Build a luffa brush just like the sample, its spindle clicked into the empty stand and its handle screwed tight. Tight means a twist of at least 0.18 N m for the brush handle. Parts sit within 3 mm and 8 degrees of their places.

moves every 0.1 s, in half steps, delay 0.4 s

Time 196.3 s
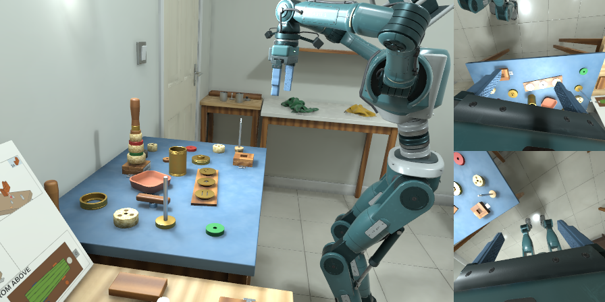C519 R559535605501600500543500590110e619490649 L540539502500600500457500410110e595492449

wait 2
L496504499502500502500
L488510497503500507500
L482518496506502512500
L476522499507504514500e505524485
L467528501508504518500e505526485
L462532506511506523500e504536482
L459536511513508525500e502548480
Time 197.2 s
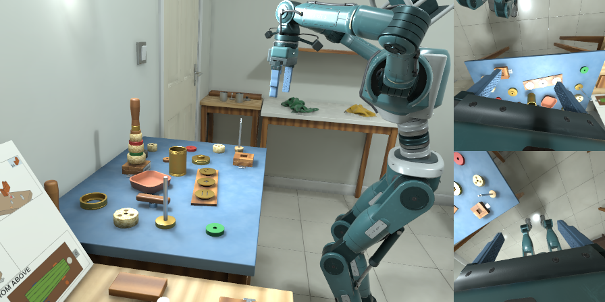C519 R559535605501600500543500590110e619490649 L538541501495600503456500410110e595495448

L452538522514512530500e498558481
L449536538516516536500
L449530556518522541500e490572488
L453522580521528544500e480576498
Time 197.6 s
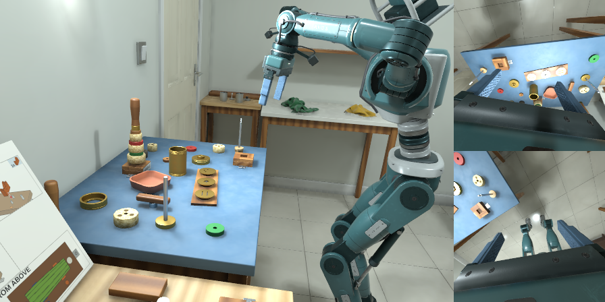C519 R559535605501600500543500590110e619490649 L530548502479597511452500412110e596503444

L460510604522534548500e472574504
L471492629525540553500e468576513
L486470653526548559500e457570525
L501442662526552567500e456558531
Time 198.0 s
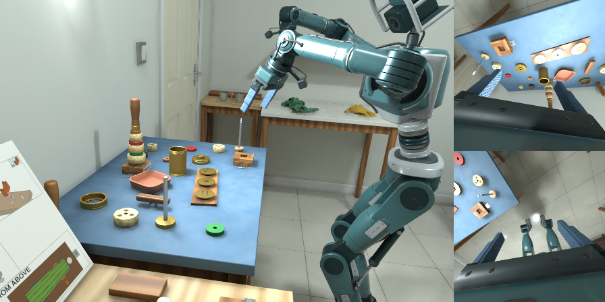C519 R559535605501600500543500590110e619490649 L521554511459588525442496419110e594514442

L509412654523554579500e457544536
L512398621515548587500e464524533
L511388589507542596500e475508521
L518388566500536602500e480496518
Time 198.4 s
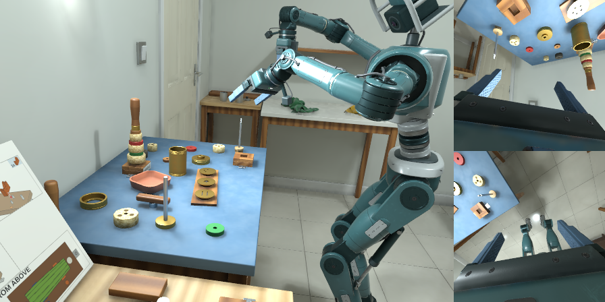C519 R559535605501600500543500590110e619490649 L516549544440554559422477442110e584533447

L529398552493534605500e485490511
L545414545489534604500e488490510
L560434542485534603500e488488510
L575458541481534604500e490490510
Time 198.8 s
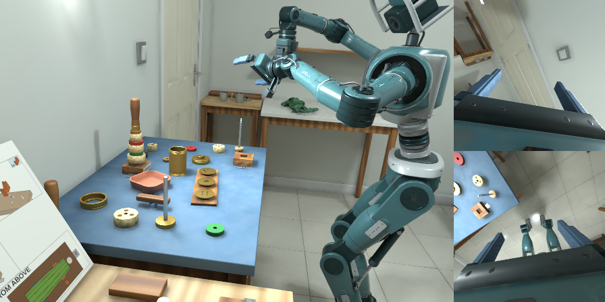C519 R559535605501600500543500590110e619490649 L519527565442509581440428465110e578536453

L582484537479534602500e487488511
L591510535473538603500
L587532525472538596500
L575552515470538588500
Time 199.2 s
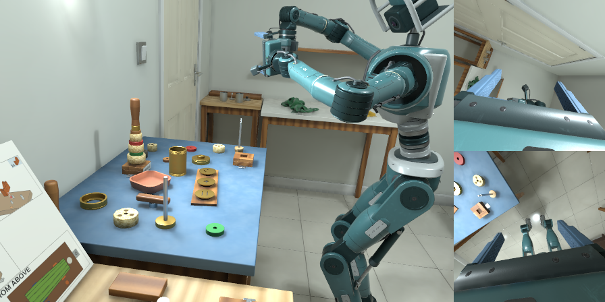C519 R559535605501600500543500590110e619490649 L529513574465485592493402481110e576534455

L563568504469536583500
L550578495468536577500
L536582486466534570500e493480505
L521582478466532562500e492478506
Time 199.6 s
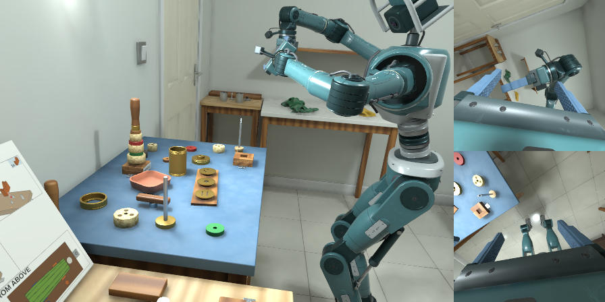C519 R559535605501600500543500590110e619490649 L547517580503493600558419492110e573531457

L510580472467530556500e492482506
L501576467468526550500e495488505
L495566466470524542500e499488504
L491556467473520537500e497488503
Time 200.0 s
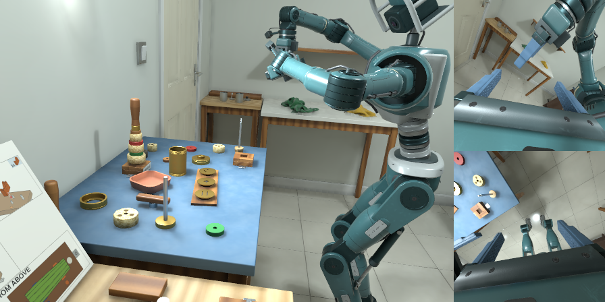C519 R559535605501600500543500590110e619490649 L557534578525525594590459487110e572528458

L487546468477516532500e497490505
L486536470478514524500e497492503
L489528477484510517500e497494505
L493518486489506512500e500492500
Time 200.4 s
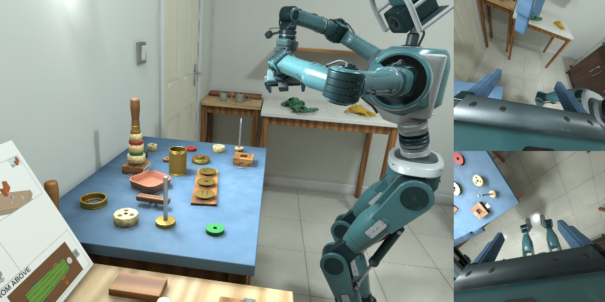C519 R559535605501600500543500590110e619490649 L557551570528557577596490472110e571525459

L496508491e500496502
L499502496498502502500
hold
hold
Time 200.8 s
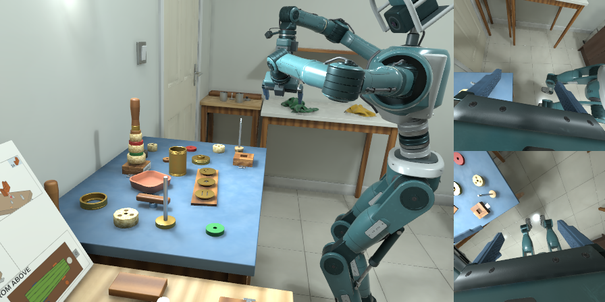C519 R559535605501600500543500590110e619490649 L555557564525570567594500465110e570523459

hold
B501502499
B502506498
B504511497
B505515496
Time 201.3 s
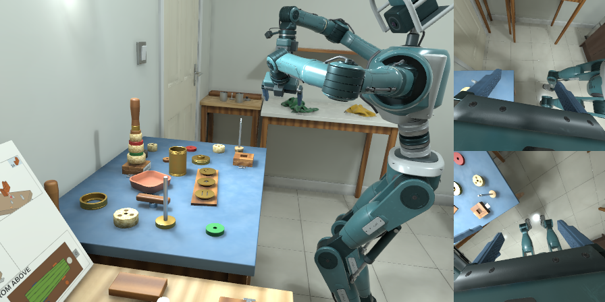C519 R559535605501600500543500590110e619490649 L554557564525571566593500464110e570523459

B507518494
B508522493
B509525492
B510528491
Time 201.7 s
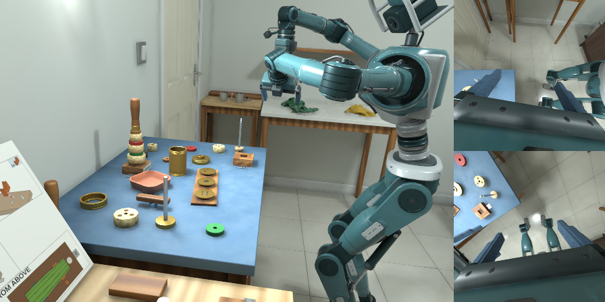C519 R556535603501600500544500590110e617490646 L551557562526571566593500464110e566523457

B511531490
B512533490
B513535489
B514536488
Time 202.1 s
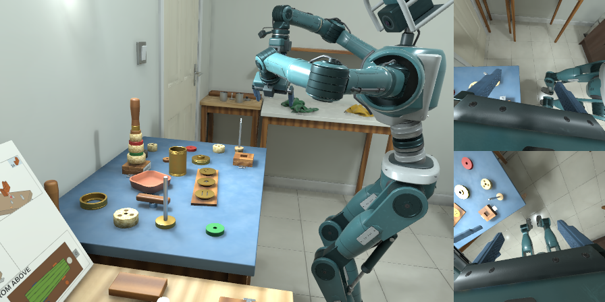C519 R549535598501600500546500589110e611490640 L543557557527571565592500461110e556523452

B514537488
B514538488
B514538488
B514538488
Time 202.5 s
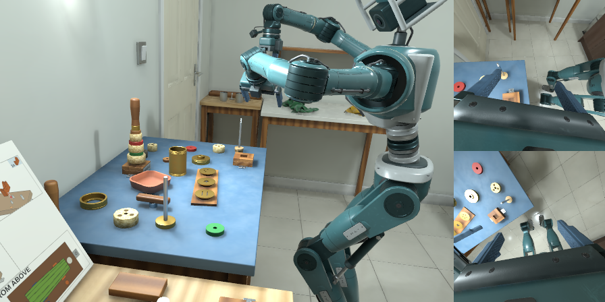C519 R539535591501600500549500587110e602490630 L532557550530571564591500458110e541523445

B514537488
B513536489
B512534489
B512532490
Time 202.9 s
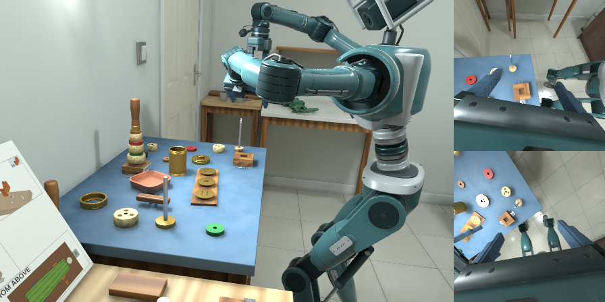C519 R529535584501600500552500585110e595490623 L520557543532571563590500455110e528523439

B511530490
B510528491
B509524493
B508520494
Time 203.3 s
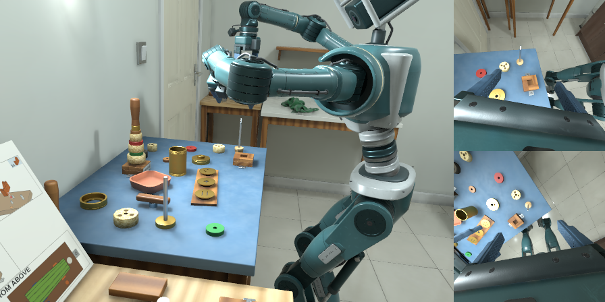C519 R517535577501600500555500583110e583490612 L507557536534571562588500452110e508523431

B506517495
B504513496
B503509497
B502505498
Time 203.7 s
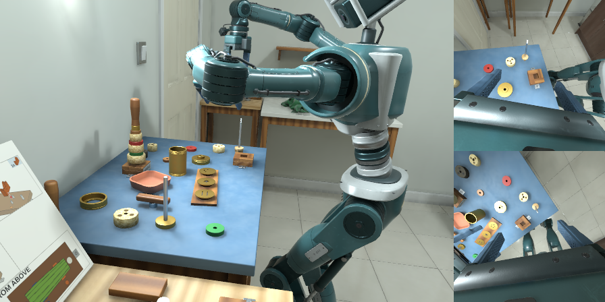C519 R510535573501600500557500582110e577490607 L499557532535571561587500450110e499523427

hold
hold
hold
hold
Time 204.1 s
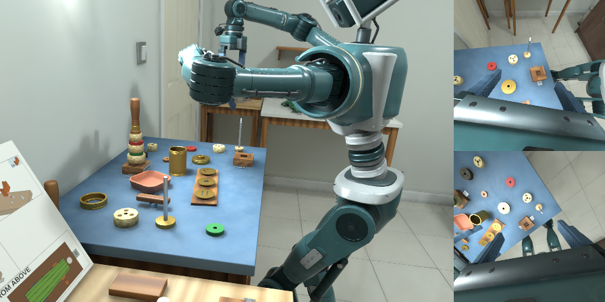C519 R506535571501600500558500582110e573490604 L495557530536571561586500449110e493523425

hold
hold
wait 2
R520500519 L506520520500508500500
R540500540 L512540539500518500489
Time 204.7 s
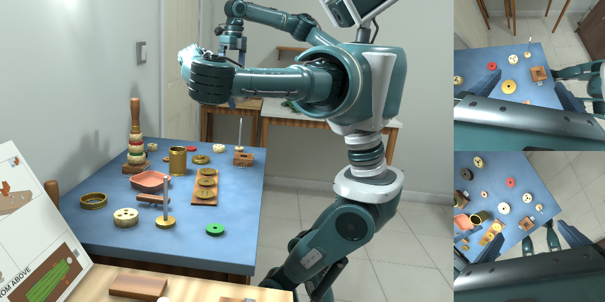C519 R506535571501600500558500582110e573490604 L495557530536571561586500449110e493523425

R558500562 L515552553500524500500
R570500571e574502562 L515554553500524500475
R578500575e583502560 L517556553500524500500
R578498575e584508554 L517554553500524502463
R577500577e584512547 L515554553500524502500
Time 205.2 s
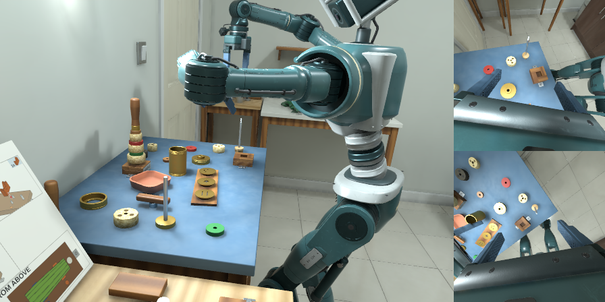C519 R514535578501600500558500582110e580491611 L496564537543570557580500440110e488525434

R575500576 L513554550500524500466
R578500575 L515554551500522500500
R578500575 L515554551500522502470
R576500574 L513554552500524502500
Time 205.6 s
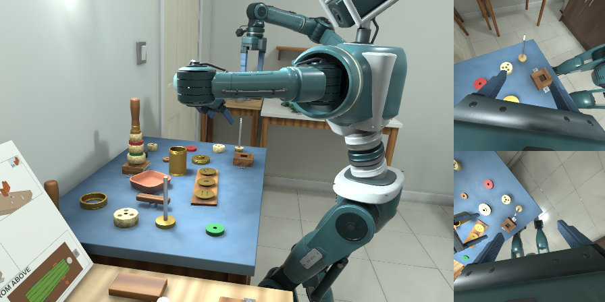C519 R528535593500600500558500582110e594492621 L499575547551571549569500428085e484529446

R574500572e580520516 L513554552500524502480
R561500559 L514552548500520500500
R544500543 L513546542500518500500
R521500523 L508532530
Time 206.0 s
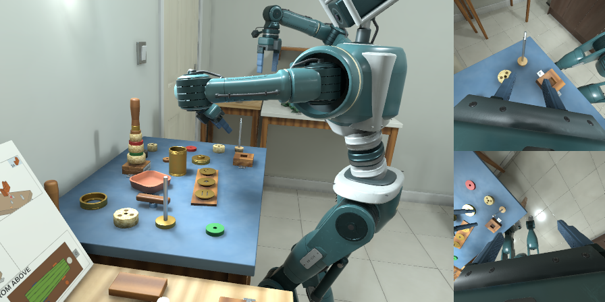C519 R547535611500600499558500582110e617498631 L503588560560571537553500415045e482537467

R506500508 L502518519
L498508508502500502500
hold
hold
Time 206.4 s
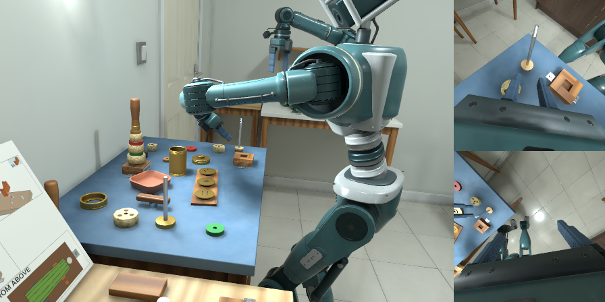C519 R556535621500600499558500582110e627501632 L505597568565570529541499409034e484542480

hold
hold
L521508509
L543516518500500500495e505502515
L552520522
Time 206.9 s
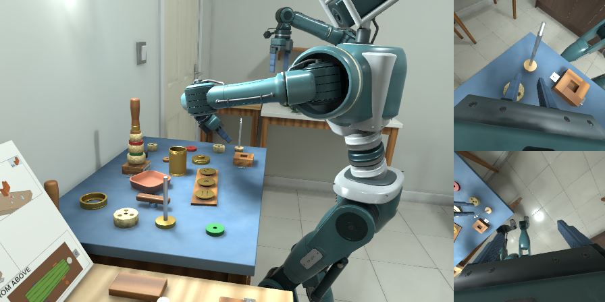C519 R557535621501600499558500582110e628501632 L505599570564571529541500409034e485543483

L547518521500500500493
L541518517
L531514515
L519506508500498498500
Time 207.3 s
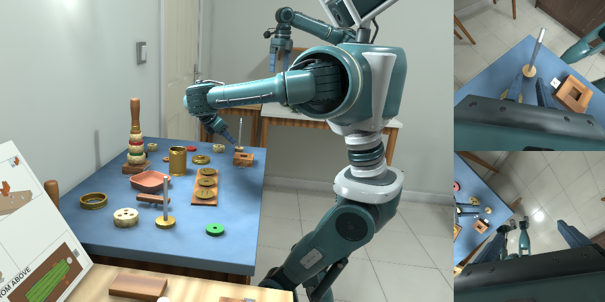C519 R557535621501600500558500582110e628501632 L512602573564571529541500409029e486544486

hold
L500500500500500500500
L500500500
L500500500500500500478
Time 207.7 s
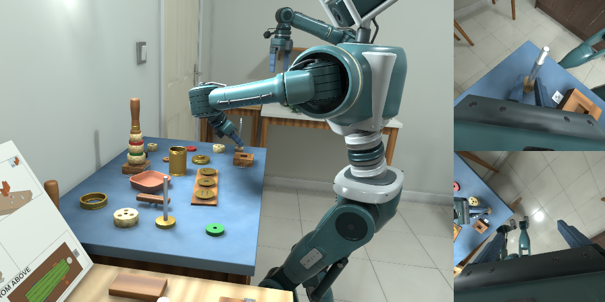C519 R557535621501600499558500582110e628501632 L519605576564571529541500409022e487546488

hold
hold
hold
hold
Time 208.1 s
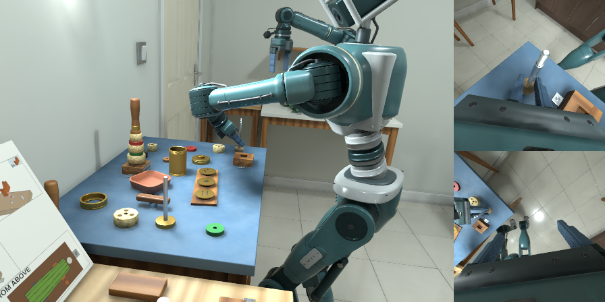C519 R557535621501600499558500582110e628501632 L519605576564571529541500409022e487546489

hold
L498496498
L496478489
L494458480500504500500
L492458472500518500500
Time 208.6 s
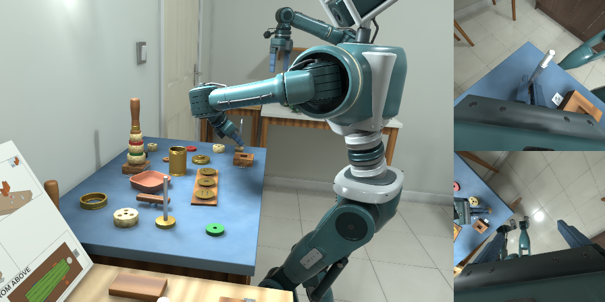C519 R557535621501600499558500582110e628501632 L519605576564571529541500409007e487546488

L491468465500530500500
L490478461502536502500
L489482459502538502500
L487486456500538500500
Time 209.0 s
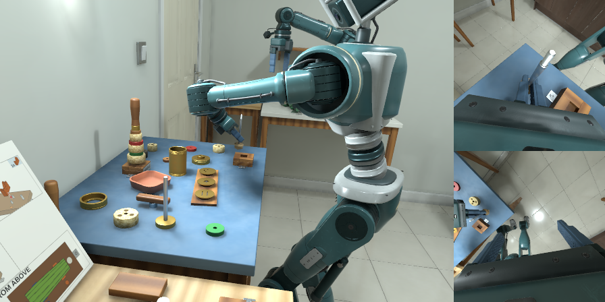C519 R557535621501600500558500582110e628501632 L518598572566571526536500407007e486543485

L487488456500536500500
L486492454500536502500
L484494453500536502500
L485500456500536500500
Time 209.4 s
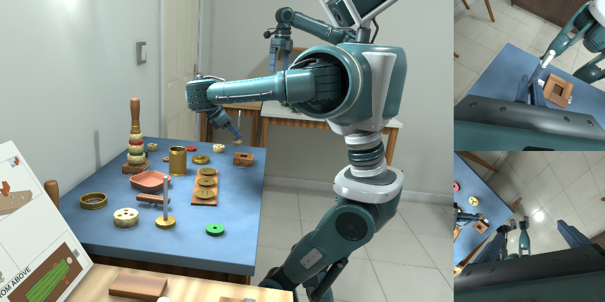C519 R557535621501600499558500582110e628501632 L516594564570571510513502401007e485541486

L487506458500530500500e499494504
L492510472500518500500e498494498
L495510487
L499508496
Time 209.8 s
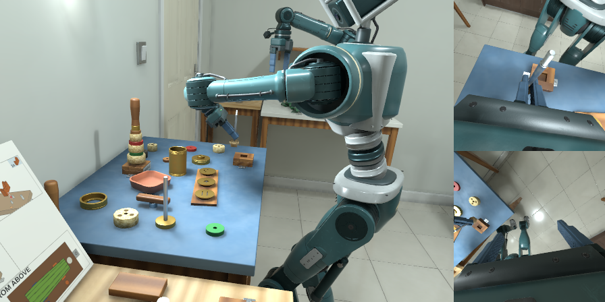C519 R557535621501600500558500582110e628501632 L513592553570570489483502401007e485539487

hold
hold
L500500500
hold
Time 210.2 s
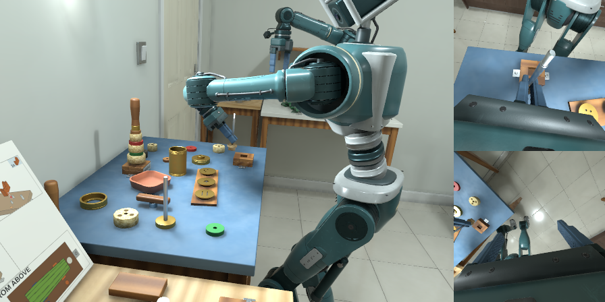C519 R557535621501600499558500582110e628501632 L511594549569570484475502403007e485539486

hold
L516498491505500505500
L533496483510500508500
L540494478512500511500
L542496479512500511500
L536502484512500509500
L525508487511500507500
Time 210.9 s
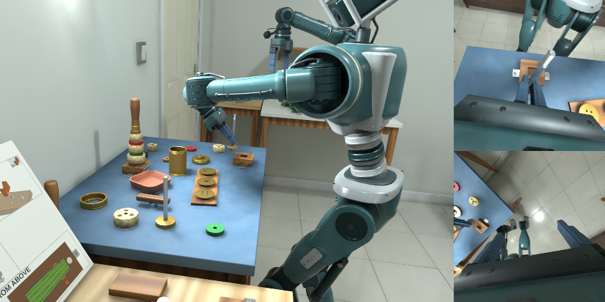C519 R556535621501600499558500582110e628501632 L514594548567572486475504403007e484538482

L514512493
L504512499
L500510500500500500500
L500510500
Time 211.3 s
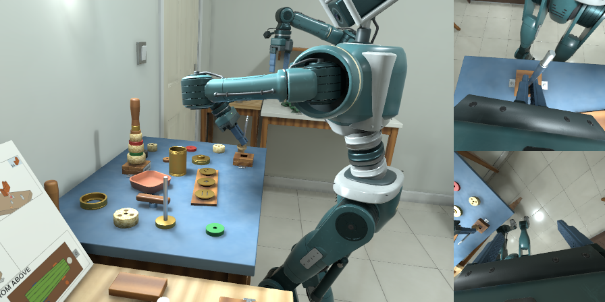C519 R557535621501600499558500582110e628501632 L521594544562578492474510404007e483537476

L503506497
L506502493
L506500493
L504502493
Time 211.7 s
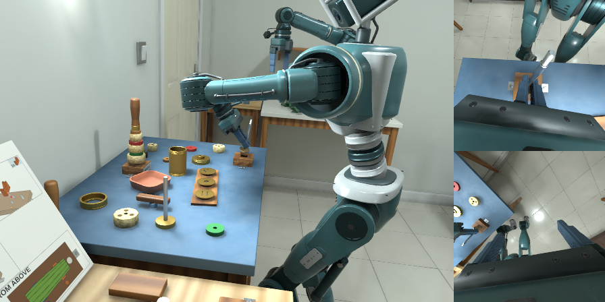C519 R557535621501600499558500582110e628501632 L523596543561579494474512404007e483538474

L503504495500500500500
L503506497
L502508498
L502510500497500497500
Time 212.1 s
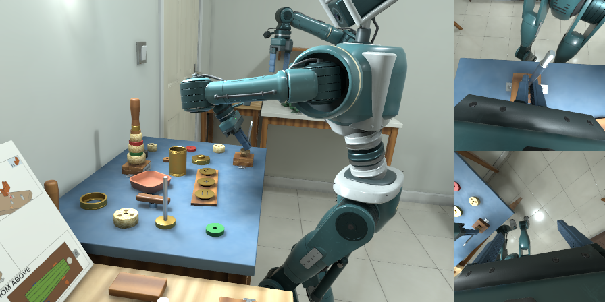C519 R556535621501600499558500582110e628501632 L524597542560579494474512404007e483539473

L500512502489500493500
L497508503480500487500
L497504505477502485500
L497504505481502485500
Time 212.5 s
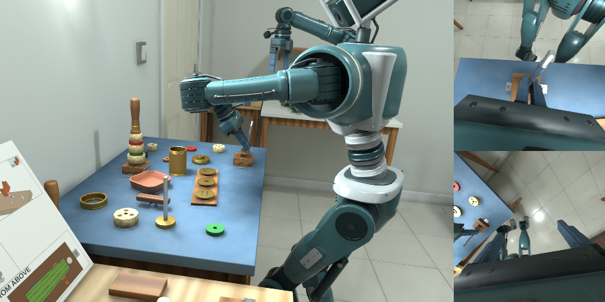C519 R557535621501600500558500582110e628501632 L524597542560579494475512404007e483539473

L497502503490500492500
L500500500
hold
hold
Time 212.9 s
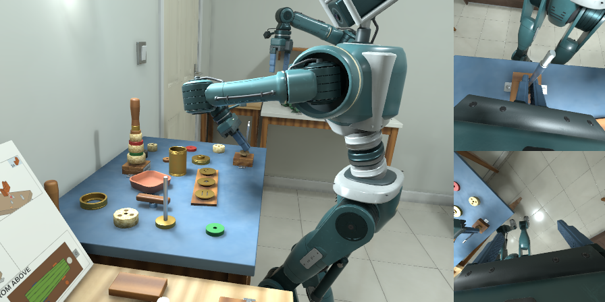C519 R557535621501600499558500582110e628501632 L523598543566573486475504403007e484541479

L500506500
L500510500
L500512500
L500512500
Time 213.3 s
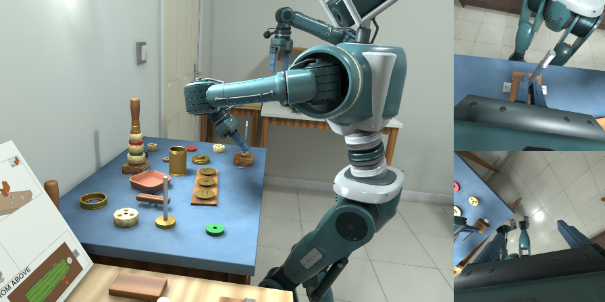C519 R557535621501600499558500582110e628501632 L523599544569570483475500403007e485542481

L500514500
L500516500
hold
hold
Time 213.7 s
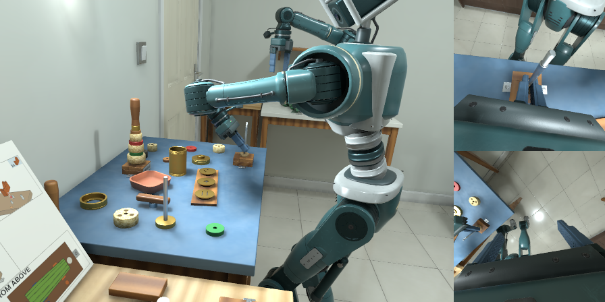C519 R557535621501600500558500582110e628501632 L523600544569570482475500403007e485543482

L500508498
L500502498
L500498498
L500494498e497488497
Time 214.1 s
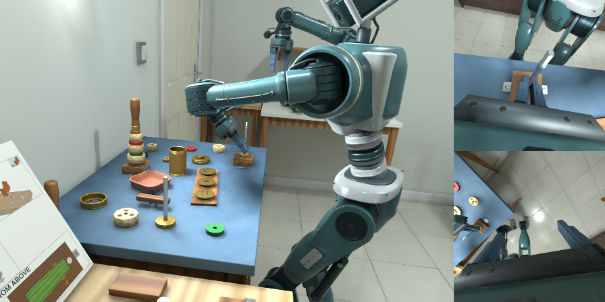C519 R557535621501600500558500582110e628501632 L523600544570569482475500403007e485543482

hold
hold
L500496498502500502522
L500498500
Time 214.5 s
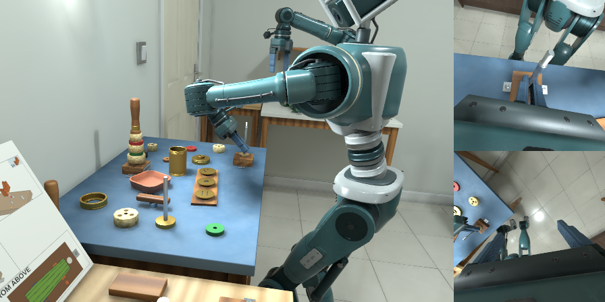C519 R556535621501600499558500582110e628501632 L523600544570569482475499403007e485543482

L498502502
hold
hold
hold
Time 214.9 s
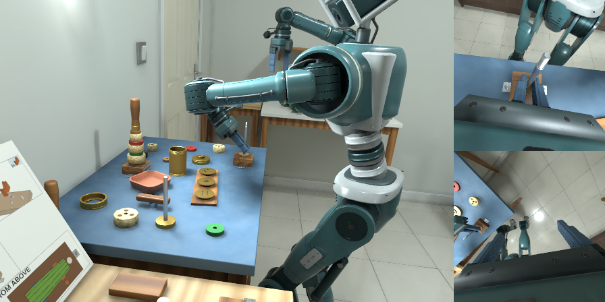C519 R557535621501600500558500582110e628501632 L523599544569570482475499403022e485542482

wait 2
L482480496
L461460489500498500503
L441452470500490502500
L429456451501482504506
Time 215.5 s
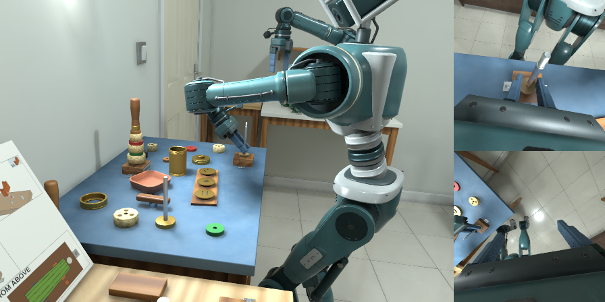C519 R557535621501600499558500582110e628501632 L522600544569570482475500403029e485542482

L422462437501478504500
L421466431501478504504
L424472430499478504500e500472416
L424476428499478504504
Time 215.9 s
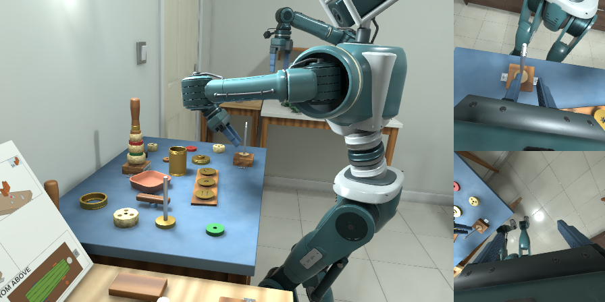C519 R557535621501600499558500582110e628501632 L511591538569572488483500402035e482537472

L424478426499478506500
L425476424501478506504
L428478420499478506500
L430480419499476506503
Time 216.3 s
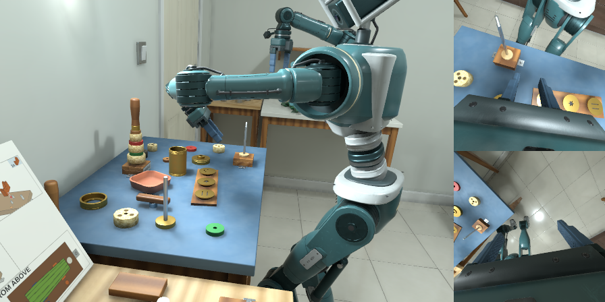C519 R557535621501600499558500582110e628501632 L497585524568573498498500400043e482532458

L434478418499476506500e521482441
L437476414499478504504
L442478411499478506500
L445480408497478505504
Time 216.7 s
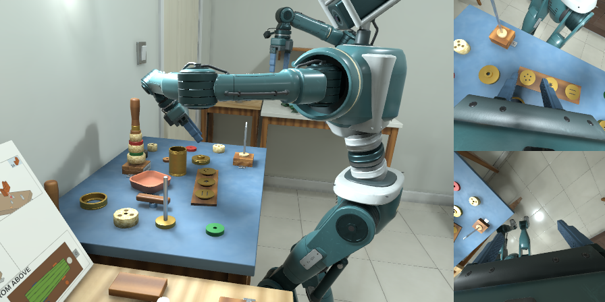C519 R557535621501600499558500582110e628502632 L479579505563577511517500402050e486529438

L447478406497478505500
L452478405497476503504
R500500500 L456478404497476505500
L458478403497478505504
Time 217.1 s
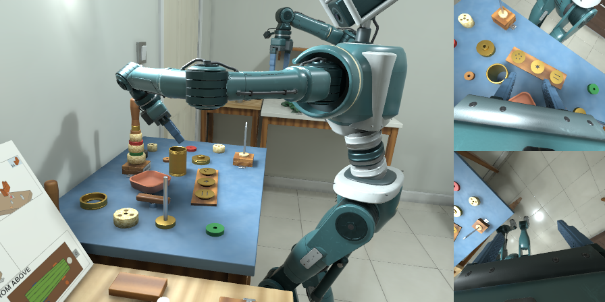C519 R557535621501600499558500582110e628501632 L468575488558579520532501405058e490527429

L461480401497478505500
L461484399497478503504
L460498397497478503500
L461514401497478505504
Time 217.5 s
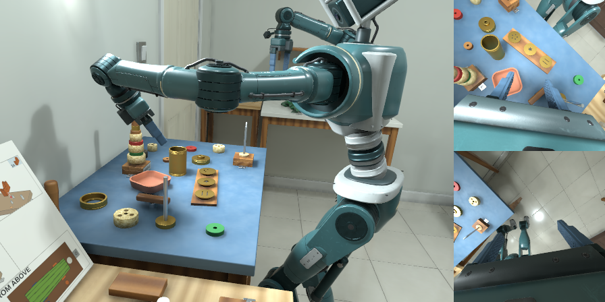C519 R557535621501600499558500582110e628501632 L458570467551581528548500412066e496526420

L464542412495478505500
L470568424495476503503
L477590446495476503500
L483602467495478503500
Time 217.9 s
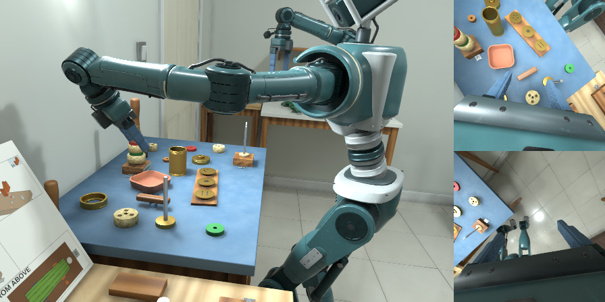C519 R557535621501600499558500582110e628501632 L449568443542583536564501423074e500525415

L491600486495480503500
L495586497497484503500e500512500
L498556500
L498526502500496502503
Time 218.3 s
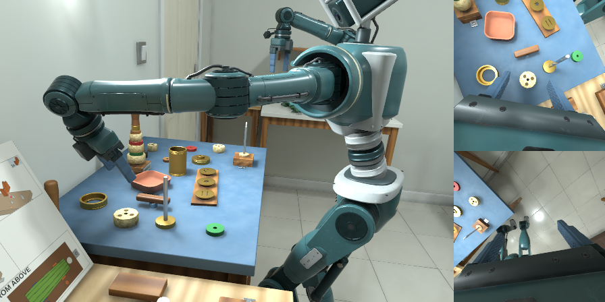C519 R557535621501600499558500582110e628501632 L445586430534585540576500436077e500529415

L500512500
hold
hold
hold
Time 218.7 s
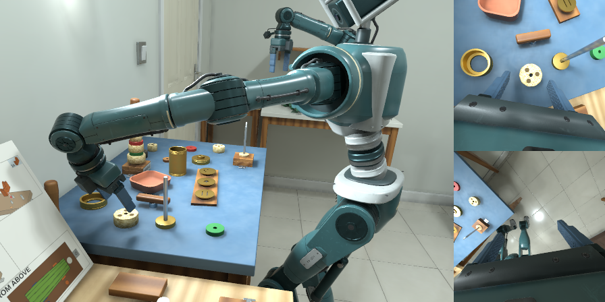C519 R557535621501600499558500582110e628501632 L444599430529587541581500442078e499531416

hold
L507512506
L514528509500500500496
L516536510
L514536509500500500492
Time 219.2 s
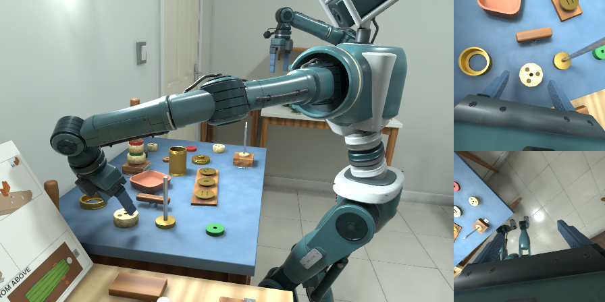C519 R557535621501600499558500582110e628501632 L444599429529587541581500442080e500531416

L512532509
L508526508
L503516503
hold
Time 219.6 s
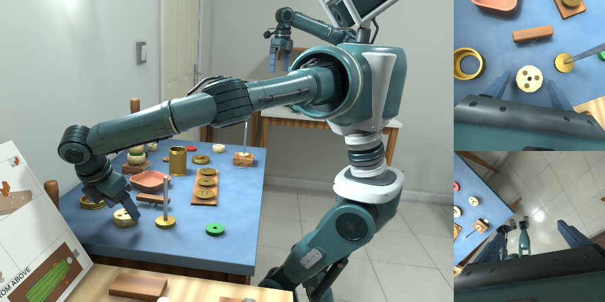C519 R557535621501600499558500582110e628501632 L447606431529587540581500442071e501532414

L500500500
hold
L500500500500500500460
L500500500500500500460
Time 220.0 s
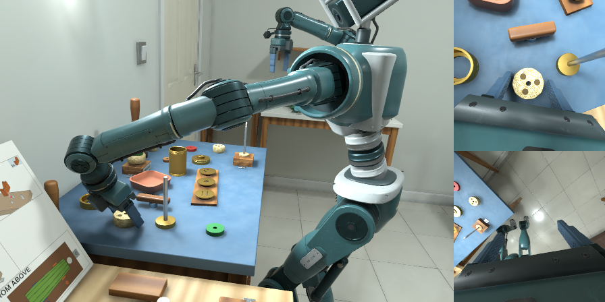C519 R557535621501600499558500582110e628501632 L448609432529587540581500442071e501533414

L500500500500500498460
L500500500500500500460
L500500500500500500490
L500500500500500500490
L500496500500500500490
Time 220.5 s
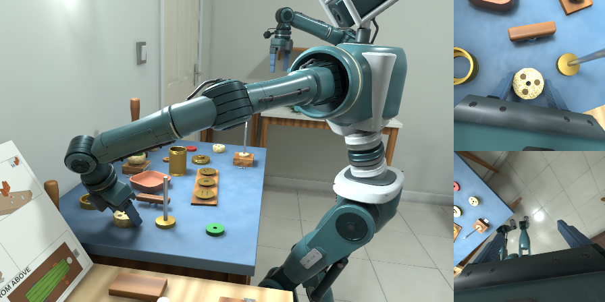C519 R557535621501600499558500582110e628501632 L448609432529587540581500442057e501533415

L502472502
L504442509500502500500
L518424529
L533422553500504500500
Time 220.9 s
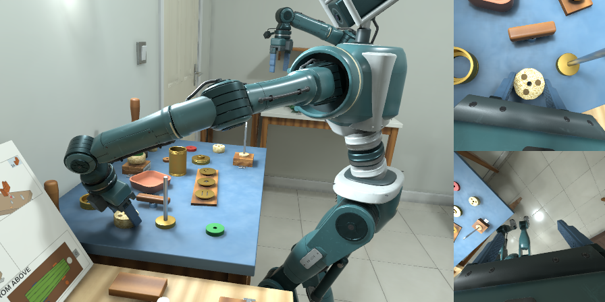C519 R557535621501600499558500582110e628501632 L448609432529587540581500442056e501533415

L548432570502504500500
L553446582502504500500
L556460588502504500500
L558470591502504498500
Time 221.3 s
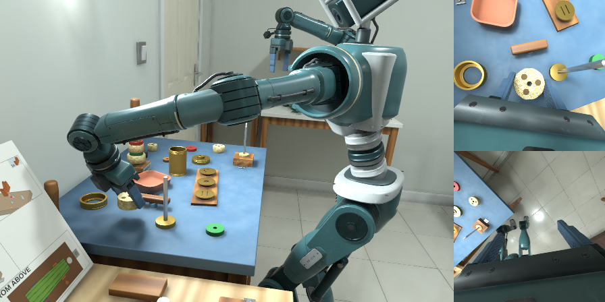C519 R557535621501600500558500582110e628501632 L452595439530587540580500440057e507528408

L560474591502504498500
L560476591500506498500
L561478592
L561478594502504498500
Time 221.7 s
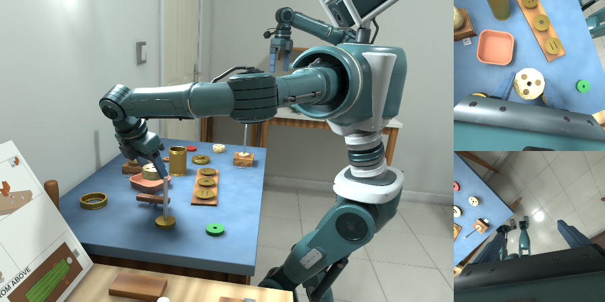C519 R557535621501600499558500582110e628501632 L463586457530587539578500438056e512526403

L561478594502504498500
L560478591502504498500
L560476591502506498500
L560476591e461498536
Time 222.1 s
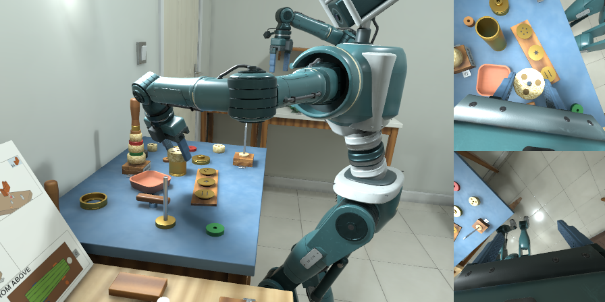C519 R557535621501600500558500582110e628501632 L476581477532587537576500435056e511526405

Re502494498 L560478591500504500500e457494544
L561478592502504500500
L560476589502504498500
L560476589500506498500
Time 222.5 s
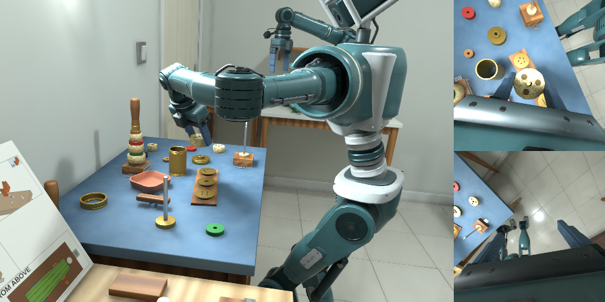C519 R557535621501600500558500582110e628501632 L488576497533587536574500433056e504527411

L560478589
Re498500500 L560478589502504498500e457488585
L552480579502504498500
L544482567
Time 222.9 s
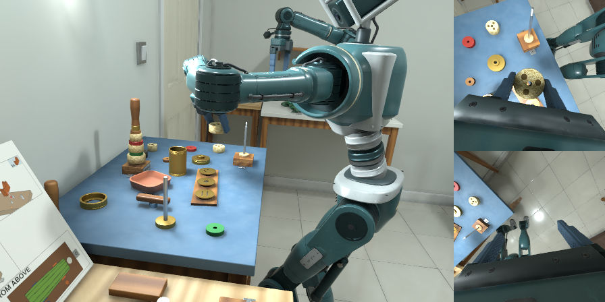C519 R557535621501600500558500582110e628500632 L501572517535587535572500430056e493526424

L529488545
L515494524
hold
L502500500500502500500
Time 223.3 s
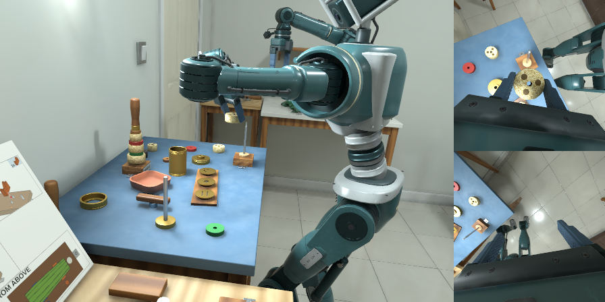C519 R557535621501600500558500582110e628500632 L512567535536587535570500429056e485524442

hold
L500500500
hold
hold
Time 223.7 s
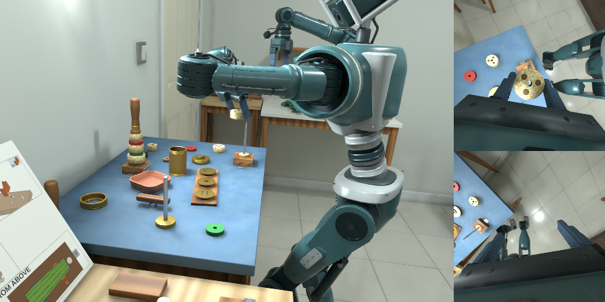C519 R557535621501600500558500582110e628500632 L514567538536587535570500428056e484523445

L513502515
L526504530
L534506538
L533508536
L523512524
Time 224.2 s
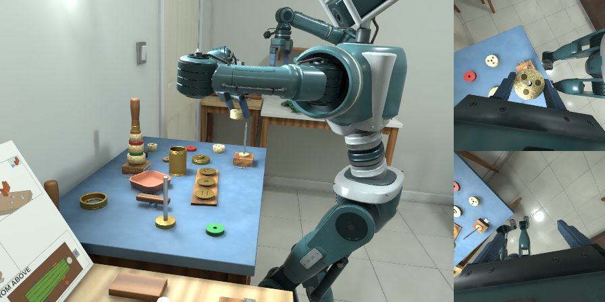C519 R557535621501600500558500582110e628500632 L515567539536587535569500428056e484523447

L510516512500500500500
L503518505
L500518500e501500504
L500524500
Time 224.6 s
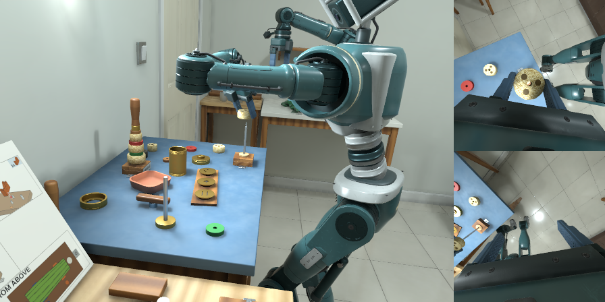C519 R557535621501600499558500582110e628500632 L521569546535587534570500428056e482524456

L500530500
L500542500
L498554500
L498576500
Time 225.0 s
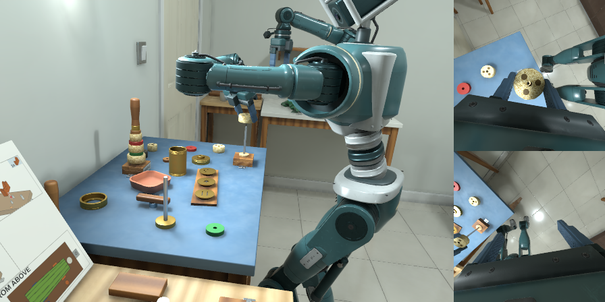C519 R557535621501600500558500582110e628500632 L521573547535587534569500428056e482525457

L499588504
L499574504
L499566504
L499550504e501514506
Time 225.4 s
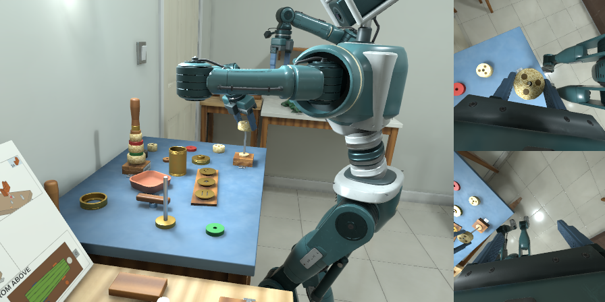C519 R557535621501600500558500582110e628500632 L521585547535587534569500428056e482530457

L499534504e501510506
L499514504e501508504
Le500500502
L499500504
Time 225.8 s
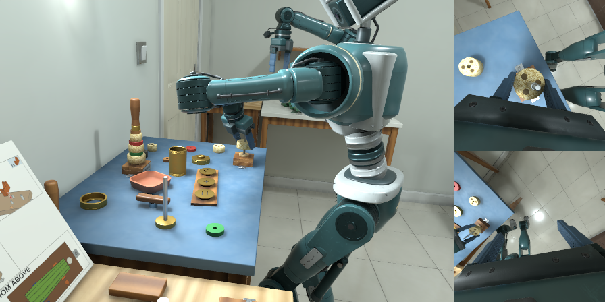C519 R557535621501600500558500582110e628500632 L521599546535587533569500428056e482536458

hold
L499500504500500500518
L500498502
L500498498
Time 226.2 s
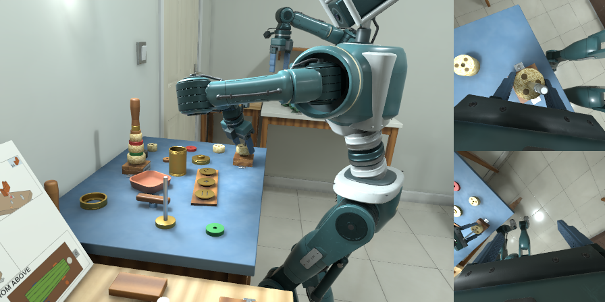C519 R557535621501600500558500582110e628500632 L521601546535588533569500428056e482537458

hold
hold
hold
L492482482
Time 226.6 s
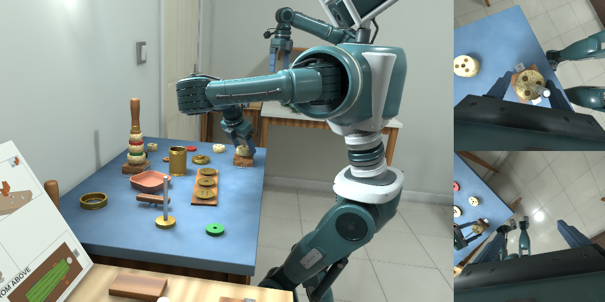C519 R557535621501600499558500582110e628500632 L521601547535588533569499428074e482537458

L482464459500498500500
L477464429500496500500
L474478404500492500497
L475490394500490500500
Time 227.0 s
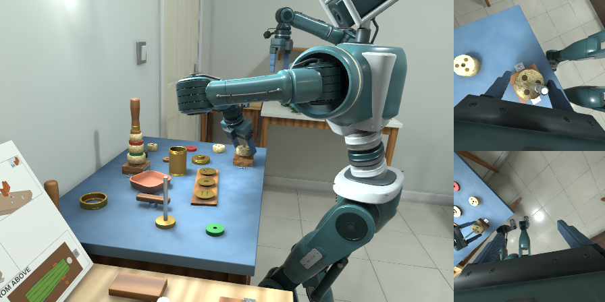C519 R557535621501600499558500582110e628500632 L521601546535588533569499428074e482537458

L477500392500492500500
L479506393500492500500
L479508391498490500500
L478508388498490500500
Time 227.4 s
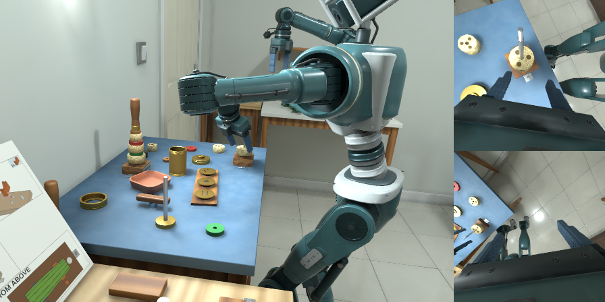C519 R557535621501600499558500582110e628500632 L516594526533587536573500432071e488532434

L477508390498492500500
L479508391500492500500
L479510391500490502497
L477510390498490502500e599482444
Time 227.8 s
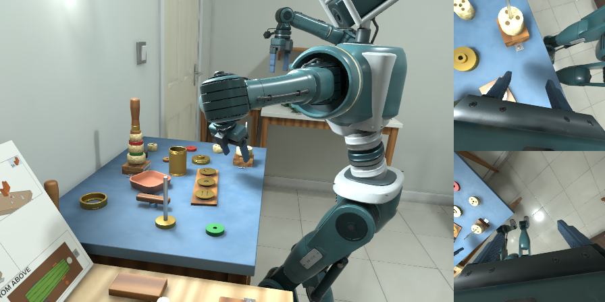C519 R557535621501600499558500582110e628500632 L512595502531587538578500437071e505529410

L477510390498490500500
L477508390498490500500
L480510389498492500500
L477508390498492500500e567494484
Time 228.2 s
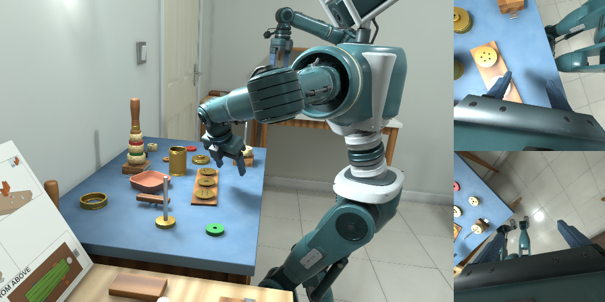C519 R557535621501600499558500582110e628500632 L508596478528587541582500443068e527524395

L478510388498490500500
L480508389500490500500
L479508391500492500500
L481508401498492500500
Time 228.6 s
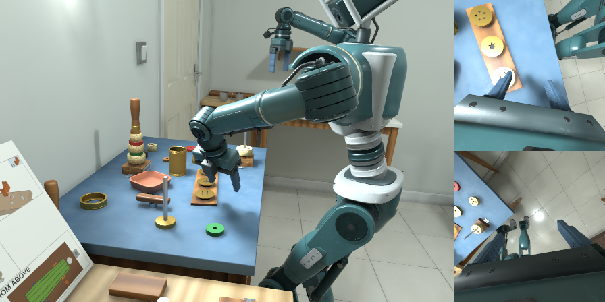C519 R557535621501600499558500582110e628500632 L505597458526587543585500448068e540521390

L484508416498494500500e515508497
L490504444e509508498
L494502472
L498502489
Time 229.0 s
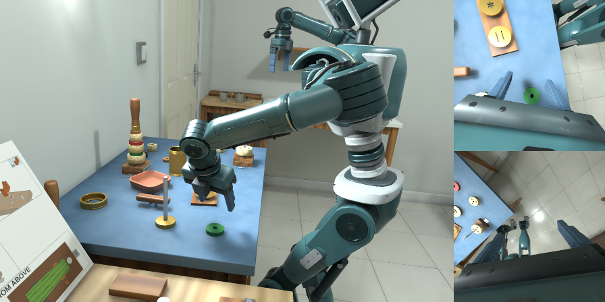C519 R557535621501600499558500582110e628501632 L500599432522586545589500455068e552520389

hold
hold
hold
L500500500500498500500
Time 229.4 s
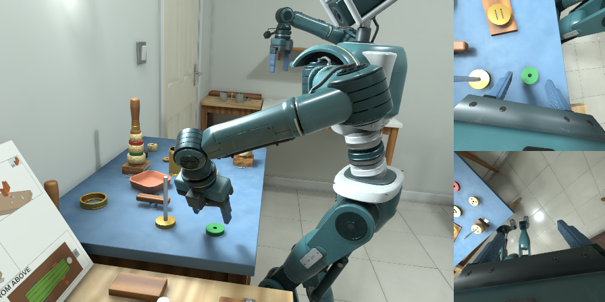C519 R557535621501600500558500582110e628500632 L499599424522586545590500456068e553521388

hold
hold
L505514507
L509528514500500500495
L511532517
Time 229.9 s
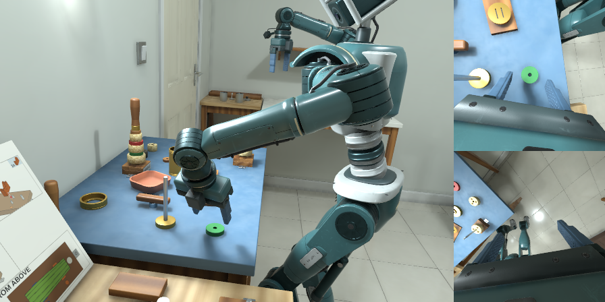C519 R557535621501600499558500582110e628500632 L499599424522587545590500457068e553521388

L509532514500500500495
L506530512
L504526509
hold
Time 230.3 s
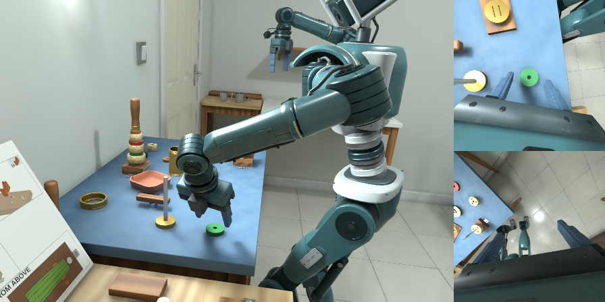C519 R557535621501600499558500582110e628500632 L501604426522587545590500457063e552521388

L502504500
hold
hold
L500500500500500500460
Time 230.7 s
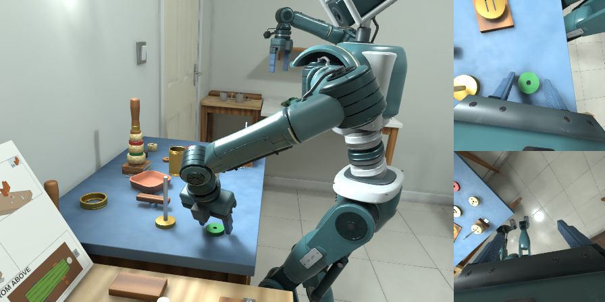C519 R557535621501600499558500582110e628500632 L502609428522587545590500457059e551522389

L500500500500500500460
L500500500500500500460
L500500500500500500460
L500500500500500500460
hold
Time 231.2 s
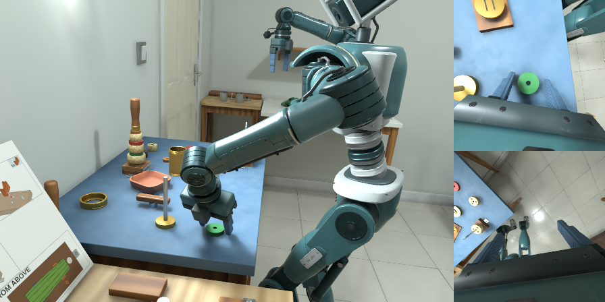C519 R557535621501600499558500582110e628500632 L502609428522587545590500457056e551522389

L500496502
L502476511
L505456526500502500500e515492499
L508448555500508500500e508496500
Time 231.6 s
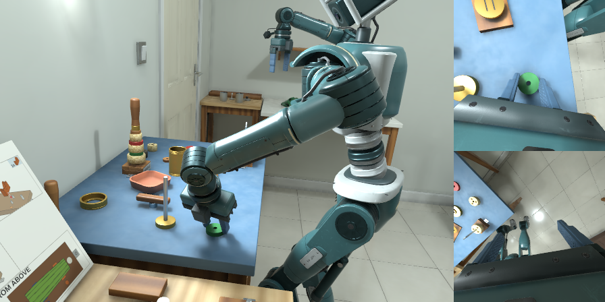C519 R557535621501600499558500582110e628500632 L502609428522587545590500457040e551522389

L510448582500512500500
L513454597500514500500
L514460602502514498500
L516466602502514498500
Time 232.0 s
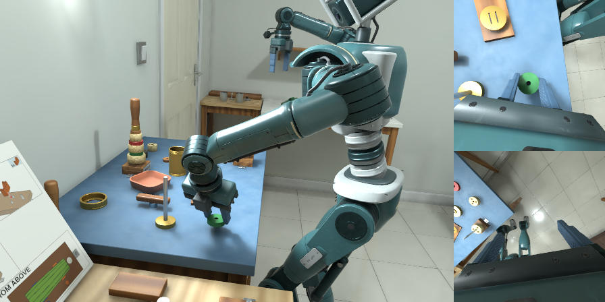C519 R557535621501600500558500582110e628500632 L502602434522587544589500454040e553520388

L516468602502514500500
L516468604502514500500
L514468603502514498500
L514470603502514498500
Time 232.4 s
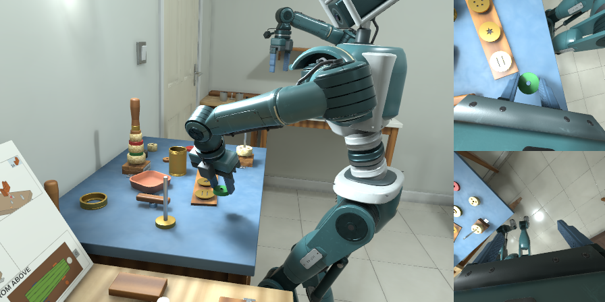C519 R557535621501600500558500582110e628500632 L505593455527587541584500445040e544520390

L516470604502514500500
L516470602502514500500
L514468602502514500500
L514468602500514498500
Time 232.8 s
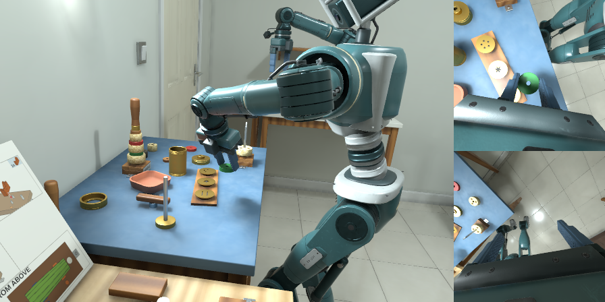C519 R557535621501600500558500582110e628500632 L507587478532587538577500436040e527523395

L514470602500514498500e407510588
L514470602502514500500e415500596
L514470602502514500500
L514470602500514500500
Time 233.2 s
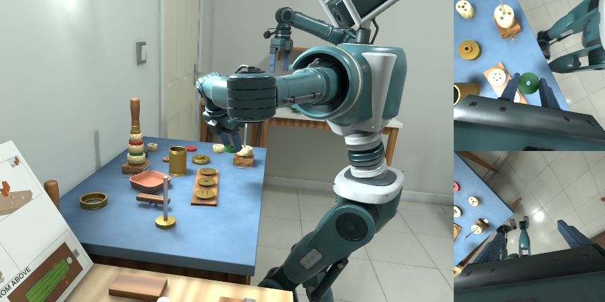C519 R557535621501600500558500582110e628500632 L510580500536587534570499428040e506528409

L515470600500514500500
L513474589502512500500
L510476574502508500500
L508484549502504500500
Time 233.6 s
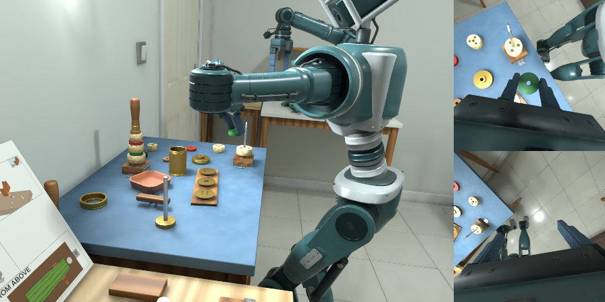C519 R557535621501600500558500582110e628501632 L512575520539587531563500422040e493528425

L503492525
L500498510
hold
hold
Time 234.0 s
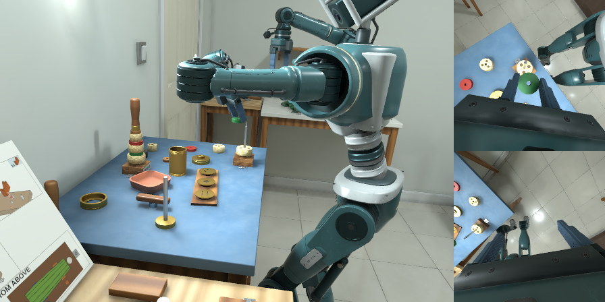C519 R557535621501600500558500582110e628500632 L514569538541587528556500417040e483527447

hold
hold
L516500512
L532502523502500498500
L537504529e493496529
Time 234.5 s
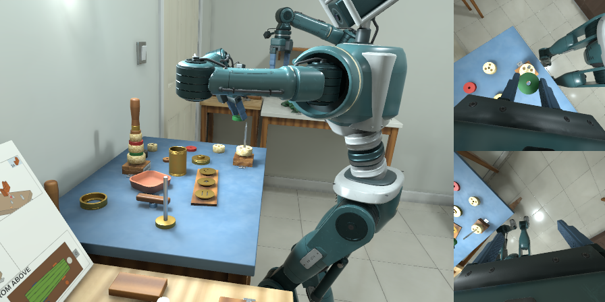C519 R557535621501600500558500582110e628500632 L514569540541587528556500417040e483526451

L531506525504500499500e496496526
L519512515
L507518506
L502520502502500500500
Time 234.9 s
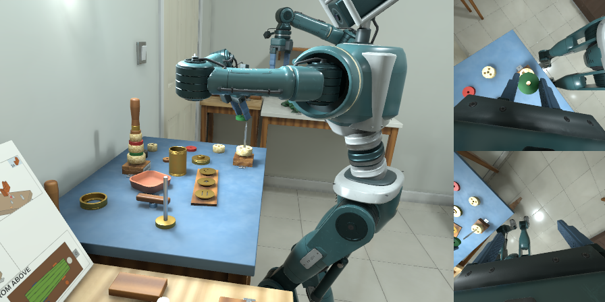C519 R557535621501600499558500582110e628500632 L519569544541586529556501417040e482526455

L500522500502500500500
L500528500
L498534502
L498548502
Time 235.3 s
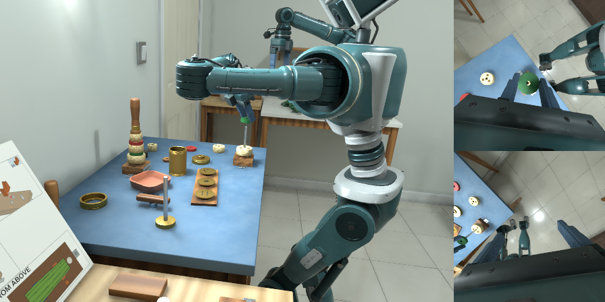C519 R557535621501600499558500582110e628500632 L522573546541586531556503417040e482527457

L500564500
L500570500
L500566502502500500500
L500550502
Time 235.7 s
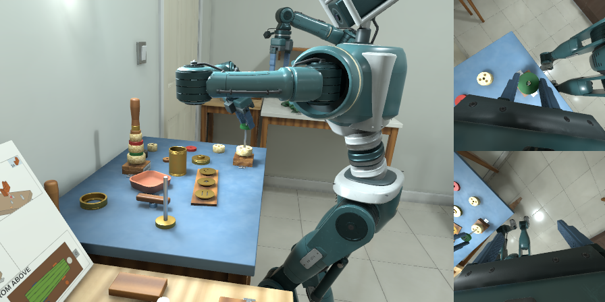C519 R557535621501600500558500582110e628500632 L521579546541586531556503417040e482530457

L500532500
L500514500
hold
hold
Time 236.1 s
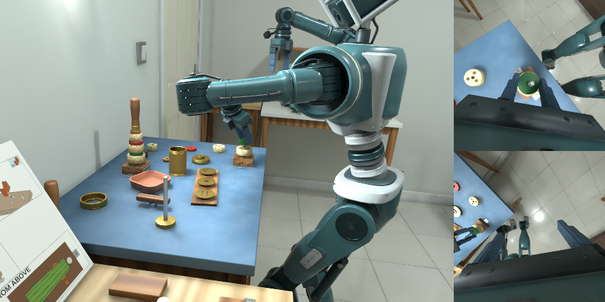C519 R557535621501600500558500582110e628500632 L522594546541586531556503417040e483538457

L500502500500500500520
L500500500
hold
hold
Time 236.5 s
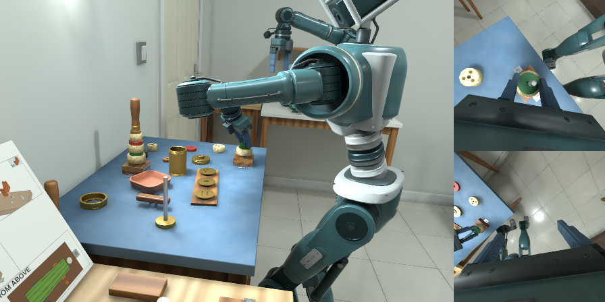C519 R557535621501600500558500582110e628500632 L522596546541586531556503417040e483539457

hold
hold
hold
hold
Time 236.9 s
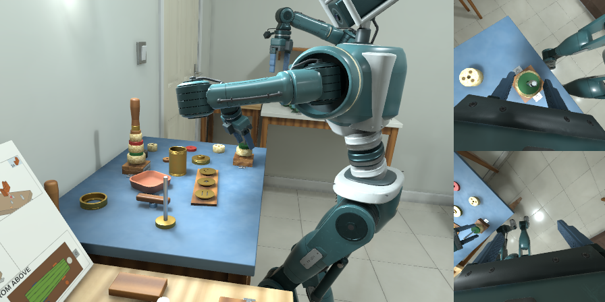C519 R557535621501600499558500582110e628500632 L522596546541586531556503417060e483539457

L484480498
L463464500500500500503
L434470504498500500500e497476493
L411488511498500502504
L410508529498500502500
L421524550496500499503
L447532574
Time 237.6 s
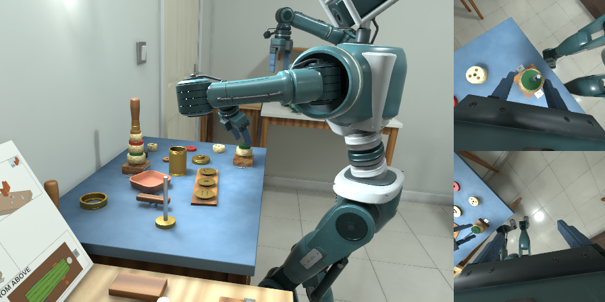C519 R557535621501600500558500582110e628500632 L516591546541586531556503417063e482535456

L468530589498500502500
L487524585
L496518571
L500512547500498502500
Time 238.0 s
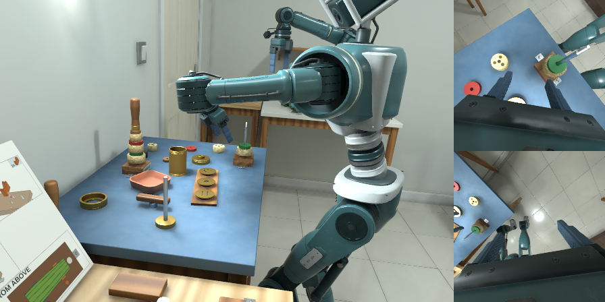C519 R557535621501600500558500582110e628500632 L498594553542586529556501417068e482537467

L500506527
hold
hold
L502500500
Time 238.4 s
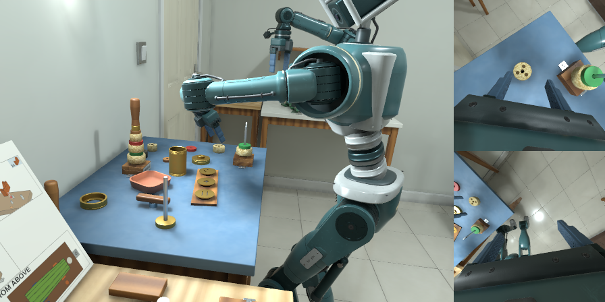C519 R557535621501600500558500582110e628500632 L495598568542586528556500417068e484540481

hold
hold
hold
L503516503
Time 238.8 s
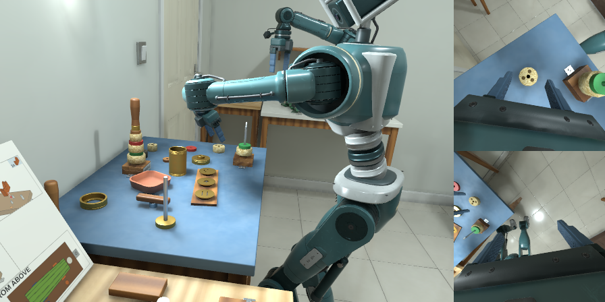C519 R557535621501600500558500582110e628500632 L495599572541587528556500417068e485540484

L507532506500500500497
L508540508
L508540508500500500496
L509536506
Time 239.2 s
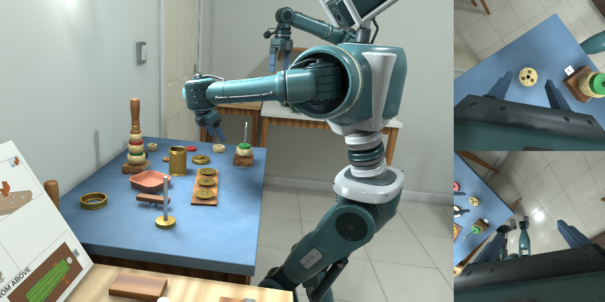C519 R557535621501600500558500582110e628500632 L496600572541587528556500417068e485541484

L509528504
L503514503
hold
L500500500
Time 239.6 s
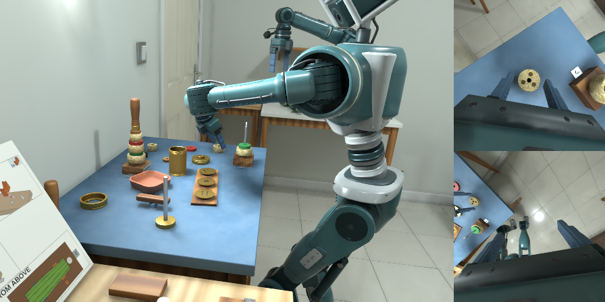C519 R557535621501600499558500582110e628500632 L498608574541587528556500417061e487545487

hold
L500500500500500500460
L500500500500500500460
L500500500500500500460
L500500500500500500460
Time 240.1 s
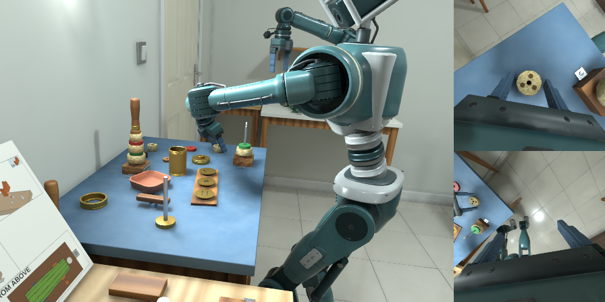C519 R557535621501600499558500582110e628500632 L498610574541587528556500417061e487546487

L500500500500500500490
L500500500500500500490
L500496498500500500490
L504476493
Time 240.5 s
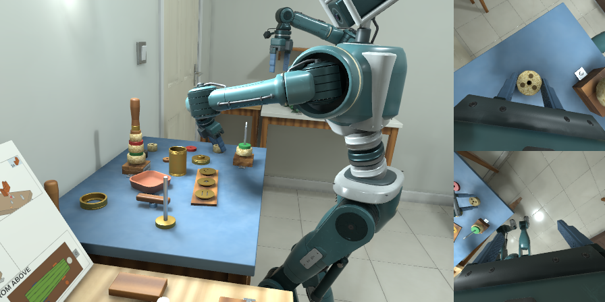C519 R557535621501600499558500582110e628500632 L498610574541587528556500417047e487546487

L508450483
L513426470
L517414459e480450451
L522412449
L525416442
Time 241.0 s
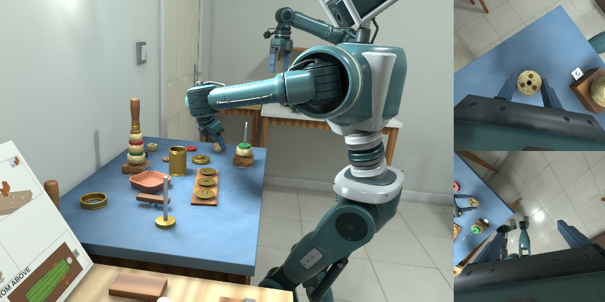C519 R557535621501600499558500582110e628500632 L499605572541587528556500417047e485543484

L527418436
L527422434
L530426431
L530432429
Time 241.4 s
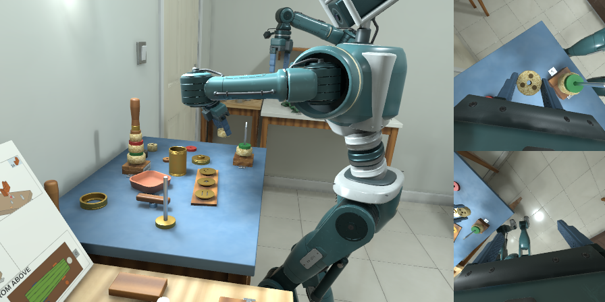C519 R557535621501600499558500582110e628500632 L503586562540587529557501418047e482533473

L527452432498502500500
L525476442
L516496465
L505508485
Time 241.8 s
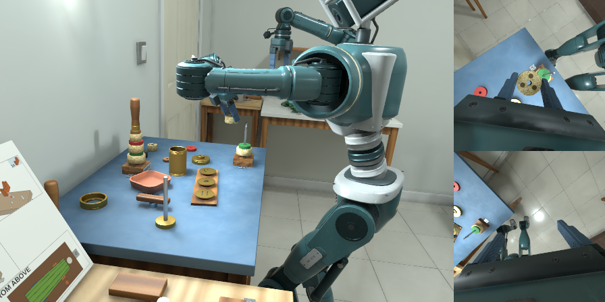C519 R557535621501600499558500582110e628500632 L509572550540587529557501418047e481528462

L501508496
hold
hold
hold
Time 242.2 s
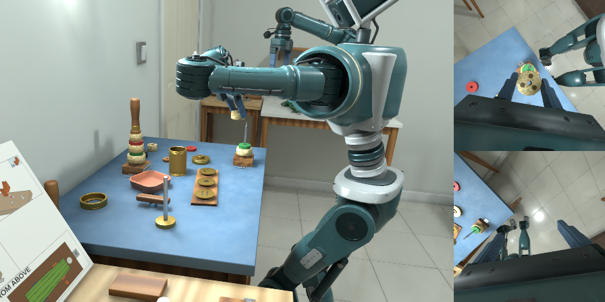C519 R557535621501600499558500582110e628500632 L513568540541587528556500417047e483526451

hold
L516500512
L532500523e495494530
L537500529e495492534
L535502528502500500500e495496530
L523508517e498504520
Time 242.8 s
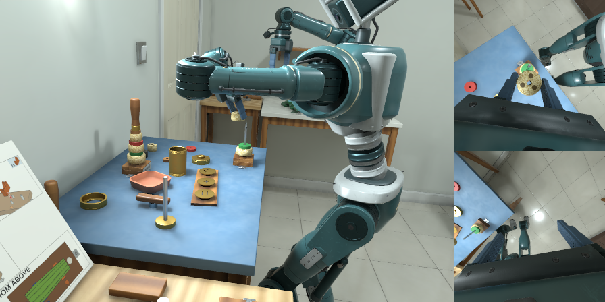C519 R557535621501600500558500582110e628500632 L513568540541587528556500417047e482526452

L509516506e499508506
L502520502e500506500
L500520500500500498500
L500524500
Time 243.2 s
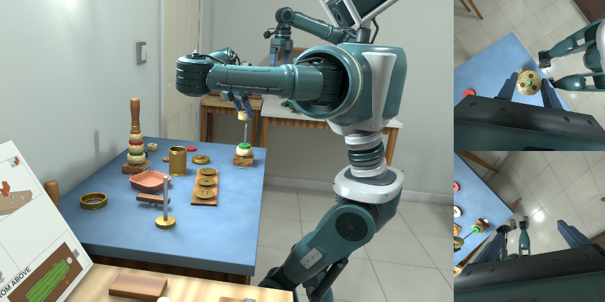C519 R557535621501600500558500582110e628500632 L521568546541587528556501417047e482525458

L500530500
L500542502
L500554502
L500564502
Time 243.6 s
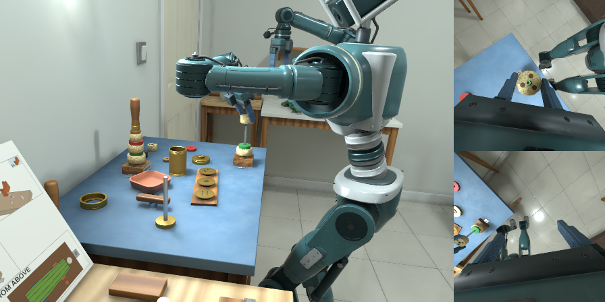C519 R557535621501600500558500582110e628500632 L521573546541587529556501417047e482527458

L500562502
L500548502
L500530502
L500514500
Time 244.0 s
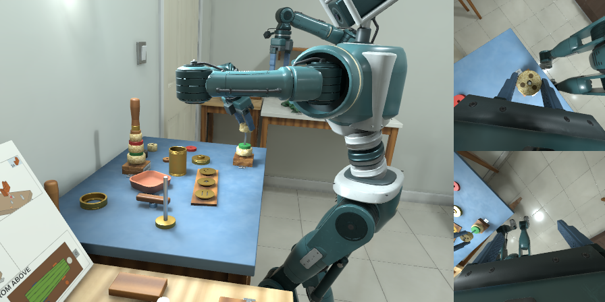C519 R557535621501600500558500582110e628500632 L521581546541587528556500417047e482531458

hold
hold
hold
L500500502500500500516
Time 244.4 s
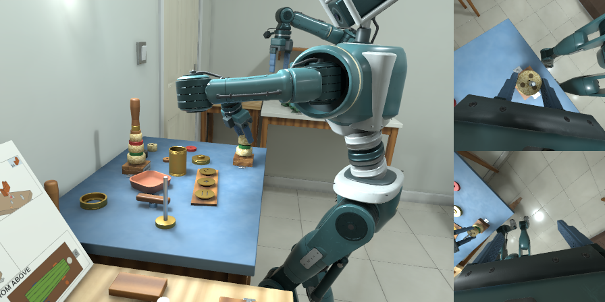C519 R557535621501600500558500582110e628500632 L521592546541587528556500417047e482536459

hold
hold
hold
hold
hold
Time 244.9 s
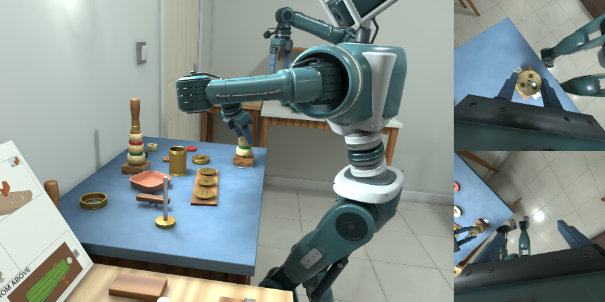C519 R557535621501600499558500582110e628500632 L521592546541587528556501417055e482536459

L484482497
L464468494
L435470496500496500500
L415484497500494500500
L402502501500492500500e501492488
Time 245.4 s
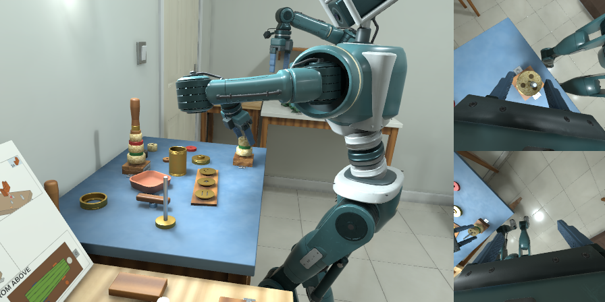C519 R557535621501600499558500582110e628500632 L521592546541587528556500417063e482535458

L402518507500492500503
L407526520500490502500
L414530536500490502500
L419528552500492500500
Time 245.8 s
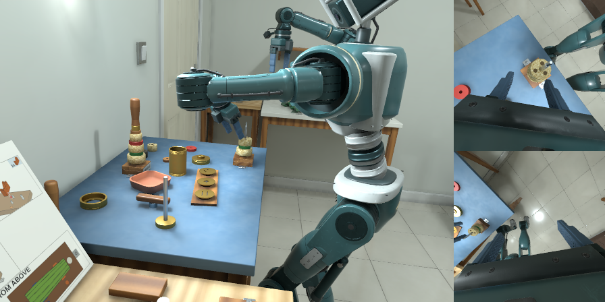C519 R557535621501600499558500582110e628500632 L509587545541587529558501418063e482533455

L427528562500492500500
L435528572500490502500
L440528575500490502500
L452524569500492500500
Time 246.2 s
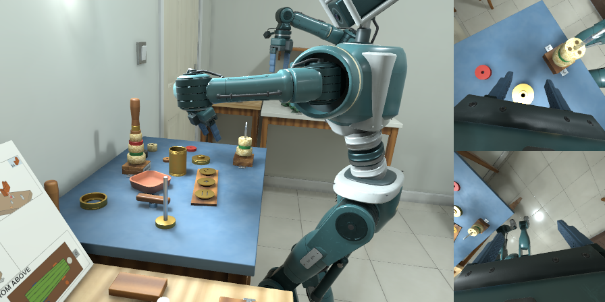C519 R557535621501600500558500582110e628500632 L486592550539586532564500423066e482536463

L465518556500494500500
L480510536
L489506520
hold
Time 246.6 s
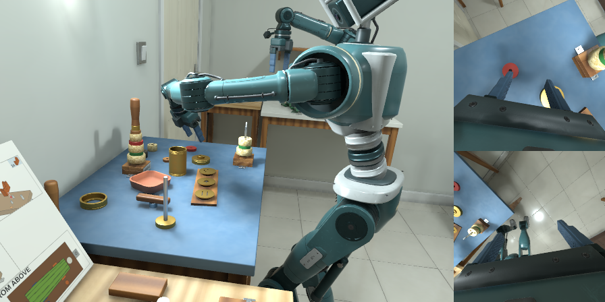C519 R557535621501600500558500582110e628500632 L474597563537586534568500426066e483539477

L499500504
hold
hold
hold
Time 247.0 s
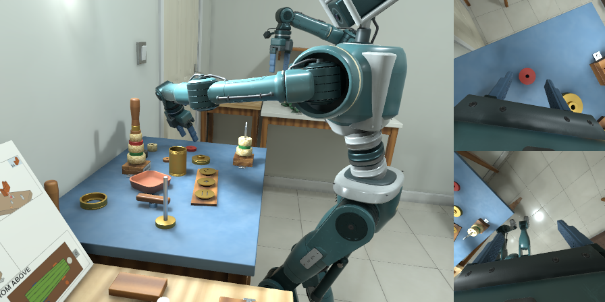C519 R557535621501600500558500582110e628500632 L468600571537586535569500428066e486540489

L503516503
L507532506500500500496
L510538508
L510536508500500500495
L508532508
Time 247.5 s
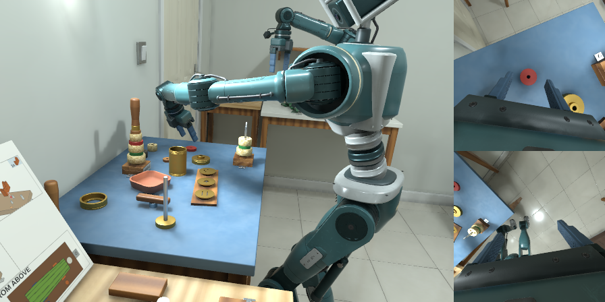C519 R557535621501600499558500582110e628500632 L468600571536586535570500428066e486540489

L507528506
L503516505
hold
hold
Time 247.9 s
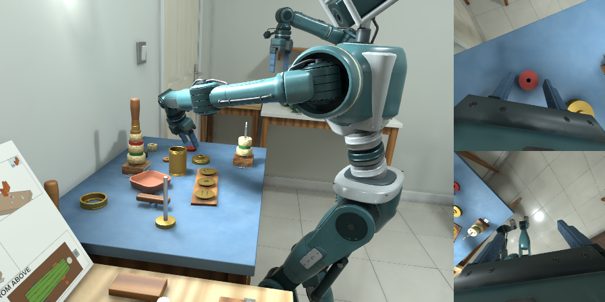C519 R557535621501600499558500582110e628500632 L470609573536586535570500428059e488545492

hold
L500500500500500500460
L500500500500500500460
L500500500500500500460
L500500500500500500460
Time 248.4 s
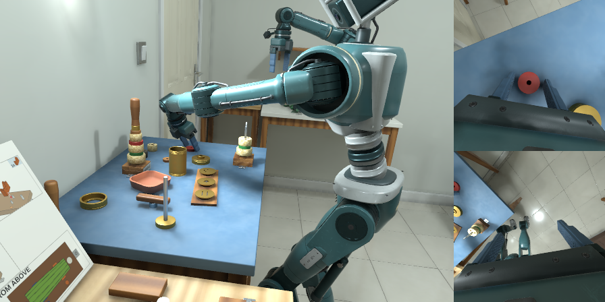C519 R557535621501600500558500582110e628500632 L471611574536586535570500428059e489546493

L500500500500500500490
L500500500500500500490
L505488495500500500490
L515466489
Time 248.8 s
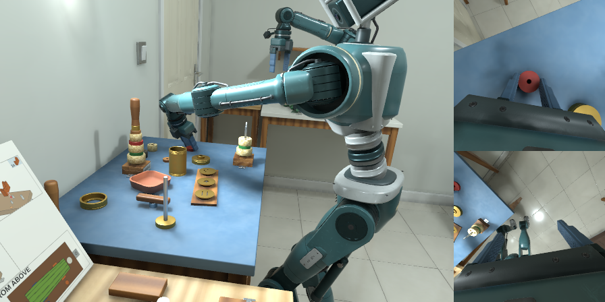C519 R557535621501600499558500582110e628500632 L471611574536586535569500428040e489546493

L528446476
L546436461
L558436451e476458417
L565436447
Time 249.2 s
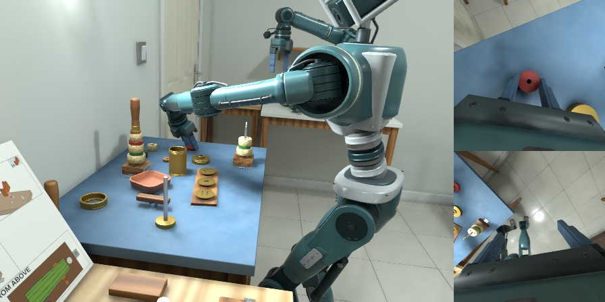C519 R557535621501600499558500582110e628500632 L472608573536587535570500428040e487544490

L568440443
L568442443
L568444443
L570446444
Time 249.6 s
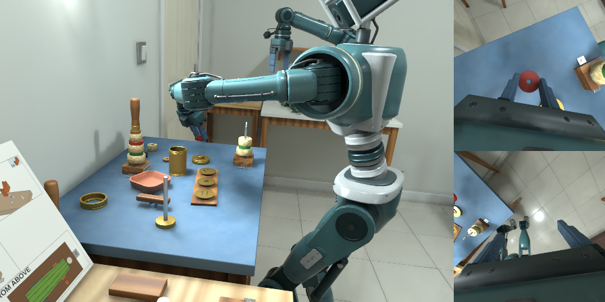C519 R557535621501600499558500582110e628501632 L483594564535587535570501429040e482536473

L570448442
L568448442
L563450447
L555456455
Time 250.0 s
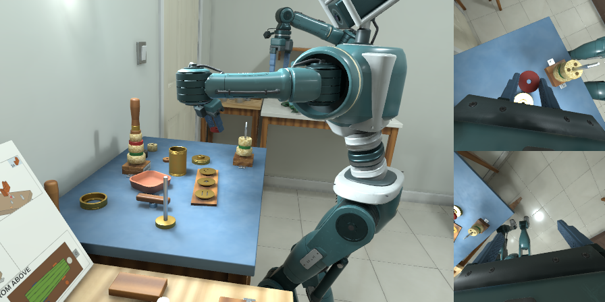C519 R557535621501600499558500582110e628501632 L498582552535587535570501429040e482530459

L540470468e506484475
L523484481e504484482
L510492492e501492494
hold
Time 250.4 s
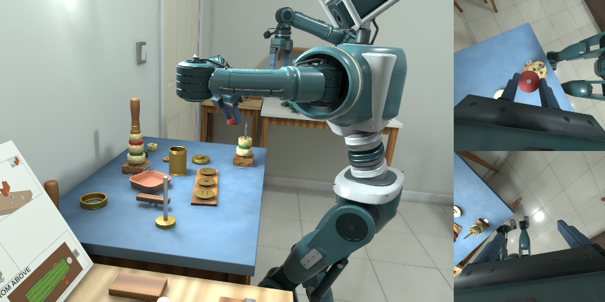C519 R557535621501600499558500582110e628501632 L512571541535587535570501429040e483526448

hold
L500500500
hold
hold
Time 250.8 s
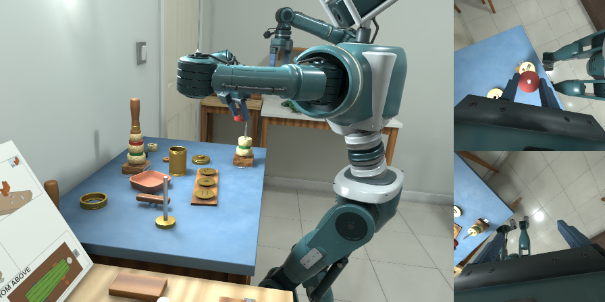C519 R557535621501600500558500582110e628500632 L515569539536587535570500429040e484524446

hold
L513500515
L526500530
L529502535502500500500
L524504530502500502500
L513512515
L505518507
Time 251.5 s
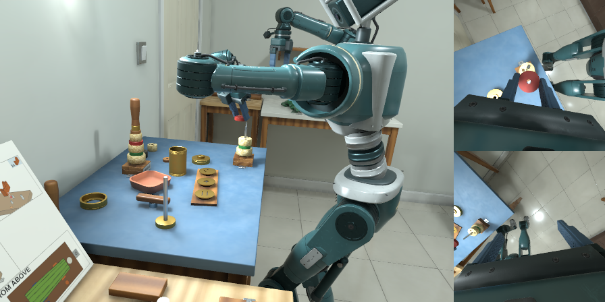C519 R557535621501600500558500582110e628500632 L517569541535587535570500428040e483524450

L502522502
L500522500
L500526500
L500532500
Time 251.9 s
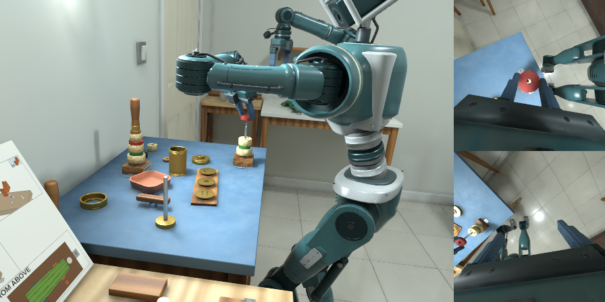C519 R557535621501600500558500582110e628500632 L521571546534587535570501428040e482524455

L500544500502500500500
L498560500
L500570500e500520508
L500536502e499506504
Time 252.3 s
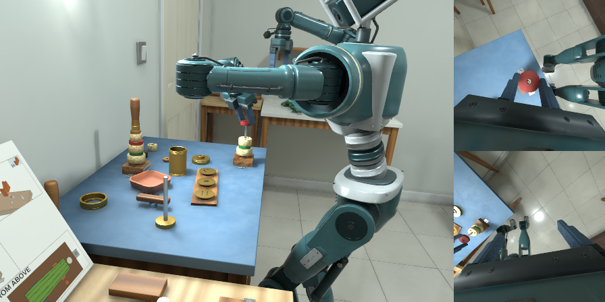C519 R557535621501600500558500582110e628500632 L521576546534587535570501428040e482527455

L502512500e500506500
Le500504500
L500500500
hold
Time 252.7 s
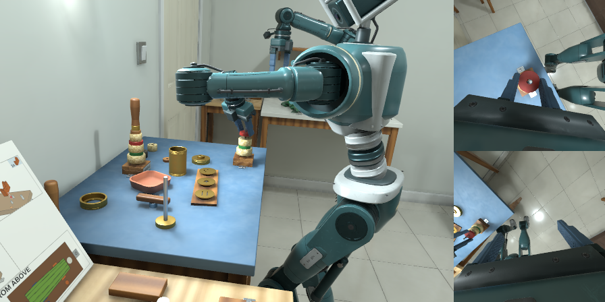C519 R556536621501600499558500582110e628501632 L521586546534587536570502428040e482531455

L500500500500500500520
hold
hold
hold
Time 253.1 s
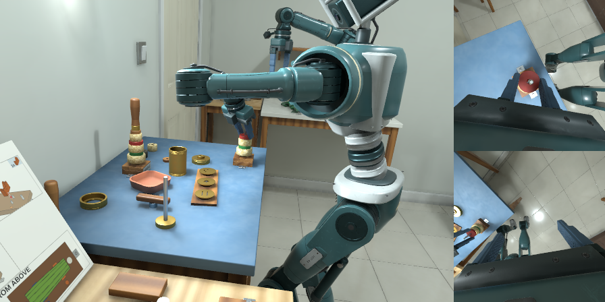C519 R557535621501600499558500582110e628500632 L521587546534587536570502428040e482531455

hold
hold
L481482494
L457466488500498500500
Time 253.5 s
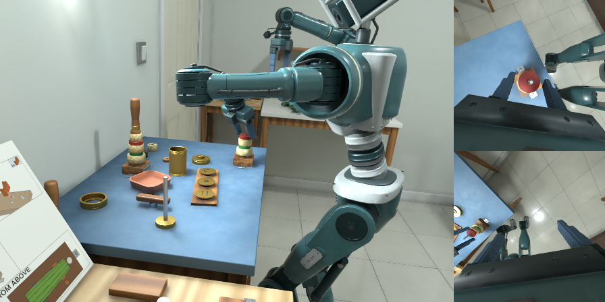C519 R557535621501600499558500582110e628500632 L521587546534587536570502428060e482531455

L429470486500486500500
L408486488500472498500
L398502488500466498500
L397512491500464500500
L398520498500464500500
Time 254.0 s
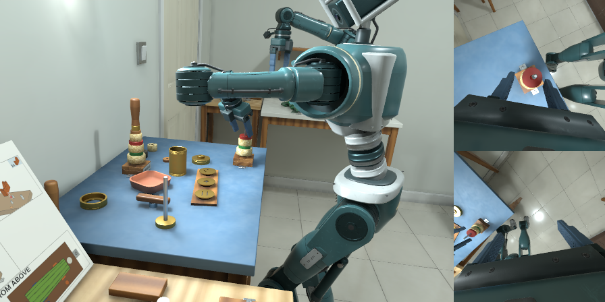C519 R557535621501600499558500582110e628500632 L515583544534587536571502430060e483529450

L397522502500464498500e502498492
L397522510500462498500e498502508
L399522520500462500500e496508520
Re500502502 L403524530500464500500e492508535
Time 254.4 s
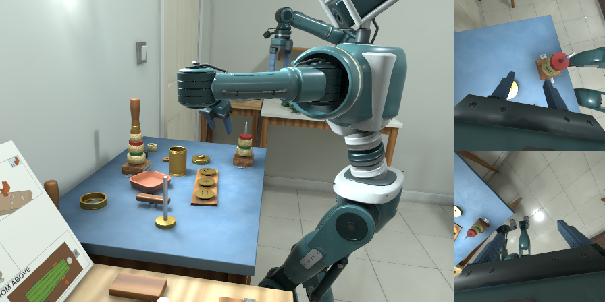C519 R557535621501600500558500582110e628500632 L493584542524587544587501450060e485530444

L404526536500464500500
L406524543500464500500
L409522547500464500500
L411522550500464500500
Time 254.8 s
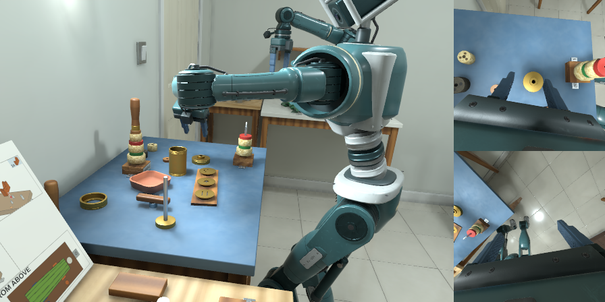C519 R557535621501600500558500582110e628500632 L474588543513587548596500472060e484531445

L414522553502464500500
L425520551502468500500
L437516543500474500500
L459512530500484500500
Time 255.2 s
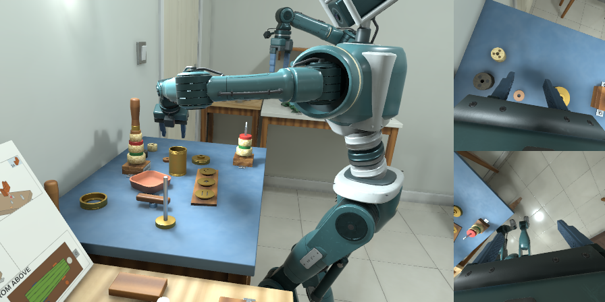C519 R557535621501600500558500582110e628501632 L453594551501587550600500499060e482533457

L480508518
hold
L499500504
hold
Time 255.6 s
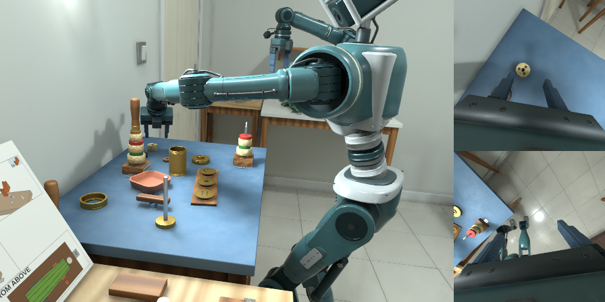C519 R557535621501600500558500582110e628501632 L437598561489587548598500522060e482536473

hold
hold
L497516503
L496532507500500500496
L495542511
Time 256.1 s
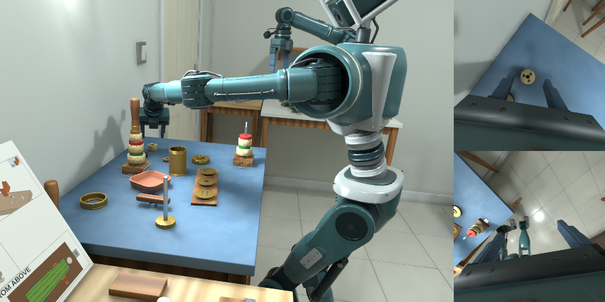C519 R557535621501600500558500582110e628501632 L434599563488587548597500525060e483537477

L495540511500500500495
L495534511
L498528510
L499516506
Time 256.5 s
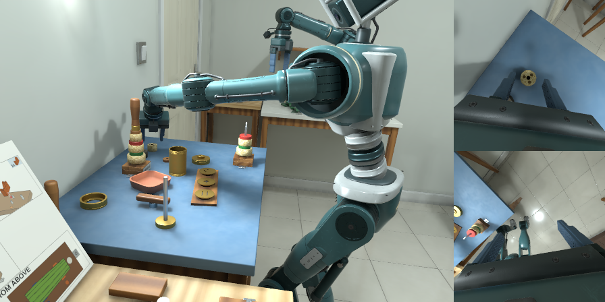C519 R557535621501600500558500582110e628501632 L433605565488587548597500524056e484540480

hold
hold
hold
L498500500500500500460
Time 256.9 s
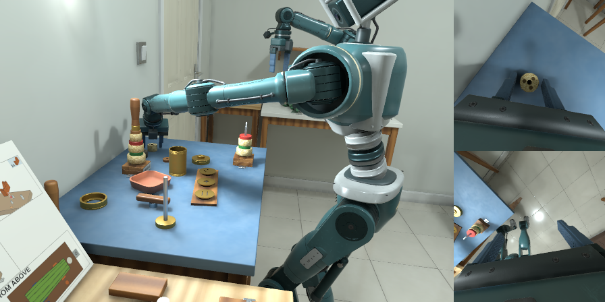C519 R557535621501600499558500582110e628501632 L433610566488587548597500524051e486544485

L500500500500500500460
L500500500500500500460
L500502498500500500462
hold
hold
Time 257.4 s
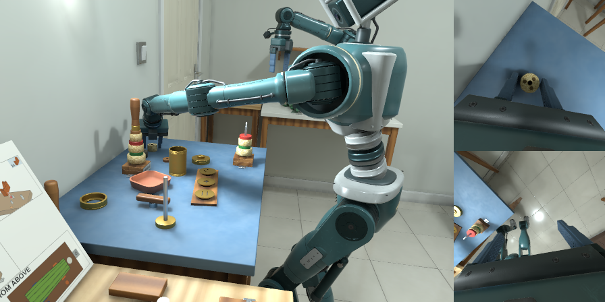C519 R557535621501600499558500582110e628501632 L433610566488587548597500524038e486544485

L504486499
L513460497500498500500
L524432495500488500500
L539416492500476498500e480432451
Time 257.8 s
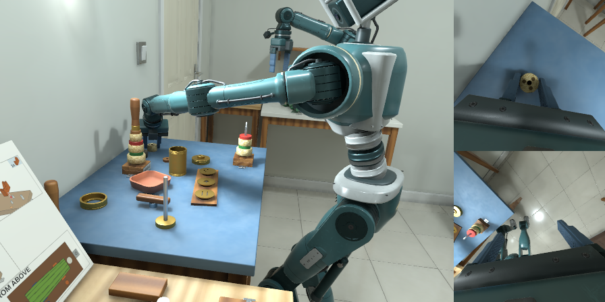C519 R557535621501600500558500582110e628501632 L433610566488587549597500524037e486544485

L552416487500468498500
L563424483500464498500
L571432483501462496500
L580442481501462496500
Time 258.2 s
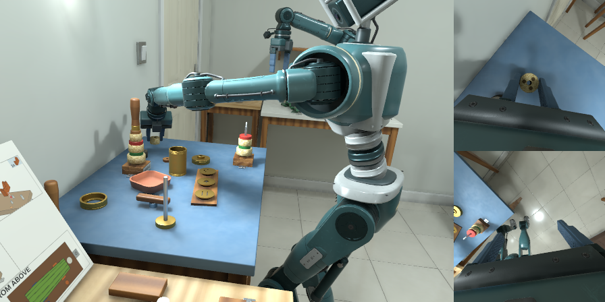C519 R557535621501600499558500582110e628501632 L437598565483587547594500534037e482534476

L587452478498464498500
L589460477498464498500
L591468477498462498500
L593474478498462498500
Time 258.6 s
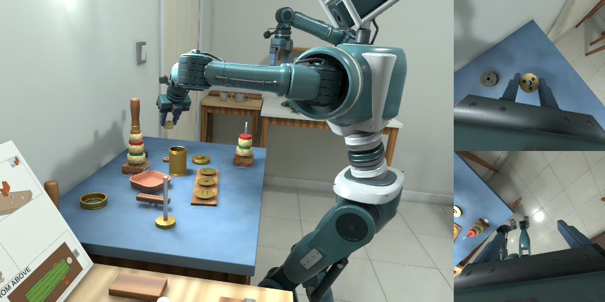C519 R557535621501600499558500582110e628501632 L452583562471586541581500559037e481521468

L595478478498462498500
L597478477498462498500e506472538
L598478475498462498500e509470549
L596478474498462498500e512474556
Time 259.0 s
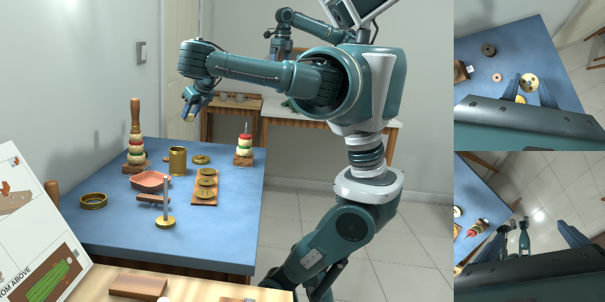C519 R557535621501600499558500582110e628501632 L472575557461586531562500579037e482515468

L598482475498462498500e516478565
L597482477498460498500
L600482475498460498500
L600486475498462498500e537466580
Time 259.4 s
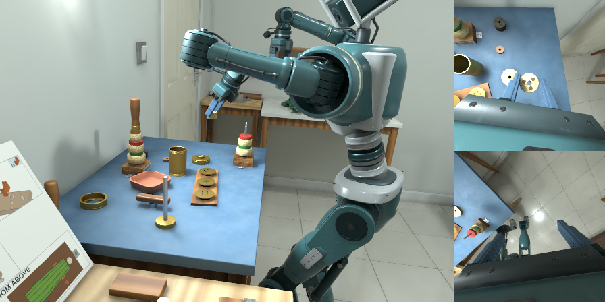C519 R557535621501600500558500582110e628501632 L492570552454586519537499593037e484510477

L595494476497464497500e548444576
L587506476497468497500e554446569
L565512484498476498500e540472552
L535516491
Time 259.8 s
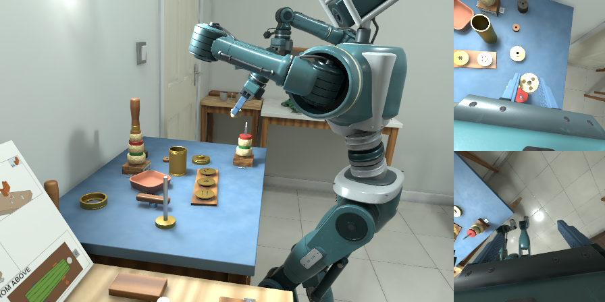C519 R556535621501600500558500582110e628501632 L513565548450586506510499600037e489504493

L511512498
L504508501
L502502500
hold
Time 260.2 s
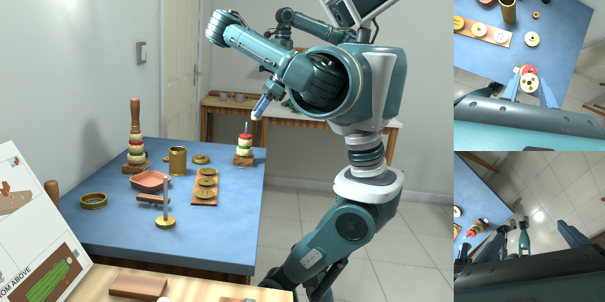C519 R557535621501600499558500582110e628501632 L527567544450586497493499600037e497497504

hold
hold
L481498504498500502500
L461494508497500505500
L455496508497500505500
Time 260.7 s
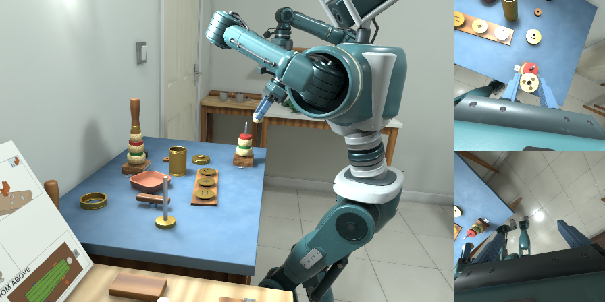C519 R557535621501600500558500582110e628501632 L527568544450587497493500600037e497498504

L460498505497500505500
L475506503497500503500
L491514502
L500520502500500502500
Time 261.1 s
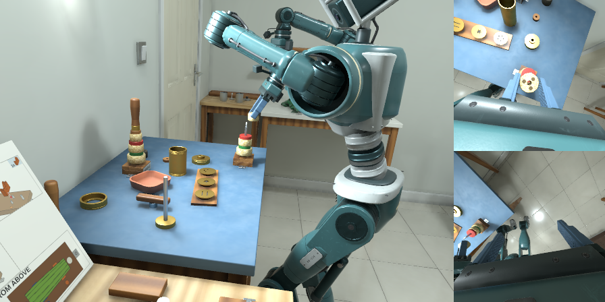C519 R557535621501600500558500582110e628501632 L521567545448585495493501600037e496498501

L500520500
L500524500
L500530500
L500536500
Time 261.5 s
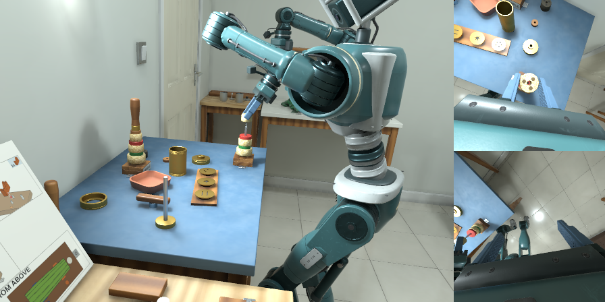C519 R557535621501600499558500582110e628501632 L518570546447584494493503600037e495499501

L500542500
L502538500500500498500
L502526500
L500512500
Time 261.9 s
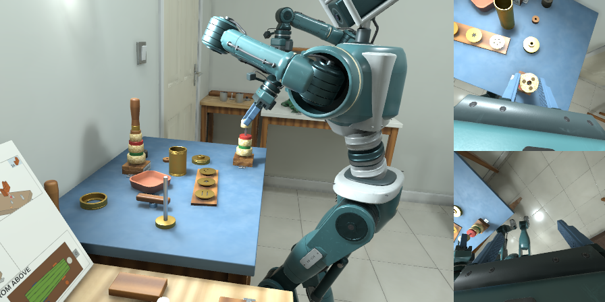C519 R557535621501600500558500582110e628501632 L518576546446584493493503600037e495503503

L500504500
hold
hold
L500502500500500500517
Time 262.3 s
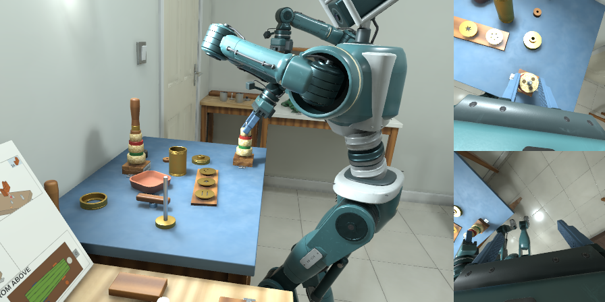C519 R557535621501600500558500582110e628501632 L518582546447584494493503600037e495506505

L500500500
hold
hold
hold
hold
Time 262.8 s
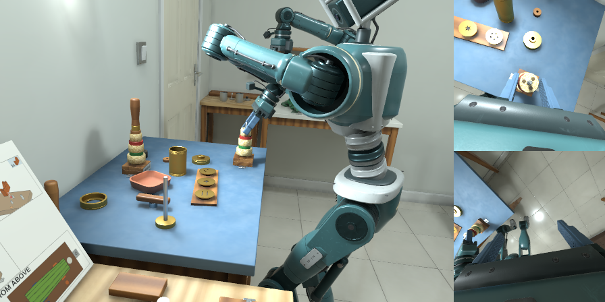C519 R557535621501600499558500582110e628501632 L518582546446584494493503600051e495506505

hold
L486482499
L467468499
L437480498500490500500
L410502498500480498500
L396516497502476498500e474510451
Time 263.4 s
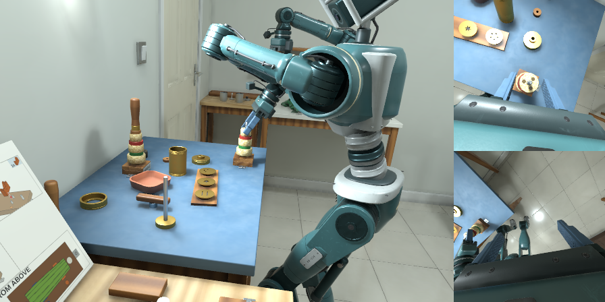C519 R557535621501600499558500582110e628501632 L518581546447584494493503600054e494505504

L395522495502476498500e479512456
L399526494502476498500
L399530494502476498500
L398532496502476500500
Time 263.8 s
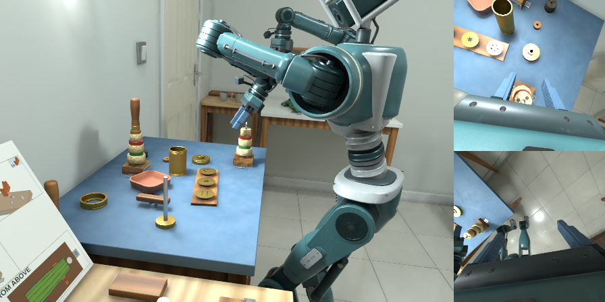C519 R557535621501600499558500582110e628501632 L502579545448585489483503598054e489505494

L398532496502476500500
L400536496504476499500
L405538495504476499500
L419540496502480500500
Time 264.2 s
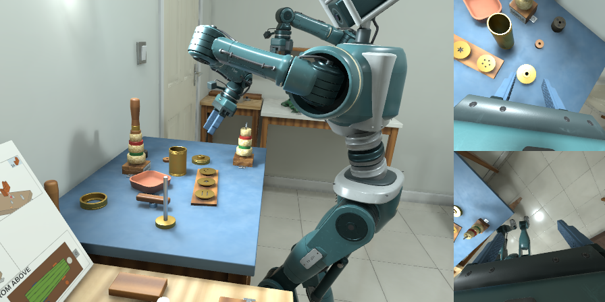C519 R557535621501600499558500582110e628501632 L480585543452586481465502594054e486511487

L437540498502484500500
L463532500502490500500
L487520503
L500508502
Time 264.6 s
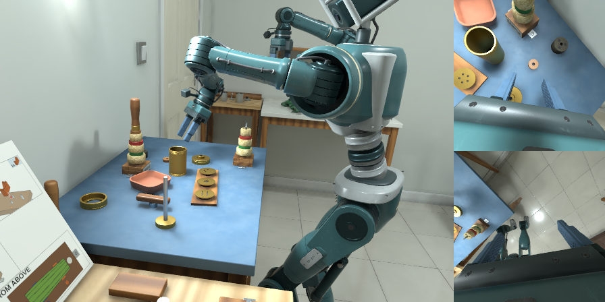C519 R556535621501600500558500582110e628501632 L459593541457587474449501586054e485518487

hold
L500500500
hold
hold
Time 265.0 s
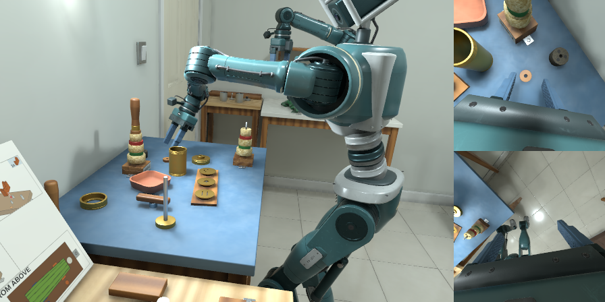C519 R557535621501600500558500582110e628501632 L453599541459587472444500583054e485522489

L497514495
L494530488500500500497
L493538486
L492538488500500500495e500512500
L492534492
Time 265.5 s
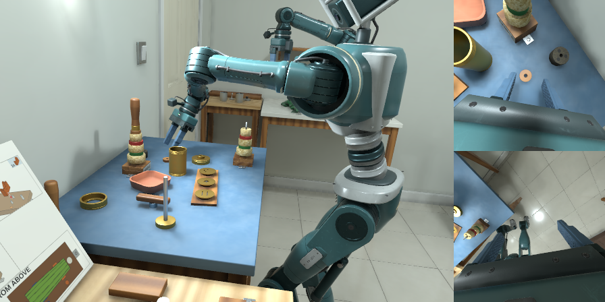C519 R557535621501600499558500582110e628501632 L453599541459587472444500583054e485522488

L493526494
L497516497
hold
hold
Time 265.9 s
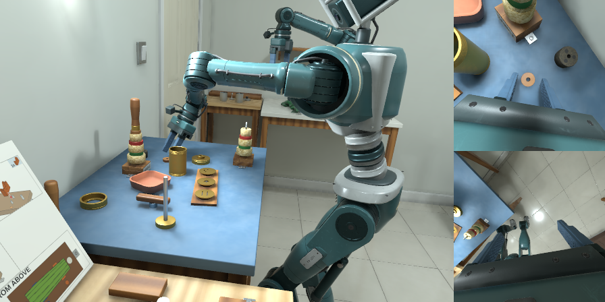C519 R557535621501600500558500582110e628501632 L451607538458586472444500583046e485525488

hold
L500500500500500500460
L500500500500500500460
L500500500500500500460
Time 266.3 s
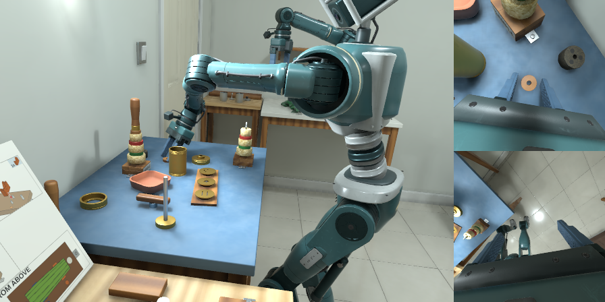C519 R557535621501600499558500582110e628501632 L450610537458586472444500583046e485527488

L500500500500500500464
hold
hold
L504486501
L512462501
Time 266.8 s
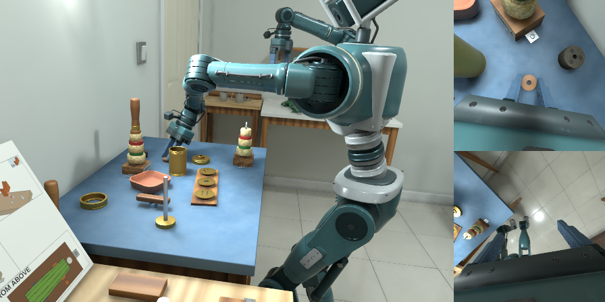C519 R557535621501600499558500582110e628501632 L450610537458586472444500583029e485527488

L524436501500504500500
L538420502500512500500
L551414503500518500500
L563418504498518500500
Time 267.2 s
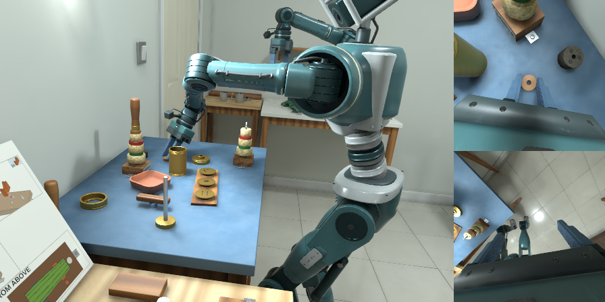C519 R556535621501600499558500582110e628501632 L451608537458586472444500583029e485526488

L572426506498516500500
L581436506498518500500e509454496
L587444505498518500500e512454503
L593452506498518500500
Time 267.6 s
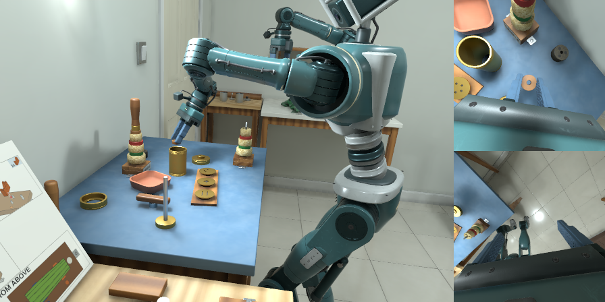C519 R557535621501600499558500582110e628501632 L462589539455587477454499589029e484513482

L597460507498518500500
L599466508498518500500
L601470508500516498500
L601472508500518498500
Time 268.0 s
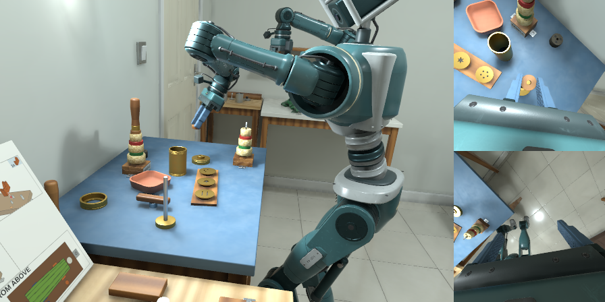C519 R557535621501600499558500582110e628501632 L477577540453586482464500593029e486506482

L601474508498518500500
L603478509498518500500
L595488507498516500500
L581502506500512498500e532488550
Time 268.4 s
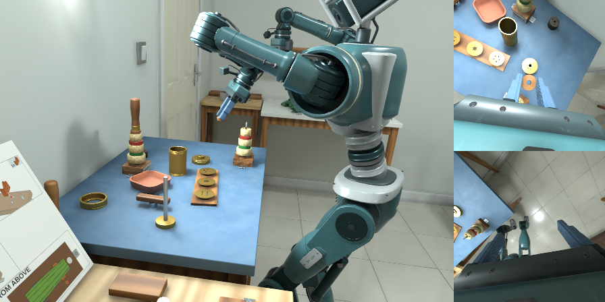C519 R557535621501600500558500582110e628501632 L501569543451586490479499598029e490499489

L556510504500508498500
L528512502
L510512500
hold
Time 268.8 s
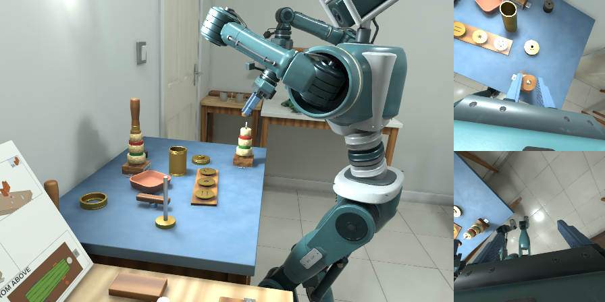C519 R557535621501600500558500582110e628501632 L521566545450586495491500600029e496495500

hold
hold
hold
hold
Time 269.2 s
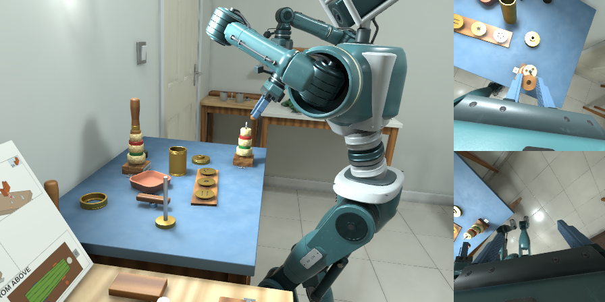C519 R556535621501600500558500582110e628501632 L525568545450587496492500600029e498496503

L479500503
L460500505
L463506502
L477514501
L489518502
L498518502
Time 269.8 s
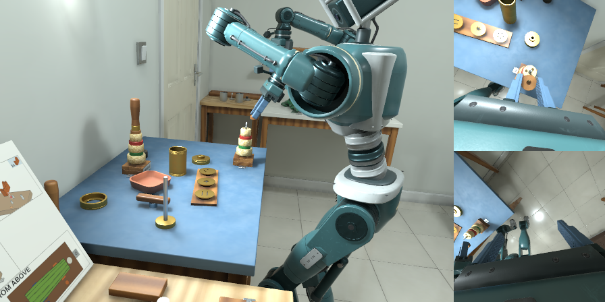C519 R557535621501600499558500582110e628501632 L522568546450587496492500600029e496496500

L500522500
L502526500
L500526500500500498500
L500524500
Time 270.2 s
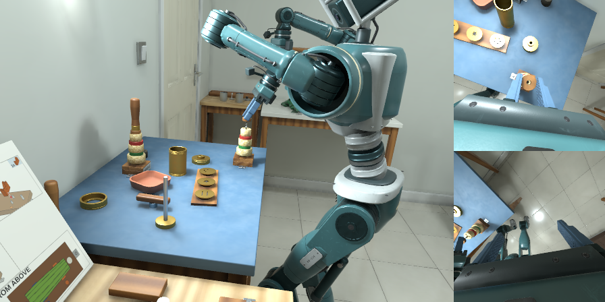C519 R557535621501600499558500582110e628501632 L518570546450587496492500600029e495498499

L500516500
hold
hold
L500500500500500500519
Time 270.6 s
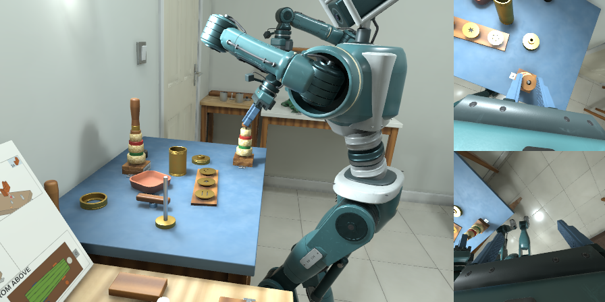C519 R557535621501600500558500582110e628501632 L518576546451587496492500600029e494502501

hold
hold
hold
hold
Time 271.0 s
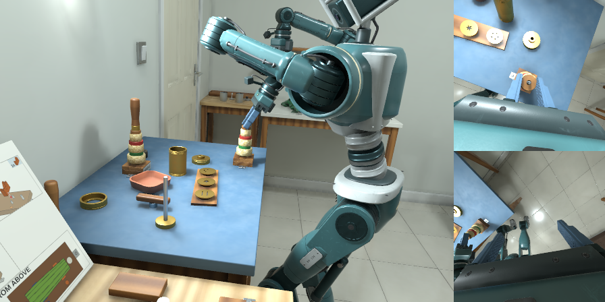C519 R557535621501600500558500582110e628501632 L518577546451587496492500600029e494502501

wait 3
L495480487
L486464472500502500500
L474468461501516496500
L461480456499528494500
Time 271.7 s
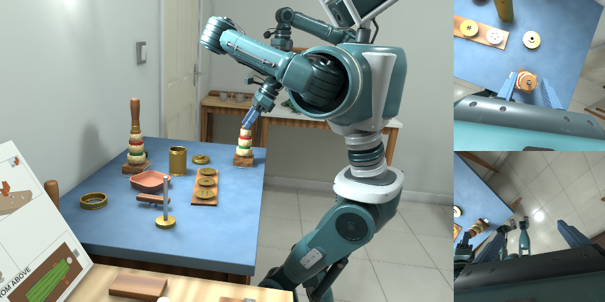C519 R557535621501600499558500582110e628501632 L518577546451587496492500600048e494502501

L455490455500534492500
L455496455498536491500
L455500455498536491500
L453500455498536491500e493516375
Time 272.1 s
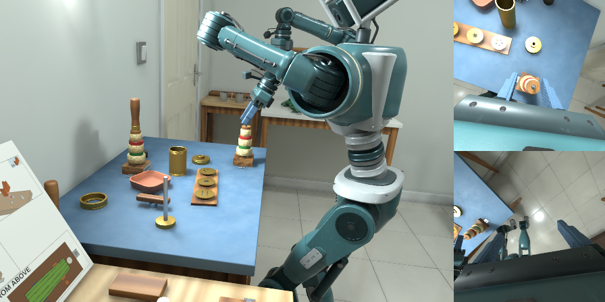C519 R557535621501600499558500582110e628501632 L514571539452588500500500600048e489499487

L450502456496536491500
L452504457496534491500
L453504455494534492500
L451504454493536494503
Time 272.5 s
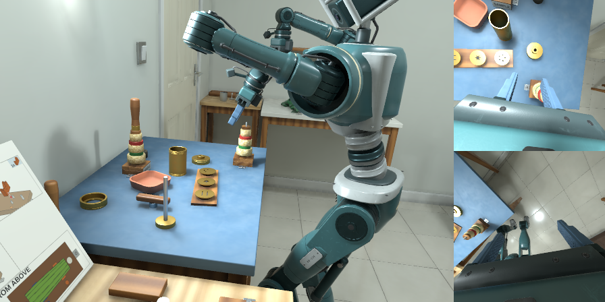C519 R557535621501600499558500582110e628501632 L504571529461591511526500596048e485502460

L451504454493536494500
L451506454493536494500
L451506452491536494500
L451504452491536494500
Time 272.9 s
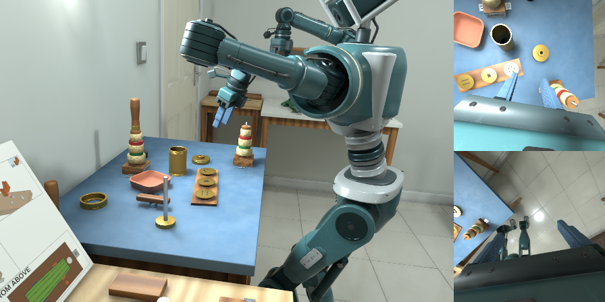C519 R557535621501600499558500582110e628501632 L495572520471594516547500588048e487507442

L449504452491536496500
L449506452489536495500
L451506452489536495500
L451506452488536497500
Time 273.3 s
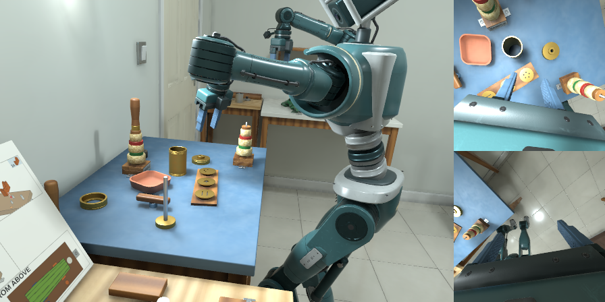C519 R557535621501600499558500582110e628501632 L484573509483597518572500570051e495515423

L450506450488534497500e508502490
L450504450488534497500e506500493
L450504450488536499500e502498498
L450506450488536499503
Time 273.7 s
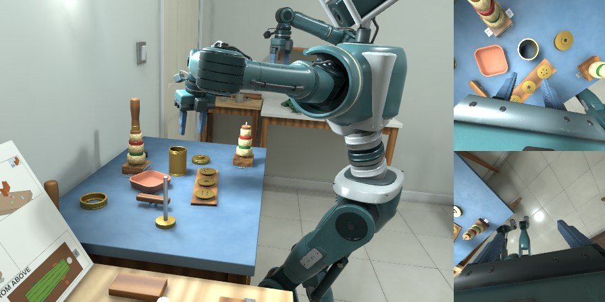C519 R557535621501600499558500582110e628501632 L474575498493599515588499548051e498519418

L449506452487536501500
L453506453487534501500
L470504471492520500500
hold
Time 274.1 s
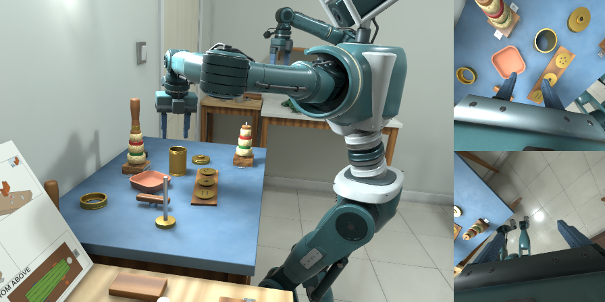C519 R557535621501600499558500582110e628501632 L463576487499600508597500523051e499518417

hold
hold
hold
hold
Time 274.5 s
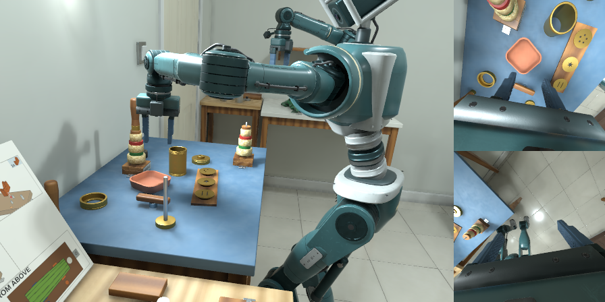C519 R556535621501600500558500582110e628501632 L456577479501600502600499504054e498519417

L478502479496516501500
L456504457489532502500
L448506449487536503500
L448504449487534503500
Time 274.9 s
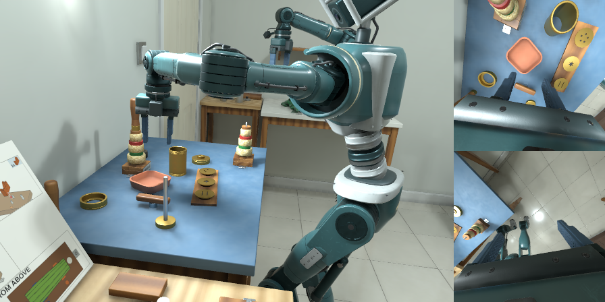C519 R557535621501600499558500582110e628501632 L456577479500600502600500504054e498519417

L448504449487534503500
L446504449487536503500
L445506451488536506500
L447504451488536506500
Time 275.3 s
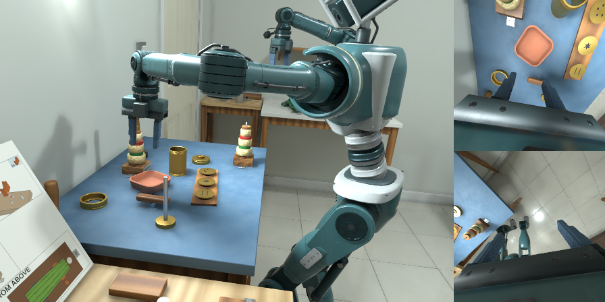C519 R556535621501600500558500582110e628501632 L447578470499600496599500483054e498519418

L445504451488536508500e499492504
L445504451490536508500
L445504451490536508500
L445504451490536508500
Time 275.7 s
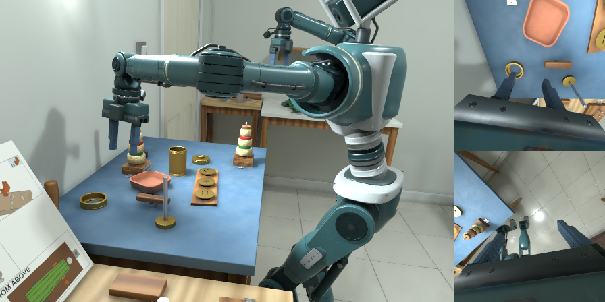C519 R557535621501600500558500582110e628501632 L435579458494599488589499454054e497519420

L445504453490536510500
L447504453490534510503
L447504453492534510500
L445502455492536510500
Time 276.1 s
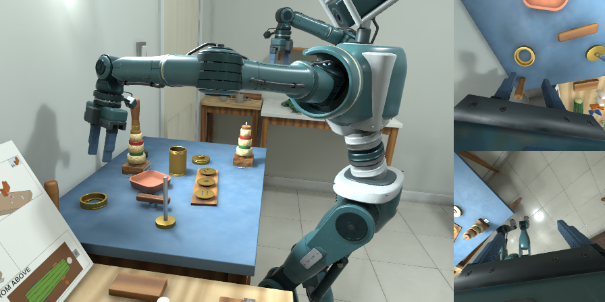C519 R557535621501600499558500582110e628501632 L423580447486598484574500432054e496518421

L446504455493534511500
L452504459494528509500
L466504470497516505500
L481502483
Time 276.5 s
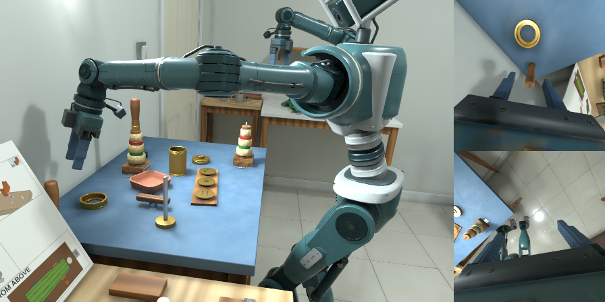C519 R557535621501600500558500582110e628501632 L411581437475595484553500415057e495520422

L491500494
hold
hold
hold
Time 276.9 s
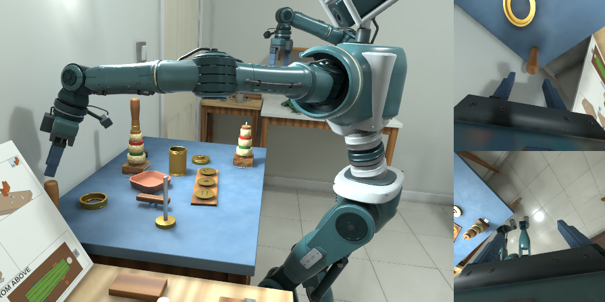C519 R557535621501600500558500582110e628501632 L404582430469594486541500409057e494521424

hold
L500528498
L501554496500500500493
L501566496
L500562498500500500490
L500554500
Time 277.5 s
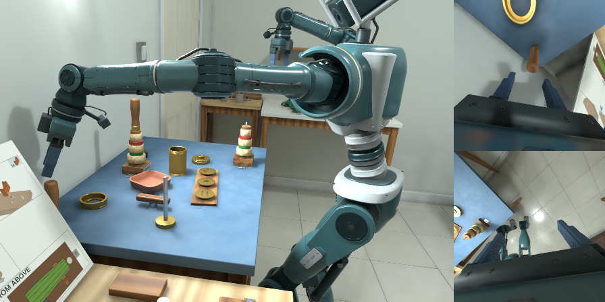C519 R557535621501600499558500582110e628501632 L403582430469594486541500409057e493521424

L500542502
L500524500
L500508500
hold
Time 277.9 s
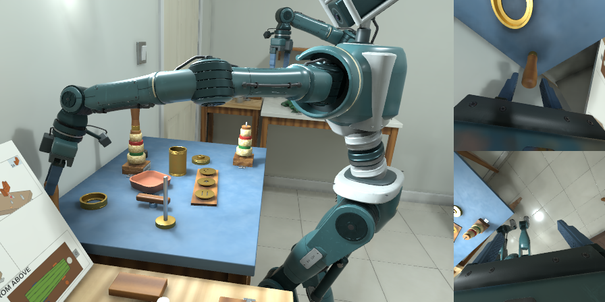C519 R557535621501600500558500582110e628501632 L404595429469594485541499409044e492525426

hold
L500500500500500498460
L500500500500500498460
L500500500500500500460
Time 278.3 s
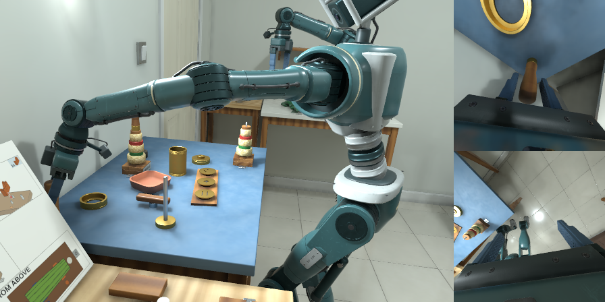C519 R557535621501600500558500582110e628501632 L404600429468594485541500409044e492527427

L500500500500500500465
hold
hold
L507488506
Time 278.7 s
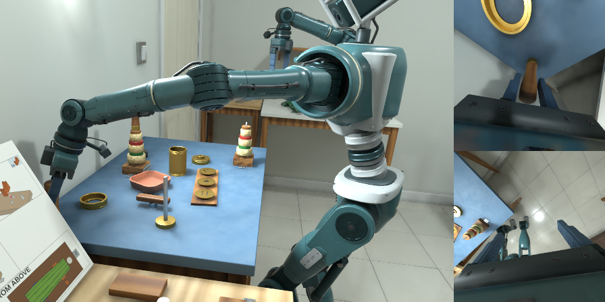C519 R557535621501600499558500582110e628501632 L404600429469594485541499409030e491527427

Re500500500 L515466516e513478478
L529452527502492502500e517472471
L545452539502476500500
L553460547502466500500
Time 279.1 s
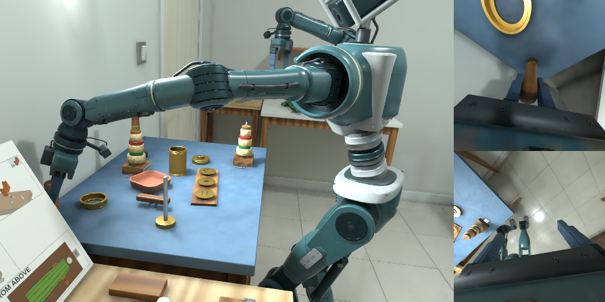C519 R556535621501600499558500582110e628501632 L404599429469594485541499409029e492526426

L556466551500464500500
L558470552500464498500
L560472552502462498500
L562476553502462498500
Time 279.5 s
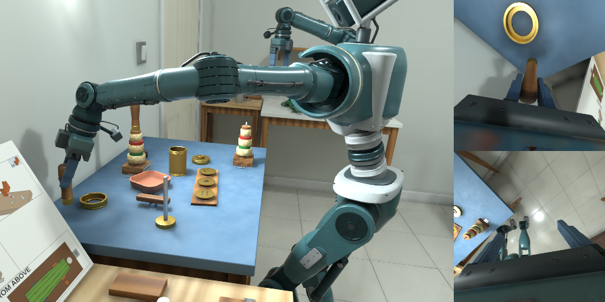C519 R557535621501600500558500582110e628501632 L411591436470594483551500414029e495522422

L562478555502464498500
L561480557500464498500
L561480557500462498500
L561478557502462498500
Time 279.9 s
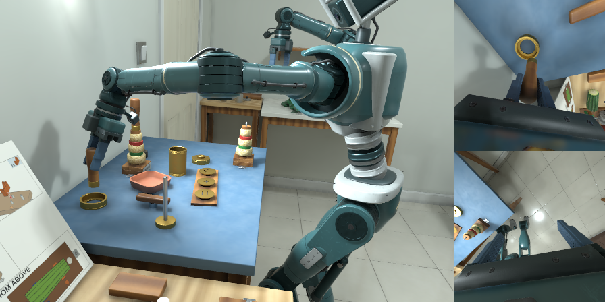C519 R557535621501600499558500582110e628501632 L425583449476594474575501434029e497520419

L563478555502464498500e487484524
L563480557500464498500e486478528
L563480557500464498500
L563480557502462498500
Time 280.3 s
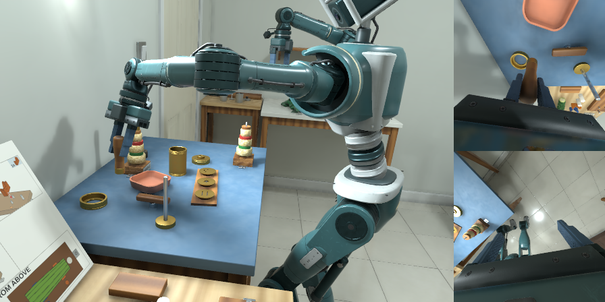C519 R557535621501600499558500582110e628501632 L438579461484594469590501457029e495518423

L562480555502462498500
L562478555500464498500
L563478557500464498500
L563478559500462498500e487478538
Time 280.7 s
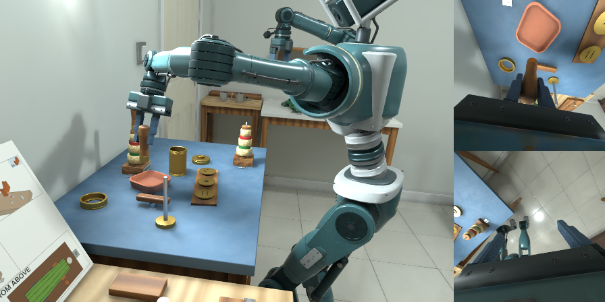C519 R557535621501600500558500582110e628501632 L449574472492594466598501479029e492515427

L563480557500462498500e489478541
L561478557502462500500e491478539
L561478557502464498500e491484539
L561478557500464498500e491484541
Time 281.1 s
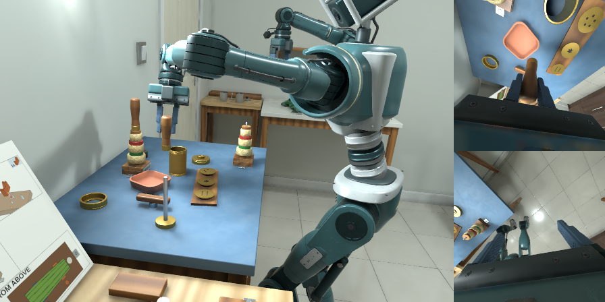C519 R557535621501600500558500582110e628501632 L464569486503593464599501510029e489511436

L563480557500462498500e493484541
L563478557500462498500
L561478559500464498500
L561478559500464498500
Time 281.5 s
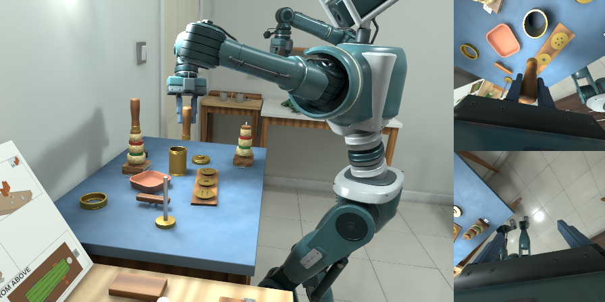C519 R557535621501600500558500582110e628501632 L477564499512593466593502536029e487506445

L561478559500462498500
L561478559500462498500
L561478559500462498500e505476542
L561478559500464500500e507474541
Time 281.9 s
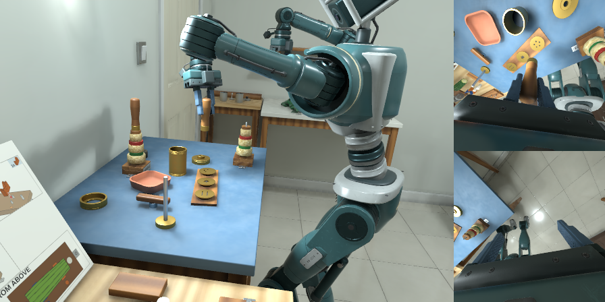C519 R557535621501600500558500582110e628501632 L488560510519593470582502558029e486504452

L561478559500464500500e507476541
L561480559500464498500e508480539
L560482561500464498500e511478541
L559486558500466498500
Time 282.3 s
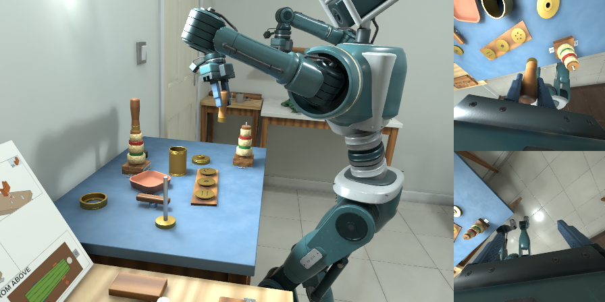C519 R556535621501600500558500582110e628501632 L501555523527593476563502578029e486500461

L556492553500468498500
L542500540500478498500
L521506523
L508506508502498500500
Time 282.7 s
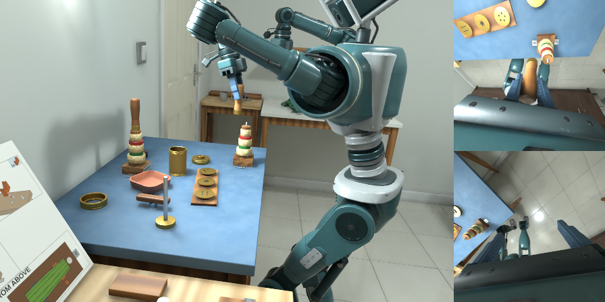C519 R557535621501600500558500582110e628501632 L516550538533593484537503593029e489494473

L502504502
L500500500500500500500
hold
hold
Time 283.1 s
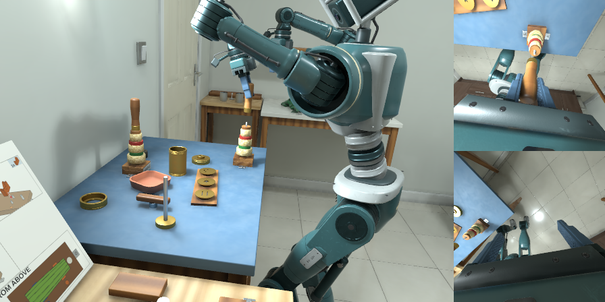C519 R557535621501600499558500582110e628501632 L522551544534593488527502596029e490493478

hold
L498516502498500498500
L497530505497500497500
L497534505
L500530502
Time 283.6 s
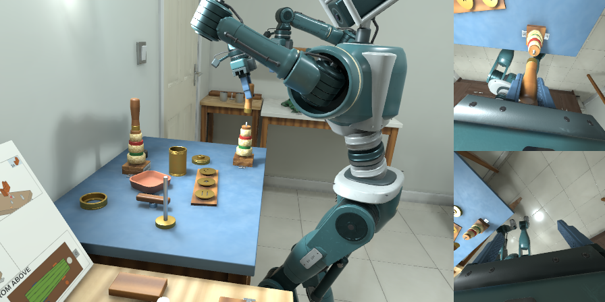C519 R557535621501600499558500582110e628501632 L522551544534593488527502596029e490493478

L500524500500500500500
L500516500
L500512500
L500512500
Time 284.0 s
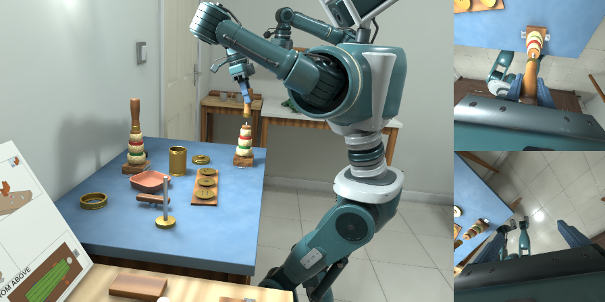C519 R556535621501600499558500582110e628501632 L521557545536592486527504596029e489496480

hold
hold
hold
L500502500
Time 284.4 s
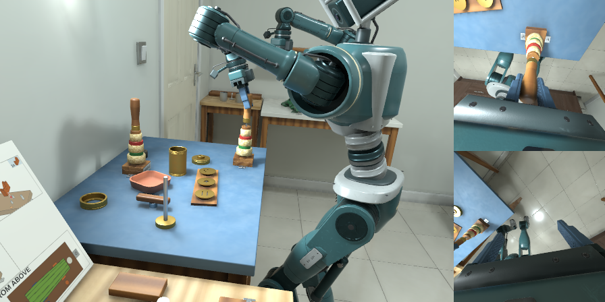C519 R557535621501600499558500582110e628501632 L521561545536592486527504596029e488498481

L500506500
L500508500
L500506500500500500513
hold
hold
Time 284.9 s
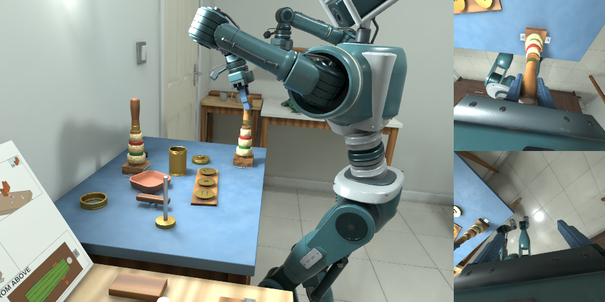C519 R557535621501600499558500582110e628501632 L521562545536592486527504596029e488498481

hold
hold
L498502502504500509500
L496502501508500520500
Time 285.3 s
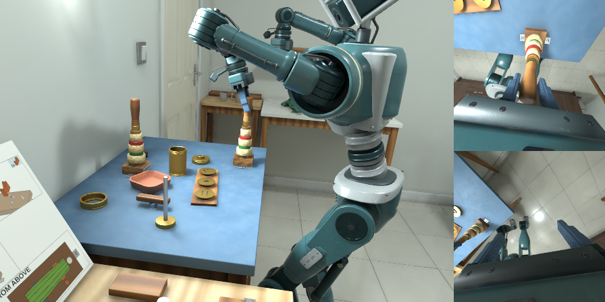C519 R557535621501600499558500582110e628501632 L521563545536592486527504596041e488498481

L496502501510500527500
L495502503510502529500
L495502503510502529500
L495502503510500527500
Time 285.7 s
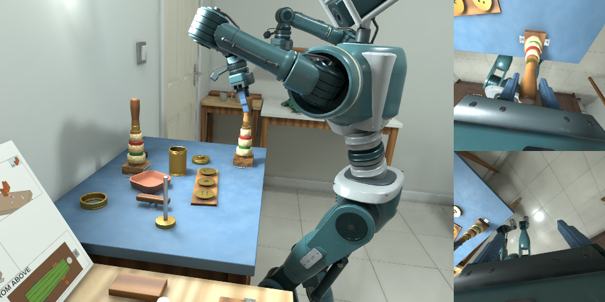C519 R556535621501600499558500582110e628501632 L521563545529595489527503596042e489496480

L496500501508500520500
L498500500503500513500
hold
L500500500502500502500
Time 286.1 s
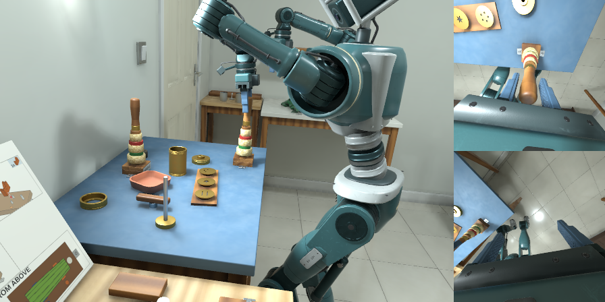C519 R557535621501600499558500582110e628501632 L520564546508600496527502596042e492490480

hold
hold
hold
L502500500500500500494
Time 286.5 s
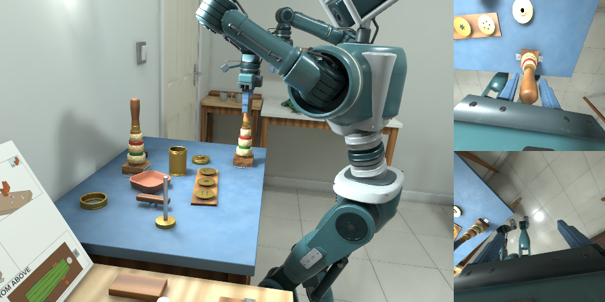C519 R557535621501600499558500582110e628501632 L519564546501600498527502596042e493488480

L502500498500500500460
L502500498500500500463
hold
hold
hold
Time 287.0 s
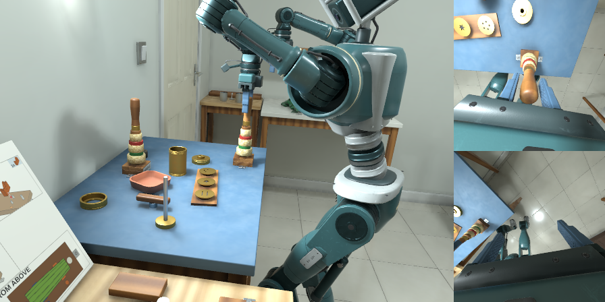C519 R557535621501600499558500582110e628501632 L519564546501600498527502596033e493488480

hold
L500502498
L502504498498508500500
L502504500500544498500e496508501
L502504500500584498500
L502504500500602500500
L500504500502606498500
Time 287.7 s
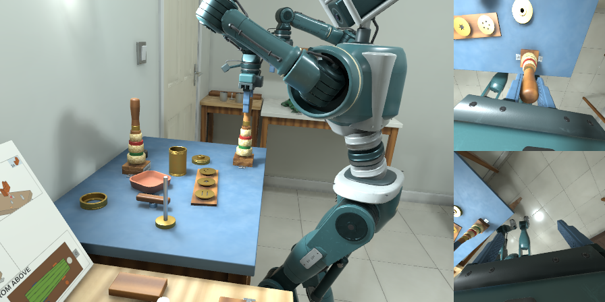C519 R557535621501600499558500582110e628501632 L519564546501600498528502596029e493488480

L500502498502606498500
L502502500502606498500e490522500
L500502500500606498500
L500502500502606498500
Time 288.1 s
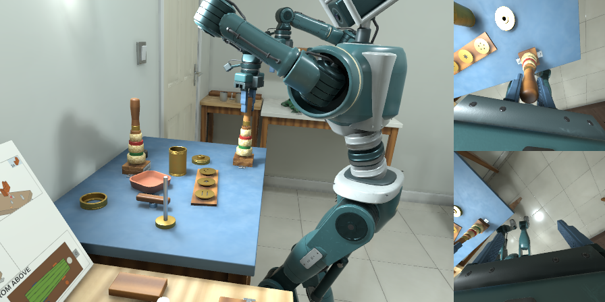C519 R557535621501600500558500582110e628501632 L520564546501600497577501564029e490493480

L500502500502606498500
L500502500500606498500
L500502500500606500500e494518501
L500502500502606500500
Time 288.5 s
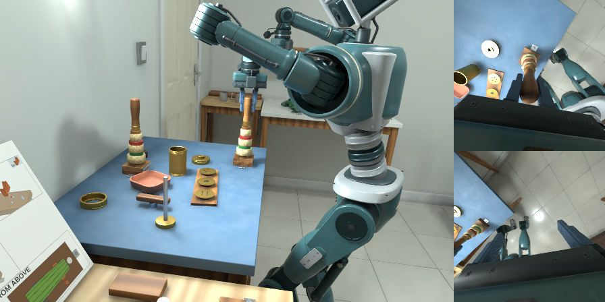C519 R557535621501600500558500582110e628501632 L520564546501600497600499491029e488498480

L498500500502606500500
L498500500502606498500
L498500502502604500500e496516501
L498500502502604500500
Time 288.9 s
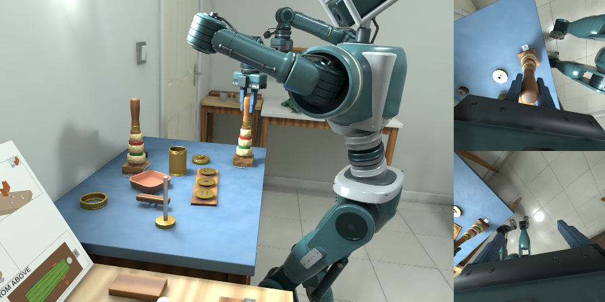C519 R557535621501600499558500582110e628501632 L520564546501600497564497423029e487502481

L500500502504606501500
L500500502504606499500
L499500504502604498500e496512499
L499500504502604498500
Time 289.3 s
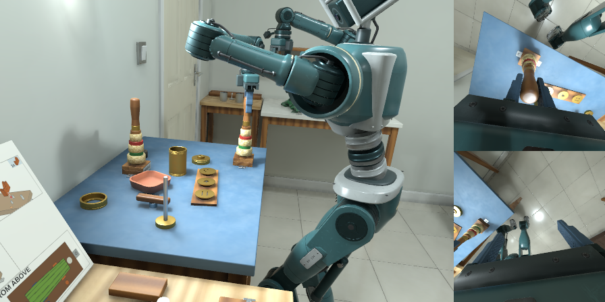C519 R557535621501600499558500582110e628501632 L520564545502600497500497400029e486505481

L499500504504606499500
L499500504504606499500
L499500504502604498500
L501498504502598498500e498510500
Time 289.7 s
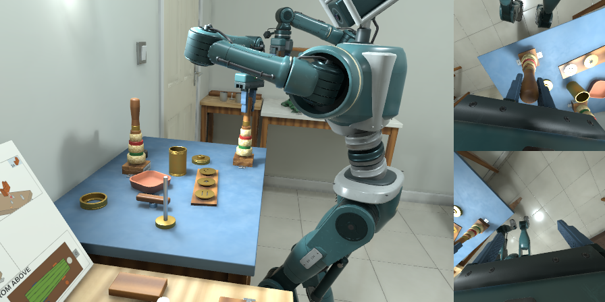C519 R557535621501600500558500582110e628501632 L520564545501600496429498429029e485509482

L501498504502562498500
L501498504500522498500
hold
hold
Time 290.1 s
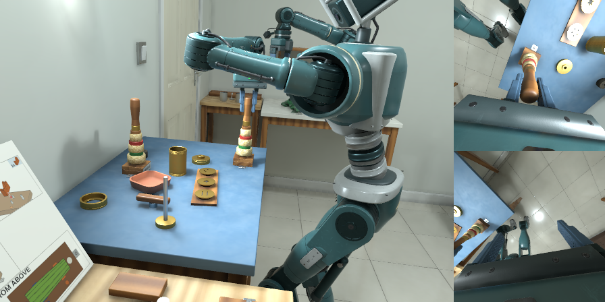C519 R557535621501600500558500582110e628501632 L520564545501600497400501509029e484513482

L502498502500500498510
hold
hold
hold
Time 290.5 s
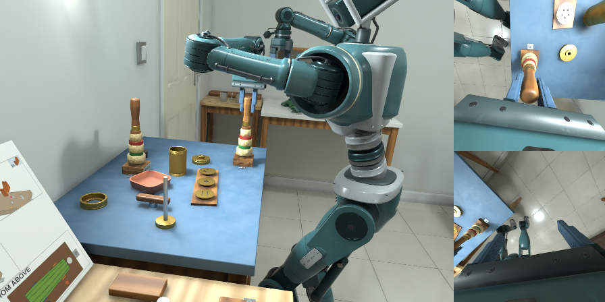C519 R557535621501600500558500582110e628501632 L519564545501600497404501528029e484513482

L500500500500492500500
L500502500500454500500
L500502500498412500500
L500500500498394500500e503480497
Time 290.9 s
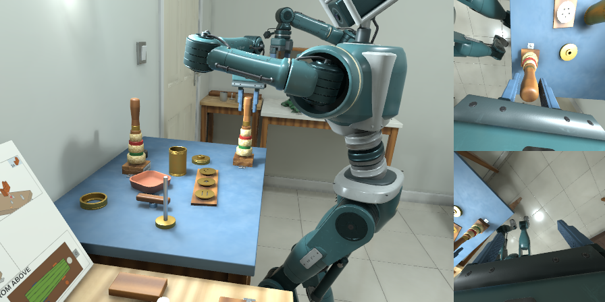C519 R557535621501600500558500582110e628501632 L520564546501600498404502528039e484513482

L500500500498390500500
L500500500500390500500
L500500500498390500500
L500500500498390500500
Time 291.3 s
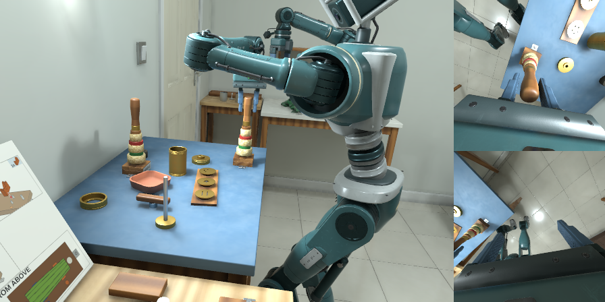C519 R557535621501600499558500582110e628501632 L520564546501600497403501475039e484511481

L500500500500390500500e505480497
L500500500500390500500
L500500498498390500500
L500500500498390500500e505480497
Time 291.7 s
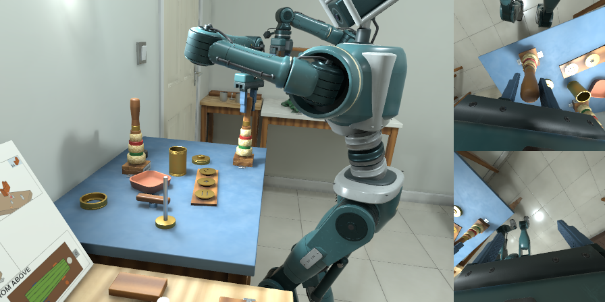C519 R557535621501600499558500582110e628501632 L520564546501600497444498417039e485509481

L500500500500390500500
L500500500500390500500
L500500500498390500500e505480497
L500500500498390500500
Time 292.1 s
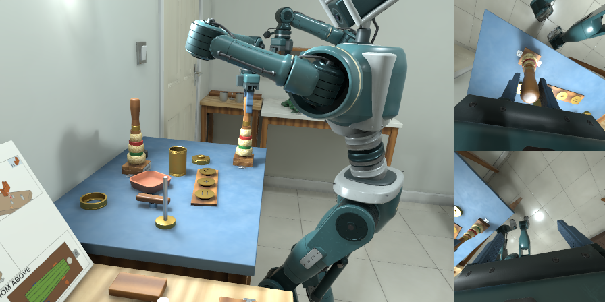C519 R557535621501600499558500582110e628501632 L520564546501600497533497406039e486504481

L500500500500390500500e509474498
L500500500500390500500
L500500498498390500500
L500502498498390500500e512474501
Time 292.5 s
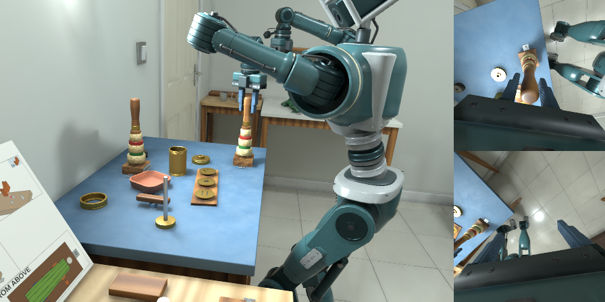C519 R557535621501600500558500582110e628501632 L520564546502600497592497460039e487499481

L500500500498390502500
L500500500498390502500
L500500500500390500500
L498500500500390500500
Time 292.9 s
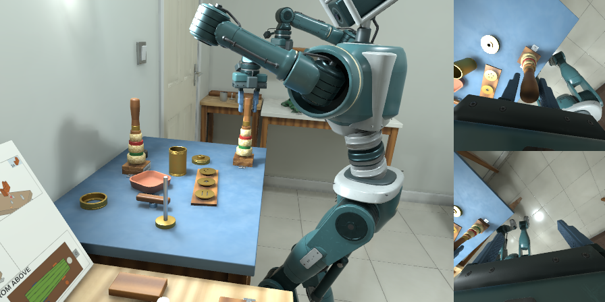C519 R557535621501600500558500582110e628501632 L520564546502600498595499530039e489496480

L498500500498390500500e520468502
L500500500498390500500
L500500500498396502500
L500500500500436502500
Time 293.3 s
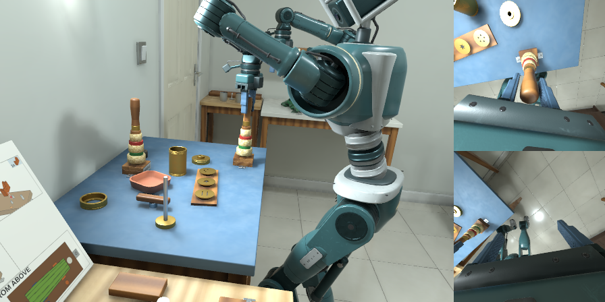C519 R557535621501600499558500582110e628501632 L520564546502600498533501594039e492489480

L500500500500478500500
hold
L500500500500500500461
hold
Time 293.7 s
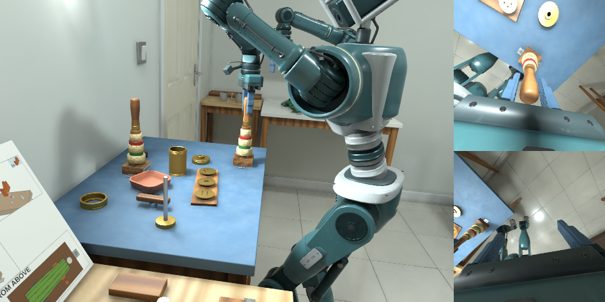C519 R557535621501600499558500582110e628501632 L520564546502600497468503595039e496484481

hold
hold
hold
hold
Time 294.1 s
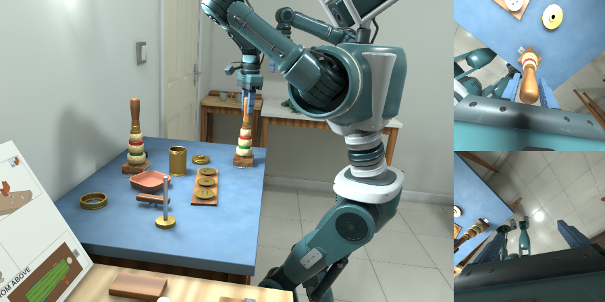C519 R557535621501600500558500582110e628501632 L520564546502600498464503593030e496483481

L500500500500546500500
L500500500500592500500
L500500500502608498500
L500500500502610498500
L500500500502610500500e486524499
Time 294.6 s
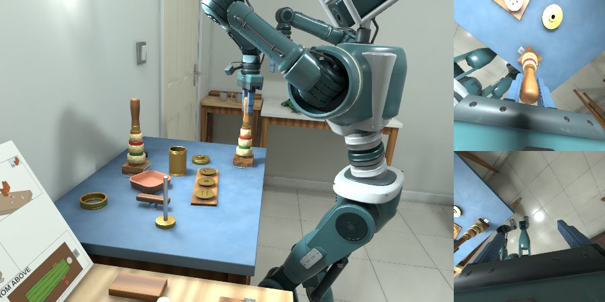C519 R557535621501600500558500582110e628501632 L520564546502600498464503593029e496483481

L500498500502610498500
L502498500502610498500
L502498500502610498500
L502498500503610497500e489522495
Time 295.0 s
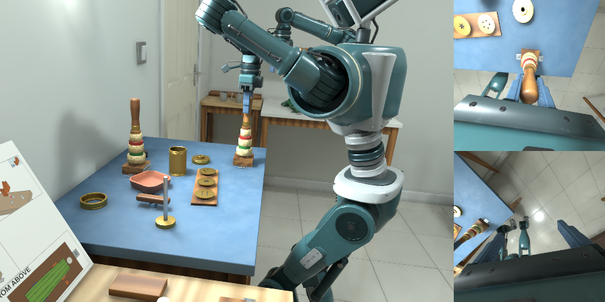C519 R557535621501600499558500582110e628501632 L520564546501600497546502589029e491490481

L502498500503610497500
L502498500503610497500
L500498500500610498500
L500496500500610498500
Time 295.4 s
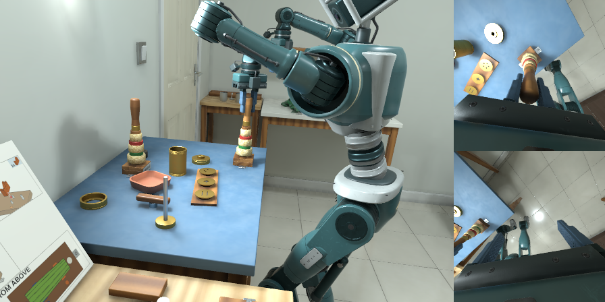C519 R556535621501600499558500582110e628501632 L520564546500600497593501536029e489495481

L500496500500610498500e494518499
L500496500500610498500
L500496500500610500500
L500496500500610500500
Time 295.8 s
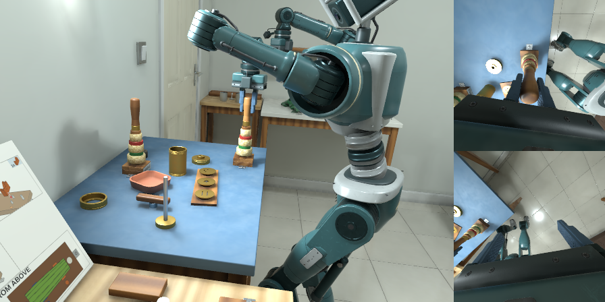C519 R557535621501600499558500582110e628501632 L520565546501600498585498447028e487501481

L500496502502612500500e496516501
L500496502502612500500
L500496502502610500500
L500496502502610498500e497510497
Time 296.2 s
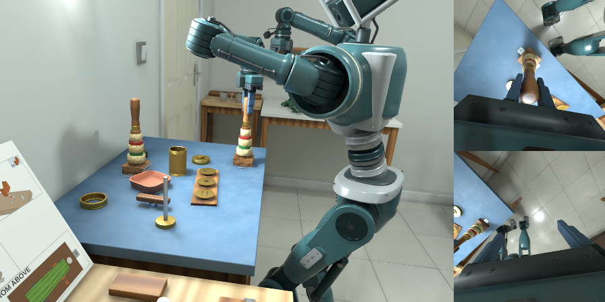C519 R557535621501600499558500582110e628501632 L520565546501600498529497404028e486504481

L500496502502610498500
L500494502504610499500
L500494502504610499500
L502494502502610498500
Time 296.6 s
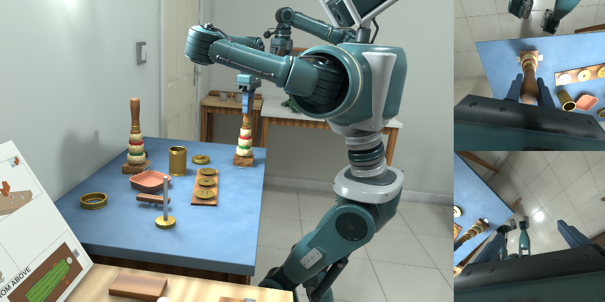C519 R556535621501600500558500582110e628501632 L520565545501600497441498419028e485509481

L502494502502602498500
L502494502502566498500e500502500
hold
hold
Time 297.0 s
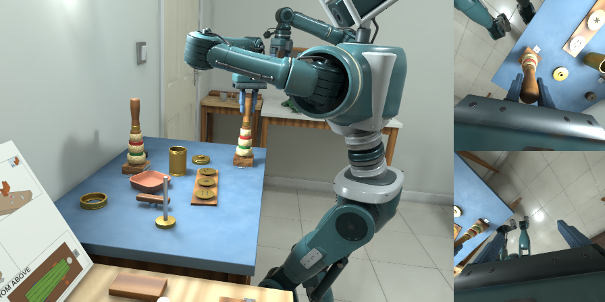C519 R556535621501600499558500582110e628501632 L520565545501600497401501488029e484513482

hold
L502494502500500498510
hold
hold
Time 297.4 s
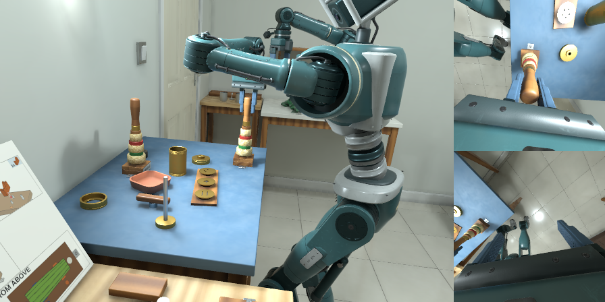C519 R556535621501600500558500582110e628501632 L520565545501600497404502527029e484513482

hold
L500502500500474500500
L500502500500432500500
L500500500498402500500
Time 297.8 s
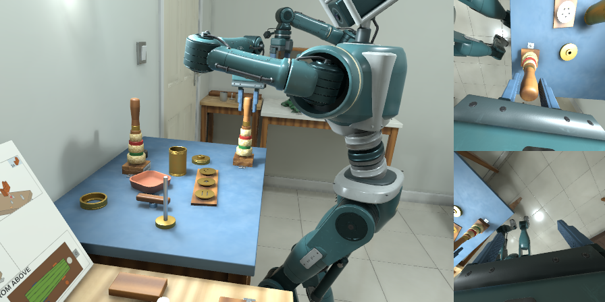C519 R557535621501600500558500582110e628501632 L520564546502600498404502528039e484513482

L500500498498390500500e503480497
L500500498498390500500
L500500500498390500500
L500500500498390500500
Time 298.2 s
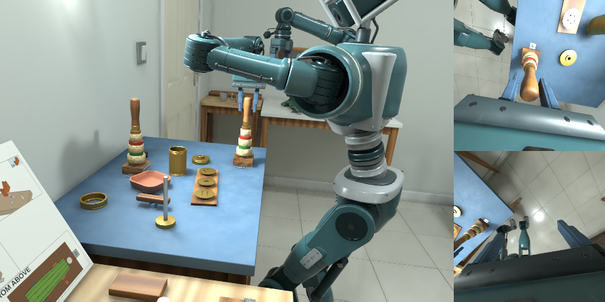C519 R557535621501600499558500582110e628501632 L520564546502600498400501495039e484512481

L500500500498390500500e504482499
L500500500500390500500
L500500500500390500500
L500500500498390500500e505480497
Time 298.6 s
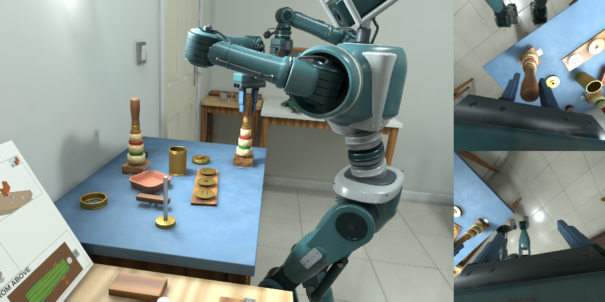C519 R557535621501600500558500582110e628501632 L520564546501600497436499423039e485509481

L500500500498390500500
L500500500500390500500
L500500498500390500500e505478495
L498500498498388500500
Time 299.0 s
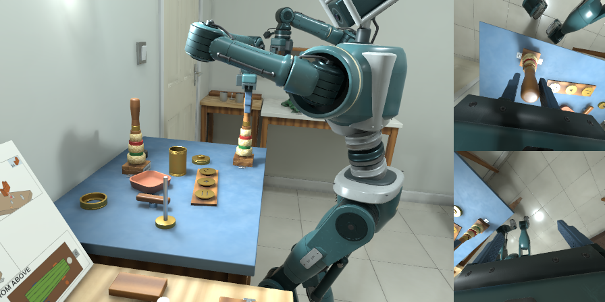C519 R557535621501600499558500582110e628501632 L520564546501600498502498400039e485506481

L500500500498390500500
L500500500500390500500e509476498
L500500500500390500500
L500500500498390500500
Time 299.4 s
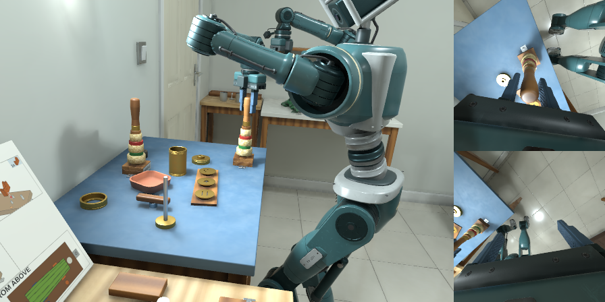C519 R557535621501600499558500582110e628501632 L520564546501600498575497434039e487501480

L500500500498390500500
L500500500500390500500e514472501
L500500500498390502500
L500500500498390502500
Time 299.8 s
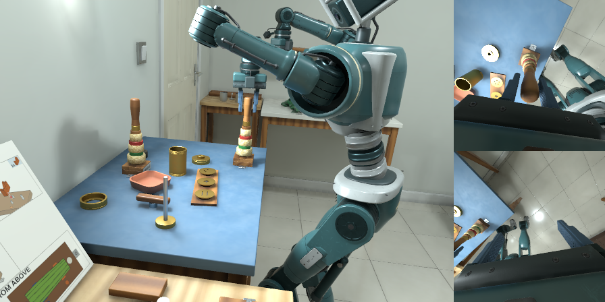C519 R557535621501600500558500582110e628501632 L520564546502600498598499521039e489495480

L500502500498390500500
L500502498500390500500e518470500
L500500500500390500500
L500498500500416500500
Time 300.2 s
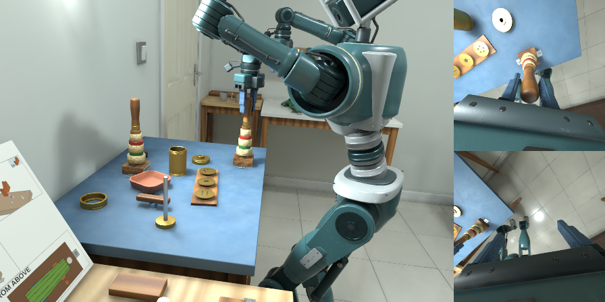C519 R557535621501600500558500582110e628501632 L520564546501600497551502586039e492490481

L498500500498458500500
hold
L500500500
L502500500500502500462
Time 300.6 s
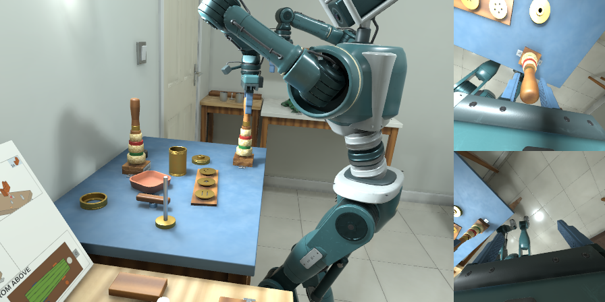C519 R557535621501600499558500582110e628501632 L520564546502600498474502597039e495484481

hold
L500500500
hold
hold
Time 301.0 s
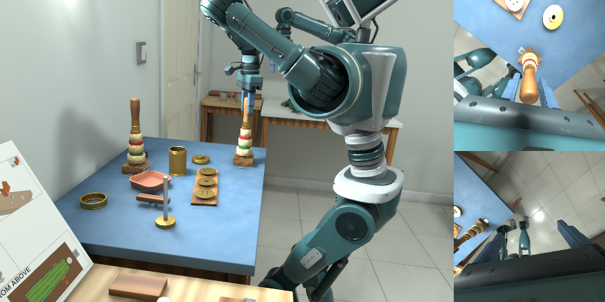C519 R557535621501600499558500582110e628501632 L520564546502600497464503593039e495484481

hold
L500500500502546500500
L500500500502592500500
L500498500502608500500
L500498500502608498500e486524497
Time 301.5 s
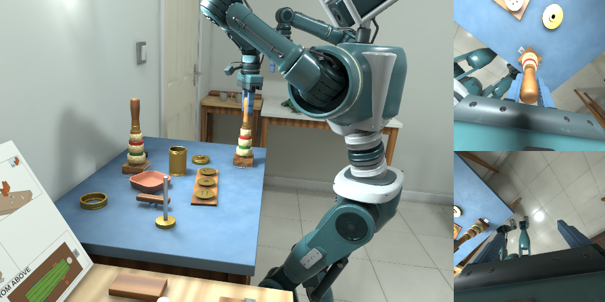C519 R557535621501600499558500582110e628501632 L520564546502600497465503593029e495484481

L502498500502610498500
L502498500504610499500
L502498500503610497500
L502498500503610497500
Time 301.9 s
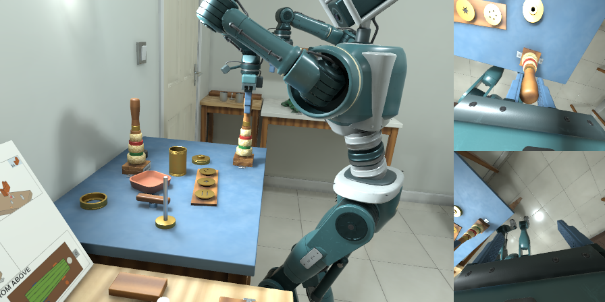C519 R556535621501600499558500582110e628501632 L520564546501600497527503596028e492489481

L502496500503610497500e489522493
L502496500503610497500
L502496500503610497500
L502496500501610496500
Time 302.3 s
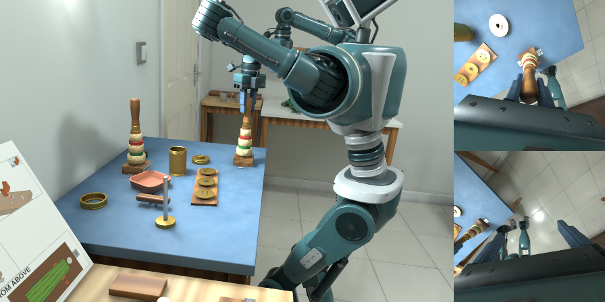C519 R556535621501600499558500582110e628501632 L520565546500600496584502554029e490494481

L500496500500610498500e492518498
L500496500500610498500
L500496500500610498500
L500496500500610498500
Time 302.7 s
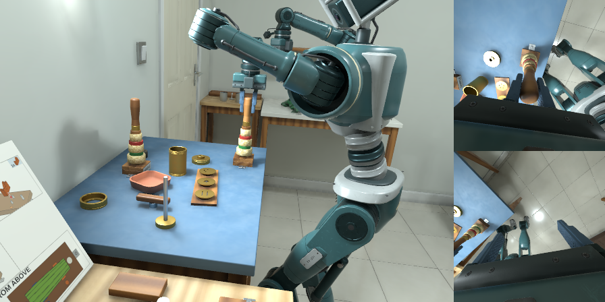C519 R556535621501600499558500582110e628501632 L520565546500600498597499476029e488499481

L500496500500610500500e496514501
L500496500502610500500
L500494502502610500500
L500494502502610500500
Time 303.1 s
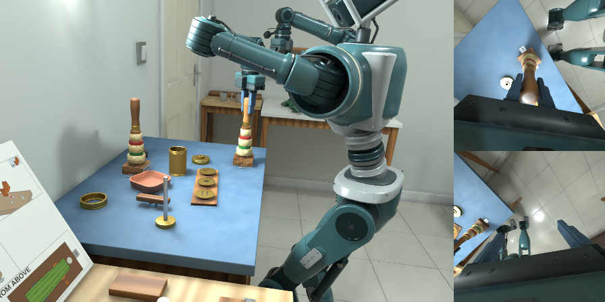C519 R557535621501600500558500582110e628501632 L520565546501600498539497408028e486505481

L500494502502612500500e498512502
L500494502504612501500
L500494502504610499500
L500494502502610498500
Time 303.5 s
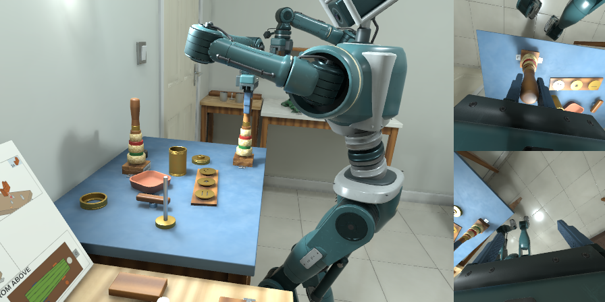C519 R557535621501600499558500582110e628501632 L520565545502600497469498405028e485508481

L501494504502610498500e498508500
L502494502502602498500
L502494502502564498500
L502494502502524498500
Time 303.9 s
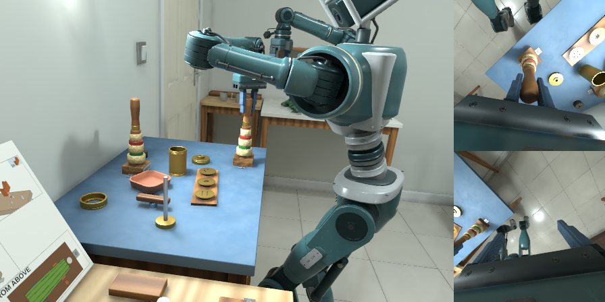C519 R557535621501600499558500582110e628501632 L520565545501600497405500468029e484513482

hold
hold
L502494502500500500510
hold
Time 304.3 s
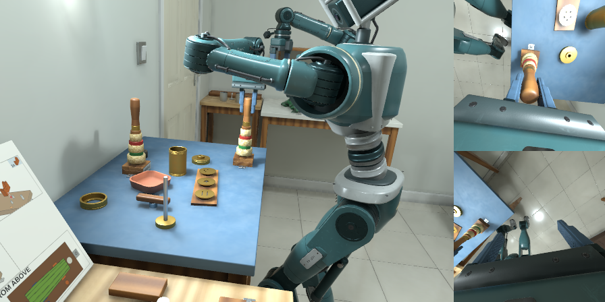C519 R556535621501600499558500582110e628501632 L520565545501600497404502527028e484514482

hold
hold
L500502500500492498500
L500502500500454498500
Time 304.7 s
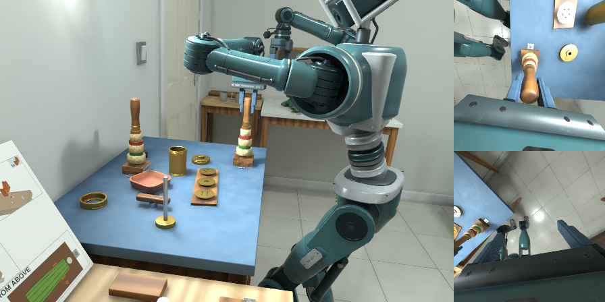C519 R556535621501600500558500582110e628501632 L520564546501600498404501528035e484514482

L500500500498412500500
L500500498498394500500e503480497
L500500500498390500500
L500500500498390500500
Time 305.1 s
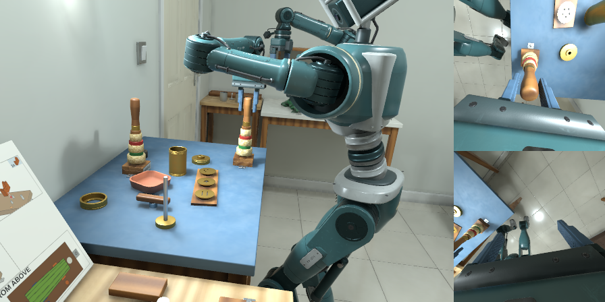C519 R557535621501600500558500582110e628501632 L520564546502600498402502521038e484514481

L500500500498390500500
L500500498498390500500e503482497
L500500500500390500500
L500500500500390500500
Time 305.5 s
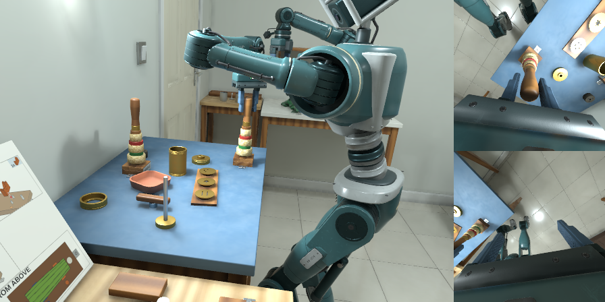C519 R557535621501600500558500582110e628501632 L520564546501600498416500446038e485510481

L500500500498390500500e505480497
L500500500498390500500
L500500500500390500500
L500500500500390500500
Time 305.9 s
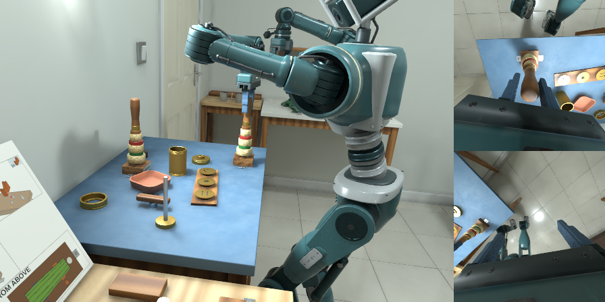C519 R557535621501600500558500582110e628501632 L520564546501600498472498404038e485507481

L500500498498390500500e507476497
L500500500498390500500
L500500500500390500500
L500500500500390500500
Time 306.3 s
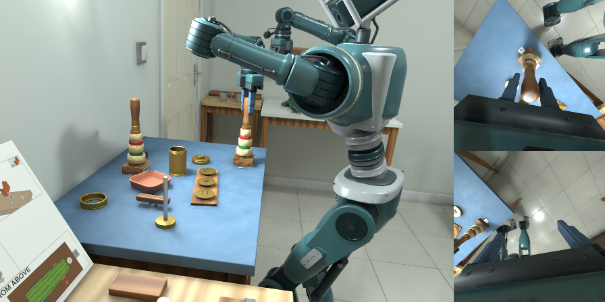C519 R557535621501600499558500582110e628501632 L520564546501600498551497414038e486503481

L498500500498390500500e511474498
L500500500498390500500
L500500500498390500500
L500500500498390500500
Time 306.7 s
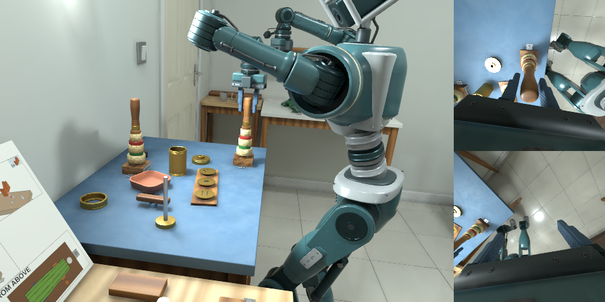C519 R557535621501600500558500582110e628501632 L520564546501600498599498490038e488498480

L500500500500390502500e514470501
L500500500500390502500
L500500498498390500500
L500502498498390500500
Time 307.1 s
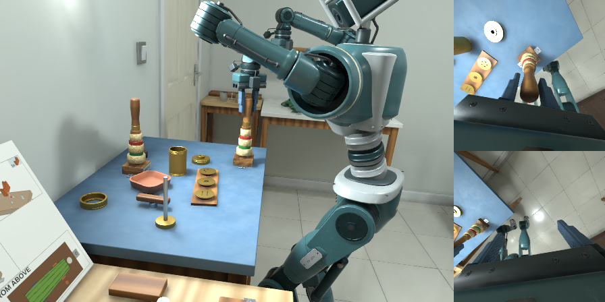C519 R557535621501600499558500582110e628501632 L520564546502600498575500566039e490493480

L500500500498398500500e520468502
L500500500500436500500
L500500500500476500500
hold
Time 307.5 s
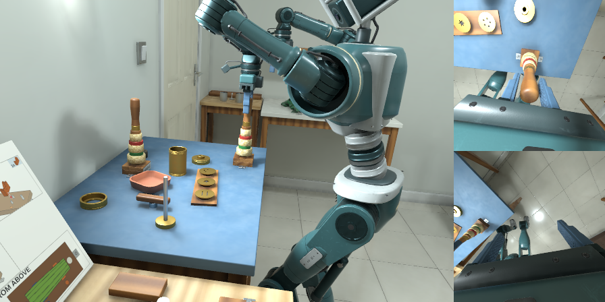C519 R557535621501600500558500582110e628501632 L520564546502600498503502600038e493487481

L498500500500500500462
hold
hold
hold
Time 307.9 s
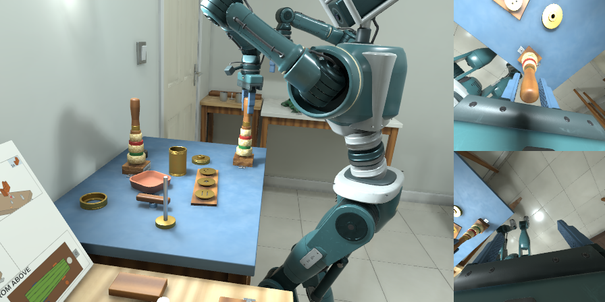C519 R557535621501600499558500582110e628501632 L520564546502600498464503593038e495484481

hold
hold
L502500500500546500500
L502498500500592500500
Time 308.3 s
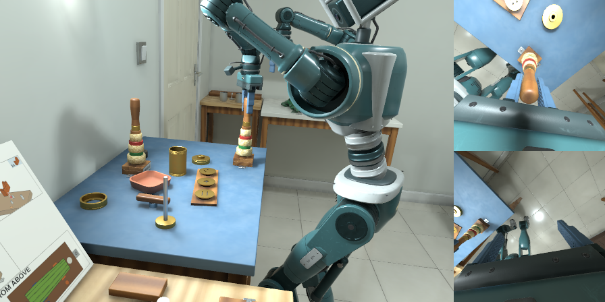C519 R557535621501600499558500582110e628501632 L520564546502600498464502593029e495484481

L502498500500610500500
L502498500502610500500
L502498500502610498500
L502498500502610498500e488524497
L502498500502610498500
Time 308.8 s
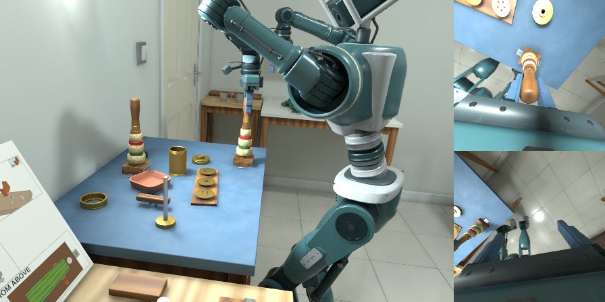C519 R556535621501600499558500582110e628501632 L520564546501600498496502600029e494487481

L502498500502610498500
L502496500502610498500
L502496500503610497500e489522495
L500496500503610497500
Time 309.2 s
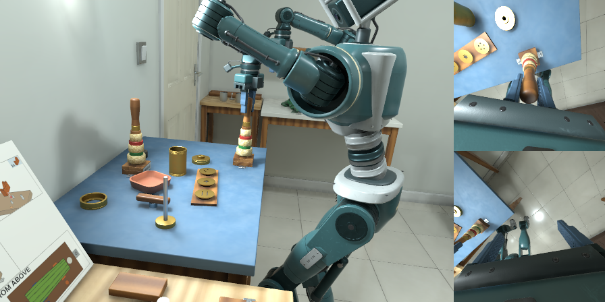C519 R556535621501600499558500582110e628501632 L519565546501600497578501563029e490494481

L500496498502612498500
L500496498500610498500
L500496500500610498500e494516499
L500496500500610498500
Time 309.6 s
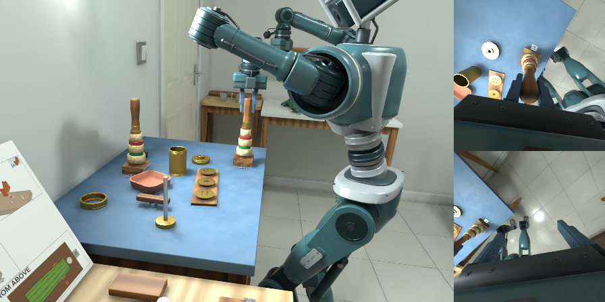C519 R556535621501600499558500582110e628501632 L520565546500600497600499496029e488498481

L500496500500610500500
L498496500502610500500
L498494502502610500500
L498494502502610500500e498512502
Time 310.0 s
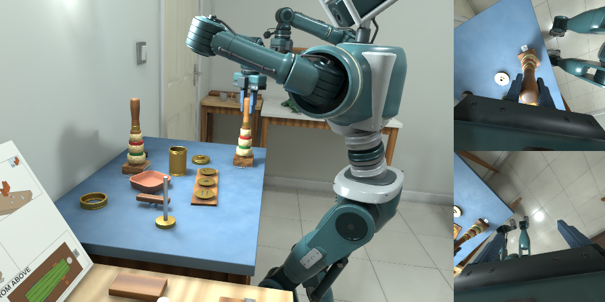C519 R557535621501600499558500582110e628501632 L520565546501600498557497418029e486504481

L498494502502610500500
L500494502504610499500
L499494504504610499500
L499494504504610499500e498510500
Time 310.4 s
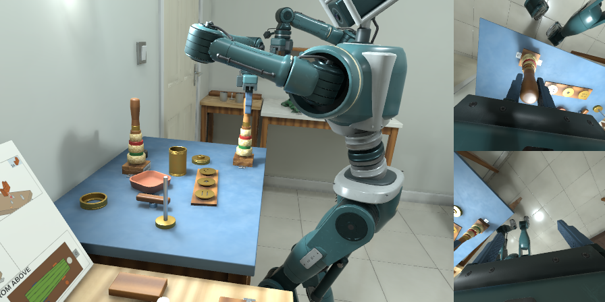C519 R557535621501600499558500582110e628501632 L520565545501600497478497402029e485508481

L499494504504610499500
L499494504504610499500
L501494504502602498500
L501494504502564500500
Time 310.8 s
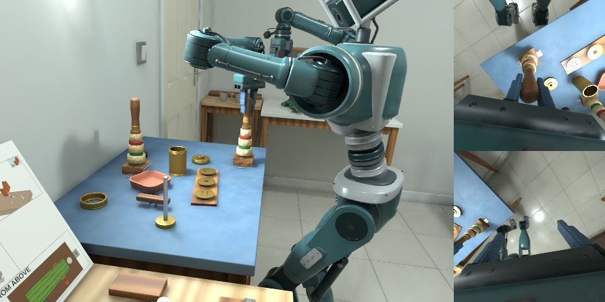C519 R556535621501600499558500582110e628501632 L520565545501600497419499441029e484511481

L501494504502524500500
hold
hold
L501494504500500498510
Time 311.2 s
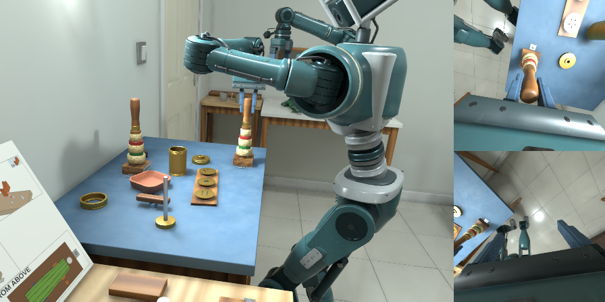C519 R556535621501600500558500582110e628501632 L520565545501600497403502523029e484515482

hold
hold
hold
L500500498500492500500
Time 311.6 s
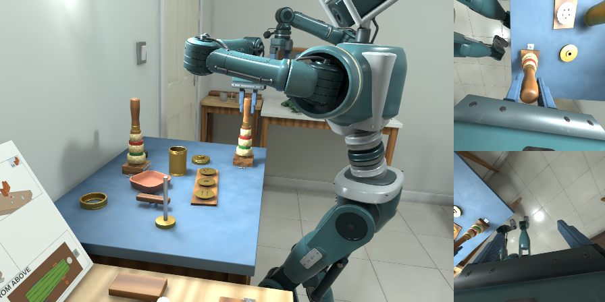C519 R556535621501600500558500582110e628501632 L520565545501600497404502527029e484515482

L500500498500454500500e502488498
L500500500500414500500
L500502500498394500500
L500500500498390500500e503480497
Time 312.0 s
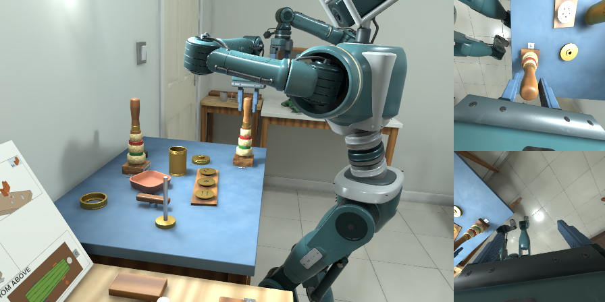C519 R557535621501600500558500582110e628501632 L520564546502600497404503527039e484514482

L500500500498390500500
L502500500498390500500
L500500500498390500500
L500500500500390500500
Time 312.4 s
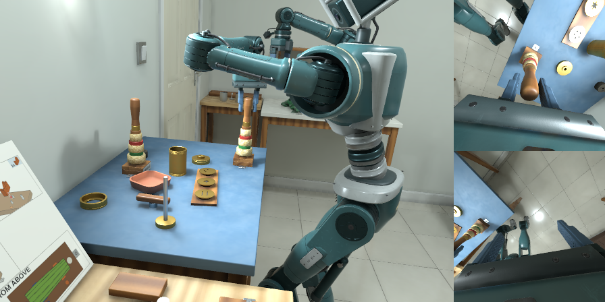C519 R557535621501600499558500582110e628501632 L520564546502600498403501475039e484512481

L500500500500390500500e505480497
L500500498498390500500
L500500500498390500500
L500500500498390500500e505480497
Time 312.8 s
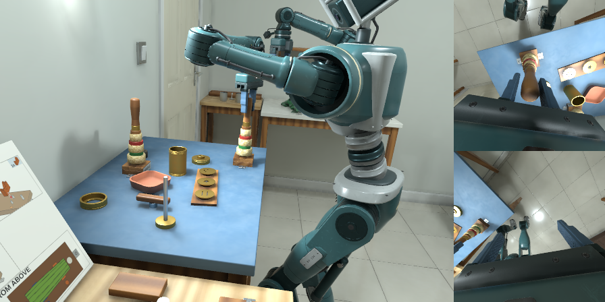C519 R557535621501600499558500582110e628501632 L520564546501600497462498407039e485508481

L500500500500390500500
L500500500500390500500
L500500500498390500500e507478497
L500500500498390500500
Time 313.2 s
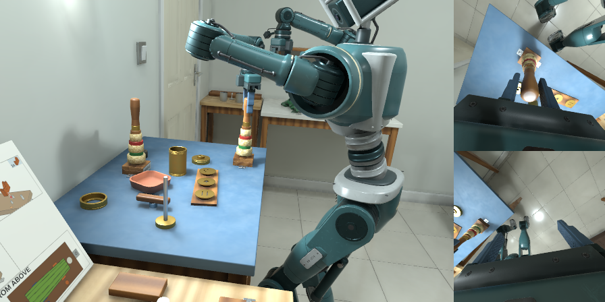C519 R557535621501600499558500582110e628501632 L520564546501600497542497409039e486504481

L500500500500390500500
L500500500500390500500
L500500498498390500500e510474500
L500500500498390500500
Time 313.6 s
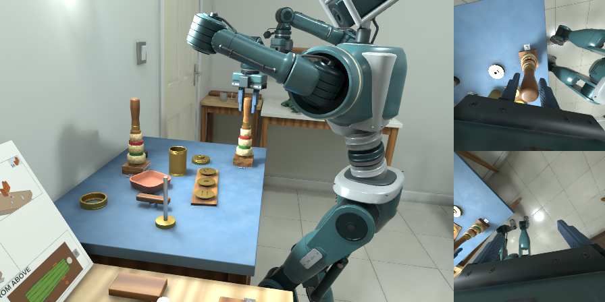C519 R557535621501600500558500582110e628501632 L520564546502600497595498470039e488499481

L500500500498390502500
L500500500498390500500e514472501
L498500500500390500500
L498500500500390502500
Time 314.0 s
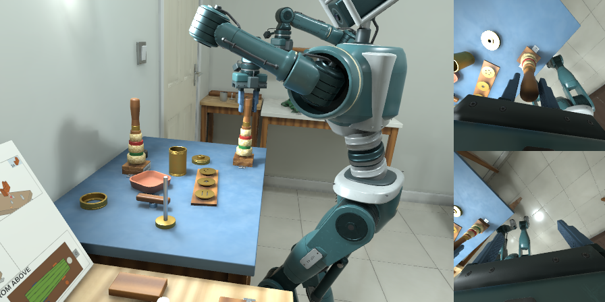C519 R556535621501600500558500582110e628501632 L520564546502600498592499540039e489496480

L500502498498390502500
L502500500498398500500
L500500500500436500500
L498500500500476500500
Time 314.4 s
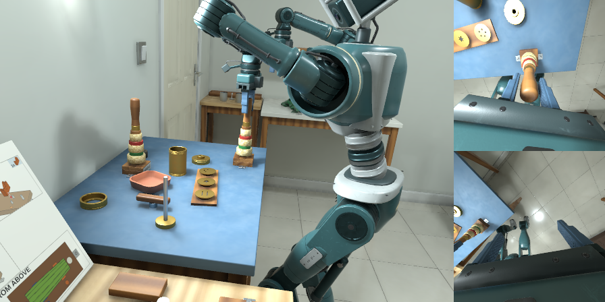C519 R557535621501600499558500582110e628501632 L520564546502600498533501594039e492490480

hold
L500500500500500500462
hold
hold
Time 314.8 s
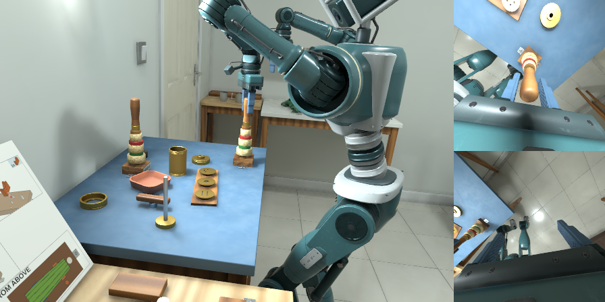C519 R557535621501600499558500582110e628501632 L520564546501600498465503594039e495485481

hold
hold
hold
L500500500500544500500e496506499
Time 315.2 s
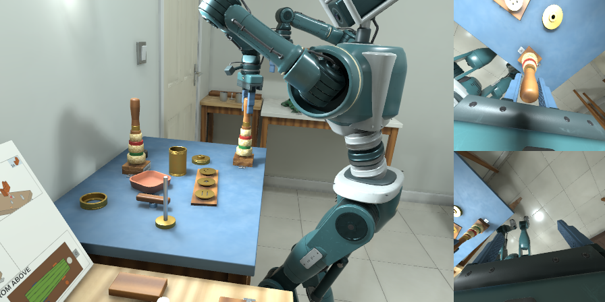C519 R557535621501600499558500582110e628501632 L520564546501600498464503593029e495485481

L500498500500586500500
L500498500500600498500
L500498500500600498500
L502498500502602500500
L502498500502604500500
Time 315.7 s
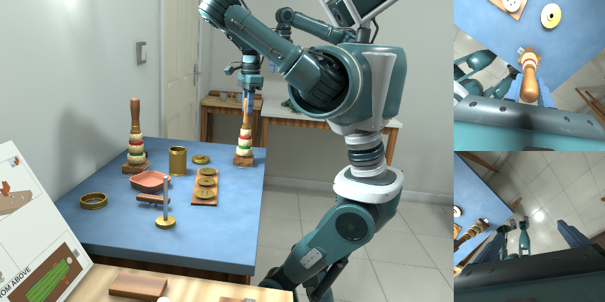C519 R557535621501600499558500582110e628501632 L520564546501600498485502599029e493487481

L500498500502602498500e490520498
L500498500502602498500
L502496500502602498500
L502496500503602497500
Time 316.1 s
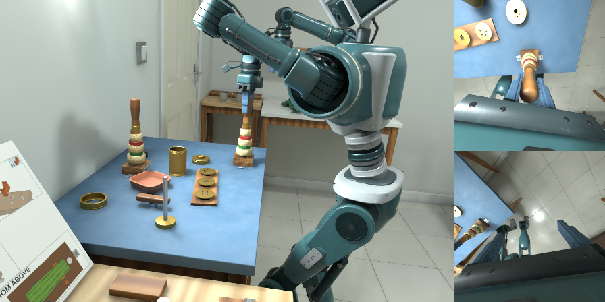C519 R557535621501600499558500582110e628501632 L520564546501600497549502587029e491492481

L502496500503602497500
L502496500503602497500e493518496
L500496500500602498500
L500496500500602498500
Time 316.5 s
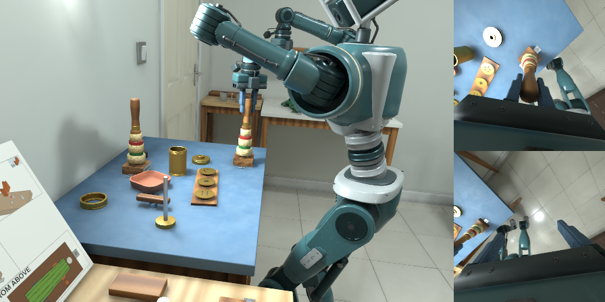C519 R557535621501600499558500582110e628501632 L520565546500600497596501529029e489496481

L500496500500602498500
L500496500500602498500
L500496500500602498500e496512499
L500496500500602500500
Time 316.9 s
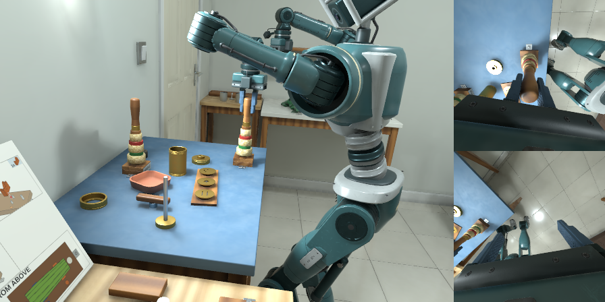C519 R557535621501600499558500582110e628501632 L520565546501600498584498446029e487502481

L500494502502602500500
L500494502502602500500
L500494502502602500500
L500494502502602500500e498512502
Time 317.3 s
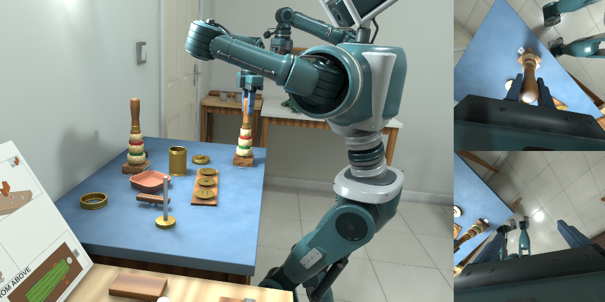C519 R556535621501600499558500582110e628501632 L520565546501600498533497406029e486505481

L500494502502592498500
L500494502502582498500
L500494502504578499500
L501494504504578499500e498504498
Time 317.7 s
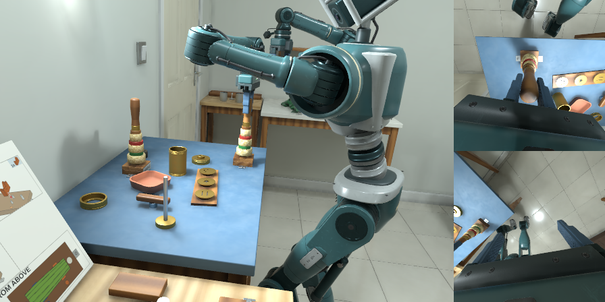C519 R556535621501600499558500582110e628501632 L520565545501600497459498409029e485509481

L502494502502578498500
L502494502502578498500
L502494502502580498500
L500494502502576500500
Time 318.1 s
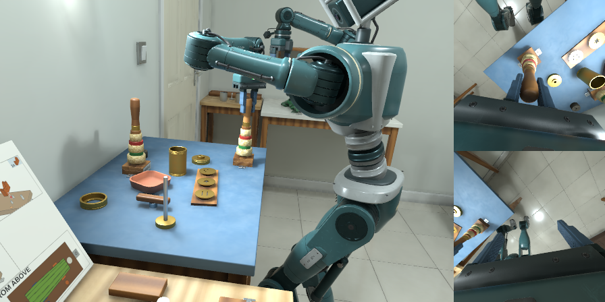C519 R557535621501600499558500582110e628501632 L520565545501600497409500458029e484512482

L500494502502550500500
hold
L500494498
hold
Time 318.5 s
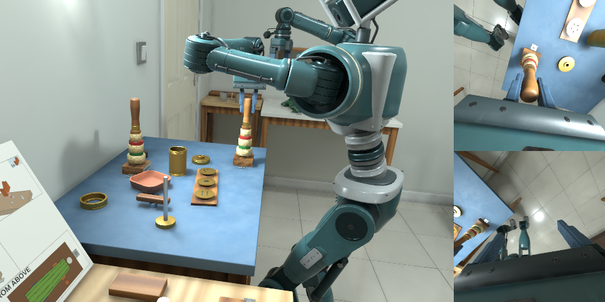C519 R556535621501600499558500582110e628501632 L520565546502600498401502513029e484515482

L500494498500502500515
hold
hold
hold
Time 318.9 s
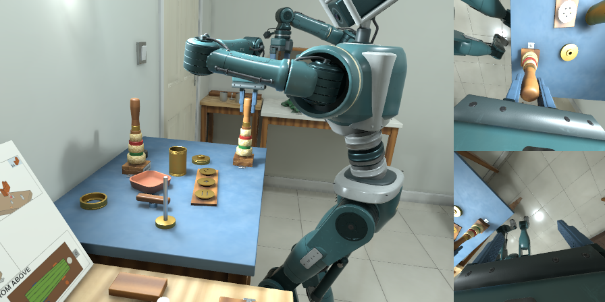C519 R557535621501600499558500582110e628501632 L520565546501600498404502527029e484515482

L500498500498500500508
L500480500
L500458498500500500512
L498436498e507460495
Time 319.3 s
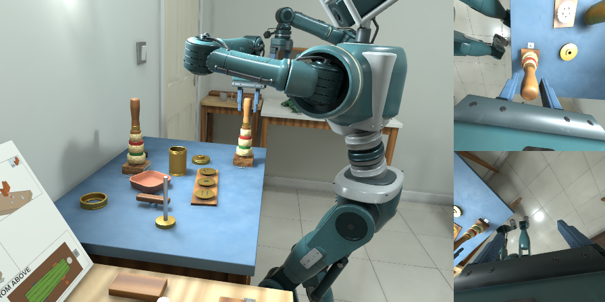C519 R557535621501600500558500582110e628501632 L520564546501600498404502527044e484515482

L495422495500500500515
L479424483
L462436469
L446446459
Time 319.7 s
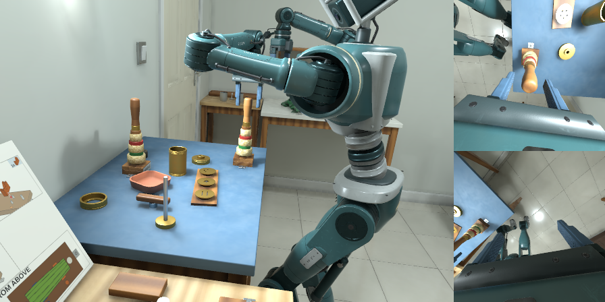C519 R557535621501600499558500582110e628501632 L519556546502600498404502527064e485510481

L442454456500500502500e493508457
L453466463e488538479
L469478473e488550497
L483490486498498500500e494530501
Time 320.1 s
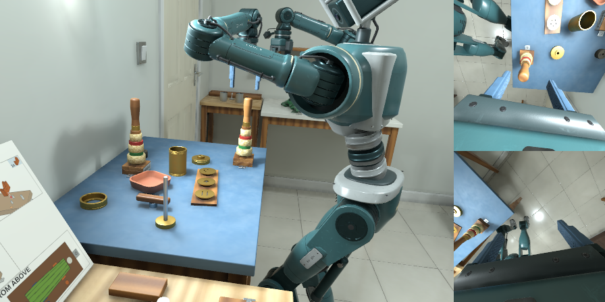C519 R557535621501600499558500582110e628501632 L512541540502600498404502528076e485505474

Le499508504
hold
hold
hold
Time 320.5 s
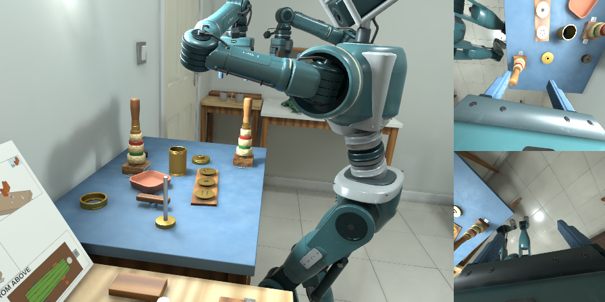C519 R556535621501600499558500582110e628501632 L505536533502600498404502527076e483512471

hold
L510506508500488500500e502488500
L519514517500474500500e505476503
L524518520500466500500e507470506
L526518520500464500500e508468508
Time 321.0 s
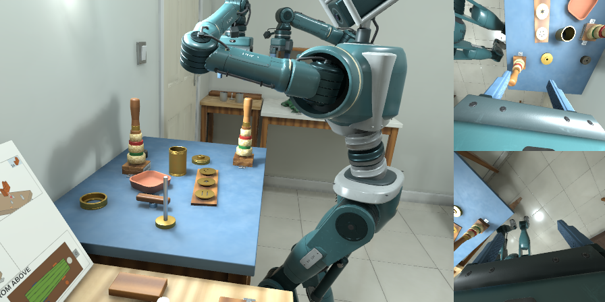C519 R557535621501600499558500582110e628501632 L505536533502600497404502527076e483512471

L528518521500464500500
L528520523500464500497
L528520523500462498500
L526520520500462498491
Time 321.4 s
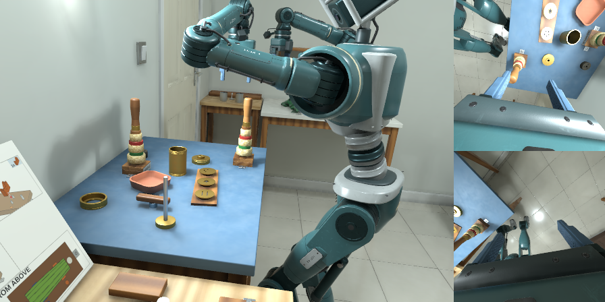C519 R557535621501600500558500582110e628501632 L509539537501600497400502508076e484506473

L524522520500464500500
L523528517500464500493
L519532515500464498500
L512534509500464498493e501502506
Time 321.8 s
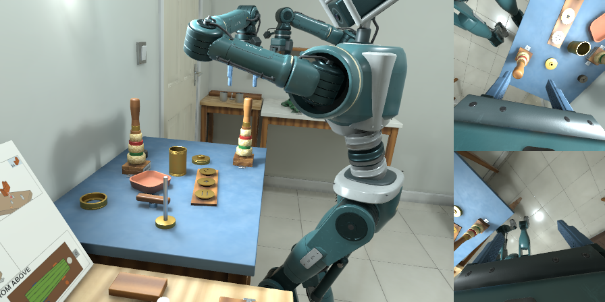C519 R557535621501600499558500582110e628501632 L515543542502600497402501480068e485505478

L507538506500464500500
L502538502500462500494
L500538500500462500500
L500540500500466500500
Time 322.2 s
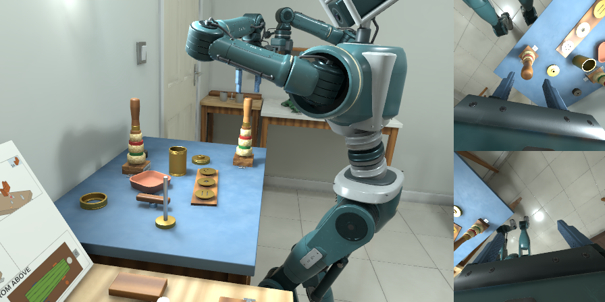C519 R557535621501600500558500582110e628501632 L519549545502600497411500454054e485506481

L500542500500476500500
L500540502500486500500
L500524500
L500508500
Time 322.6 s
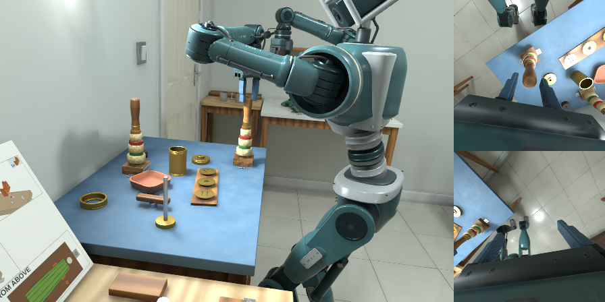C519 R557535621501600500558500582110e628501632 L520557546501600498428499431045e485508481

L500500500
L500500500500500500460
L500500500500500500460
L500500500500500500460
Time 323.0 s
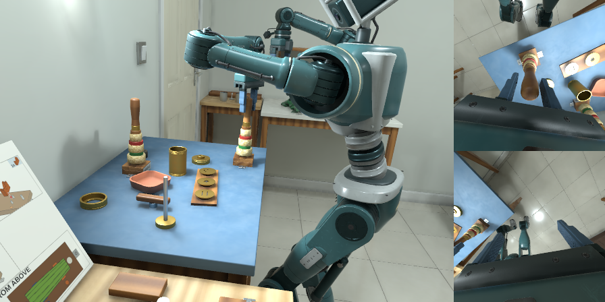C519 R557535621501600499558500582110e628501632 L520564546501600497434499424045e484511482

L500500500500500500466
hold
hold
hold
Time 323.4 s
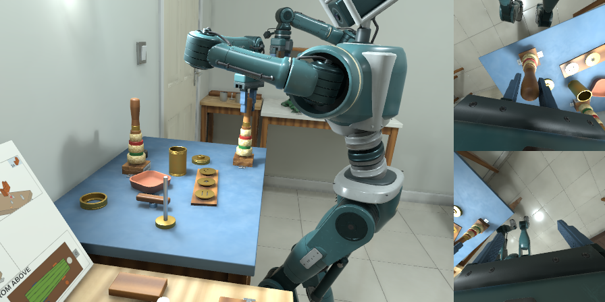C519 R557535621501600499558500582110e628501632 L520564546501600497435499424030e484511481

hold
L502500500500520500500
L502500500502542500500
L500500500502564500500
L500500502502578500500e500508502
L499500504500584500500
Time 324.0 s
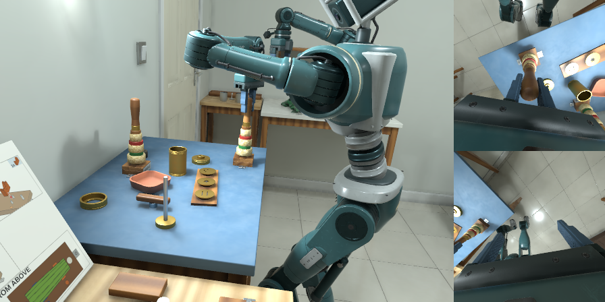C519 R557535621501600500558500582110e628501632 L520564546501600497434499425029e484511481

L500500502500584500500
L500500502502582500500
L500500500502578500500
L500500500500550500500
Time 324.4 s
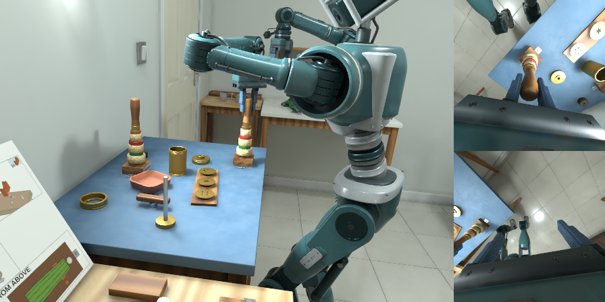C519 R557535621501600500558500582110e628501632 L520564545501600498407500463030e484513481

L500500500500522500500
Le500492498
hold
hold
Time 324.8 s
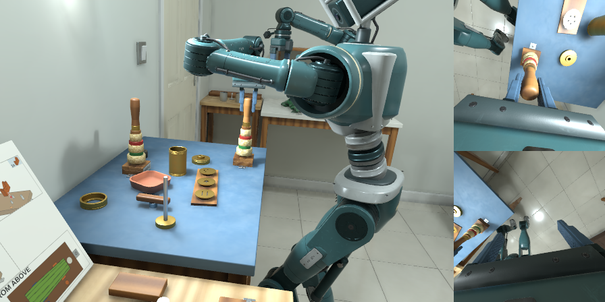C519 R557535621501600500558500582110e628501632 L520564546502600497402502519029e484516482

L500500502500502500516
hold
hold
hold
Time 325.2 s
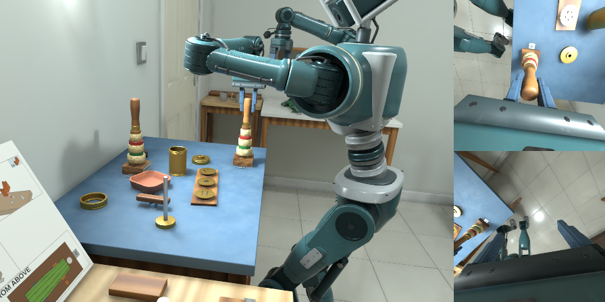C519 R557535621501600500558500582110e628501632 L520564546502600498402502521029e484515482

L500496498500500500507
L500478498
L500458498500500502512
L498436500
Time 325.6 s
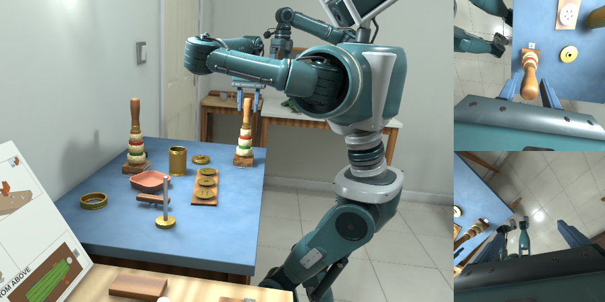C519 R557535621501600499558500582110e628501632 L520564546502600498402502522045e484515482

L495422495500500500515
L479424483
L460434468
L448446460
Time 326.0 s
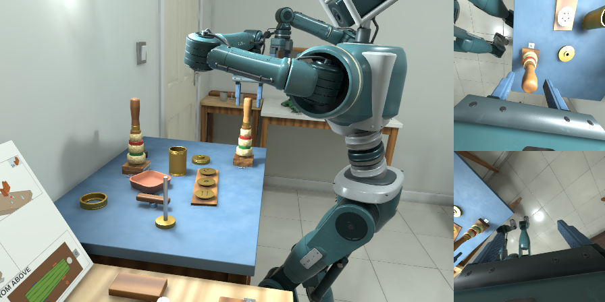C519 R557535621501600499558500582110e628501632 L520558546501600498403502522064e484512482

L443456454500500502500
L451466462
L467478474
L483488486
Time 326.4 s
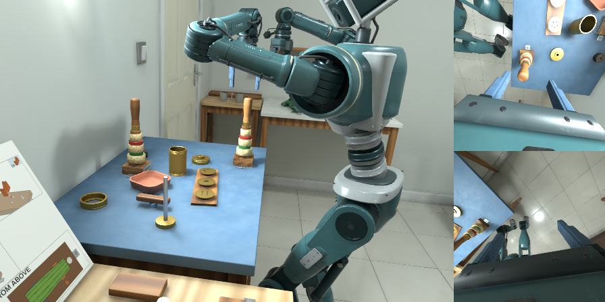C519 R557535621501600499558500582110e628501632 L512541540502600498403502522075e484506474

hold
hold
hold
hold
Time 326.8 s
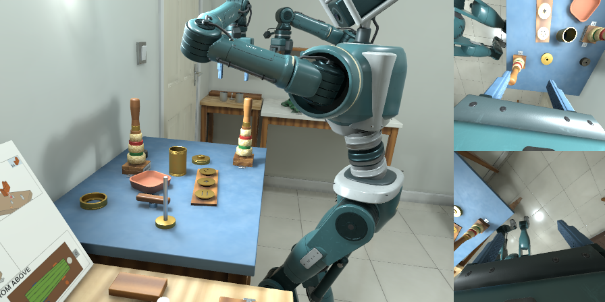C519 R557535621501600499558500582110e628501632 L505536533502600498403502522075e484505468

hold
hold
hold
hold
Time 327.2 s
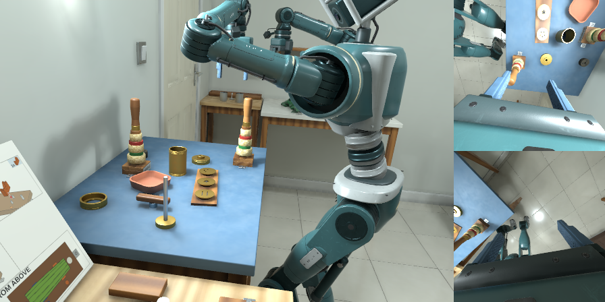C519 R557535621501600499558500582110e628501632 L505535533501600498403502522075e484505467

hold
hold
hold
hold
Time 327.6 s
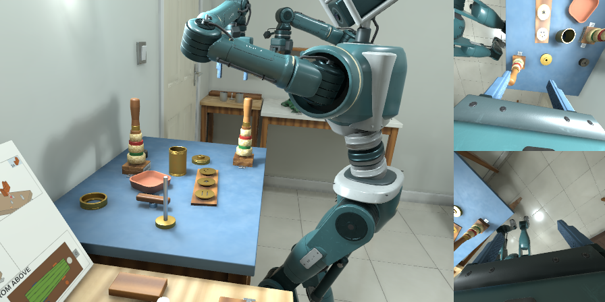C519 R557535621501600499558500582110e628501632 L505535533501600498403502522075e484505467

done
